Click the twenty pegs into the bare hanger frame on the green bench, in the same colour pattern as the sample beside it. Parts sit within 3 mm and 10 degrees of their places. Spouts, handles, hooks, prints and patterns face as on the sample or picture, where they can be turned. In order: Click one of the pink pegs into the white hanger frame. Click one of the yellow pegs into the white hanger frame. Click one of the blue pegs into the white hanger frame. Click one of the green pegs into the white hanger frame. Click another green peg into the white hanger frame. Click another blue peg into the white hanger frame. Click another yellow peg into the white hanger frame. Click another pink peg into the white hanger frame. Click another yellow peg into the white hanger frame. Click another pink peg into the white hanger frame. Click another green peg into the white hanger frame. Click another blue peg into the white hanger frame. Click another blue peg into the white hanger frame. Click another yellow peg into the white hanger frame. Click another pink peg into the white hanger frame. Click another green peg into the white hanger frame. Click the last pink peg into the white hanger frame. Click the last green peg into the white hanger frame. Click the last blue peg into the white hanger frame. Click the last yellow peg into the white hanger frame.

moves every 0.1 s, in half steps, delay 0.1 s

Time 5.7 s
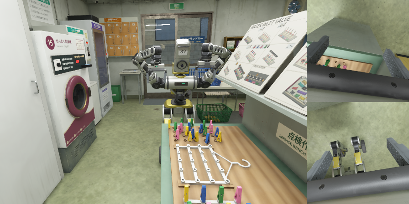C518 R502555533500600500400500506110e466518592 L589553537500600500600500494110e643513583

hold
B500500498
B500500492
B500500484
B500500476
B500500468
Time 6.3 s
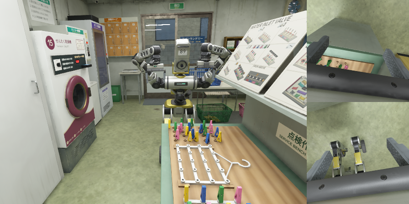C518 R499555534500600500400500509110e464518597 L586553536500600500600500491110e640513579

L498500500 B500500461
R498500502 B500500454
B500500447
B500500441
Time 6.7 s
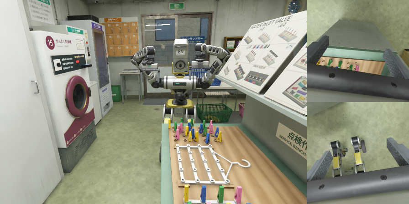C518 R489555541500600500402500520110e461518606 L576553534500600500598500480110e635513572

B500500436
B500500431
B500500427
L498500500 B500500423
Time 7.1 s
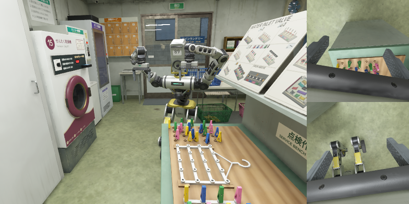C518 R473555557500600500407500538110e458518625 L556553533500600500593500462110e622513559

B500500420
B500500418
R500500502 B500500417
B500500416
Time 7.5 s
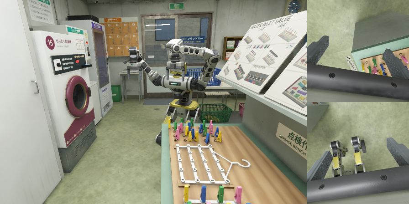C518 R457555580500600500419500559110e458518650 L532553537500600500581500441110e602513547

B500500416
B500500417
B500500419
B500500422
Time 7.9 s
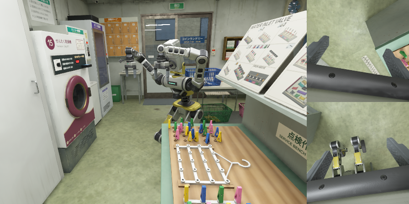C518 R446555611500600500439500579110e468518681 L506553548500600500561500421110e573513538

B500500425
B500500429
B500500434
B500500439
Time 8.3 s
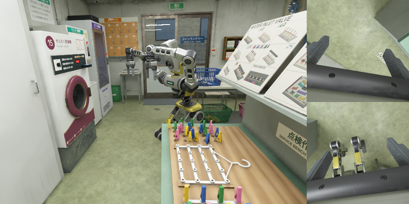C518 R444555634500600500455500590110e477518695 L491553560500600500545500411110e557513537

B500500445
R498500498 B500500451
L502500498 B500500458
B500500465
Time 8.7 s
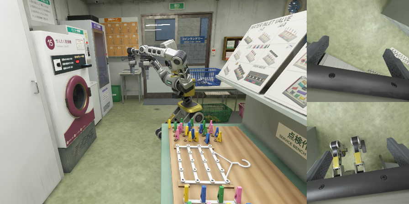C518 R446555655500600500473500596110e491518710 L478553575500600500527500404110e538513540

B500500473
B500500481
R500500498 B500500489
L500500498
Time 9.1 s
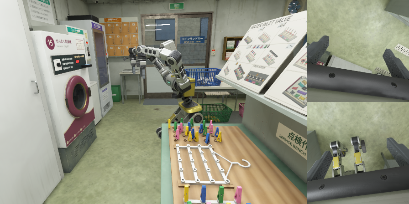C518 R447555663500600500479500598110e496518714 L475553580500600500521500402110e533513541

B503500502
B507500506
B512500509
B517500513
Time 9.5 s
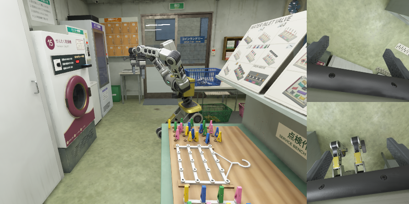C518 R446555662500600500479500598110e492518713 L473553579500600500521500402110e531513540

B521500517
B526501520
R500500498 B530501524
B534501527
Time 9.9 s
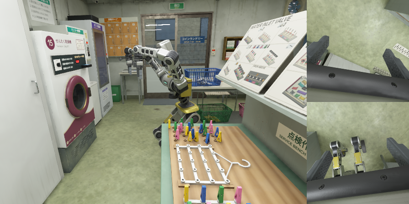C518 R437555655500600500475500597110e482518708 L468552574500600500525500403110e528513537

B538501530
B542501533
B546501537
L500500498 B549502540
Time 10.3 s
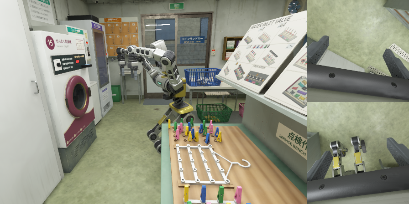C518 R417555637500600500465500594110e453518693 L456553560500600500535500406110e519513529

B553502542
B556502544
B559503547
B561503550
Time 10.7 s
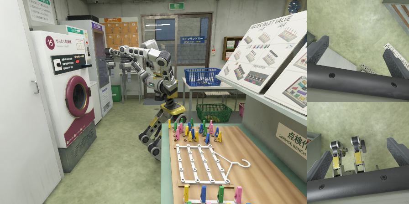C518 R398555616500600500455500589110e431518678 L446552544500600500545500411110e513513521

R500500498 B564503552
B567503553
B569504555
R500500498 B571504556
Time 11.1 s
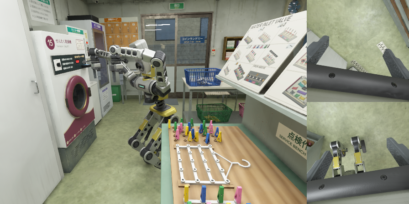C518 R376555584500600500442500581110e399518650 L435552520500600500559500419110e504513507

B572504558
B573504559
B574504560
B575504560
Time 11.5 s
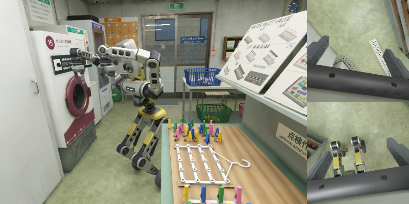C518 R358555544500600500428500570110e369518613 L426552491500600500572500430110e497513491

B576504560
B576504561
B576504561
L502500500 B576504560
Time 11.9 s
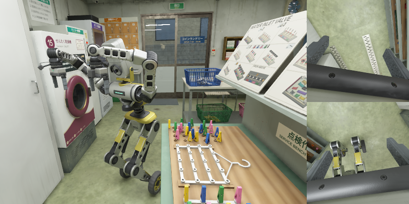C518 R345555493500600500416500554110e340518558 L423552455500600500584500446110e492513467

B575504560
B574504559
B573504558
B572504557
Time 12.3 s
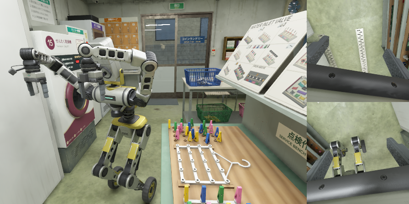C518 R343555448500600500407500538110e326518510 L426552425500600500593500462110e492513449

B570504556
B567503555
B565503553
B563503550
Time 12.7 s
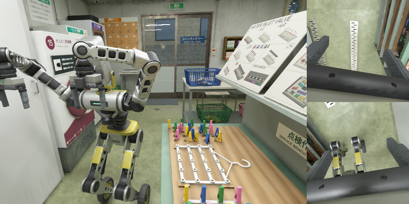C518 R347555411500600500403500524110e322518476 L433553400500600500597500476110e494514436

B561503548
B558502546
B554502544
B551502541
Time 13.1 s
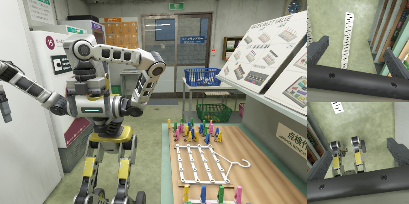C518 R357555375500600500400500509110e322518436 L443553377500600500600500491110e498514421

B547502538
B544501535
B540501532
L498500500 B536501528
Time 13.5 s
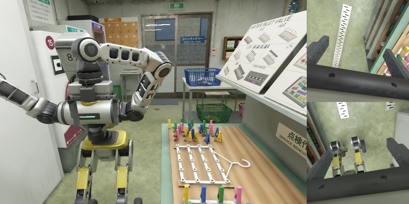C518 R369555345500600500400500496110e328518398 L455552358500600500600500504110e504513408

B532501525
B527501522
B523500519
B519500515
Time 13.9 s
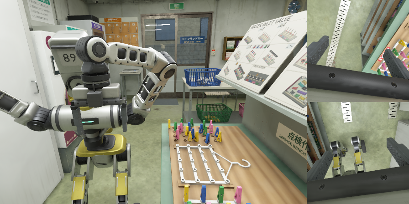C518 R378555328500600500401500489110e332518380 L463553348500600500599500511110e508513402

R498500502 B515500511
B510500508
hold
hold
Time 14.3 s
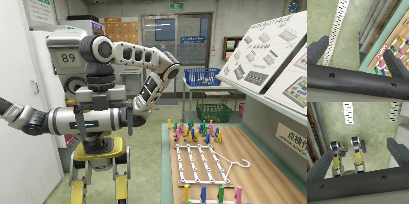C518 R382555322500600500401500486110e334518373 L466553343500600500599500514110e509513399

hold
B501500503
B502500509
B503500519
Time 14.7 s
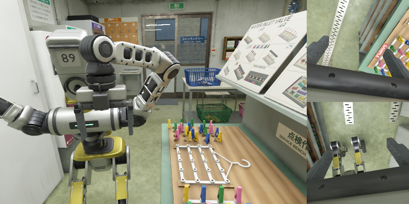C518 R382555322500600500401500486110e334518373 L466552344500600500599500514110e509513400

B504500529
R502500500 L502500500 B505500539
B506500547
R502500500 B507500555
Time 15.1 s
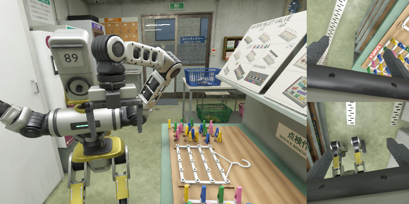C518 R394555317500600500403500476110e342518361 L475553347500600500597500524110e513514408

B508501562
R502500498 B509501569
L502500502 B510501574
B510500577
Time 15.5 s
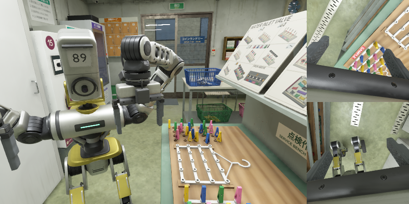C518 R414555311500600500408500461110e354518348 L489553355500600500592500540110e516514420

B510501580
B510501581
B510501581
B510500580
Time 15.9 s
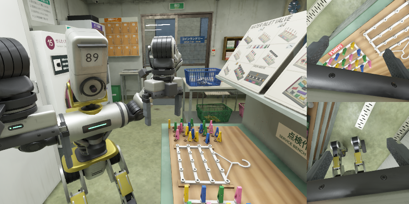C518 R444555310500600500420500440110e377518331 L507552370500600500580500560110e518514439

B510501577
B510501573
B509501568
B508500563
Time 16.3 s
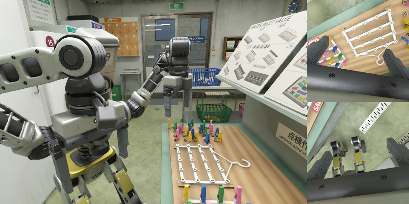C518 R476555316500600500438500421110e409518319 L521553390500600500562500579110e513514462

B507500556
B506500547
R498500500 L500500498 B505500538
B504500529
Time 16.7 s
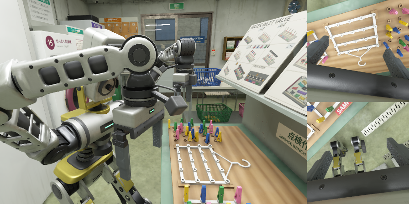C518 R494555323500600500451500413110e426518316 L527553404500600500548500587110e508514473

B503500520
B501500510
R498500498 L498500498
L498500498
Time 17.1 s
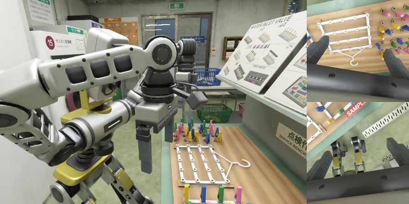C518 R500555326500600500456500410110e430518315 L529553408500600500544500590110e507514475

hold
hold
hold
hold
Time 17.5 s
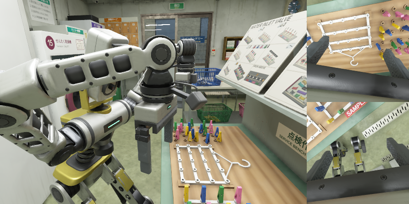C518 R499555326500600500456500410110e430518315 L529553408500600500544500590110e507514475

R500496500 L500496500
R500484500e500484500 L500484500e500484500
R500470500e500468500 L500470500e500468500
R500460500e500458500 L500458500e500458500
R500452500e502456502 L500452500e500458498
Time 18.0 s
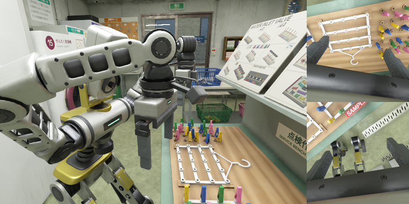C518 R499551326500600500456500410110e430512316 L529548408500600500544500590110e507508475

R500446500e502456502 L500448500e498456498
R500452500e502458500 L500454500e498458498
R500458500e500460500 L500458500e500458500
R500460500e500458500 L500460500e500460500
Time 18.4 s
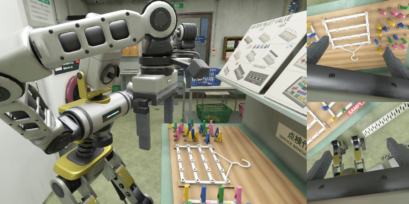C518 R499541326500600500456500410110e430505316 L529538408500600500544500590110e507501474

R500460500e500458500 L500460500e500460500
R500460500e500460500 L500460500e500460500
R500462500e500460498 L500460500e500460500
R500462500e500460498 L500460500e500460500
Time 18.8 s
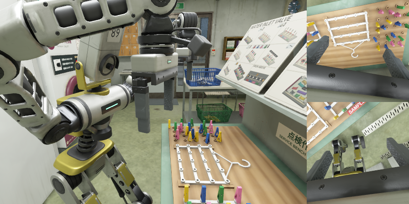C518 R499531326500600500456500410110e430494316 L529528408500600500544500590110e507490474

R500462500e500460500 L500462500e502460502
R500460500e500458500 L500462500e500460502
R500462500e498460498 L500464500e500460502
R500472500e498462496 L500472500e502460504
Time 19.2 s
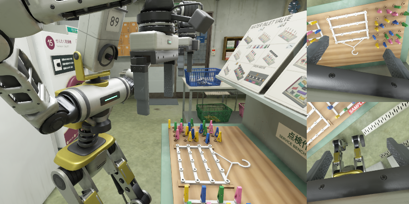C518 R499523326500600500456500410110e430485316 L529520408500600500544500590110e507481474

R500486500e498476498 L500484500e502476502
hold
hold
hold
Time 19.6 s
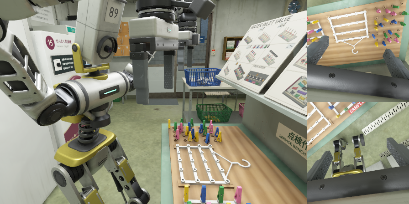C518 R499520326500600500456500410110e430482315 L529517408500600500544500590110e507478475

hold
L500502502500498500460
L499520508500488500460
L500540516500474500460e511514525
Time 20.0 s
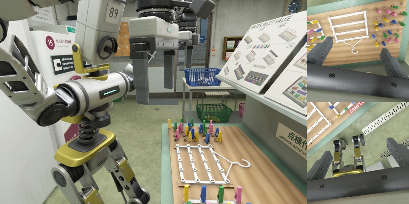C518 R499520326500600500456500410110e430482315 L529518408500600500543500591080e507478475

L499566528500452500460e528532541
L498586536500434500468e534544552
L500590538500424500500e527542549
L498584536500420500500e521540545
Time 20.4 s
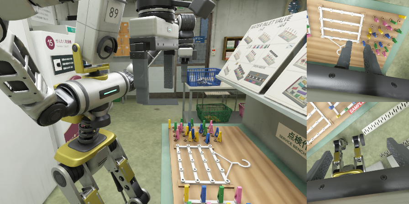C518 R499520326500600500456500410110e430482315 L528536415500600500498500600024e513486486

L496578532500420500500e520540538
L499574530500420500500e516538534
L501574530500420500500e513536532
L499572530500420500500e513538532
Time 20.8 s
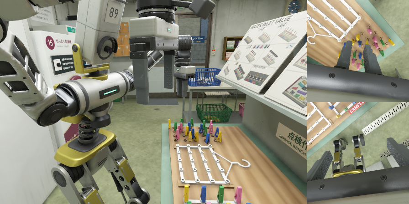C518 R499520326500600500456500410110e430482315 L528552422500600500442500582024e516494493

L499570530500420500500e513538530
L499572530500420500500e513542530
L499574530500420500500e513548530
L498576532500420500500e515560532
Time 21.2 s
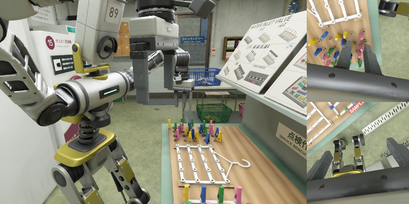C518 R499520326500600500456500410110e430482315 L528566428500600500409500542024e518501498

L498578532500420500500e513564532
L498582532500420500500e509564531
L496588532500424500500e505566529
L497588530500430500500e501562526
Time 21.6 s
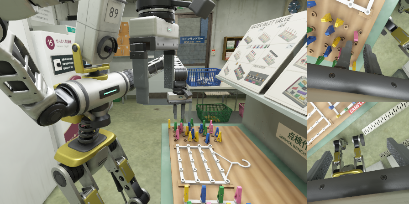C518 R499520326500600500456500410110e430482315 L527584435500600500401500485024e521514505

L500568522500450500500e500548518
L501544510500470500500e503536506
L500520504500486498500
L500506502
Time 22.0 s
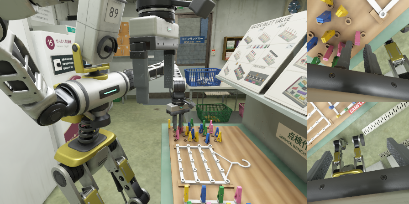C518 R499520326500600500456500410110e430482315 L527597438500600500411500454024e521525509

L500500500500500500500
hold
L500502498
L502516498
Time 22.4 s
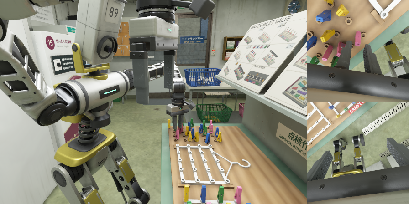C518 R499520326500600500456500410110e430482315 L527597439500600500412500453024e521526509

L502532500
L502540500
L500536500
L500524500
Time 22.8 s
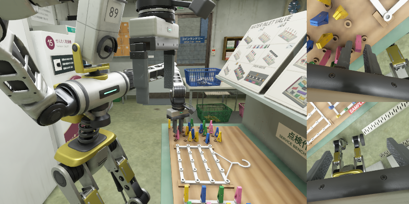C518 R499520326500600500456500410110e430482315 L527604438500600500412500453024e523528508

L500512500
L500504500
hold
L500500500500500500476
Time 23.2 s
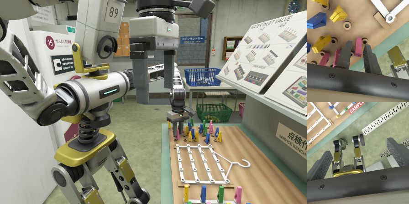C518 R499520326500600500456500410110e430482315 L527606438500600500412500453024e523529507

L500500500
hold
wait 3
L500478500
L503454494
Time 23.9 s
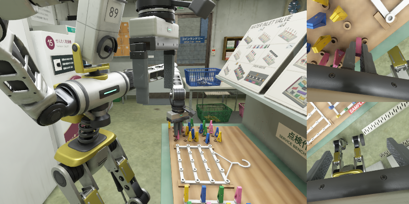C518 R499520326500600500456500410110e430482315 L527606438500600500412500453011e523529507

L516438464500506500500
L530438429500512500500e534452431
L543460400502518500500
L549484383500522500500
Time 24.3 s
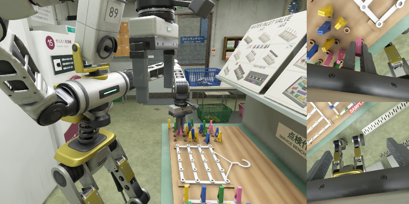C518 R499520326500600500456500410110e430482315 L532593428500600500409500459011e529520495

L550498377498526500500
L552500377498530500500
L552500377498532500500
L554500377498530498500
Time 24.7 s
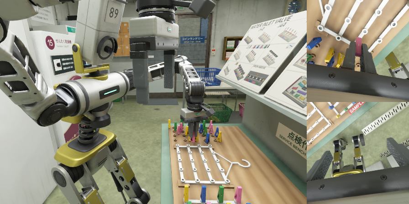C518 R499520326500600500456500410110e430482316 L541592405499600501403499475011e535520475

L554502379498528498500
L554502381500528498500
L549504391500524498500
L543506402498518498500
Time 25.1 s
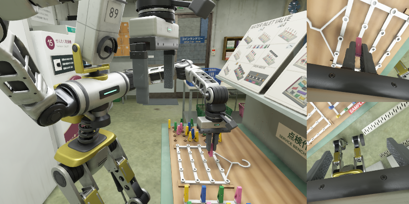C518 R499520326500600500456500410110e430482315 L553592379499600501400499496011e536524448

L535510425498510500500
L523514452500506500500
L513514477500502498500
L507508493
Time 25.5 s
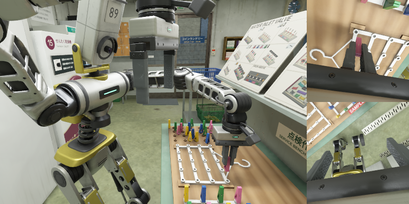C518 R499520326500600500456500410110e430482315 L560594362499600500400499506011e529532426

hold
hold
L502518500
L502536500
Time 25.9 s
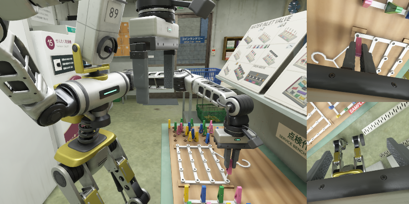C518 R499520326500600500456500410110e430482315 L560595362500600500400500506011e529532426

L502540500
L502532500
L500524500
L500522500
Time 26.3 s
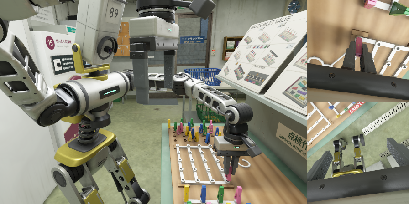C518 R499520326500600500456500410110e430482315 L560602362500600500400500505011e528536425

L500530500
L500538500
L500540500
hold
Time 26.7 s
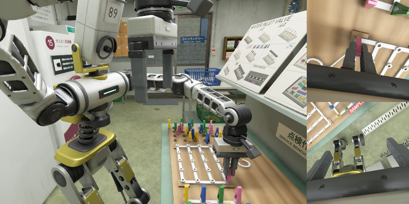C518 R499520327500600500456500410110e430482315 L560603362500600500400500505011e528537425

hold
L500542500
L500548500
hold
hold
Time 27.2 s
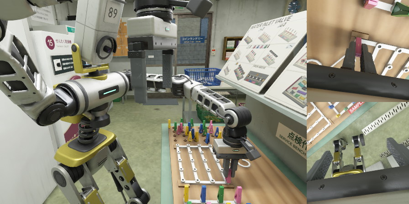C518 R498520327500600500456500410110e430482315 L560604362500600500400500505011e528538424

hold
L502522500
L502506500500500502513
L500502500
hold
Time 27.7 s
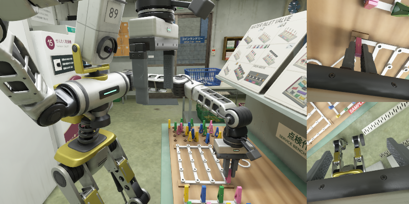C518 R499520326500600500456500410110e430483315 L560604361499600500400499505024e528538425

hold
L502494500
L502478500
L499456506
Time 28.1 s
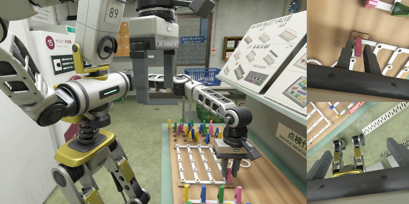C518 R499520326500600500456500410110e430482316 L560603362500600500400500505024e528537425

L493436527500492500500e518446540
L486428555500480500500e528432574
R500500500 L480452588500460500500e535442605
L474486610502440500500
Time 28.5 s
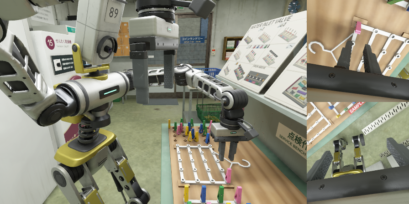C518 R499520326500600500456500410110e430482315 L558590369500600500400500495024e532527434

L471504617502428500500
L469508615500422502500
L471506613500418502500
L471508613500416502500
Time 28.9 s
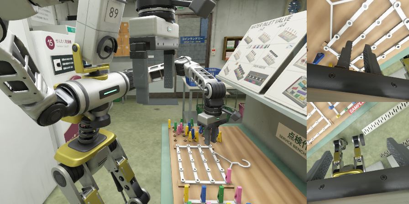C518 R499520326500600500456500410110e430482315 L552590397500600499421500439024e536519466

L471508615502418500500
L471508615502420500500
L473512614502428500500
L474520606500438502500e463510598
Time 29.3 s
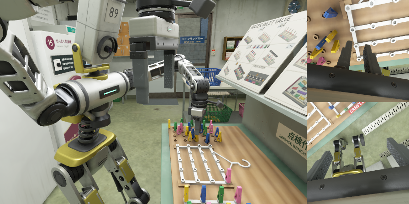C518 R499520326500600500456500410110e430482315 L546592418500600500462500408024e533518484

L479526576500458502500
L489526541502478500500
L496518516502492500500
hold
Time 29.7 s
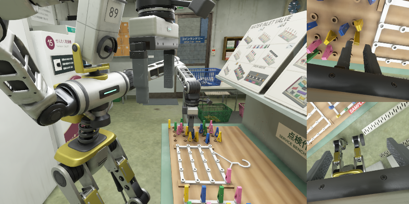C518 R499520326500600500456500410110e430482315 L542597432500600500488500401024e527521500

hold
hold
L502518500e504514498
L502534502500502500500e506528499
L500540502e506526499
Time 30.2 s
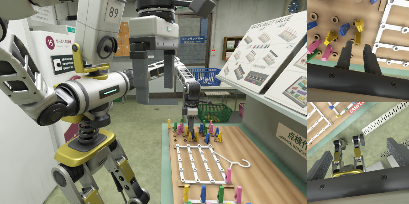C518 R499520326500600500456500410110e430482315 L543599432500600500487500401024e527524499

L500536500
L500524500
L500514500
hold
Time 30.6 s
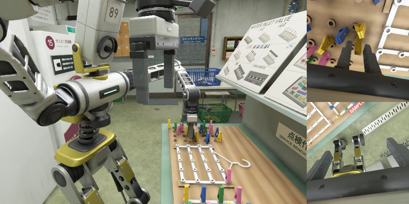C518 R499520326500600500456500410110e430482315 L543606432500600500487500401024e528526499

hold
L500500500500500500476
hold
hold
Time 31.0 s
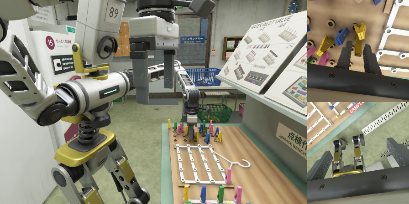C518 R499520326500600500456500410110e430482315 L543606432500600500487500401010e528526499

hold
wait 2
L500480500
L501458494500504500500
L502440468500516500500
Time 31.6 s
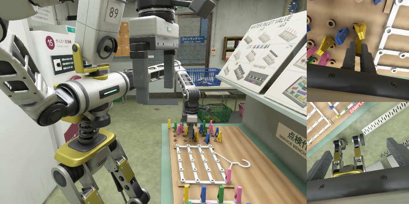C518 R499520326500600500456500410110e430482315 L543605432500600500487500401011e528526499

L505438436502530500500
L509456406502550500500
L506482390500568500500
L507496388498576500500
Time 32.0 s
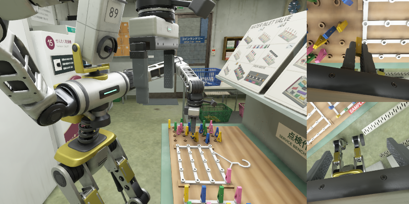C518 R499520326500600500456500410110e430482315 L544593420500600501465501406011e532521489

L506498392498576500500e520500398
L506500396498576500500e511502399
L508500396498578500500
L508500392500578500500
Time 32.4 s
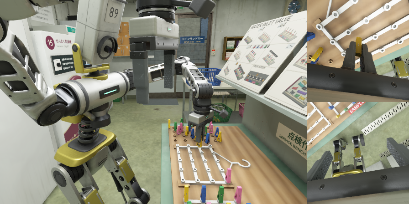C518 R499520326500600500456500410110e430482315 L545593394500600500416500446011e537521461

L508500390500576500500
L508502392498568500500
L507506400498556498500
L506512428498534498500
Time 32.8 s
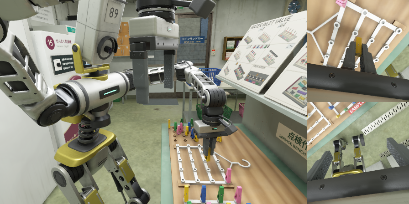C518 R499520326500600500456500410110e430482316 L547593373499600501400499490011e535525443

L505514458
L504508482
L502502496500500500500
hold
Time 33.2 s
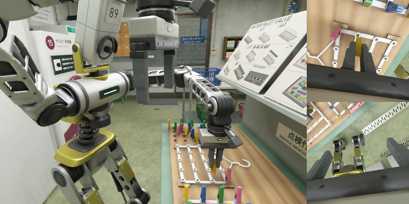C518 R499520326500600500456500410110e430482316 L547595362500600500400500505011e531529432

hold
L500518500
L500536500
L500540500
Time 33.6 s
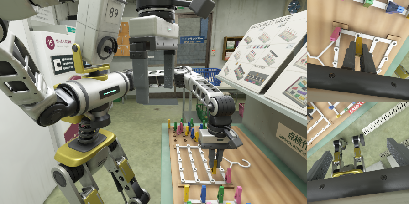C518 R499520326500600500456500410110e430482315 L547597362500600500400500505011e531531431

L502530500
L500526500
L500524500
L500536500
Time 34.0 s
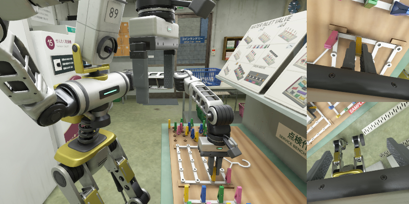C518 R499520326500600500456500410110e430482315 L547602362500600500400500505011e531533431

L500548500
L500548500
hold
hold
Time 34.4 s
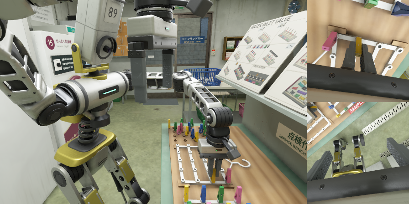C518 R499520327500600500456500410110e430482315 L547604362500600500400500505011e531535431

L502520502
L502506502500500500513
L502502500
L500494500
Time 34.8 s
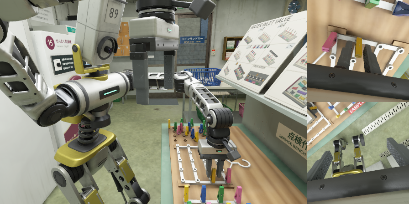C518 R499520326500600500456500410110e430483315 L548605363500600500400500505024e532535431

L498494500
L500494500
L500478500
L501456506500502500500
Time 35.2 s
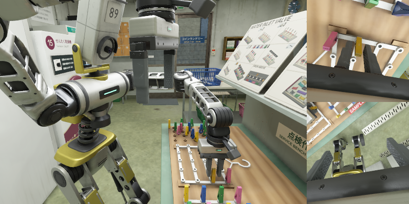C518 R499520326500600500456500410110e430482316 L547602363500600500400500505024e532533432

L508440533500510500500
L518436568500518500500
L527460600500532500500e525462599
L529488620500544502500
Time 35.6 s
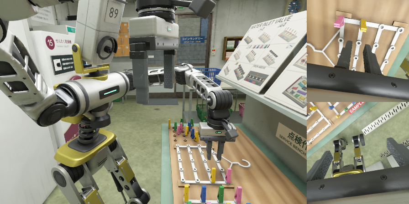C518 R499520326500600500456500410110e430482315 L550591372501600500401501515024e534527440

L532504628502554502500
L532506628502558500500
L532504626500558500500
L532504624500556500500
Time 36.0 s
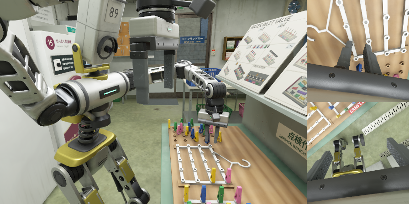C518 R499520326500600500456500410110e430482315 L558592403500600500418500557024e537526472

L531510620502550500500
L526518608502542500500
L518524574502528500500
L510524539502514500500
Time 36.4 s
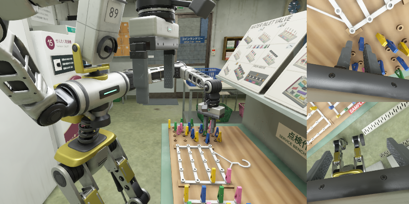C518 R499520326500600500456500410110e430482315 L563594424500600500437501578024e534528488

L504516515
hold
hold
hold
L500518500
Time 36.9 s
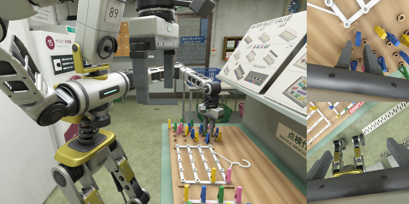C518 R499520326500600500456500410110e430482315 L564597427500600500440500580024e533530491

L500534500500502500500e502508496
L500540500e502510496
L502536500e502510496
L500526500e503506494
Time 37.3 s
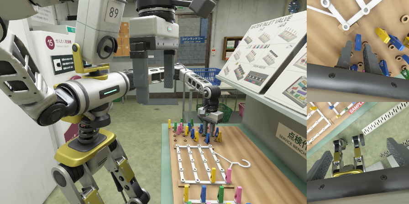C518 R499520326500600500456500410110e430482315 L564604427500600501441500581024e533532490

L500512500
L500504500
hold
hold
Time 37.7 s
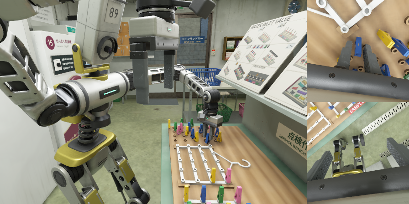C518 R499520326500600500456500410110e430482315 L564606427500600501441500581024e533532490

L500500500498500500476
hold
hold
hold
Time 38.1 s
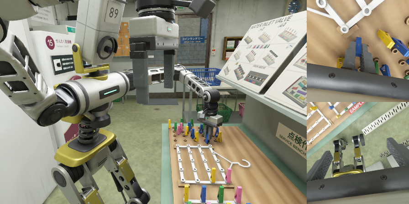C518 R499520326500600500456500410110e430482315 L564606427501600500441501581011e533532490

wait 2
L500476500
L497452494500498500500
L484438462500488500500
L468440426502476502500
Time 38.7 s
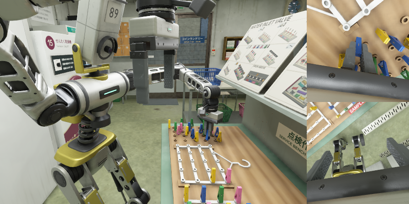C518 R499520326500600500456500410110e430482315 L562598424501600499438501579011e533529489

L453460398502462502500
L447484383500452500500
L443498379500446500500e514484397
L443500379498442500500
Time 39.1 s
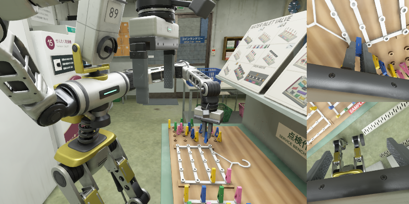C518 R499520326500600500456500410110e430482316 L551593400500600501416499554011e537525470

L445498379498442500500
L445500379500444500500
L447502383500450500500
L451506396498460500500
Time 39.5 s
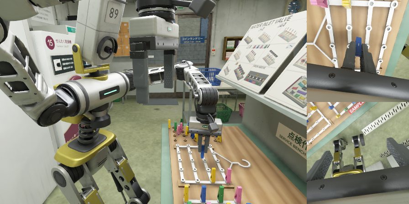C518 R499520326500600500456500410110e430483316 L540593375500600501401499517011e535525445

L464510426498476500500
L481512456
L492508481
L499504494
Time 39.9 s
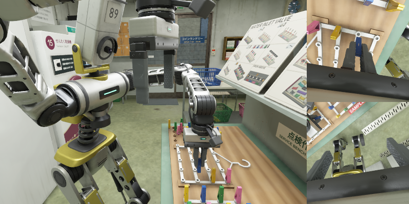C518 R499520326500600500456500410110e430483316 L534595363500600500400500506011e532527434

hold
hold
L500518502500498500500
L500536502
L500538500
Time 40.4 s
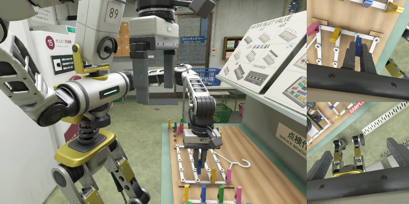C518 R499520326500600500456500410110e430483316 L534597363500600500400500505011e532529434

L500530500
L500526500
L500524500
L500528500
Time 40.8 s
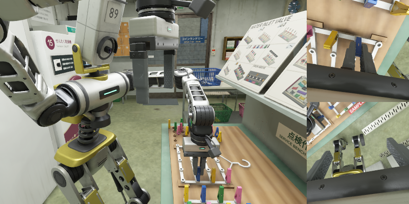C518 R499520326500600500456500410110e430482316 L534604363500600500400500505011e532532433

L500538500
L500540500
hold
L500540500
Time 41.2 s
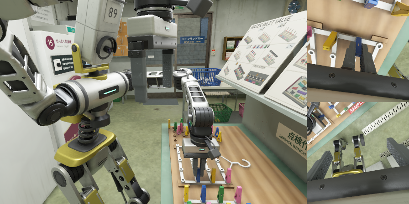C518 R499520327500600500456500410110e430482315 L534604363500600500400500505011e532532433

hold
L500536500
L500520500
L500506500500502500513
L500502500
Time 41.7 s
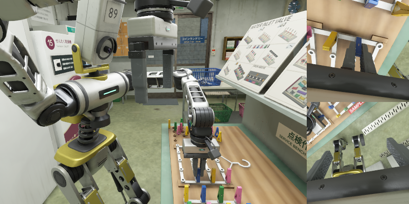C518 R499520326500600500456500410110e430483316 L534604363500600500400500505011e532532433

hold
hold
L500494500
L500478500
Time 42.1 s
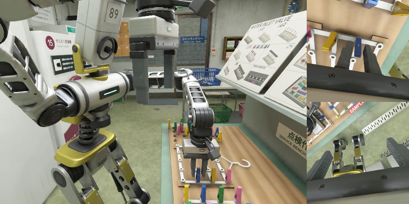C518 R499520326500600500456500410110e430483316 L534604363500600500400500506024e532532433

L502458504e499468506
L509436525500506500500e507458531
L520426551500516500500e514458556
L533452582500532502500e521472583
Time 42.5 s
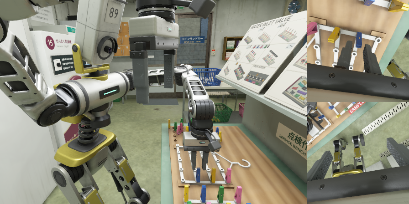C518 R499520326500600500456500410110e430482316 L535596365500600500400500508024e533527436

L542484607500548500497
L545502618500560500500
L545506618502568500500
L545506618502574500500
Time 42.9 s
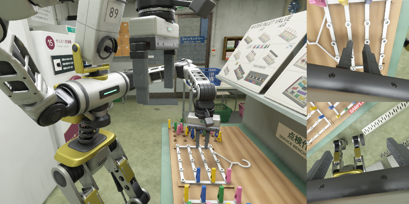C518 R499520326500600500456500410110e430482315 L543590386500600499408501539021e537523458

L547506618502576500500
L547506618502576500500
L545506618502576500500
L545506618500572500500e469510593
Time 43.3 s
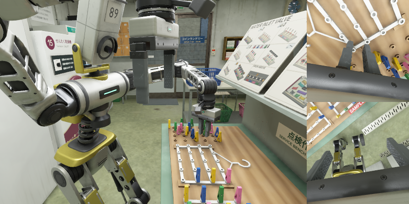C518 R499520326500600500456500410110e430482315 L554591415500600500448500585021e534527487

L545508618500568500500e467508581
L544512610502558500500
L539518597502548500500
L527522567502532500500
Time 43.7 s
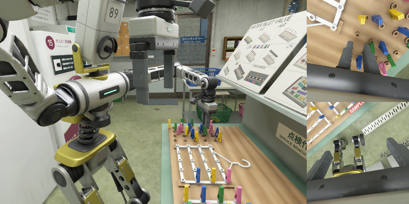C518 R499520326500600500456500410110e430482315 L564593439500600500491500600021e527530502

L514524536500516500500
L505516513
hold
hold
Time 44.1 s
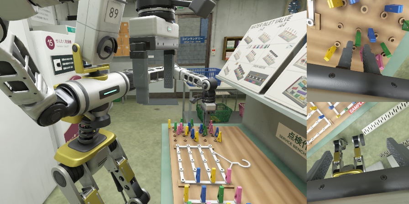C518 R499520326500600500456500410110e430482315 L567597446500600500503500600021e525532505

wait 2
L500500498
hold
L500500498
hold
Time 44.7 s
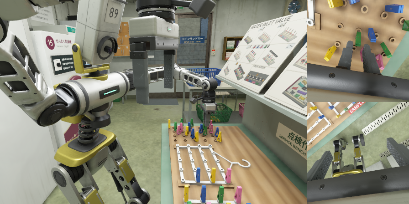C518 R499520326500600500456500410110e430482315 L567597446500600500502500600021e525532505

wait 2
L500516500
L500534500
L500542500
L500536500
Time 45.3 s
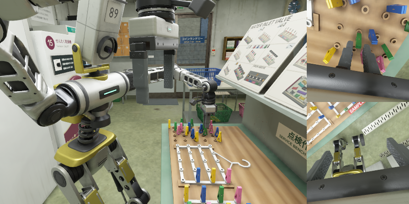C518 R499520326500600500456500410110e430482315 L566600446500600500502500600021e526533504

L500524500
L502512500
L500506500
hold
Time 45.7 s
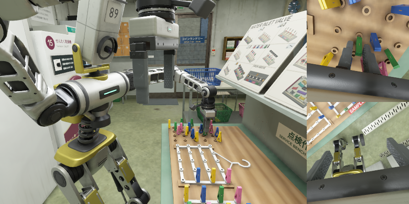C518 R499520326500600500456500410110e430482315 L567606446500600500502500600021e526535504

hold
L500500500500500500479
hold
hold
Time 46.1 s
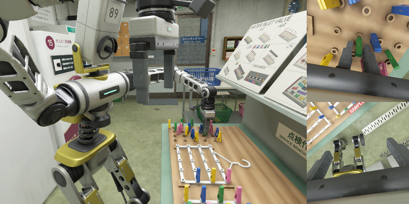C518 R499520326500600500456500410110e430482315 L567606446500600500502500600010e526535504

hold
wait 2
L500476500
L498452496500498500500
L487428476500490500500
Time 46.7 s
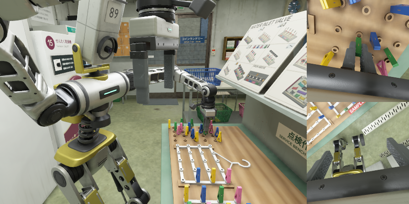C518 R499520326500600500456500410110e430482315 L567603446500600500502500600011e526534504

L473422451502480500500e510468479
L457446419502466500500e523470456
L443478397500450500500e531478437
L436498386500438500500e532480427
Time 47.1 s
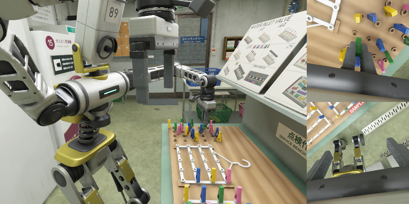C518 R499520326500600500456500410110e430482315 L558590430500600501478500597011e530528496

L437502384498430500500
L435504384498426500500
L437504384498424502500
L437504384500424500500
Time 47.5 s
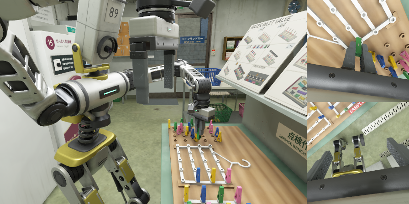C518 R499520326500600500456500410110e430482315 L546591408500600500437500577011e535525481

L437504384500424500500e507488388
L437502384498428500500e497488387
L438502386498434500500e487492384
L440506393498442500500
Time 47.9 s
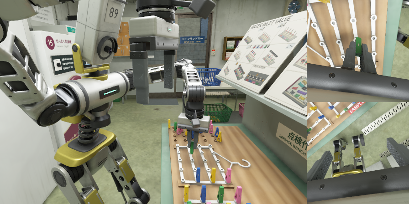C518 R499520326500600500456500410110e430482315 L532591383500600500406500534011e537523457

L445510401498454500500
L462516429498472500500
L478518459500488500500
L492512483
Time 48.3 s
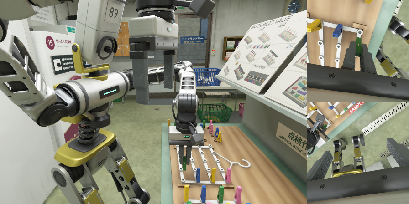C518 R499520326500600500456500410110e430482315 L522594365500600500400500506011e532524436

hold
hold
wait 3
L502500502
hold
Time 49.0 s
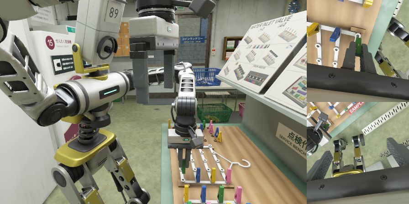C518 R499520326500600500456500410110e430482315 L521595364500600500400500506011e531525434

L500500502
hold
hold
L500518500
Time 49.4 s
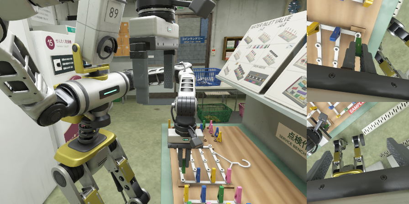C518 R499520326500600500456500410110e430482315 L521595364500600500400500506011e532525434

L500536500
L500538498
L498530498
L498526500
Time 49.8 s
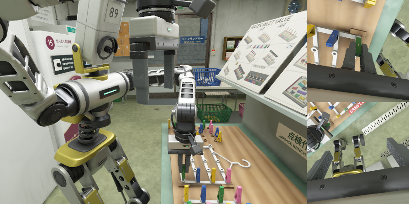C518 R499520326500600500456500410110e430482315 L521602364500600500400500506011e532529433

L500524500
L500534500
L500544500
L500544502
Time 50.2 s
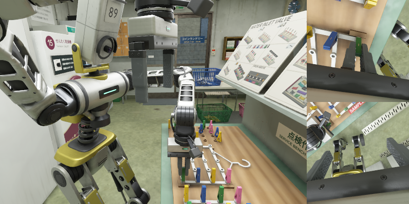C518 R499520327500600500456500410110e430482315 L521603364500600500400500506011e532530432

hold
L500536502
hold
L500534502
L500518502
L500504502500500502513
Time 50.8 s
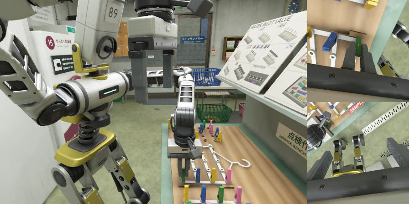C518 R499520326500600500456500410110e430482315 L521604364500600500400500505011e532530432

L500502502
L500500500
hold
L500494500
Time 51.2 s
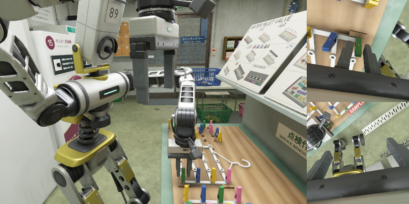C518 R499520326500600500456500410110e430482315 L521604364500600500400500505024e532530433

L500480500
L502458502
L508432517500502500500
L518418538500504500500
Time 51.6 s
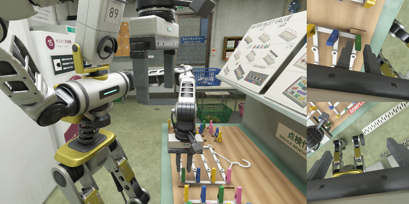C518 R499520326500600500456500410110e430482315 L522596365500600500400500506024e532526435

L534442570500510500500e516460572
L547480598502516500500
L554502613502518500500
L556506615500520500500
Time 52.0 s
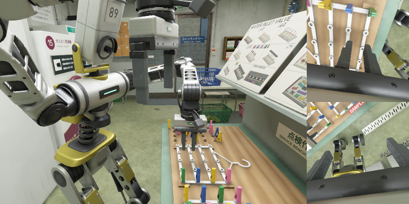C518 R499520326500600500456500410110e430482315 L531588384500600500401500516024e536521455

L554506613500524500500
L554506613502526500500
L554506613502526500500
L556506613500526500500e476508602
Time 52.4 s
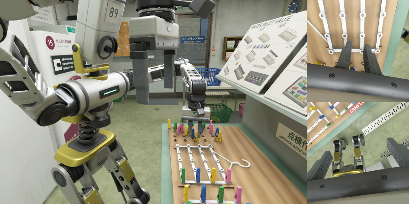C518 R499520326500600500456500410110e430482315 L541589405500600500405500532024e536523474

L554506613500526500500
L554506611502526500500
L554506611502526500500
L556506613500526500500
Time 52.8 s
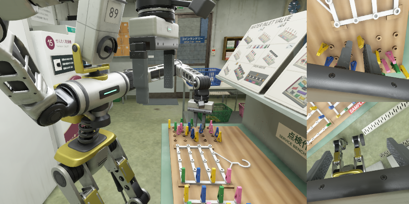C518 R499520326500600500456500410110e430482315 L553591430500600500413500549024e530526495

L554506613500524500500
L554508611502522498500
L551512604502520498500
L544518591502516500500e472508533
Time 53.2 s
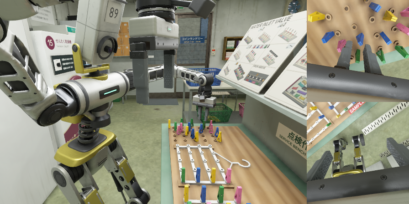C518 R499520326500600500456500410110e430482315 L564592454500600500422500563024e521531510

L531524562500510500500
L517524532500506500500
L507516513
hold
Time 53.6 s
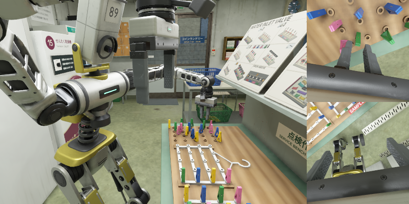C518 R499520326500600500456500410110e430482315 L570597466500600500427500569024e518533514

hold
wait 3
L500500498
hold
L498500498
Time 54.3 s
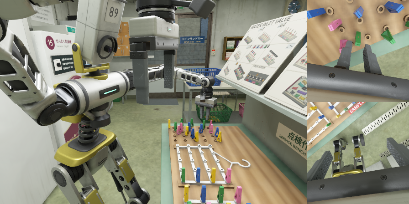C518 R499520326500600500456500410110e430482315 L570597466500600500427500568024e518533514

hold
L500500500
L502502500
L500518500
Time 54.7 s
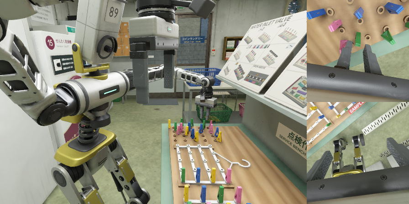C518 R499520326500600500456500410110e430482315 L570597465500600500427500568024e518533514

L500534500
L500538500
L500536500
L500524500
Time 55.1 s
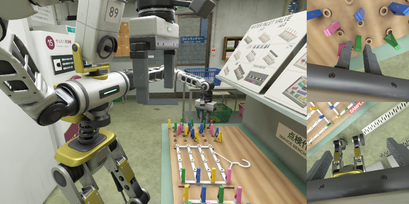C518 R499520326500600500456500410110e430482315 L570603465500600500427500568024e518534514

L500514500
hold
hold
L500500500500500500476
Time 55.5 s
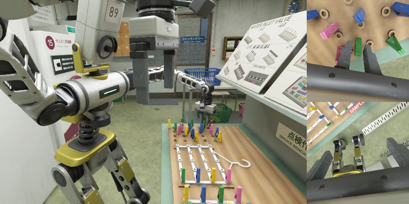C518 R499520326500600500456500410110e430482315 L570606465500600500427500568024e519535513

hold
hold
hold
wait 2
L500478500
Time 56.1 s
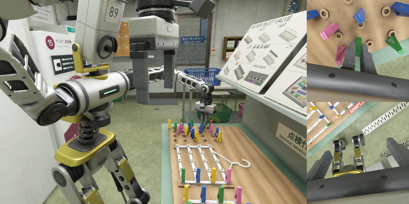C518 R499520326500600500456500410110e430482315 L570606465500600500427500568011e519535513

L500454496
L499430476500496500500
L496422449500492500500
L492444415500484500500e533468455
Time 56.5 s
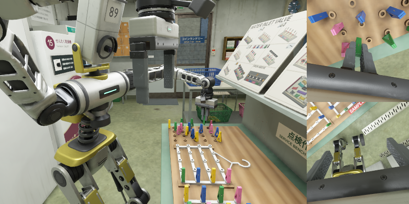C518 R499520326500600500456500410110e430482315 L570595462500600500426500567011e519533513

L487476386500478500500
L486496374500472500500
L486502372500468500500
L488504372500466500500
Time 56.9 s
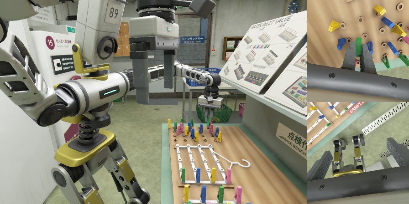C518 R499520326500600500456500410110e430482315 L567590438500600500415500553011e527528501

L488504372500466500500
L486504372498466500500e530492393
L486502374498466500500e520490392
L486504374498468498500
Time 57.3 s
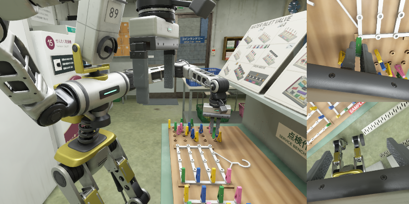C518 R499520326500600500456500410110e430482316 L565591410499600500405499530011e536526478

L486504374500470498500
L487506380500474500500
L490510392498480500500
L492516425498488498500
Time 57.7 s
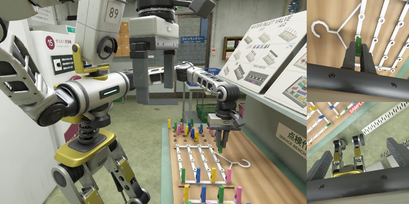C518 R499520326500600500456500410110e430482316 L562592384499600501400499509011e537526453

L497516457
L500510484
L500504496
hold
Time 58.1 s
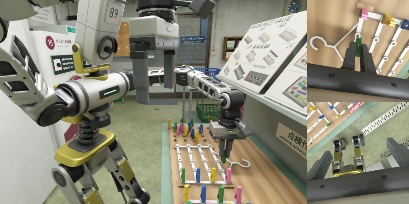C518 R499520326500600500456500410110e430482316 L561595375500600500400500506011e535529442

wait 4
L502500502
hold
hold
hold
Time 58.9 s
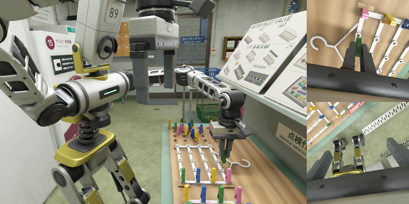C518 R499520326500600500456500410110e430482315 L561595376500600500400500506011e535529442

L500518500
L500536500
L500540498
L500530498
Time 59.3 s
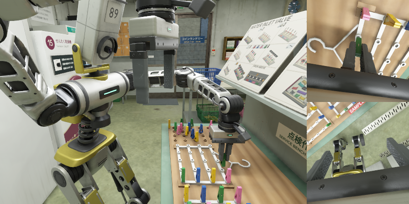C518 R499520326500600500456500410110e430482315 L561600376500600500400500506011e535531442

L498524500
L500524500
L500536500
L500548500
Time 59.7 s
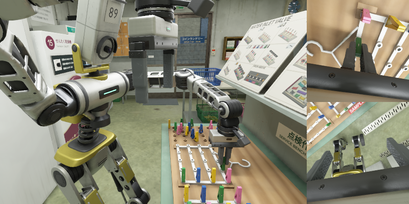C518 R499520326500600500456500410110e430482315 L561603376501600500400501506011e535534441

L500548500
L500544500500500502500
hold
hold
L500522500
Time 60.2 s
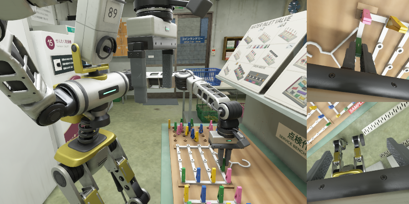C518 R498520326500600500456500410110e430482315 L561604375501600500400501506011e535535441

L500506500500500502513
L500502500
L500500500
hold
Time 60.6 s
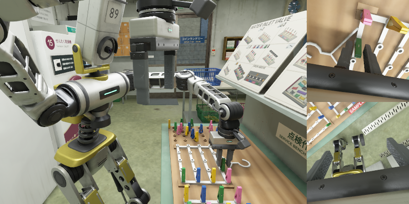C518 R499520326500600500456500410110e430483315 L561605375500600500400500506024e535535441

L500494500
L500478500
L499454506
L494434532500496500500
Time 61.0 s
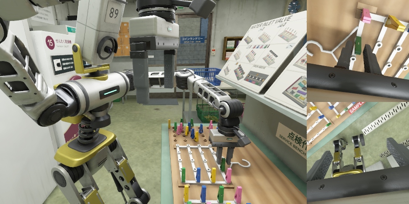C518 R499520326500600500456500410110e430482316 L561601376500600500400500506024e535534442

L487430563500490500500
L481456596500480500500e510458604
L476488620502470500500e505472619
L473506632502462502500e493482632
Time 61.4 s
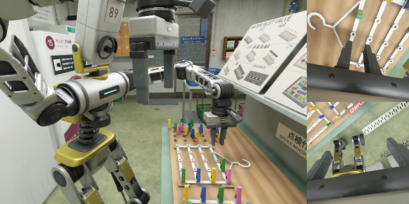C518 R499520326500600500456500410110e430482315 L558590395501600500400501492024e537523463

L471510632500460502500
L471508632500460502500
L473510630502462500500
L474516624502466500500
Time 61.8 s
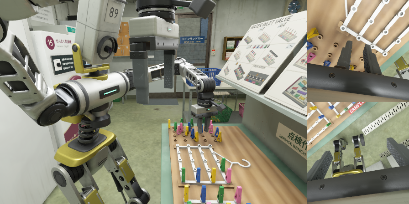C518 R499520326500600500456500410110e430482315 L552591419500600499406500467024e534523484

L477520612502472502500
L483526579502482502500
L491526543500490500500
L496518516
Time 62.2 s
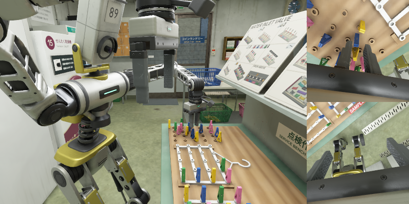C518 R499520326500600500456500410110e430482315 L548595439500600500413500451024e524527505

hold
L500502500
hold
L500504500
L500516500
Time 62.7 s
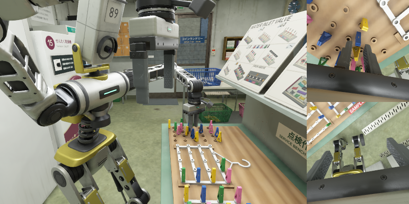C518 R499520326500600500456500410110e430482315 L548597440500600500413500450024e523529507

L500532500
L502540500
L500536500
L500524500
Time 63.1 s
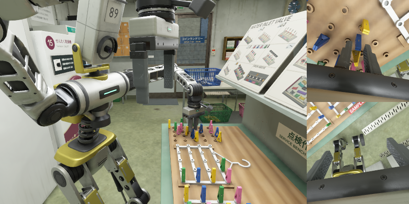C518 R499520326500600500456500410110e430482315 L548603440500600500413500450024e524530506

L500512500
hold
L500502500
L500500500500500500476
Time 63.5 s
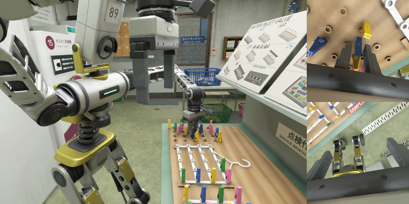C518 R499520326500600500456500410110e430482315 L548606440500600500413500450024e524531506

hold
hold
hold
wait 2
L500482500e498486500
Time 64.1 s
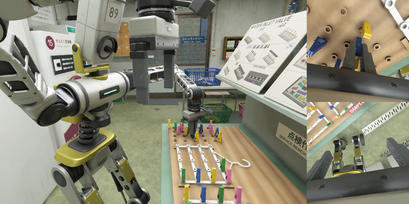C518 R499520326500600500456500410110e430482315 L548606440500600500413500450011e524531506

L500458500
L499424492
L500406478502502500500
L501422440502512500500
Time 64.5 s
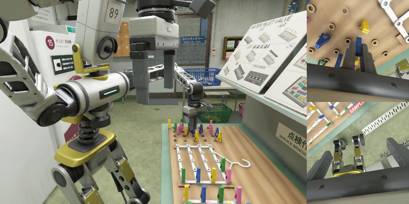C518 R499520326500600500456500410110e430482316 L548597440500600499413500450011e523528507

L501452401500522502500
L501480381500528502500
L500496377500532500500e541478386
L500502377498536498500e531484383
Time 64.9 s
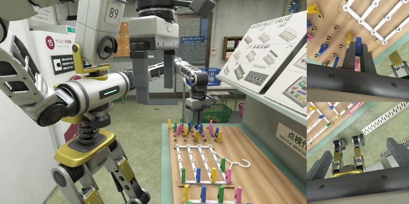C518 R499520326500600500456500410110e430482316 L548585418499600501406499465011e533520485

L500500377498538500500
L502502377498536500500
L501506379498534500500
L500522393498528500500
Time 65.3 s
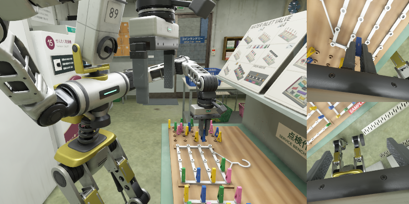C518 R499520326500600500456500410110e430482316 L548586392500600500400500492011e537521459

L502538414500522498500
L504544448500512498500
L502538480
L502522498498502500500
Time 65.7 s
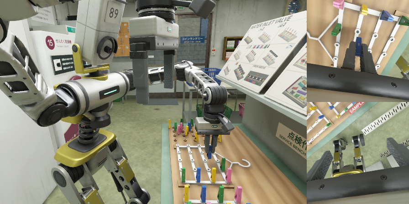C518 R499520326500600500456500410110e430482316 L548593376500600501400500505011e536526446

hold
hold
hold
L502518500
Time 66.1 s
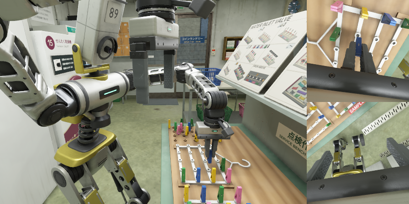C518 R499520326500600500456500410110e430482316 L548595376500600500400500506011e536527446

L502536500
L500540500
L500530500
L500524500
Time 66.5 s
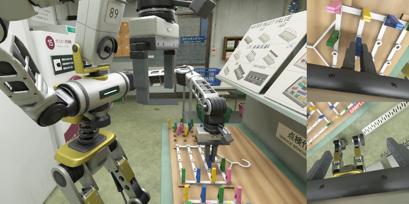C518 R499520326500600500456500410110e430482316 L549602376500600500400500506011e536531446

L500524500
L500534500
L500546500
L500546500
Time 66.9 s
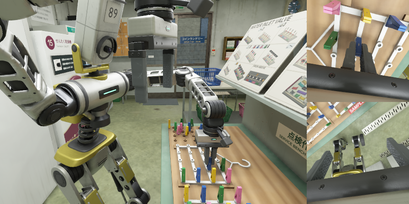C518 R499519327500600500456500410110e430482315 L548603376500600500400500506011e536532445

hold
hold
L502520502
L502504502500500500513
L502502500
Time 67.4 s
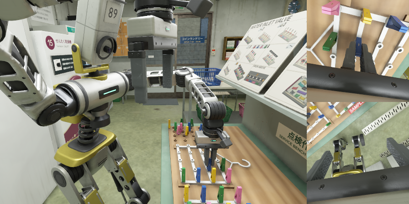C518 R499520326500600500456500410110e430483315 L548604376500600500400500506015e536532445

L500496500
hold
L500494500
L500482500
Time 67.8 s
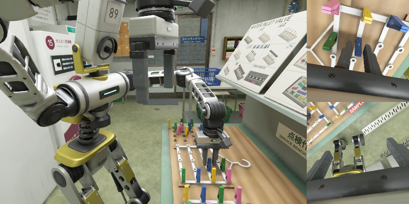C518 R499520326500600500456500410110e430483316 L548604377500600500400500506024e536532445

L500464504e499476506
L502442522500496500500e501462526
L503434549500492500500e504460553
L505456583500484500500e505466583
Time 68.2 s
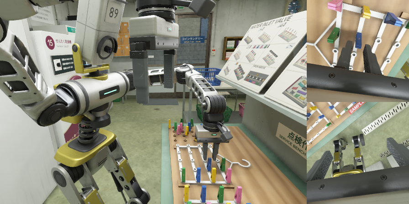C518 R499520326500600500456500410110e430482315 L549595380500600500400500504024e537525452

L506484605500476502500
L505500615500472502500
L505504617500470500500
L505506617502468500500
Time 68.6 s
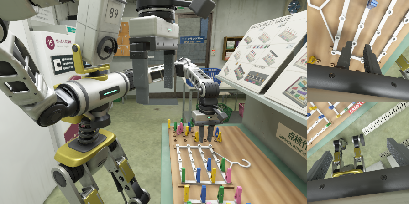C518 R499520326500600500456500410110e430483316 L550591399500600499401500489024e537522469

L505508615502468502500
L506514607502472500500
L504518591500480500500
L503522561500488500500
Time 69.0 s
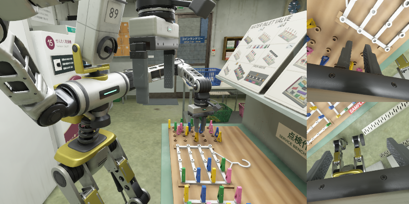C518 R499520326500600500456500410110e430482316 L551593426500600500406500465024e530526496

L501522530502494500500
L501514510502498500500
hold
hold
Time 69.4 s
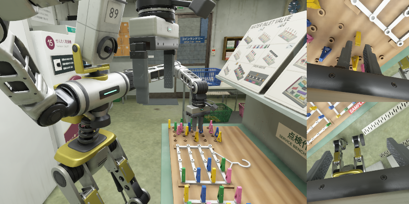C518 R499520326500600500456500410110e430482316 L551597432500600500408500461024e528527499

L500500500
L500504500
L500518500e502500496
L500534500e505504492
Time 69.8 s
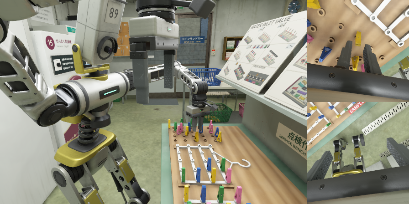C518 R499520326500600500456500410110e430482316 L551598432500600500408500461024e528527499

L500540500
L500536500
L502524500
L500512500
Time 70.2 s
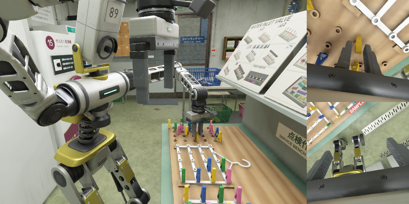C518 R499520326500600500456500410110e430482315 L551605432500600500408500461024e529529498

L500504500
hold
L500500500500500500476
hold
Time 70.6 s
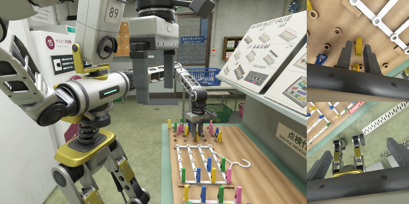C518 R499520326500600500456500410110e430482315 L551606432500600500408500461024e529530498

hold
hold
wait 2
L500482500
L498462496
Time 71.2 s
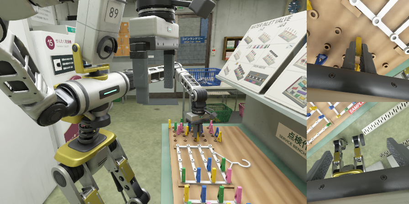C518 R499520326500600500456500410110e430482315 L551606432500600500408500461011e529530498

L493444475500504500500
L486436448500510500500
L477452419500518500500
L471478398500526500500e530478409
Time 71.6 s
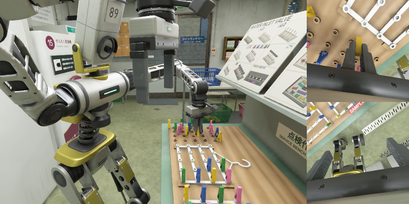C518 R499520326500600500456500410110e430482315 L548593422500600500405500468011e532524491

L468494390500530500500e528482396
L468498388500532500500e522490394
L468500388500532502500e514496393
L468502390498530500500
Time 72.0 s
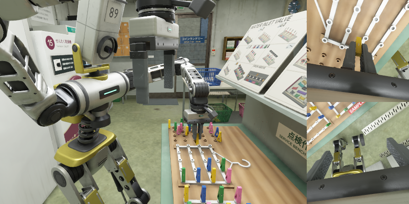C518 R499520326500600500456500410110e430482315 L542592401500600501401500488011e536522474

L471504398498524500500
L476506411498520500500
L483510438
L490512465
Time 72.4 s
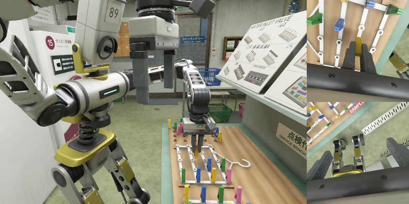C518 R499520326500600500456500410110e430482315 L536593380500600500400500505011e536523452

L496508485500500500500
hold
hold
hold
L500518500
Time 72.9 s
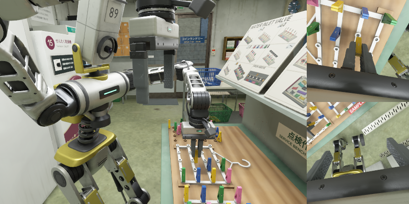C518 R499520326500600500456500410110e430482315 L535595377500600500400500505011e536524448

L500534500
L500538500
L500532502
L500526502
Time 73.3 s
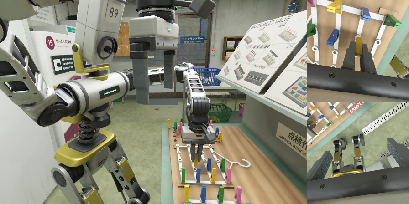C518 R499520326500600500456500410110e430482315 L535600377500600500400500505011e536527447

L500524500
L500534500
L500544500
L500544500
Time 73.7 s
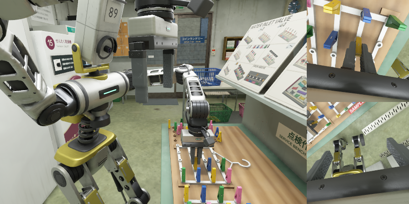C518 R499520326500600500456500410110e430482315 L535603377500600500400500505011e536529446

hold
hold
L500520500
L500504500500502502513
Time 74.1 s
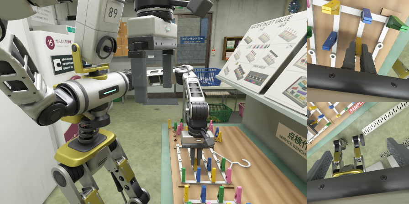C518 R499520326500600500456500410110e430482315 L535604377500600500400500505011e536529446

L500502500
hold
hold
L500494500
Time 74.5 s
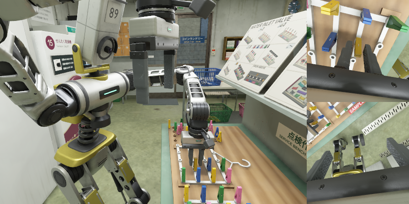C518 R499520326500600500456500410110e430482315 L535604377500600500400500506024e536530446

L500478500
L499460506
L499442530500508500500
L497436558500518500500
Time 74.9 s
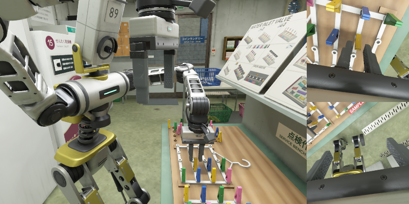C518 R499520326500600500456500410110e430482315 L535597380500600500400500508024e536526450

L496456590500538500500e503470595
L493484614500554500500e499486613
L492502622500566500500e492500622
L492506624502574500500
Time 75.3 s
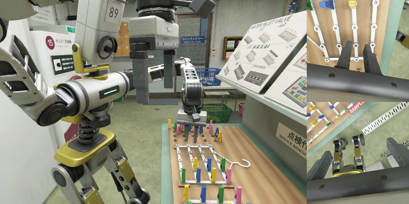C518 R499520326500600500456500410110e430482315 L534591399500600499407500537024e537522466

L492504624502578500500
L492504622502578500500
L492506624502576500500
L494508622502572500500
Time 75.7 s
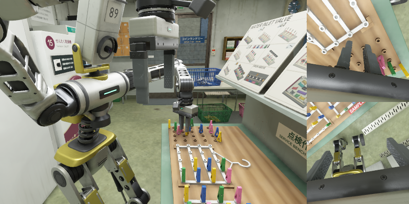C518 R499520326500600500456500410110e430482315 L532592428501600499447501585024e528526500

L493512616502562500500
L495518602502550502500
L496522570502532502500
L498524538502516500500
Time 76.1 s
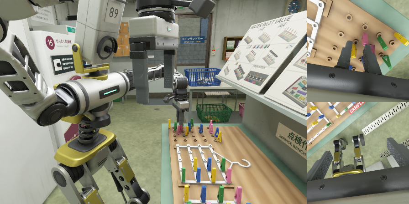C518 R499520326500600500456500410110e430482315 L531595449500600499481501598024e513534519

L500516514
hold
hold
hold
L500518500
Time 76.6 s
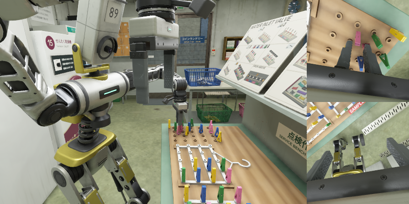C518 R499520326500600500456500410110e430482315 L531597451500600500484500599024e512535520

L500536500
L500540498
L500534498
L500524500
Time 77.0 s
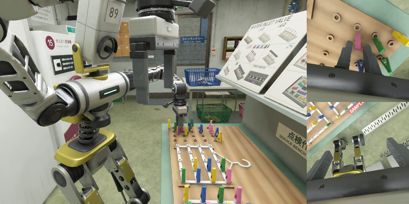C518 R499520326500600500456500410110e430482315 L531604451500600500484500599024e513536519

L500514500
hold
hold
L500500500500500500476
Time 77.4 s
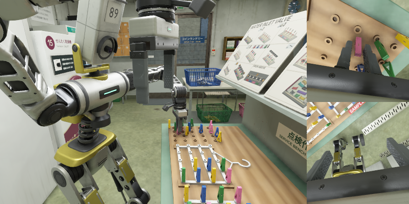C518 R499520326500600500456500410110e430482315 L531606451500600500484500599024e513536519

hold
hold
hold
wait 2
L500480500
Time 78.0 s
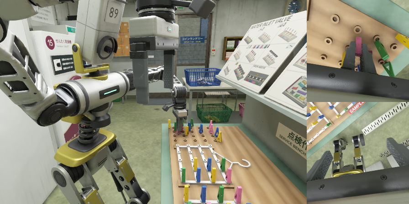C518 R499520326500600500456500410110e430482315 L531606451500600500484500599011e513536519

L500460496500498500500e498488500
L495442469500488500500e518472484
L493436439500474500500
L490454408500456500500
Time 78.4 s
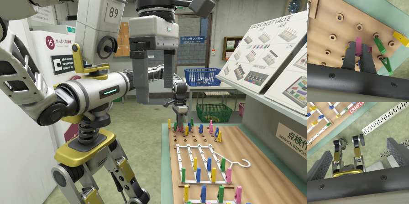C518 R499520326500600500456500410110e430482315 L531599448500600500480500598011e514533518

L488480388500442502500
L485496382500432500500
L485500380498426500500
L485500382498424500500e544478378
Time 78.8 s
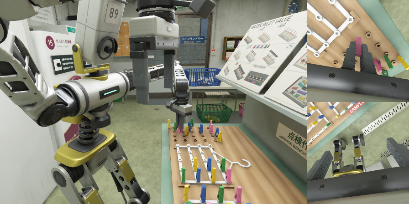C518 R499520326500600500456500410110e430482316 L528592423500600501438499579011e532525490

L487500382498422500500e532482379
L487500382498424500500e520486379
L487502382498430500500
L488504388498440498500
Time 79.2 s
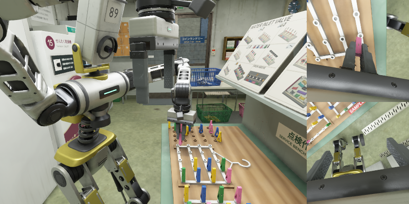C518 R499520326500600500456500410110e430482315 L525592401500600501408499540011e537522470

L489506400498454500500
L492510429498472500500
L497512459
L500510484
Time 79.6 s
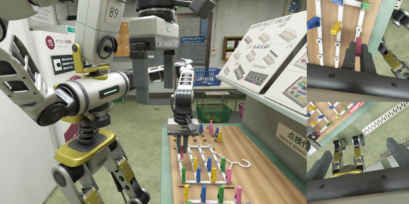C518 R499520326500600500456500410110e430482315 L523594380500600500400500507011e536523449

L500504496500500500500
L502500500
hold
L502502500
L502518500
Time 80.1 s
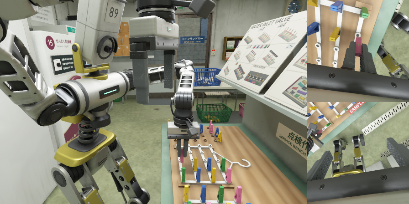C518 R499520326500600500456500410110e430482315 L522595378500600500400500506011e536523447

L500534500
L500538502
L500532500
L500526500
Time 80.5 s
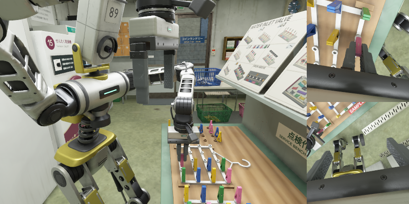C518 R499520326500600500456500410110e430482315 L523601378500600500400500506011e536526446

L498524500
L500532500
L500542502
L502542502
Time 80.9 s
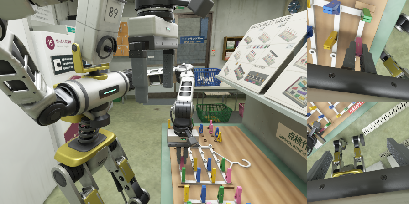C518 R499520326500600500456500410110e430482315 L522603378500600500400500505011e536528446

hold
hold
L500518502
L500504502500500502513e500496502
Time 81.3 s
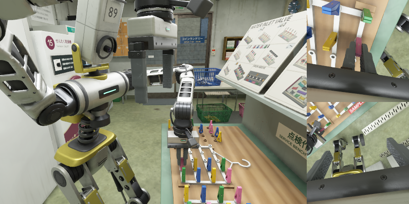C518 R499520326500600500456500410110e430482315 L523604378500600500400500506011e536529446

L500502502e498492498
L500498500e498496496
hold
L500496500
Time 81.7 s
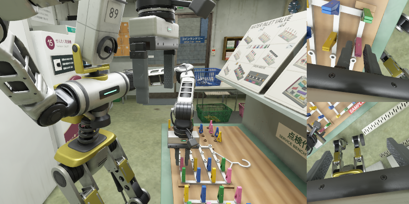C518 R499520326500600500456500410110e430482315 L522604378500600500400500506024e536528446

L500480500
L500458500
L506426505
L515408514500498498500
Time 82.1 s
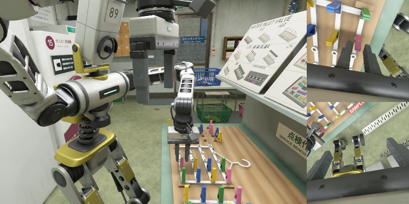C518 R499520326500600500456500410110e430482316 L523595378500600500400500505024e536523448

L542428539500488498500
L571466564500478498500
L588494580500470500500
L589504583500464498500
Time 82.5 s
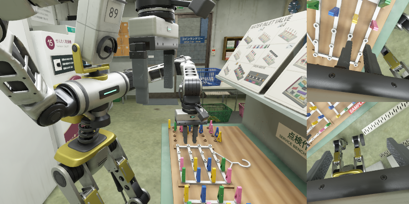C518 R499520326500600500456500410110e430482315 L534585388501600499400501494024e536519457

L589508583500460498500e498504574
L591510583500458498500e494506568
L591508583500456496500e491506565
L589508583500456496500
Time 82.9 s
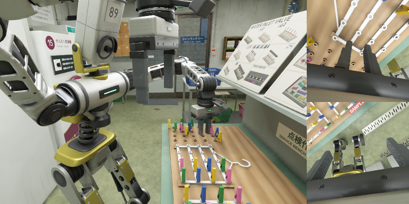C518 R499520326500600500456500410110e430482315 L555587408503600500408502461024e535521477

L590508581498460498500
L588514580498462498500
L580524573498468496500
L568536560500474498500
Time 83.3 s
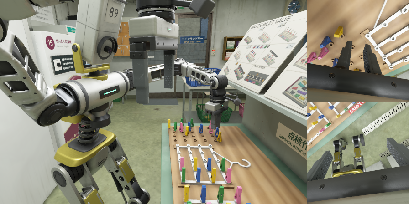C518 R499520326500600500456500410110e430482315 L574590425505600499423503437024e534525486

L540538537500484498500
L517532514500492498500
L504518502
hold
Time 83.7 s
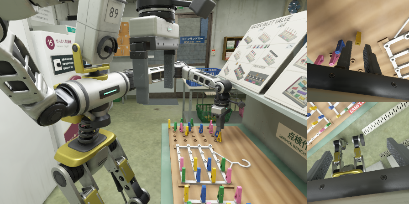C518 R499520326500600500456500410110e430482315 L579597430505600500428504431024e534528487

hold
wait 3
L500500498
hold
hold
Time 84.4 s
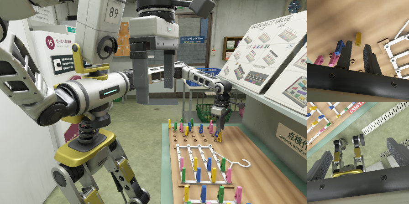C518 R499520326500600500456500410110e430482315 L579597430505600500428504431024e534528487

hold
L500516500
L502534500500502500500
L502540500
L502536500
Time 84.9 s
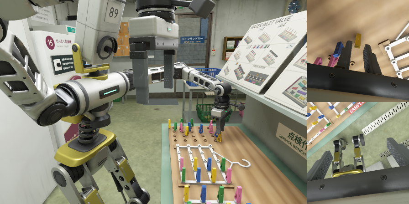C518 R499520326500600500456500410110e430482315 L580600430505600500427504431024e534530486

L502524500
L502514500e500498496
hold
L500500500
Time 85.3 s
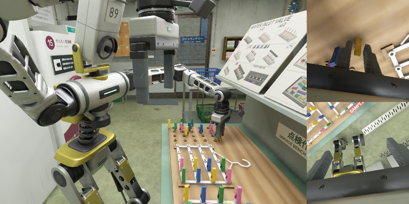C518 R499520326500600500456500410110e430483316 L580606430505600500427504432024e535531485

hold
L500500500500500500476
L500500500
hold
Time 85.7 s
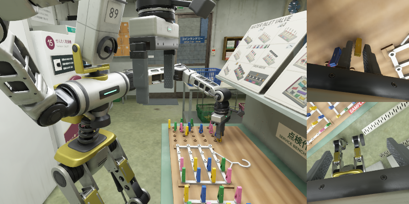C518 R499520326500600500456500410110e430482316 L580606430505600500427504432010e535531485

hold
hold
hold
L498484500
L496462496500502500500
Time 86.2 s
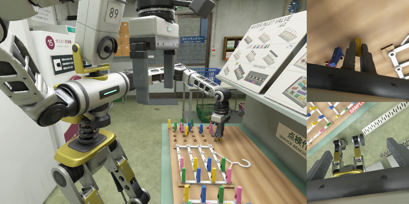C518 R499520326500600500456500410110e430482316 L580606430505600500427504432011e535531485

L487442476500512502500
L475434451500524502500
L467452422500544502500
L459478403500560504500
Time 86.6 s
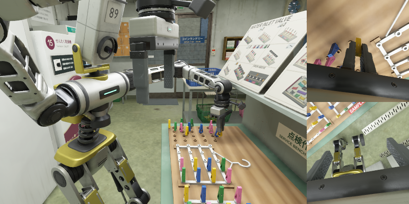C518 R499520326500600500456500410110e430482316 L576594423505600499419503441011e535527484

L455494396500570504500
L457498397498570504500
L459504403498562502500e506498426
L463506413498548502500e502498432
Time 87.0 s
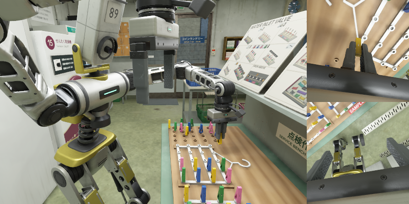C518 R499520326500600500456500410110e430482316 L566593398500600497400500493011e538526466

L475510439498528500500e501508452
L486512466e501510472
L495508487
L498502496
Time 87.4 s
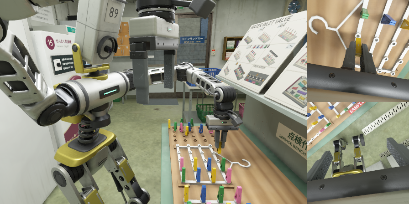C518 R499520326500600500456500410110e430482315 L562595389500600496400500505011e538527458

hold
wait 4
L500502502
hold
hold
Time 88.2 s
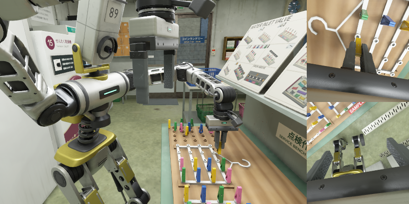C518 R499520326500600500456500410110e430482315 L562595389500600496400500505011e538527458

hold
L500518500
L500534500502500500500
L500538500
L500532500
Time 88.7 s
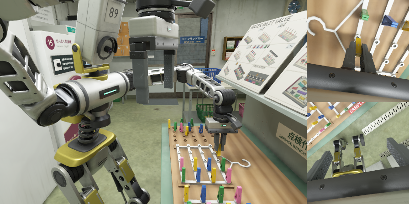C518 R499520326500600500456500410110e430482315 L562599389500600497400500505011e538530457

L500526500
L500524500
L500534500
L500546500
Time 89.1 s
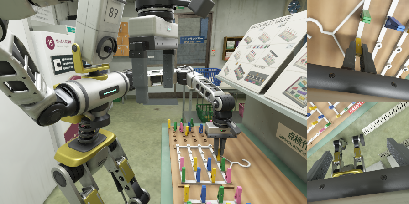C518 R499520326500600500456500410110e430482315 L562602389500600497400501505011e538531457

L500546500
hold
L504504498500500500500
hold
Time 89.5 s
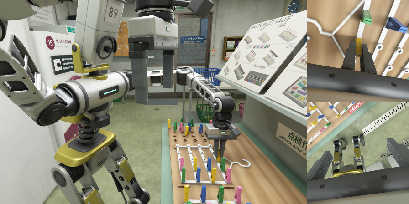C518 R499520326500600500456500410110e430482315 L562604389500600497400501505011e538532457

hold
hold
hold
hold
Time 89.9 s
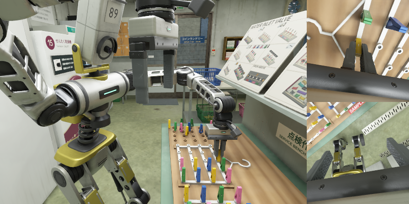C518 R499520326500600500456500410110e430482315 L562604389500600497400500505011e538532457

L502506498500500498513
hold
hold
L500498500
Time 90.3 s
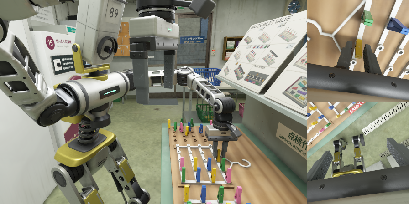C518 R499520326500600500456500410110e430482315 L563605389501600497400501505024e538533456

L500494500
L500480500
L502462504500498500500
L507442525500490500500
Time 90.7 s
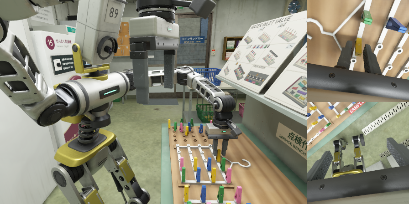C518 R499520326500600500456500410110e430482315 L563602389501600497400501505024e538532457

L512434554500480502500
L519456583500458502500
L523486603502438502500
L524502607502428502500
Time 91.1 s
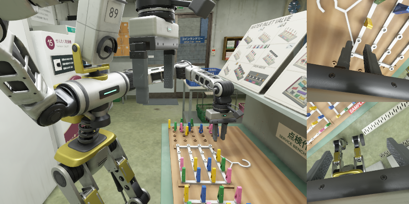C518 R499520326500600500456500410110e430482315 L566591406501600497403500476024e537526472

L523504601502426502500
L522504595502426502500e482494566
L522504595502426502500
L523504597502426500500
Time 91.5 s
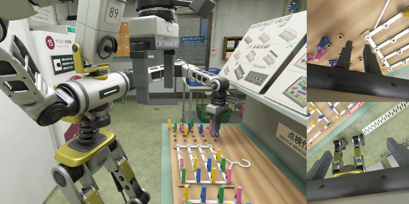C518 R499520326500600500456500410110e430482315 L571592424500600498426499433024e534525484

L523506601504426500500
L523510599502434500500
L520516589502444500500
L515522562502464500500
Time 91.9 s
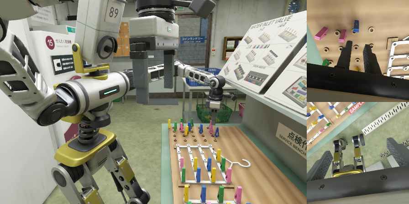C518 R499520326500600500456500410110e430482315 L575594445501600500468500405024e529527498

L508524533502482500500
L503516512
hold
hold
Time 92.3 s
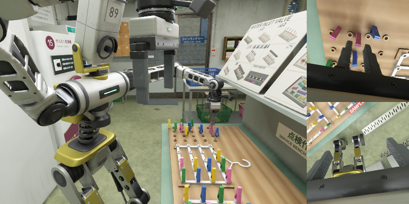C518 R499520326500600500456500410110e430482315 L577598452500600501481501402024e527529502

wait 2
L500514498
L498530498498500500500
L498538500
L500534502
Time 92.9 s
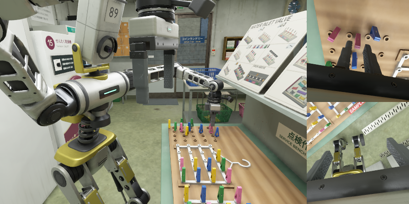C518 R499520326500600500456500410110e430482315 L577601452500600500480500402024e527530502

L500524500
L500514500
hold
hold
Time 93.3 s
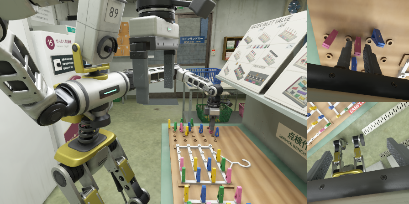C518 R499520326500600500456500410110e430482315 L577606452500600500481500402024e527532501

L500500500500500500476
hold
hold
hold
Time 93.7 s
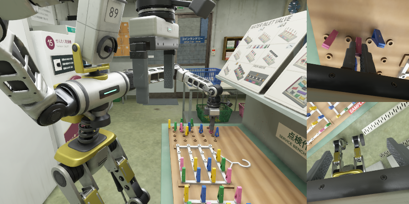C518 R499520326500600500456500410110e430482315 L577606452500600500481500402011e527532501

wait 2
L500480500
L498460496500502500500e498480500
L489442473500514500500
L474436445500528502500
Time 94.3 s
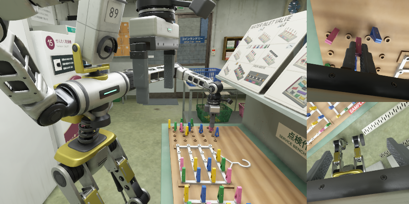C518 R499520326500600500456500410110e430482315 L576599450500600500476500403011e527529501

L465454418500548500500
L457480403500566500500
L455496400500574502500
L456498405500574502500
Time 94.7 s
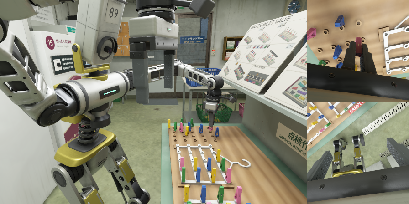C518 R499520326500600500456500410110e430482315 L568593433500600500443500418011e530526495

L458500409500574500500e521490438
L460500407500574500500e520492432
L458500405500574500500e518496426
L457500403498572500500e515498423
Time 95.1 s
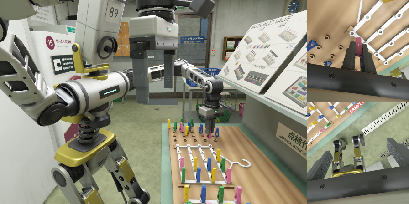C518 R499520326500600500456500410110e430482315 L558593410500600501405500467011e536524477

L456502405498564500500
L459506413500552500500
L471510436500530500500
L484512464498512500500
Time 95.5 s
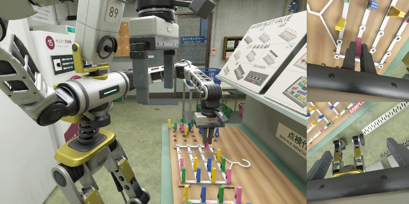C518 R499520326500600500456500410110e430482315 L550594392500600501400500505011e538525462

L494508485
hold
hold
L502500500
hold
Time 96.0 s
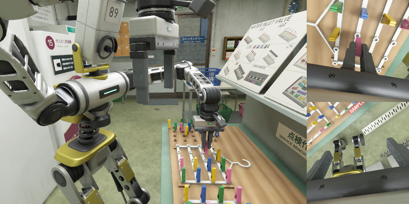C518 R499520326500600500456500410110e430482315 L549595390500600500400500506011e538526460

L500504500
L500518500
L500534500
L500536502
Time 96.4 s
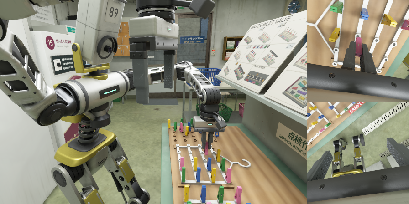C518 R499520326500600500456500410110e430482315 L549596390500600500400500506011e538527460

L500532500
L500526500
L500524500
L500534500
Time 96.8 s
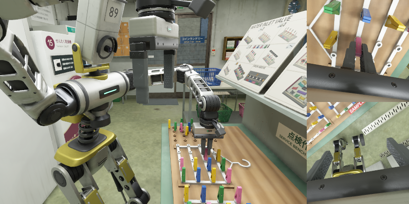C518 R499520326500600500456500410110e430482315 L549603390500600500400500506011e538530459

L500544500
L500544500
hold
L500536500
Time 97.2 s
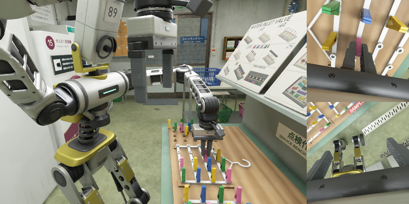C518 R499520326500600500456500410110e430482315 L549604390501600500400501506011e538531459

hold
L500534500
L500520500
L500504500500500502513
L500502500
hold
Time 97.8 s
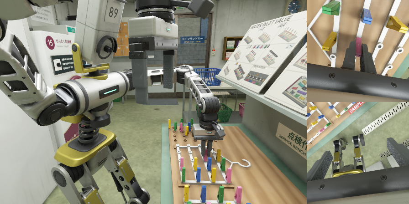C518 R499520326500600500456500410110e430482315 L549604390500600500400500506021e538531459

L500496500500500500500
L500494500
L500478498
L500456502
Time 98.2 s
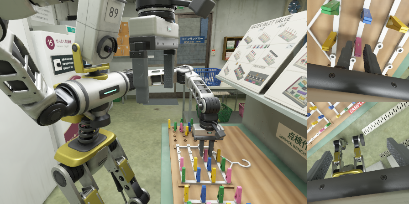C518 R499520326500600500456500410110e430482315 L549604390500600500400500506024e538530459

L494430521e495460528
L487420547500502500500e492452553
L477446582500508500500
L468484609500512502497
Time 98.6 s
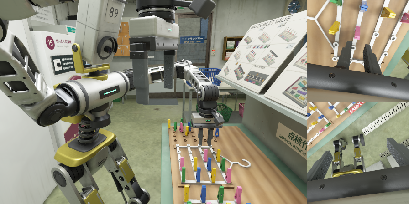C518 R499520326500600500456500410110e430482315 L548591395500600500400500506024e537523465

L464506623500514502500
L464510625502516500500
L462510625502516500500
L464510623502516500500
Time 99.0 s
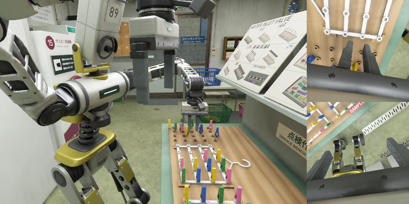C518 R499520326500600500456500410110e430482315 L540589423500600500402500518021e529525497

L464510625502516502500
L464512625502516502500
L465518617502514500500
L468522603502512500500
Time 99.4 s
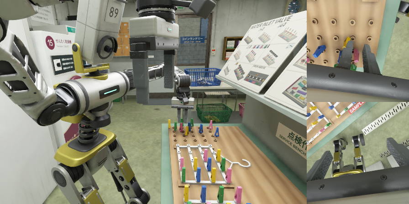C518 R499520326500600500456500410110e430482315 L532592449500600500404500529021e510534521

L480526570
L490526539502504500500
L496518516
hold
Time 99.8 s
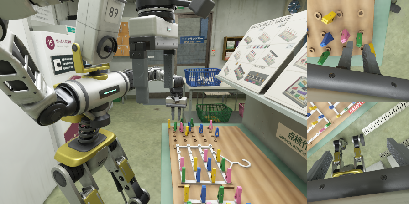C518 R499520326500600500456500410110e430482315 L528596462500600500406500534021e500538528

hold
hold
L502518500500502502500
L502534502500504502500
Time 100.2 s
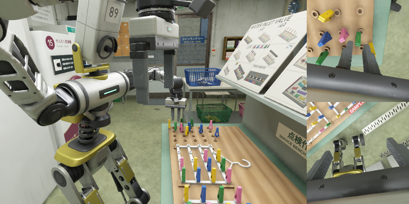C518 R499520326500600500456500410110e430482315 L528597462500600501406500534021e499539528

L500540500
L500536500
L500524500
L500512500
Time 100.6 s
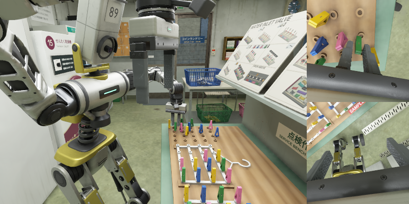C518 R499520326500600500456500410110e430482315 L528605462499600501407499536021e500539528

hold
L500502500
L500500500498500500479
hold
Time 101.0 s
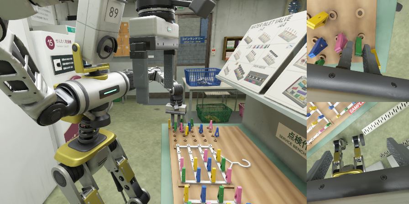C518 R499520326500600500456500410110e430482315 L528606462499600500407499536021e500539528

L500500500
hold
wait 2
L500482500
L500462496
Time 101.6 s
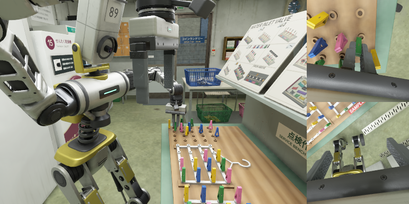C518 R499520326500600500456500410110e430482315 L528606462499600500407500536011e500539528

L503442472500498500500
L506436442502496500500
L512454413502492500500e588456433
L514480393500486500500e599446408
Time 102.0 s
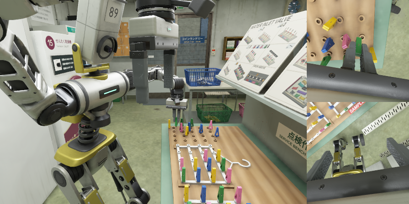C518 R499520326500600500456500410110e430482315 L529594454500600500406499533011e511534520

L515494383500484500500
L511498381498482500500
L511500381498482500500
L513500381498482500500
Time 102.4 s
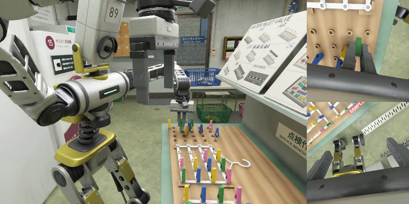C518 R499520326500600500456500410110e430482315 L532592432499600501403499523011e526526503

L513502381498484500500e542480378
L515502383498484498500e531488385
L514502391498486498500e520498392
L511506403498490500500e511502403
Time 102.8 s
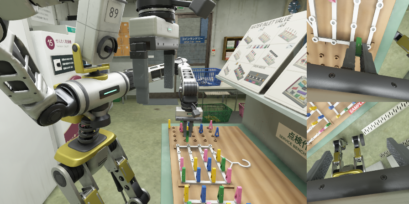C518 R499520326500600500456500410110e430482315 L534592407500600501401500511011e536522477

L508510430e505506434
L506514460498498500500
L504510484
hold
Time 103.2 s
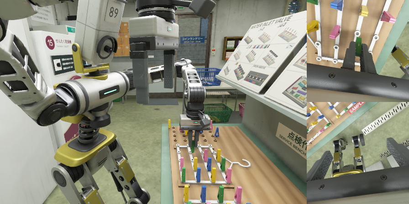C518 R499520326500600500456500410110e430482315 L536594391500600500400500506011e537523462

hold
hold
L502518502
L500536502
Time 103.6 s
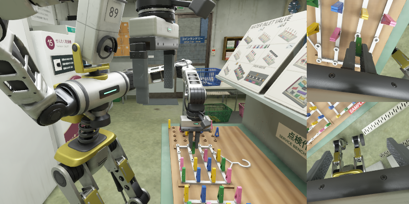C518 R499520326500600500456500410110e430482315 L536595391500600500400500506011e537524461

L500540500
L500530500
L500526500
L500524500
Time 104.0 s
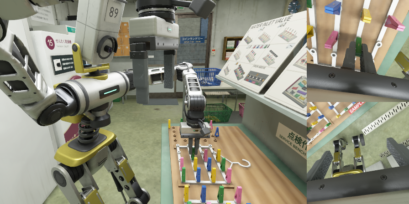C518 R499520326500600500456500410110e430482315 L536602391500600500400500506011e538528460

L500532500
L500544500
L500542502
L500540502
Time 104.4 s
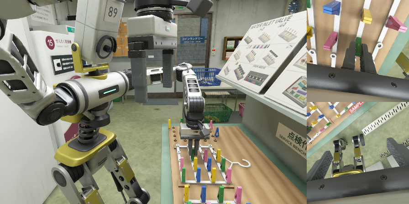C518 R499520326500600500456500410110e430482315 L536604391500600500400500506011e538529460

hold
hold
L502518500
L502504500502500502513
L500502500
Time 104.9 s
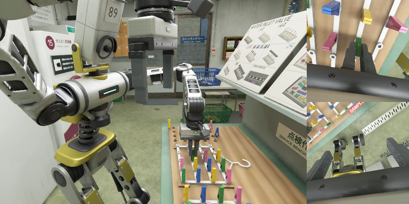C518 R499520326500600500456500410110e430482315 L536604391500600500400500506011e538529460

hold
L500498502
L500494500
L502480500
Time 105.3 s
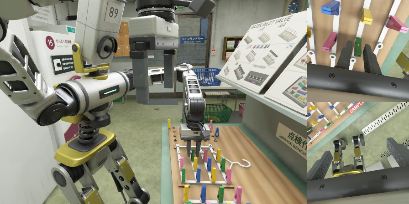C518 R499520326500600500456500410110e430482315 L536604391499600501400499506024e538529460

L502464504
L503444525498498500500
L508434551498496500500
L513454584500490500500e486470585
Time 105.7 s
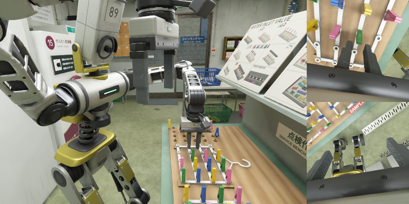C518 R499520326500600500456500410110e430482315 L537595395500600500400500505024e538525463

L516484606502486500500e482490603
L519500617502482500500e475506612
L519504617500480500500e465510615
L517506617500480500500
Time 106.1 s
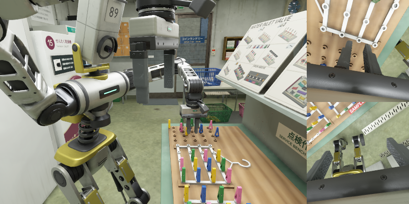C518 R499520326500600500456500410110e430482315 L541591417500600500400500493024e534523485

L517504617502480500500
L519504617502480500500
L519506615502480500500
L516512606502484500500
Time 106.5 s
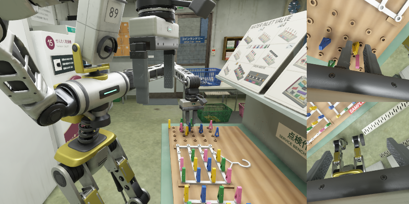C518 R499520326500600500456500410110e430482315 L544592442500600500402500478024e523527508

L514518594500488500500
L509522563500492500500
L506522533
L503514510502498500500
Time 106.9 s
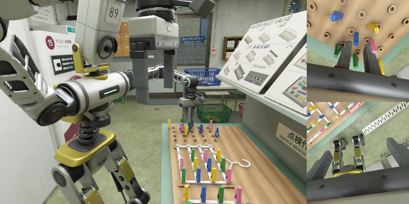C518 R499520326500600500456500410110e430482315 L547596459500600499404500471024e510534521

hold
hold
L502518500500498500500
L502534500500496500500
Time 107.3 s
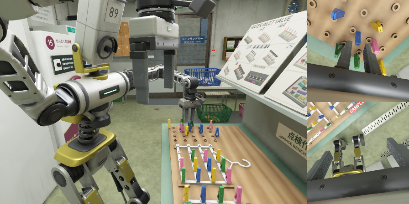C518 R499520326500600500456500410110e430482315 L547597460500600500405500470024e510535521

L500540500
L500536500
L500524500
L500512498
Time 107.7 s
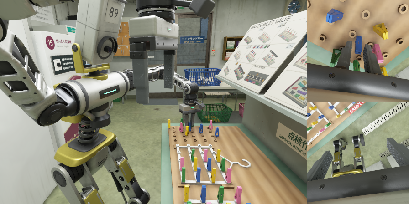C518 R499520326500600500456500410110e430482315 L547605460500600500405500468024e511536521

L500506498
L500502500
hold
L500500500500500500476
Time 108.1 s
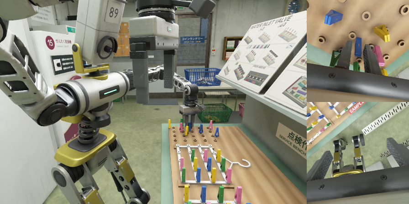C518 R499520326500600500456500410110e430482315 L547606460500600500405500468024e511536521

L500500500
hold
hold
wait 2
L500478500
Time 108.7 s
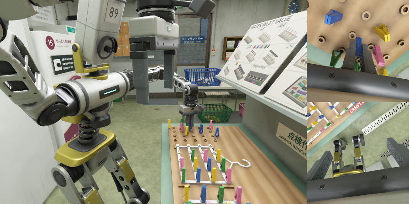C518 R499520326500600500456500410110e430482315 L547606460500600500405500468011e511536521

L500454498
L497422490
L491404475500502500500e507474491
L477428437500508500500
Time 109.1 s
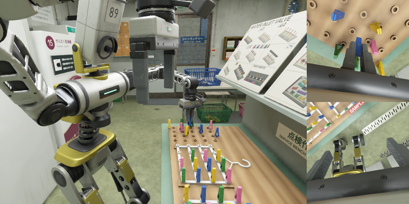C518 R499520326500600500456500410110e430482315 L547594459500600500405500468011e510535521

L465466401502514500500
L459496381502520500500
L458508376500522500500
L457512378498522502500e562468396
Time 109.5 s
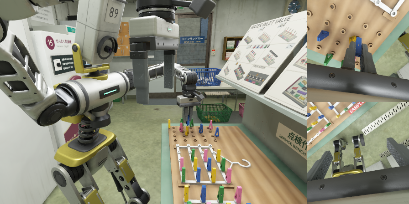C518 R499520326500600500456500410110e430482315 L538588434500600501402501482011e525525504

L457510378498522502500
L459510379498522500500
L457512380498522500500
L460516387498518500500
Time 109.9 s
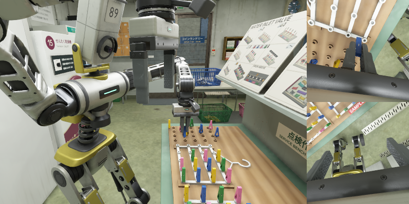C518 R499520326500600500456500410110e430482315 L530590412500600501400500496011e533521485

L465518397498514500500e513498389
L476522427498510500500
L486522460
L496514485
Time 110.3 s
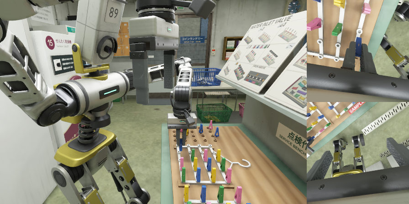C518 R499520326500600500456500410110e430482315 L524594393500600501400500506011e537521462

hold
hold
L500518498
L500536498
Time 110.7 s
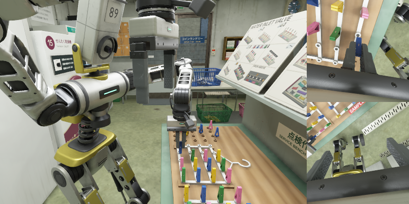C518 R499520326500600500456500410110e430482315 L523596392500600500400500506011e537523460

L502538500
L502530500
L500526500
L500524500
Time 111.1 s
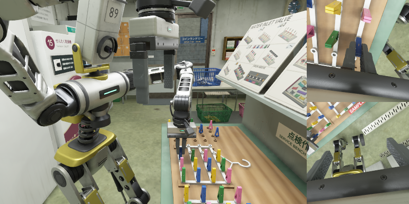C518 R499520326500600500456500410110e430482315 L523602392500600500400500506011e538526459

L500532500
L500542500500500502500
L500540500
hold
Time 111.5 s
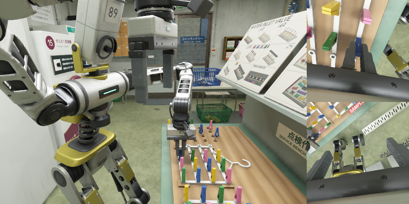C518 R499520326500600500456500410110e430482315 L523604392500600500400500506011e538527458

hold
L502518500
L502504500500500502513
L500502500
L500500500
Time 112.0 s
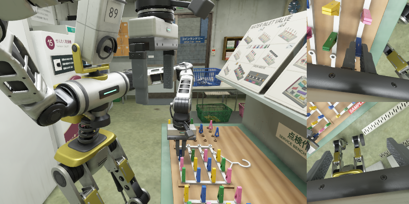C518 R499520326500600500456500410110e430482315 L523604392500600501400500506018e538527459

hold
L500494500
L500480500
L502460500
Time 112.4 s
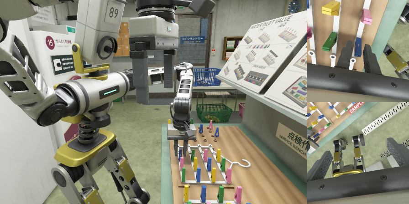C518 R499520326500600500456500410110e430482315 L523603392500600500400499506024e538527459

L506428505
L513408513500496500500e491452529
L542428539500480498500e490462551
L571466564500464498500e492486574
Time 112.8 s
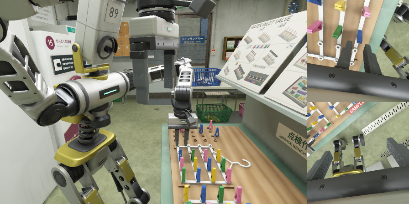C518 R499520326500600500456500410110e430482315 L525590393500600500400500504024e537520463

L588494578500448498500e491502581
L592506581500438498500
L592508581498432496500
L592508581498428496500
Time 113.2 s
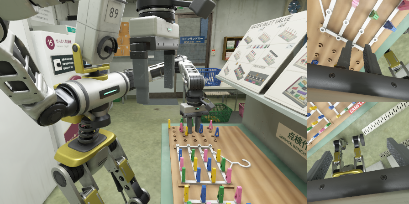C518 R499520326500600500456500410110e430482315 L542586408501600500405501469024e534520479

L589508583498426496500
L590510581498428496500
L590510581496430496500e486508539
L590514579496434496500
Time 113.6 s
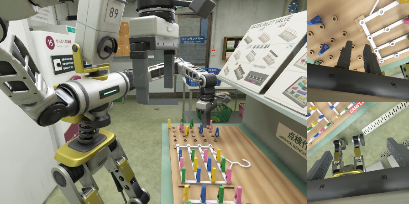C518 R499520326500600500456500410110e430482315 L561588426504600500434502425024e531523492

L583522572496446496500
L568536560498458498500
L542538535500472498500
L517532512500486498500
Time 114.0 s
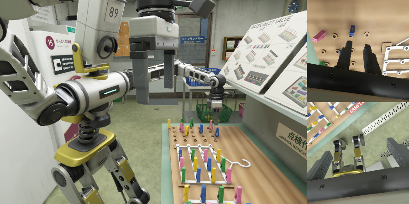C518 R499520326500600500456500410110e430482315 L580594442506600499474501404024e530527496

L504518500
L500506500500500500500
hold
hold
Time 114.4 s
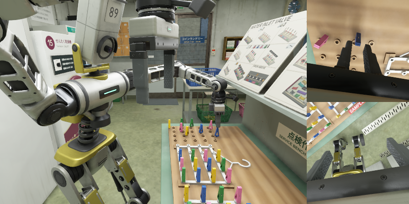C518 R499520326500600500456500410110e430482315 L581597443507600500477501403024e530528496

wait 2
L502516500
L504534500
L504542500
L502536500
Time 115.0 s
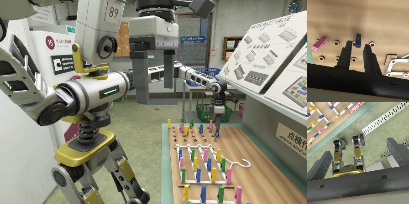C518 R499520326500600500456500410110e430482315 L581601443507600500477501403024e531529495

L502524500
L500512500
L500504498
hold
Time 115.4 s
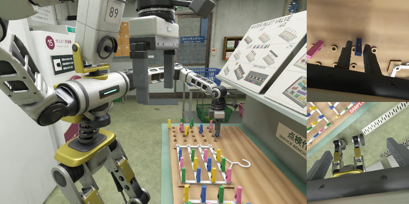C518 R499520326500600500456500410110e430482315 L582606443507600500477501403024e531531495

hold
L500500500500498500476
hold
hold
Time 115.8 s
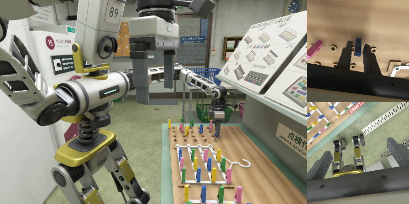C518 R499520326500600500456500410110e430482315 L581606443507600500478501403010e531531494

hold
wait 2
L498478500
L496456496500504500500
L485440474500522500500e496472500
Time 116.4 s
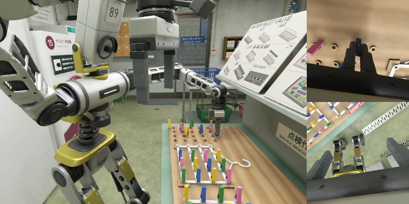C518 R499520326500600500456500410110e430482315 L581603443507600500477501403011e531531495

L473440451500544502500e504468482
L469458436502564502500e509480473
L467480432502574504500e512490467
L469496434502578504500
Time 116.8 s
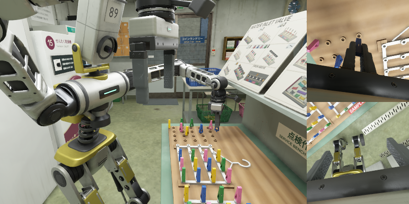C518 R499520326500600500456500410110e430482315 L575593430505600498438501421011e532525490

L471500436500580502500
L471502436498580502500
L471500434496580502500
L470502430496578500500
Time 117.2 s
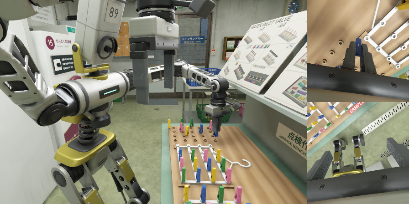C518 R499520326500600500456500410110e430482315 L569593418502600496407500463011e534526484

L468504426496570500500
L472510441498546500500
L482512462500520500500
L494510483500506500500
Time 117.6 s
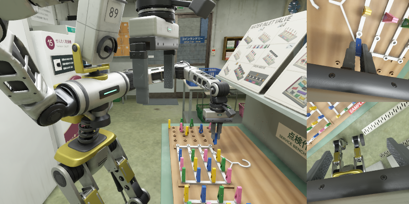C518 R499520326500600500456500410110e430482315 L563594404500600494400500504011e537527475

hold
L500500500
hold
L500502500
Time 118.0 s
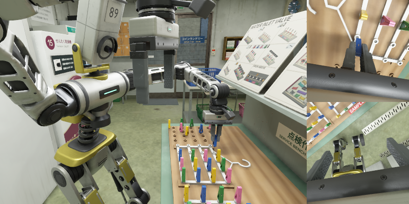C518 R499520326500600500456500410110e430482315 L563595403499600494400500506011e537528473

L502518500
L502534502
L500538502
L500532500
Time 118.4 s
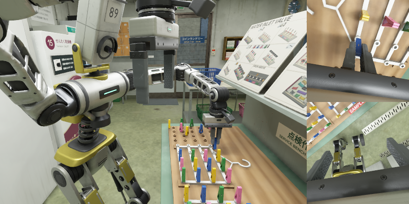C518 R499520326500600500456500410110e430482315 L563600403499600494400500506011e537529472

L500524500e500502496
L500524500
L500534500
L500546500
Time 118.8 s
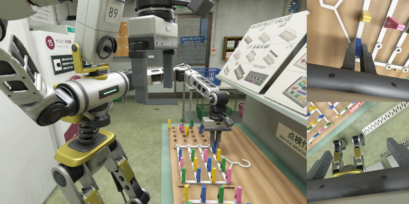C518 R499520326500600500456500410110e430482315 L563603403500600494400500505011e538530472

L500546500
hold
hold
L500520502
L500504502500500500513
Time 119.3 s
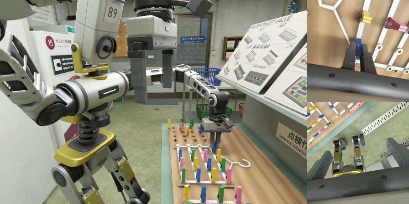C518 R498520326500600500456500410110e430482315 L563604403500600494400500505011e538531471

L500502500
L500500500500500500500
hold
L500496500
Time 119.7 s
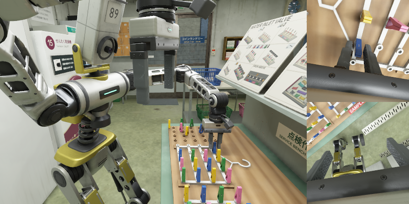C518 R499520326500600500456500410110e430482315 L563604403500600494400500505024e538531472

L500482500
L500462500
L497432506
L492416519500502500500
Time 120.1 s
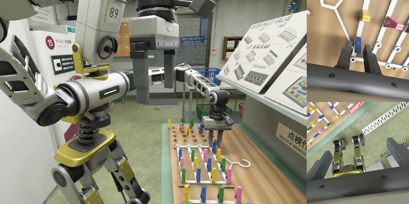C518 R499520326500600500456500410110e430482315 L563600403500600494400500505024e538530472

L476436552502516500500
L460472586504532498500
L452498603504542498500
L450508607504548498500e461506600
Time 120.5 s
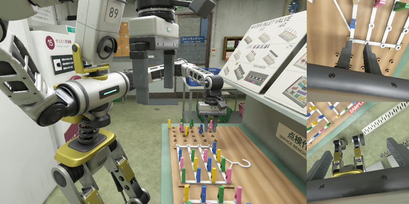C518 R499520326500600500456500410110e430482315 L558587414500600495401501517024e534524484

L450514607504552498500
L450518603506552499500
L455526594506544501500
L463532578504534500500
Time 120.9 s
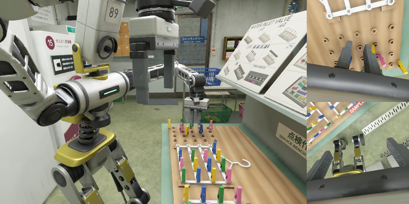C518 R499520326500600500456500410110e430482315 L546590439501600498416501555024e521529509

L476534552504522500500
L489528525502510500500
L497518508502504502500
hold
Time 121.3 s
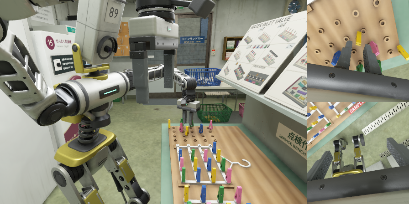C518 R499520326500600500456500410110e430482315 L542597448500600500425500566024e517532515

L500500500500500500500
hold
L500502498
L500518498
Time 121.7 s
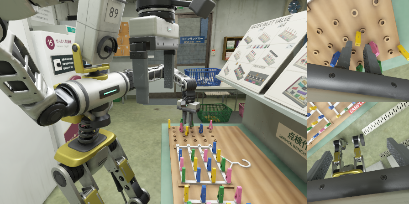C518 R499520326500600500456500410110e430482315 L542597448500600500425500566024e517532515

L500534500
L502538500
L500536500
L500524500
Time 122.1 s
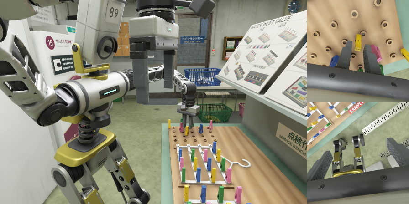C518 R499520326500600500456500410110e430482315 L542603448500600500425500566024e518534514

L500514500
hold
hold
L500500500500500500476
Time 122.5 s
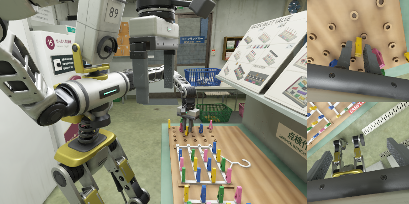C518 R499520326500600500456500410110e430482315 L542606448500600500425500566024e518535514

hold
hold
hold
hold
hold
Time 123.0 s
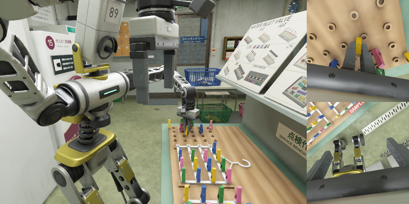C518 R499520326500600500456500410110e430482315 L542606448500600500425500566010e518535514

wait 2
L500482500
L500462496
L505442474500492500500e512472485
L510436447500480500500e533466457
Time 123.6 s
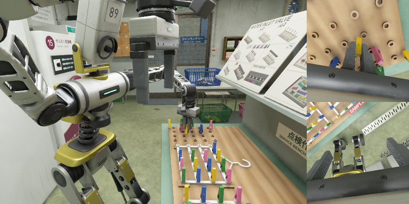C518 R499520326500600500456500410110e430482315 L542601447500600500425500566011e519532513

L515454417500462500500e550466431
L518480397500448500500
L521494386500442500500
L521498386500442500500
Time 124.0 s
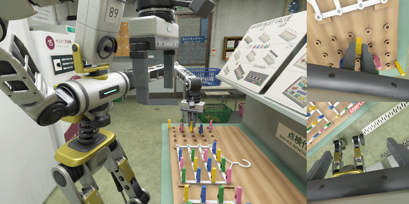C518 R499520326500600500456500410110e430482315 L545593432500600500411500545011e527527501

L520502396498448500500
L516506409498460500500
L511510435498478498500
L506512462500492498500
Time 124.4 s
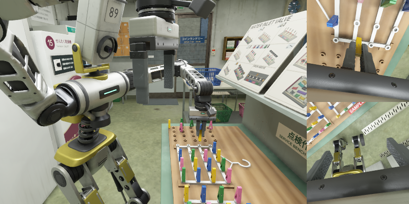C518 R499520326500600500456500410110e430482315 L549593407499600500400499507011e536525476

L504510486
hold
hold
hold
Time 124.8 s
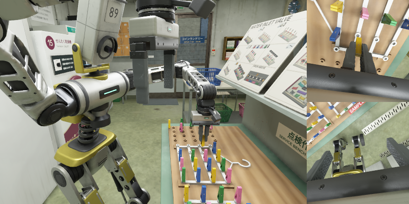C518 R499520326500600500456500410110e430482315 L550595404500600500400500506011e537526473

L500518500
L500534500e503512494
L500538500e503512494
L500530500e502512496
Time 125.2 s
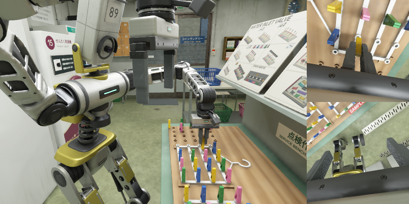C518 R499520326500600500456500410110e430482315 L550600404500600501400500506011e537527473

L500526500e502512496
L502524500e500506500
L500532500
L502544500
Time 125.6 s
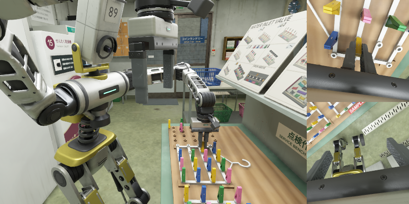C518 R499520326500600500456500410110e430482315 L550603404500600500400500506011e537529472

L502544500
L502540502498500502500
hold
hold
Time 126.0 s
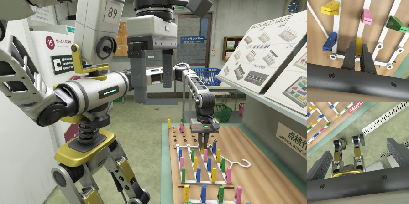C518 R499520326500600500456500410110e430482316 L550604404500600500400500506011e537529472

L502518500
L502504500500500500513
L502502500
L500500500
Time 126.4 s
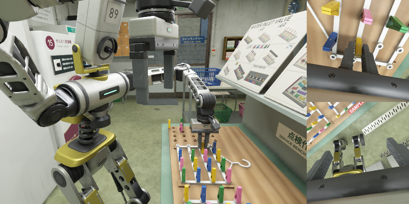C518 R499520326500600500456500410110e430483316 L550604404500600500400500506024e538530472

hold
L500496500
L502482500
L500460504
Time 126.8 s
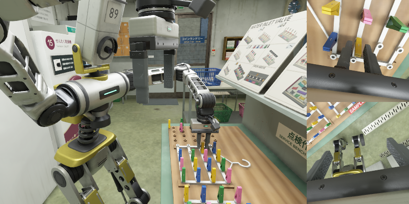C518 R499520326500600500456500410110e430483316 L550604404500600500400500506024e537529472

L494436519500498500500
L487426543500494500500
L481450576500486500500
L472484604500478502500
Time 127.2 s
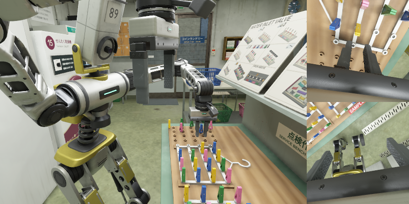C518 R499520326500600500456500410110e430483316 L548590411501600500400501502024e536524479

L469504615500472502500
L469508617500470500500e445514611
L469510617502470500500
L469510615502470500500
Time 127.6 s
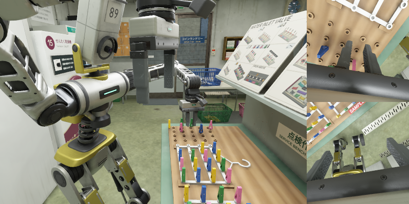C518 R499520326500600500456500410110e430482315 L542591435500600499402500482024e526526502

L472516608502474502500
L476522592500480502500
L483526562502486500500
L490524533
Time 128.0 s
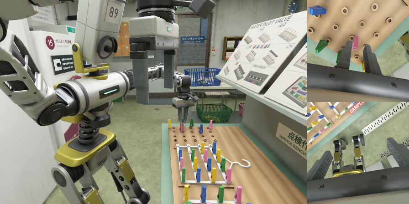C518 R499520326500600500456500410110e430482315 L536594456500600499406500465024e509534522

L497514512
L500506502500500500500
hold
hold
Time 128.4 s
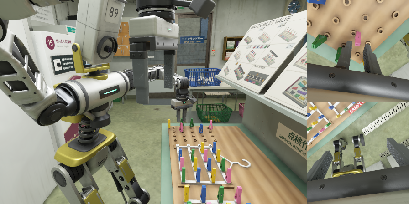C518 R499520326500600500456500410110e430482315 L535597459500600500407500463024e506536525

L502516500500498500500
L502534500
L500540500500498500500
L500536500
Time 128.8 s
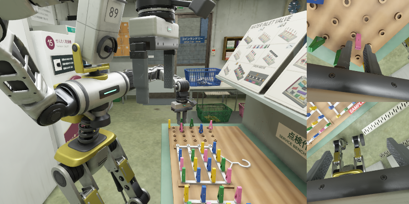C518 R499520326500600500456500410110e430482315 L535602459500600500407500462024e506536524

L500524500
L500512500
L500504500
L500502500
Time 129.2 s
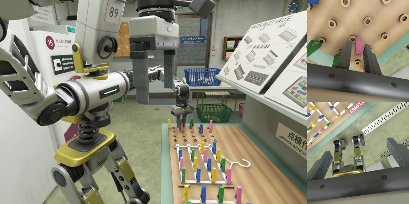C518 R499520326500600500456500410110e430482315 L535606459500600500408500462024e507537524

hold
L500500500500500500476
hold
hold
hold
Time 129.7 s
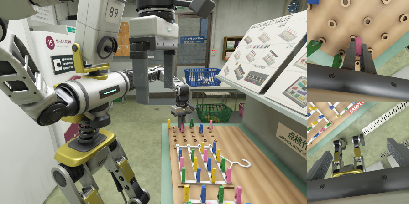C518 R499520326500600500456500410110e430482315 L535606459500600500408500462010e507537524

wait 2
L500478500
L501454494
L500440462500508500500
L503438424500516500500e560460450
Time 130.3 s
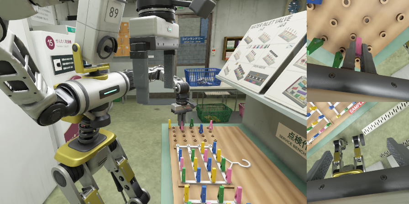C518 R499520326500600500456500410110e430482315 L535601459500600500408500462011e506537524

L504458392502524500500e586448417
L504482376500532500500e591454391
L503498369500536502500e582462382
L505500370498538502500
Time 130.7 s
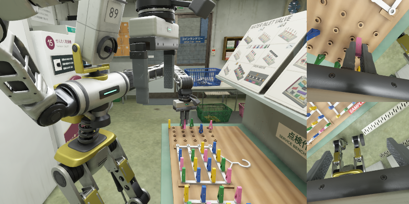C518 R499520326500600500456500410110e430482315 L536592438500600501402501478011e523527508

L504504376498534500500
L503506386498526500500
L501510418498516500500
L501514452
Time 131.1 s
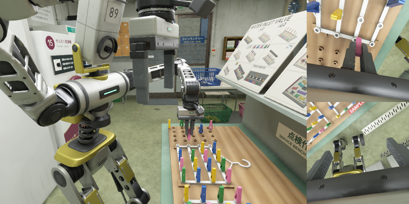C518 R499520326500600500456500410110e430482315 L537593409499600501400499504011e536524478

L502510480
hold
L502500500
hold
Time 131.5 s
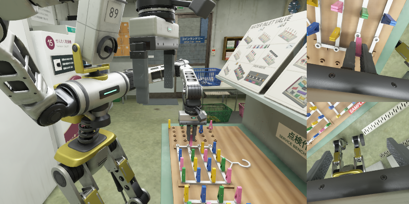C518 R499520326500600500456500410110e430482315 L537595405500600500400500505011e536524475

L500504500
L500518500
L500534500
L500536500
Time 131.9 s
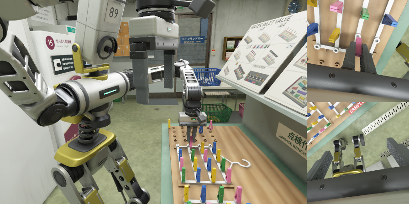C518 R499520326500600500456500410110e430482315 L537598405500600500400500505011e537526475

L500532502
L500526500
L500524500e501502492
L500532500e503508494
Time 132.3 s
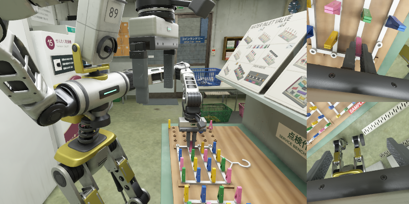C518 R499520326500600500456500410110e430482315 L537603405500600500400500505011e537528474

L500542500e503516492
L500540500e503518494
L500536500
hold
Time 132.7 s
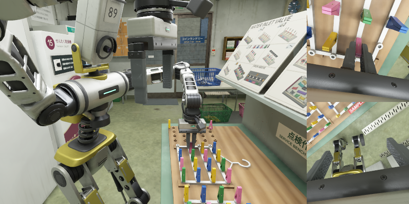C518 R499520326500600500456500410110e430482315 L537604405500600500400500505011e537528473

hold
L502518502
L502504502500500502513
L500502500
L500498498
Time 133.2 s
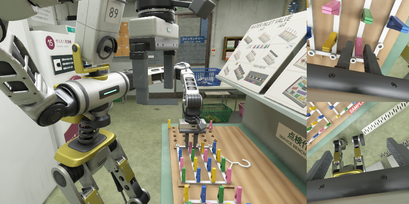C518 R499520326500600500456500410110e430482315 L537605405500600500400499505024e537528474

hold
L500494500
L500480500
L500462504
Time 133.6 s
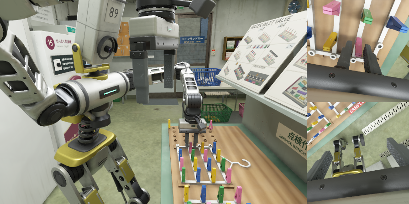C518 R499520326500600500456500410110e430482315 L537604405500600500400500505024e537528474

L501442526500496500500
L502434553500488500500
L503456585500474500500
L502484607500460500500
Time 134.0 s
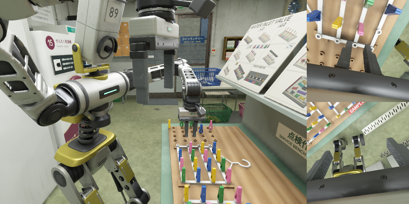C518 R499520326500600500456500410110e430482315 L537591415500600499400500495024e533523487

L503500619502450500500e451514611
L503504619502446500500e439516612
L503506619502444500500
L503506619502442500500
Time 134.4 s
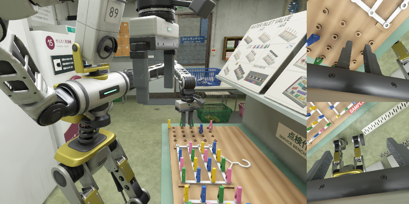C518 R499520326500600500456500410110e430482315 L538591441500600500409500458024e520528511

L505504619500444500500
L505506617500448500500
L504512609502454500500
L503518595502464500500
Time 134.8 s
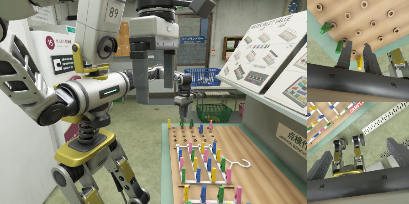C518 R499520326500600500456500410110e430482315 L538592463500600499429499429024e505536525

L503522565502478500500
L502522534502490500500
L501514512
L500506504
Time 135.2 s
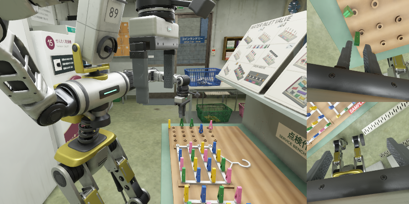C518 R499520326500600500456500410110e430482315 L539597475500600500441500420024e493541531

L500500500500500500500
hold
L500502500500498500500
L500518500500496500500
L500534500500492500500
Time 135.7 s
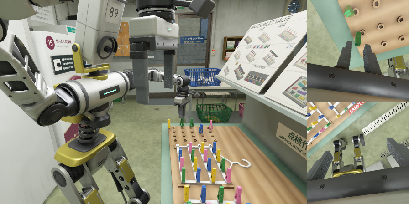C518 R499520326500600500456500410110e430482315 L539598475500600500442500419024e493541531

L502538500
L502534500
L500524500
L500514500
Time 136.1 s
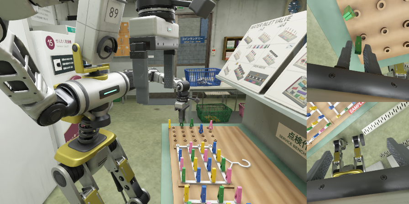C518 R499520326500600500456500410110e430482315 L539605475500600500444500417024e494541531

hold
hold
L500500500500500500476
hold
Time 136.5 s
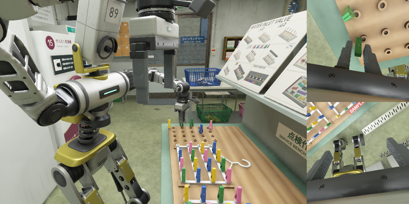C518 R499520326500600500456500410110e430482315 L539606475500600500444500417021e494541531

hold
hold
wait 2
L500482500
L498462496
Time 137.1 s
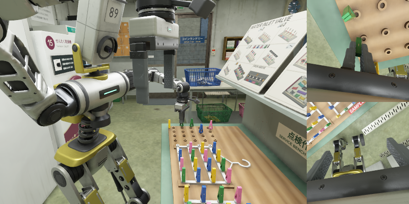C518 R499520326500600500456500410110e430482315 L539605475500600500444500417011e494541531

L493442473500508500500
L488436444500518500500
L483454416500532500500
L478480395500544500500
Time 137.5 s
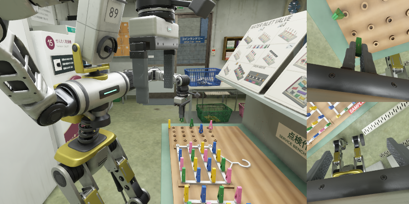C518 R499520326500600500456500410110e430482315 L537593464500600500434500425011e501538527

L475494386500552500500e590450430
L475498384500558502500
L477498385500560500500
L475502382498560500500
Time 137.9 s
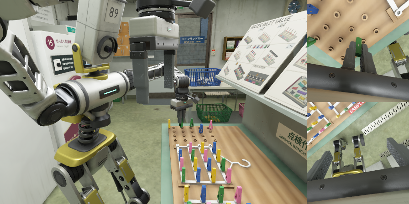C518 R499520326500600500456500410110e430482315 L531592440500600501409501459011e521527510

L475500384498558502500
L477500387498554502500e555474385
L478502393498544500500e541476386
L480506405498534500500
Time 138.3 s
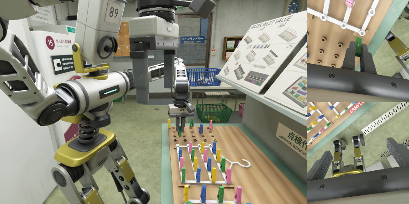C518 R499520326500600500456500410110e430482315 L526593416500600501400500497011e533522485

L487510434498520500500
L492512461
L498508484
L500504496500500500500
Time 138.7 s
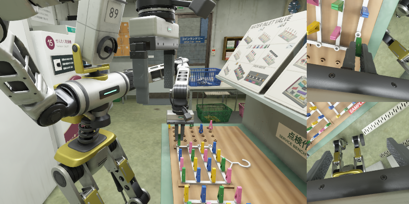C518 R499520326500600500456500410110e430482316 L524595406500600500400500506011e536522475

hold
hold
L500518500
L500534500
L500538500
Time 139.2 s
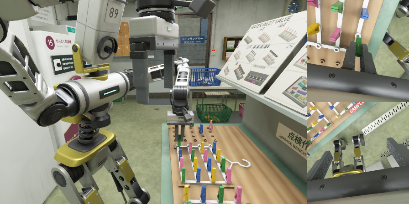C518 R499520326500600500456500410110e430482316 L524596405500600500400500506011e536523474

L500532500
L500526500
L500522500
L500530500
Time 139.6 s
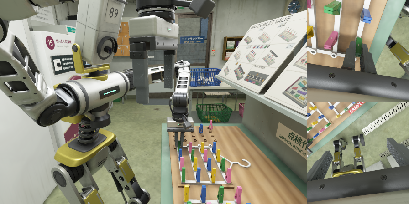C518 R499520326500600500456500410110e430482315 L524602405500600500400500506011e537526473

L500540500
L500538500
L500532502
hold
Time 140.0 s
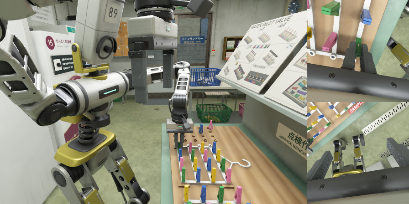C518 R499520326500600500456500410110e430482315 L524604405501600500400501506011e537527473

hold
L502516502
L502504502500500502513
L502502502
L500500500
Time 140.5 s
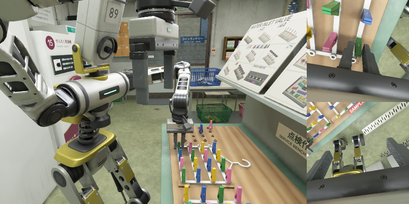C518 R499520326500600500456500410110e430483315 L524604406500600500400500506024e537527473

hold
L500494498
L500480500
L502458502
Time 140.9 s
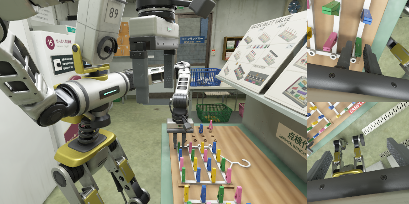C518 R499520326500600500456500410110e430482316 L524604405500600500400500506024e537527473

L509428509500498500500e490460521
L520412520500496500500
L545438547500482500500
L570476574500468500500
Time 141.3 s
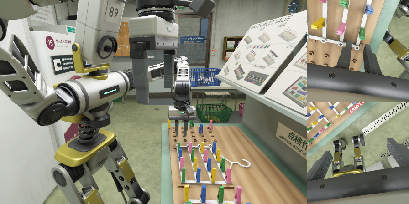C518 R499520326500600500456500410110e430482315 L527588409500600500400500503024e535520478

L584498590500458500500
L586506590500452498500
L584510590502448498500e471516565
L584510590500446498500e469512557
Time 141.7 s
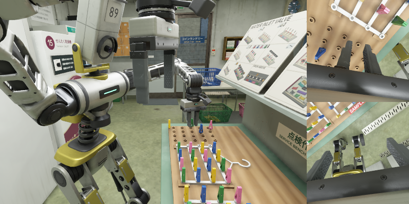C518 R499520326500600500456500410110e430482315 L545588427500600499404500471024e529523496

L585508588500446498500
L585508588500446498500
L584508590500448498500
L583510588500450498500
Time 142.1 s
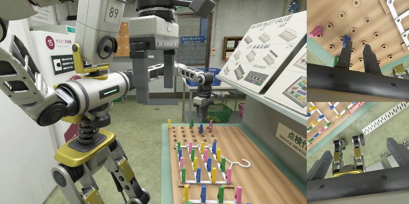C518 R499520326500600500456500410110e430482315 L563589447501600500424501435024e524526506

L577518581500458498500
L567528568500468498500
L543532545500480498500
L522528521500490498500
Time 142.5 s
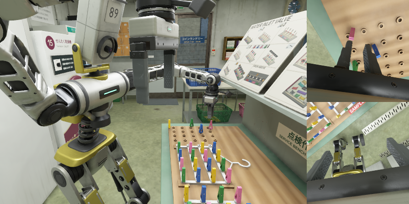C518 R499520326500600500456500410110e430482315 L578594463502600500445501416024e522530509

L507516507
L502506500
L500500498500500500500e500492498
L500500498
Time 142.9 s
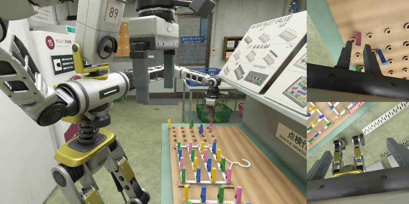C518 R499520326500600500456500410110e430482315 L580597465502600500448501415024e522530509

hold
L500504500
L500518500500500498500
L500532500
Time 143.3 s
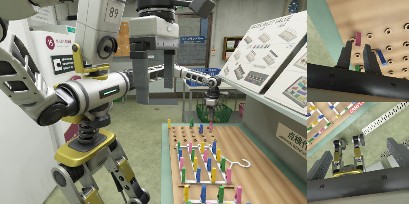C518 R499520326500600500456500410110e430482315 L580598465503600500448501415024e522530508

L502538500
L502536500
L500526500
L500512500
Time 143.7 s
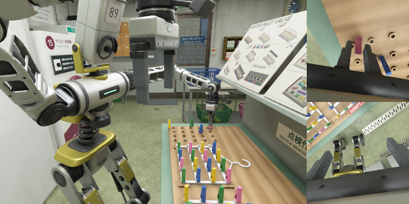C518 R499520326500600500456500410110e430482315 L580605465503600500448502415024e523532508

L500504500
hold
hold
L500500498500500500476
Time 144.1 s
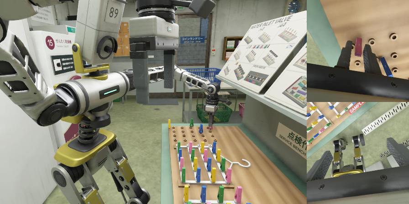C518 R499520326500600500456500410110e430482315 L580606465503600500448502415024e523533508

hold
L500500500
hold
hold
hold
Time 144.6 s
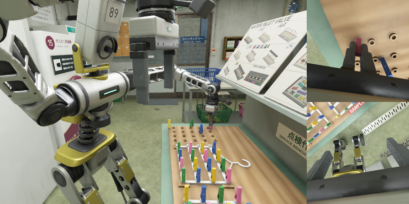C518 R499520326500600500456500410110e430482315 L580606465503600500448502415011e523533507

L500478500
L497454494500504500500
L484438462500520500500
L472438428500542502500
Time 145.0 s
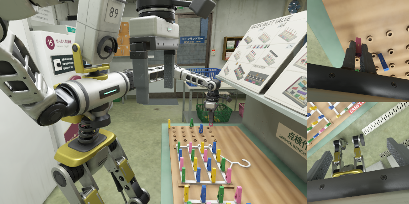C518 R499520326500600500456500410110e430482315 L580600463503600500446502416011e523531508

L467458404500562502500e522478464
L465484397502576502500e527478453
L463496395500582502500
L463500395498582502500
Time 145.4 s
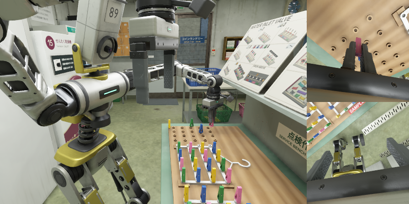C518 R499520326500600500456500410110e430482315 L573592443502600499413501451011e527527501

L463502395498576502500
L465506399498566502500
L474510423498542500500
L485514454500518500500
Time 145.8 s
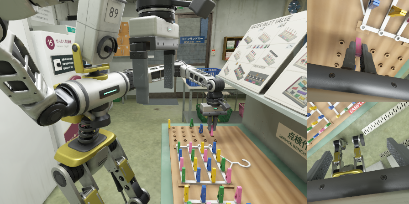C518 R499520326500600500456500410110e430482315 L565593421500600498400500502011e533526488

L494508481
L499502494
L500500500
hold
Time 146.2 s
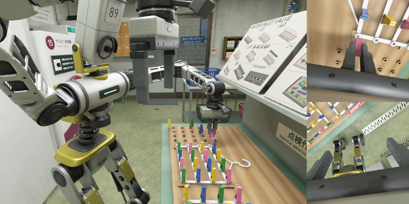C518 R499520326500600500456500410110e430482315 L564595417500600498400500506011e535527483

hold
hold
L500518500
L498536500
L498538500
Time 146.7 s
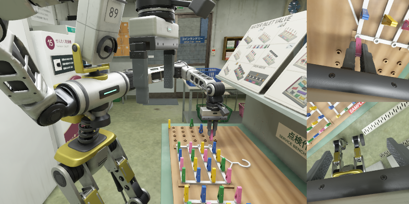C518 R499520326500600500456500410110e430482315 L564599417500600498400500506011e535528483

L500530500e503506494
L500526500
L500524500
L500532500
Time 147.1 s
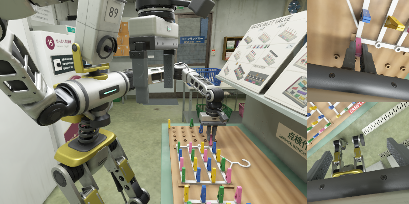C518 R499520326500600500456500410110e430482315 L563603417500600498400500506011e536529482

L500544500
L500544500
hold
hold
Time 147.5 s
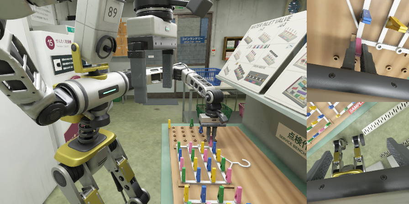C518 R498520326500600500456500410110e430482315 L564604417501600498400501505011e536530482

L500518500
L500504500498500502513
L500502500
hold
hold
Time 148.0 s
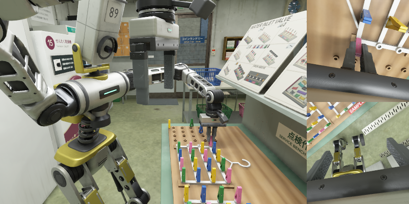C518 R499520326500600500456500410110e430482315 L564604417500600498400500506011e536530482

L500502500500500500500
L500500500
L500494500
L500476500
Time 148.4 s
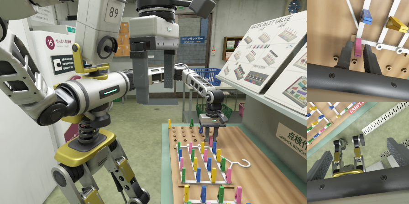C518 R499520326500600500456500410110e430482315 L564604417500600498400500505024e536530482

L500456504500502500500
L495436528500510500500
L490430557500524500500
L486454589500548500500
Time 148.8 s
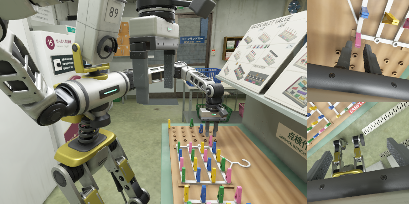C518 R499520326500600500456500410110e430482315 L563596419500600498400500509024e534527486

L482488609502568498500
L482506611502578498500e450512589
L482508605502582500500
L482508603502582500500
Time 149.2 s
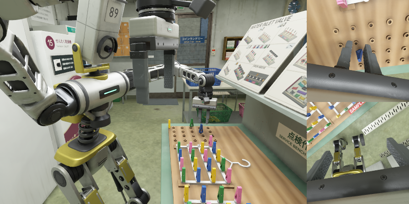C518 R499520326500600500456500410110e430482315 L559590443500600498418501557024e522528509

L482510605502582498500
L482514603502576500500
L483520599504566500500
L488524571502546500500
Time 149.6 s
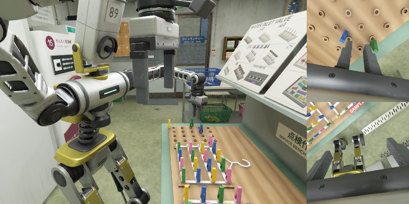C518 R499520326500600500456500410110e430482315 L555593465500600499462501593024e508535523

L494524540502524500500
L498516514502510500500
hold
L500502500
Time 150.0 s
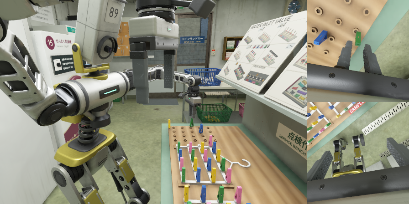C518 R499520326500600500456500410110e430482315 L554597473500600500479500598024e504537525

hold
L500504500500498500500
L500516500500496500500
L500532500500496500500
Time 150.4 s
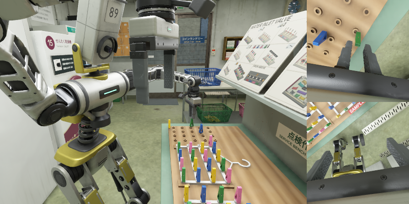C518 R499520326500600500456500410110e430482315 L554598473500600500477500597024e504537525

L502538500500496500500
L502536500
L500524500
L500514500
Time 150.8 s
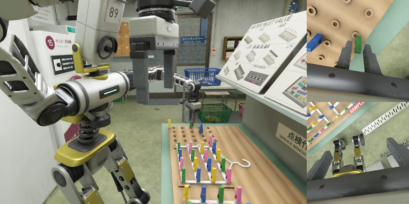C518 R499520326500600500456500410110e430482315 L554605473500600500475499597024e505537525

hold
hold
L498500500500500500476
hold
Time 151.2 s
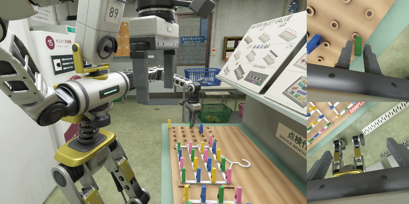C518 R499520326500600500456500410110e430482315 L554606473500600500475500597010e505537525

L500500500
hold
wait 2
L500480500
L499458494500498500500
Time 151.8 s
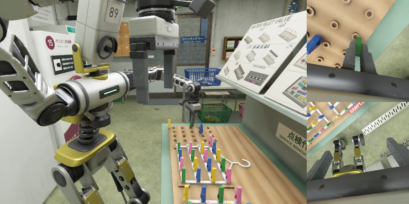C518 R499520326500600500456500410110e430482315 L554606473500600500475499597011e505537525

L498440466500484500500
L497436435500464500500
L496456411500444500500e551468457
L493482401500430500500
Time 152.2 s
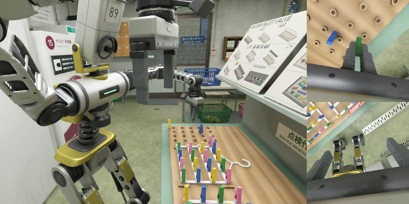C518 R499520326500600500456500410110e430482315 L554594464500600500458500591011e509535522

L493494401500422500500
L495500403498420500500
L495500405498420500500
L493500401498422500500
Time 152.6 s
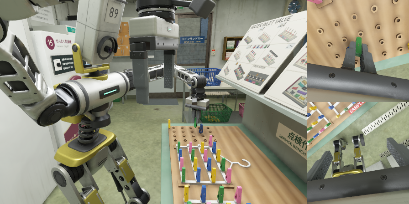C518 R499520326500600500456500410110e430482315 L552593443500600501416500554011e521529509

L493502399500428500500e545476419
L495506403500440500500
L496510429498462498500
L497514457498484500500
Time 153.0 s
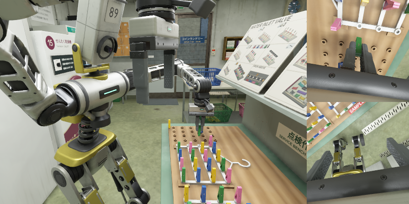C518 R499520326500600500456500410110e430482315 L551593422500600501400500509011e532525492

L500508484
hold
L500500500
hold
L500504500
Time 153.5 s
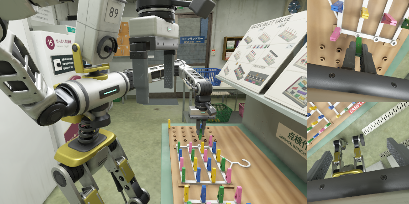C518 R499520326500600500456500410110e430482315 L551595418500600500400500506011e534525487

L500518500
L500534502
L500536502
L500530500
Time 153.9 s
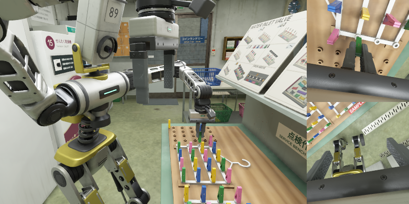C518 R499520326500600500456500410110e430482315 L551600418500600500400500506011e534528486

L500526500
L500524500
L500532500
L502542500
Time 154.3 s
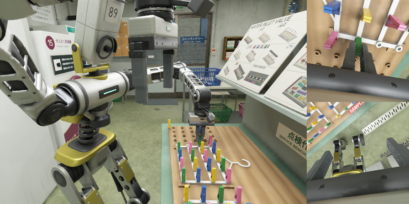C518 R499520326500600500456500410110e430482315 L551603418500600500400500506011e534529486

L502542500
hold
hold
L500518500
L500504500500500500513
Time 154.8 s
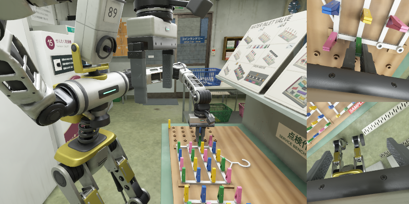C518 R498520326500600500456500410110e430482315 L551604418500600500400500506011e535530485

L500502500
hold
L500498500
L500494500
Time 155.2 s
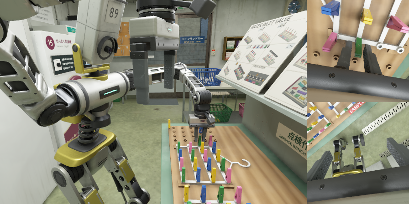C518 R499520326500600500456500410110e430482315 L551605418500600501400500506024e535530485

L502478500
L502460504500502500500
L507442523500514500500e487474527
L515438544500528500500e479474544
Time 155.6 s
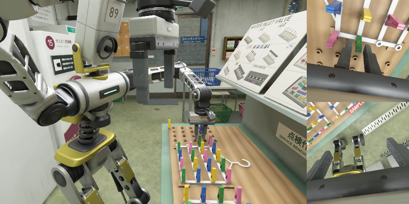C518 R499520326500600500456500410110e430482315 L551598419500600500400500508024e533526488

L520458559500550500500
L521486565500568500500
L523500563500576500500
L521504561500578500500
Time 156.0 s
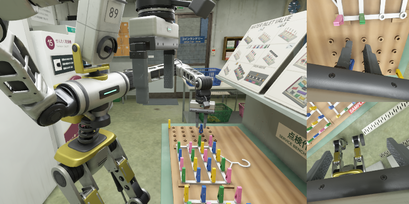C518 R499520326500600500456500410110e430482315 L555591430500600500408500540024e529526497

L520506559500580500500
L520508559502580500500
L521512563502578500500e478508532
L523516563500572500500e476510534
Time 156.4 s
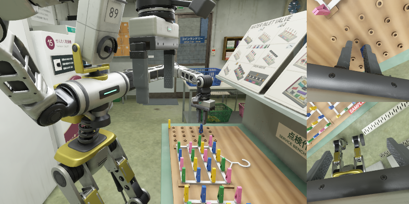C518 R499520326500600500456500410110e430482315 L559592443500600500445500584024e524529506

L517522548500552500500e483510522
L509524529502530500500
L505516511
L502506502500504500500
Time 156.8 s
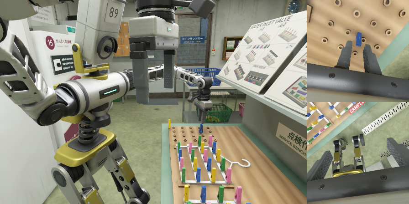C518 R499520326500600500456500410110e430482315 L562596453500600500481500598024e521531511

L500500500
hold
L500502500
L500516500
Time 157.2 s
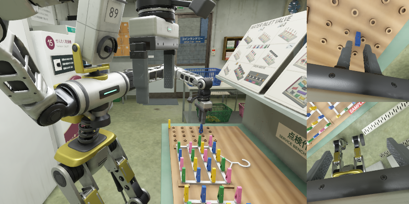C518 R499520326500600500456500410110e430482315 L563597454500600500483500599024e520531511

L500534500
L500540500
L500536500
L500524500
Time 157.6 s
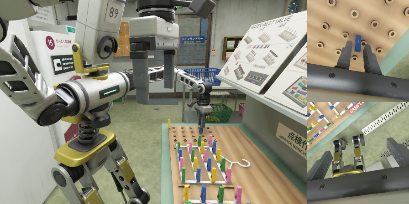C518 R499520326500600500456500410110e430482315 L563604454500600500483500599024e521533510

L500512500
hold
L500502500
L500502500500500500476
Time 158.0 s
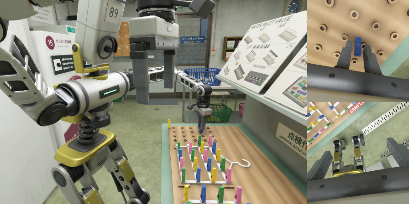C518 R499520326500600500456500410110e430482315 L563606454500600500483500599024e521534510

hold
hold
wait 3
L500480500
L498458496500496500500
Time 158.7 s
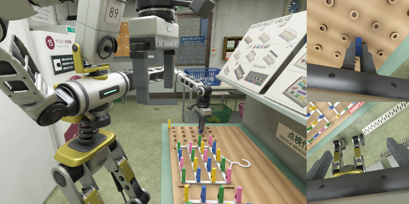C518 R499520326500600500456500410110e430482315 L563606454500600500483500599011e522534510

L484440478500480500500
L469438456500460500500
L460456443500442500500e512474481
L456480441500428500500
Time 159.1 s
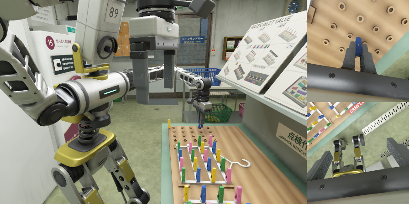C518 R499520326500600500456500410110e430482315 L558594447500600500463500593011e522529508

L458494443500422500500
L458500443500420500500
L458500443498420500500
L458500441498422500500
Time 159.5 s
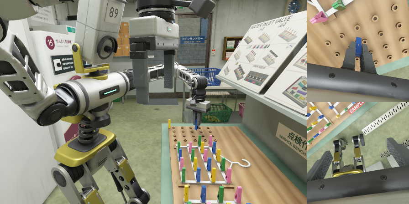C518 R499520326500600500456500410110e430482315 L550592436500600501423500564011e526528503

L455502437500424500500e523482454
L453506436500430502500
L463510450500454500500
L475512469500480500500
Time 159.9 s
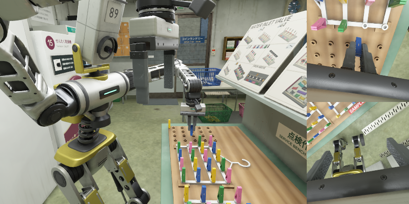C518 R499520326500600500456500410110e430482315 L541593423500600500401500515011e531525493

L490508485498494500500
hold
hold
hold
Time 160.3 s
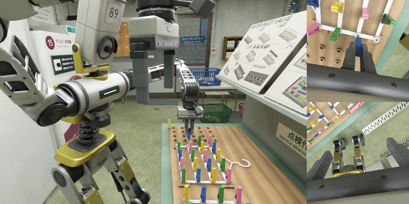C518 R499520326500600500456500410110e430482316 L538595419500600500400500505011e532525489

L500518502
L498536502
L498540500
L500532500
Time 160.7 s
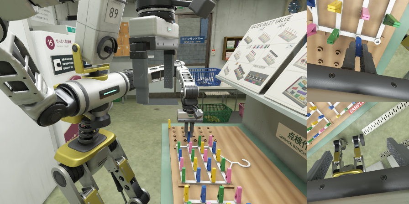C518 R499520326500600500456500410110e430482315 L537600419500600500400500505011e533527489

L502524500
L500522500
L500532500
L500540500
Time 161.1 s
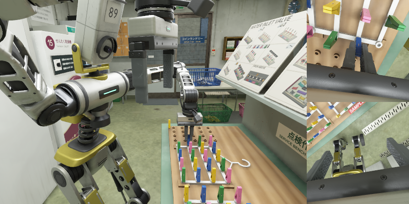C518 R499520326500600500456500410110e430482315 L537603419501600500400501505011e533529488

L500538500
L500532502
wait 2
L500518502
L500504502500500502513
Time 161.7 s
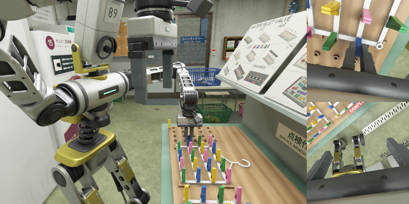C518 R499520326500600500456500410110e430482315 L538604419501600500400501505011e534529488

L500502500
L500500500
hold
L500494500
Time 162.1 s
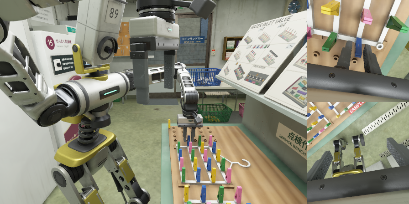C518 R499520326500600500456500410110e430482316 L538604419500600500400500505024e534530488

L500480500
L500460502e495480506
L494434513e488470521
L488422535e475466541
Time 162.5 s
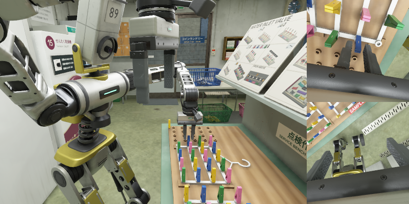C518 R499520326500600500456500410110e430482315 L537598419500600500400500505024e532526491

L476446570500498500500e459486574
L467482599500494500500e445516598
L461504612502492502500
L461512614502494502500
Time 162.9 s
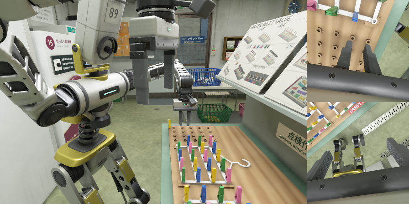C518 R499520326500600500456500410110e430482315 L532589436500600499400500503024e521527510

L461512614502494500500
L461514614500492500500
L464520605500494500500
L468524591502496500500
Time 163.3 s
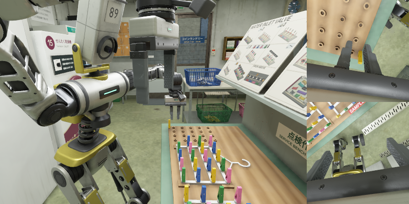C518 R499520326500600500456500410110e430482315 L523592460500600499400500497024e496540530

L479526562
L490526533502498500500
L496518514
hold
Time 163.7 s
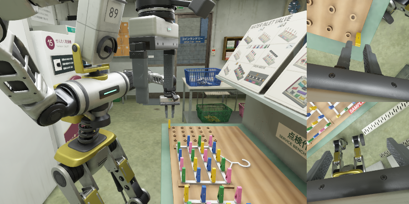C518 R499520326500600500456500410110e430482315 L519597471500600500400500496024e484545534

L500500500
hold
L500502500
L500518500500502500500
L502534500500504500500
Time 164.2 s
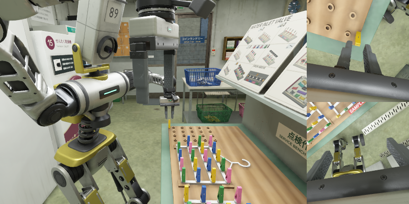C518 R499520326500600500456500410110e430482315 L519598471500600500400500496024e484545534

L502538500e502504498
L500534500
L500524500
L500514500
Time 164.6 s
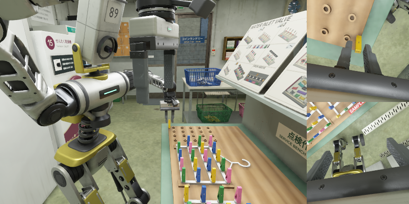C518 R499520326500600500456500410110e430482315 L520605471500600500400500498024e484545534

hold
hold
L500500500500500500476
hold
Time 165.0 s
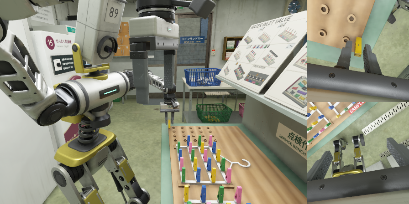C518 R499520326500600500456500410110e430482315 L520606471500600500400500498024e485545534

hold
hold
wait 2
L500480500
L501456494
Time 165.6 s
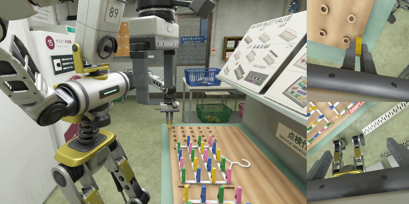C518 R499520326500600500456500410110e430482315 L520605471500600500400500498011e484545534

L504440466500502500500
L506438430
L509456398500504502500
L511482381500506502500
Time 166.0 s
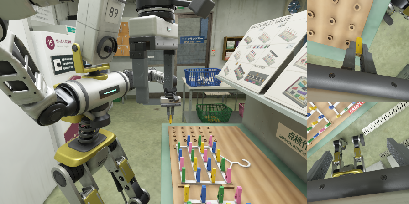C518 R499520326500600500456500410110e430482315 L521594461500600500400500499011e494541531

L512496375500508500500e631432390
L512500373498506500500e610440378
L512504379498506500500e588456379
L510508392e565472389
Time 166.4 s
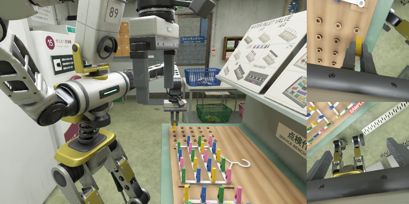C518 R499520326500600500456500410110e430482315 L523592434500600501400500504011e522527509

L507512422498502500500
L505514454
L504508478
L503504494
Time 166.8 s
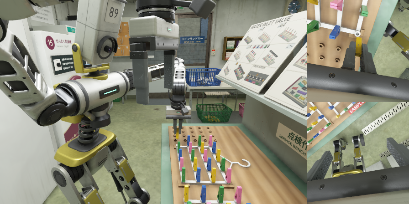C518 R499520326500600500456500410110e430482315 L524595420500600500400500505011e532523489

hold
hold
L500518500
L500536500
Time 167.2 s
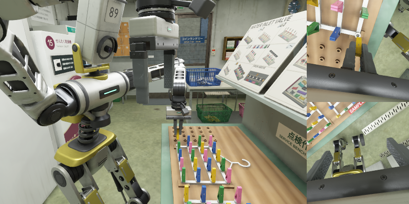C518 R499520326500600500456500410110e430482315 L525595420500600500400500505011e532524489

L502538500
L502530500
L500526500
L498524500
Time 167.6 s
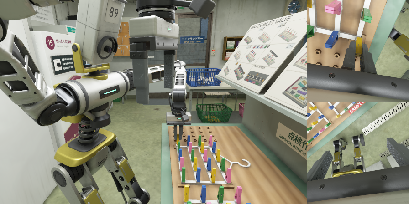C518 R499520326500600500456500410110e430482315 L525602419500600500400500505011e533527488

L500530500
L500538500
L500538502
hold
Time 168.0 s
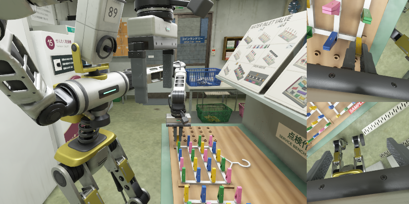C518 R499520326500600500456500410110e430482315 L525604419501600501400501505011e534528487

hold
L500516500
L500504500500500502513
L500502500
hold
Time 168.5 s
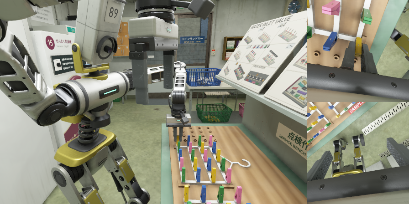C518 R499520326500600500456500410110e430482315 L525604419500600501400500505024e534528487

L498496500498500500500
L500494500
L502480500e496482502
L500458500
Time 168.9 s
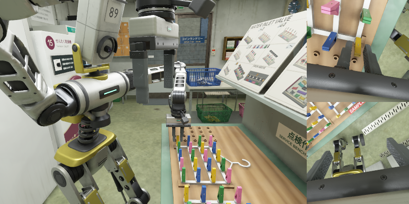C518 R499520326500600500456500410110e430482315 L525603419500600500400500505024e533527488

L498424500
L496398502500500500540
L482394502500500500540
L466408502500500500540
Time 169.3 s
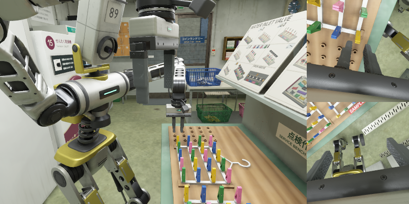C518 R499520326500600500456500410110e430482316 L524589420500600500400500505025e531521490

L466436502502500500514
L474464501
L486486500
hold
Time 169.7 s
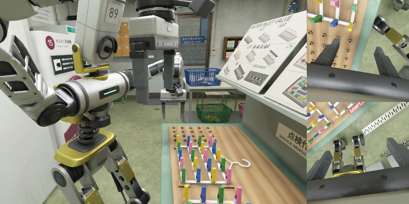C518 R499520326500600500456500410110e430482316 L518574420501600500400501505070e529515491

hold
hold
hold
L500500500
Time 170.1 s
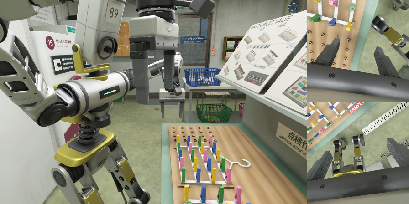C518 R499520326500600500456500410110e430482316 L517574420500600500400500505070e529515491

hold
hold
hold
hold
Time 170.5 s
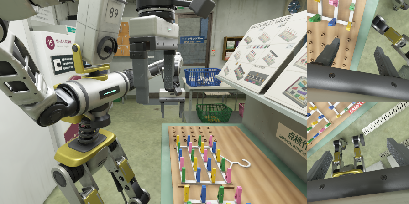C518 R499520326500600500456500410110e430482316 L517574420500600500400500505070e529515491

done
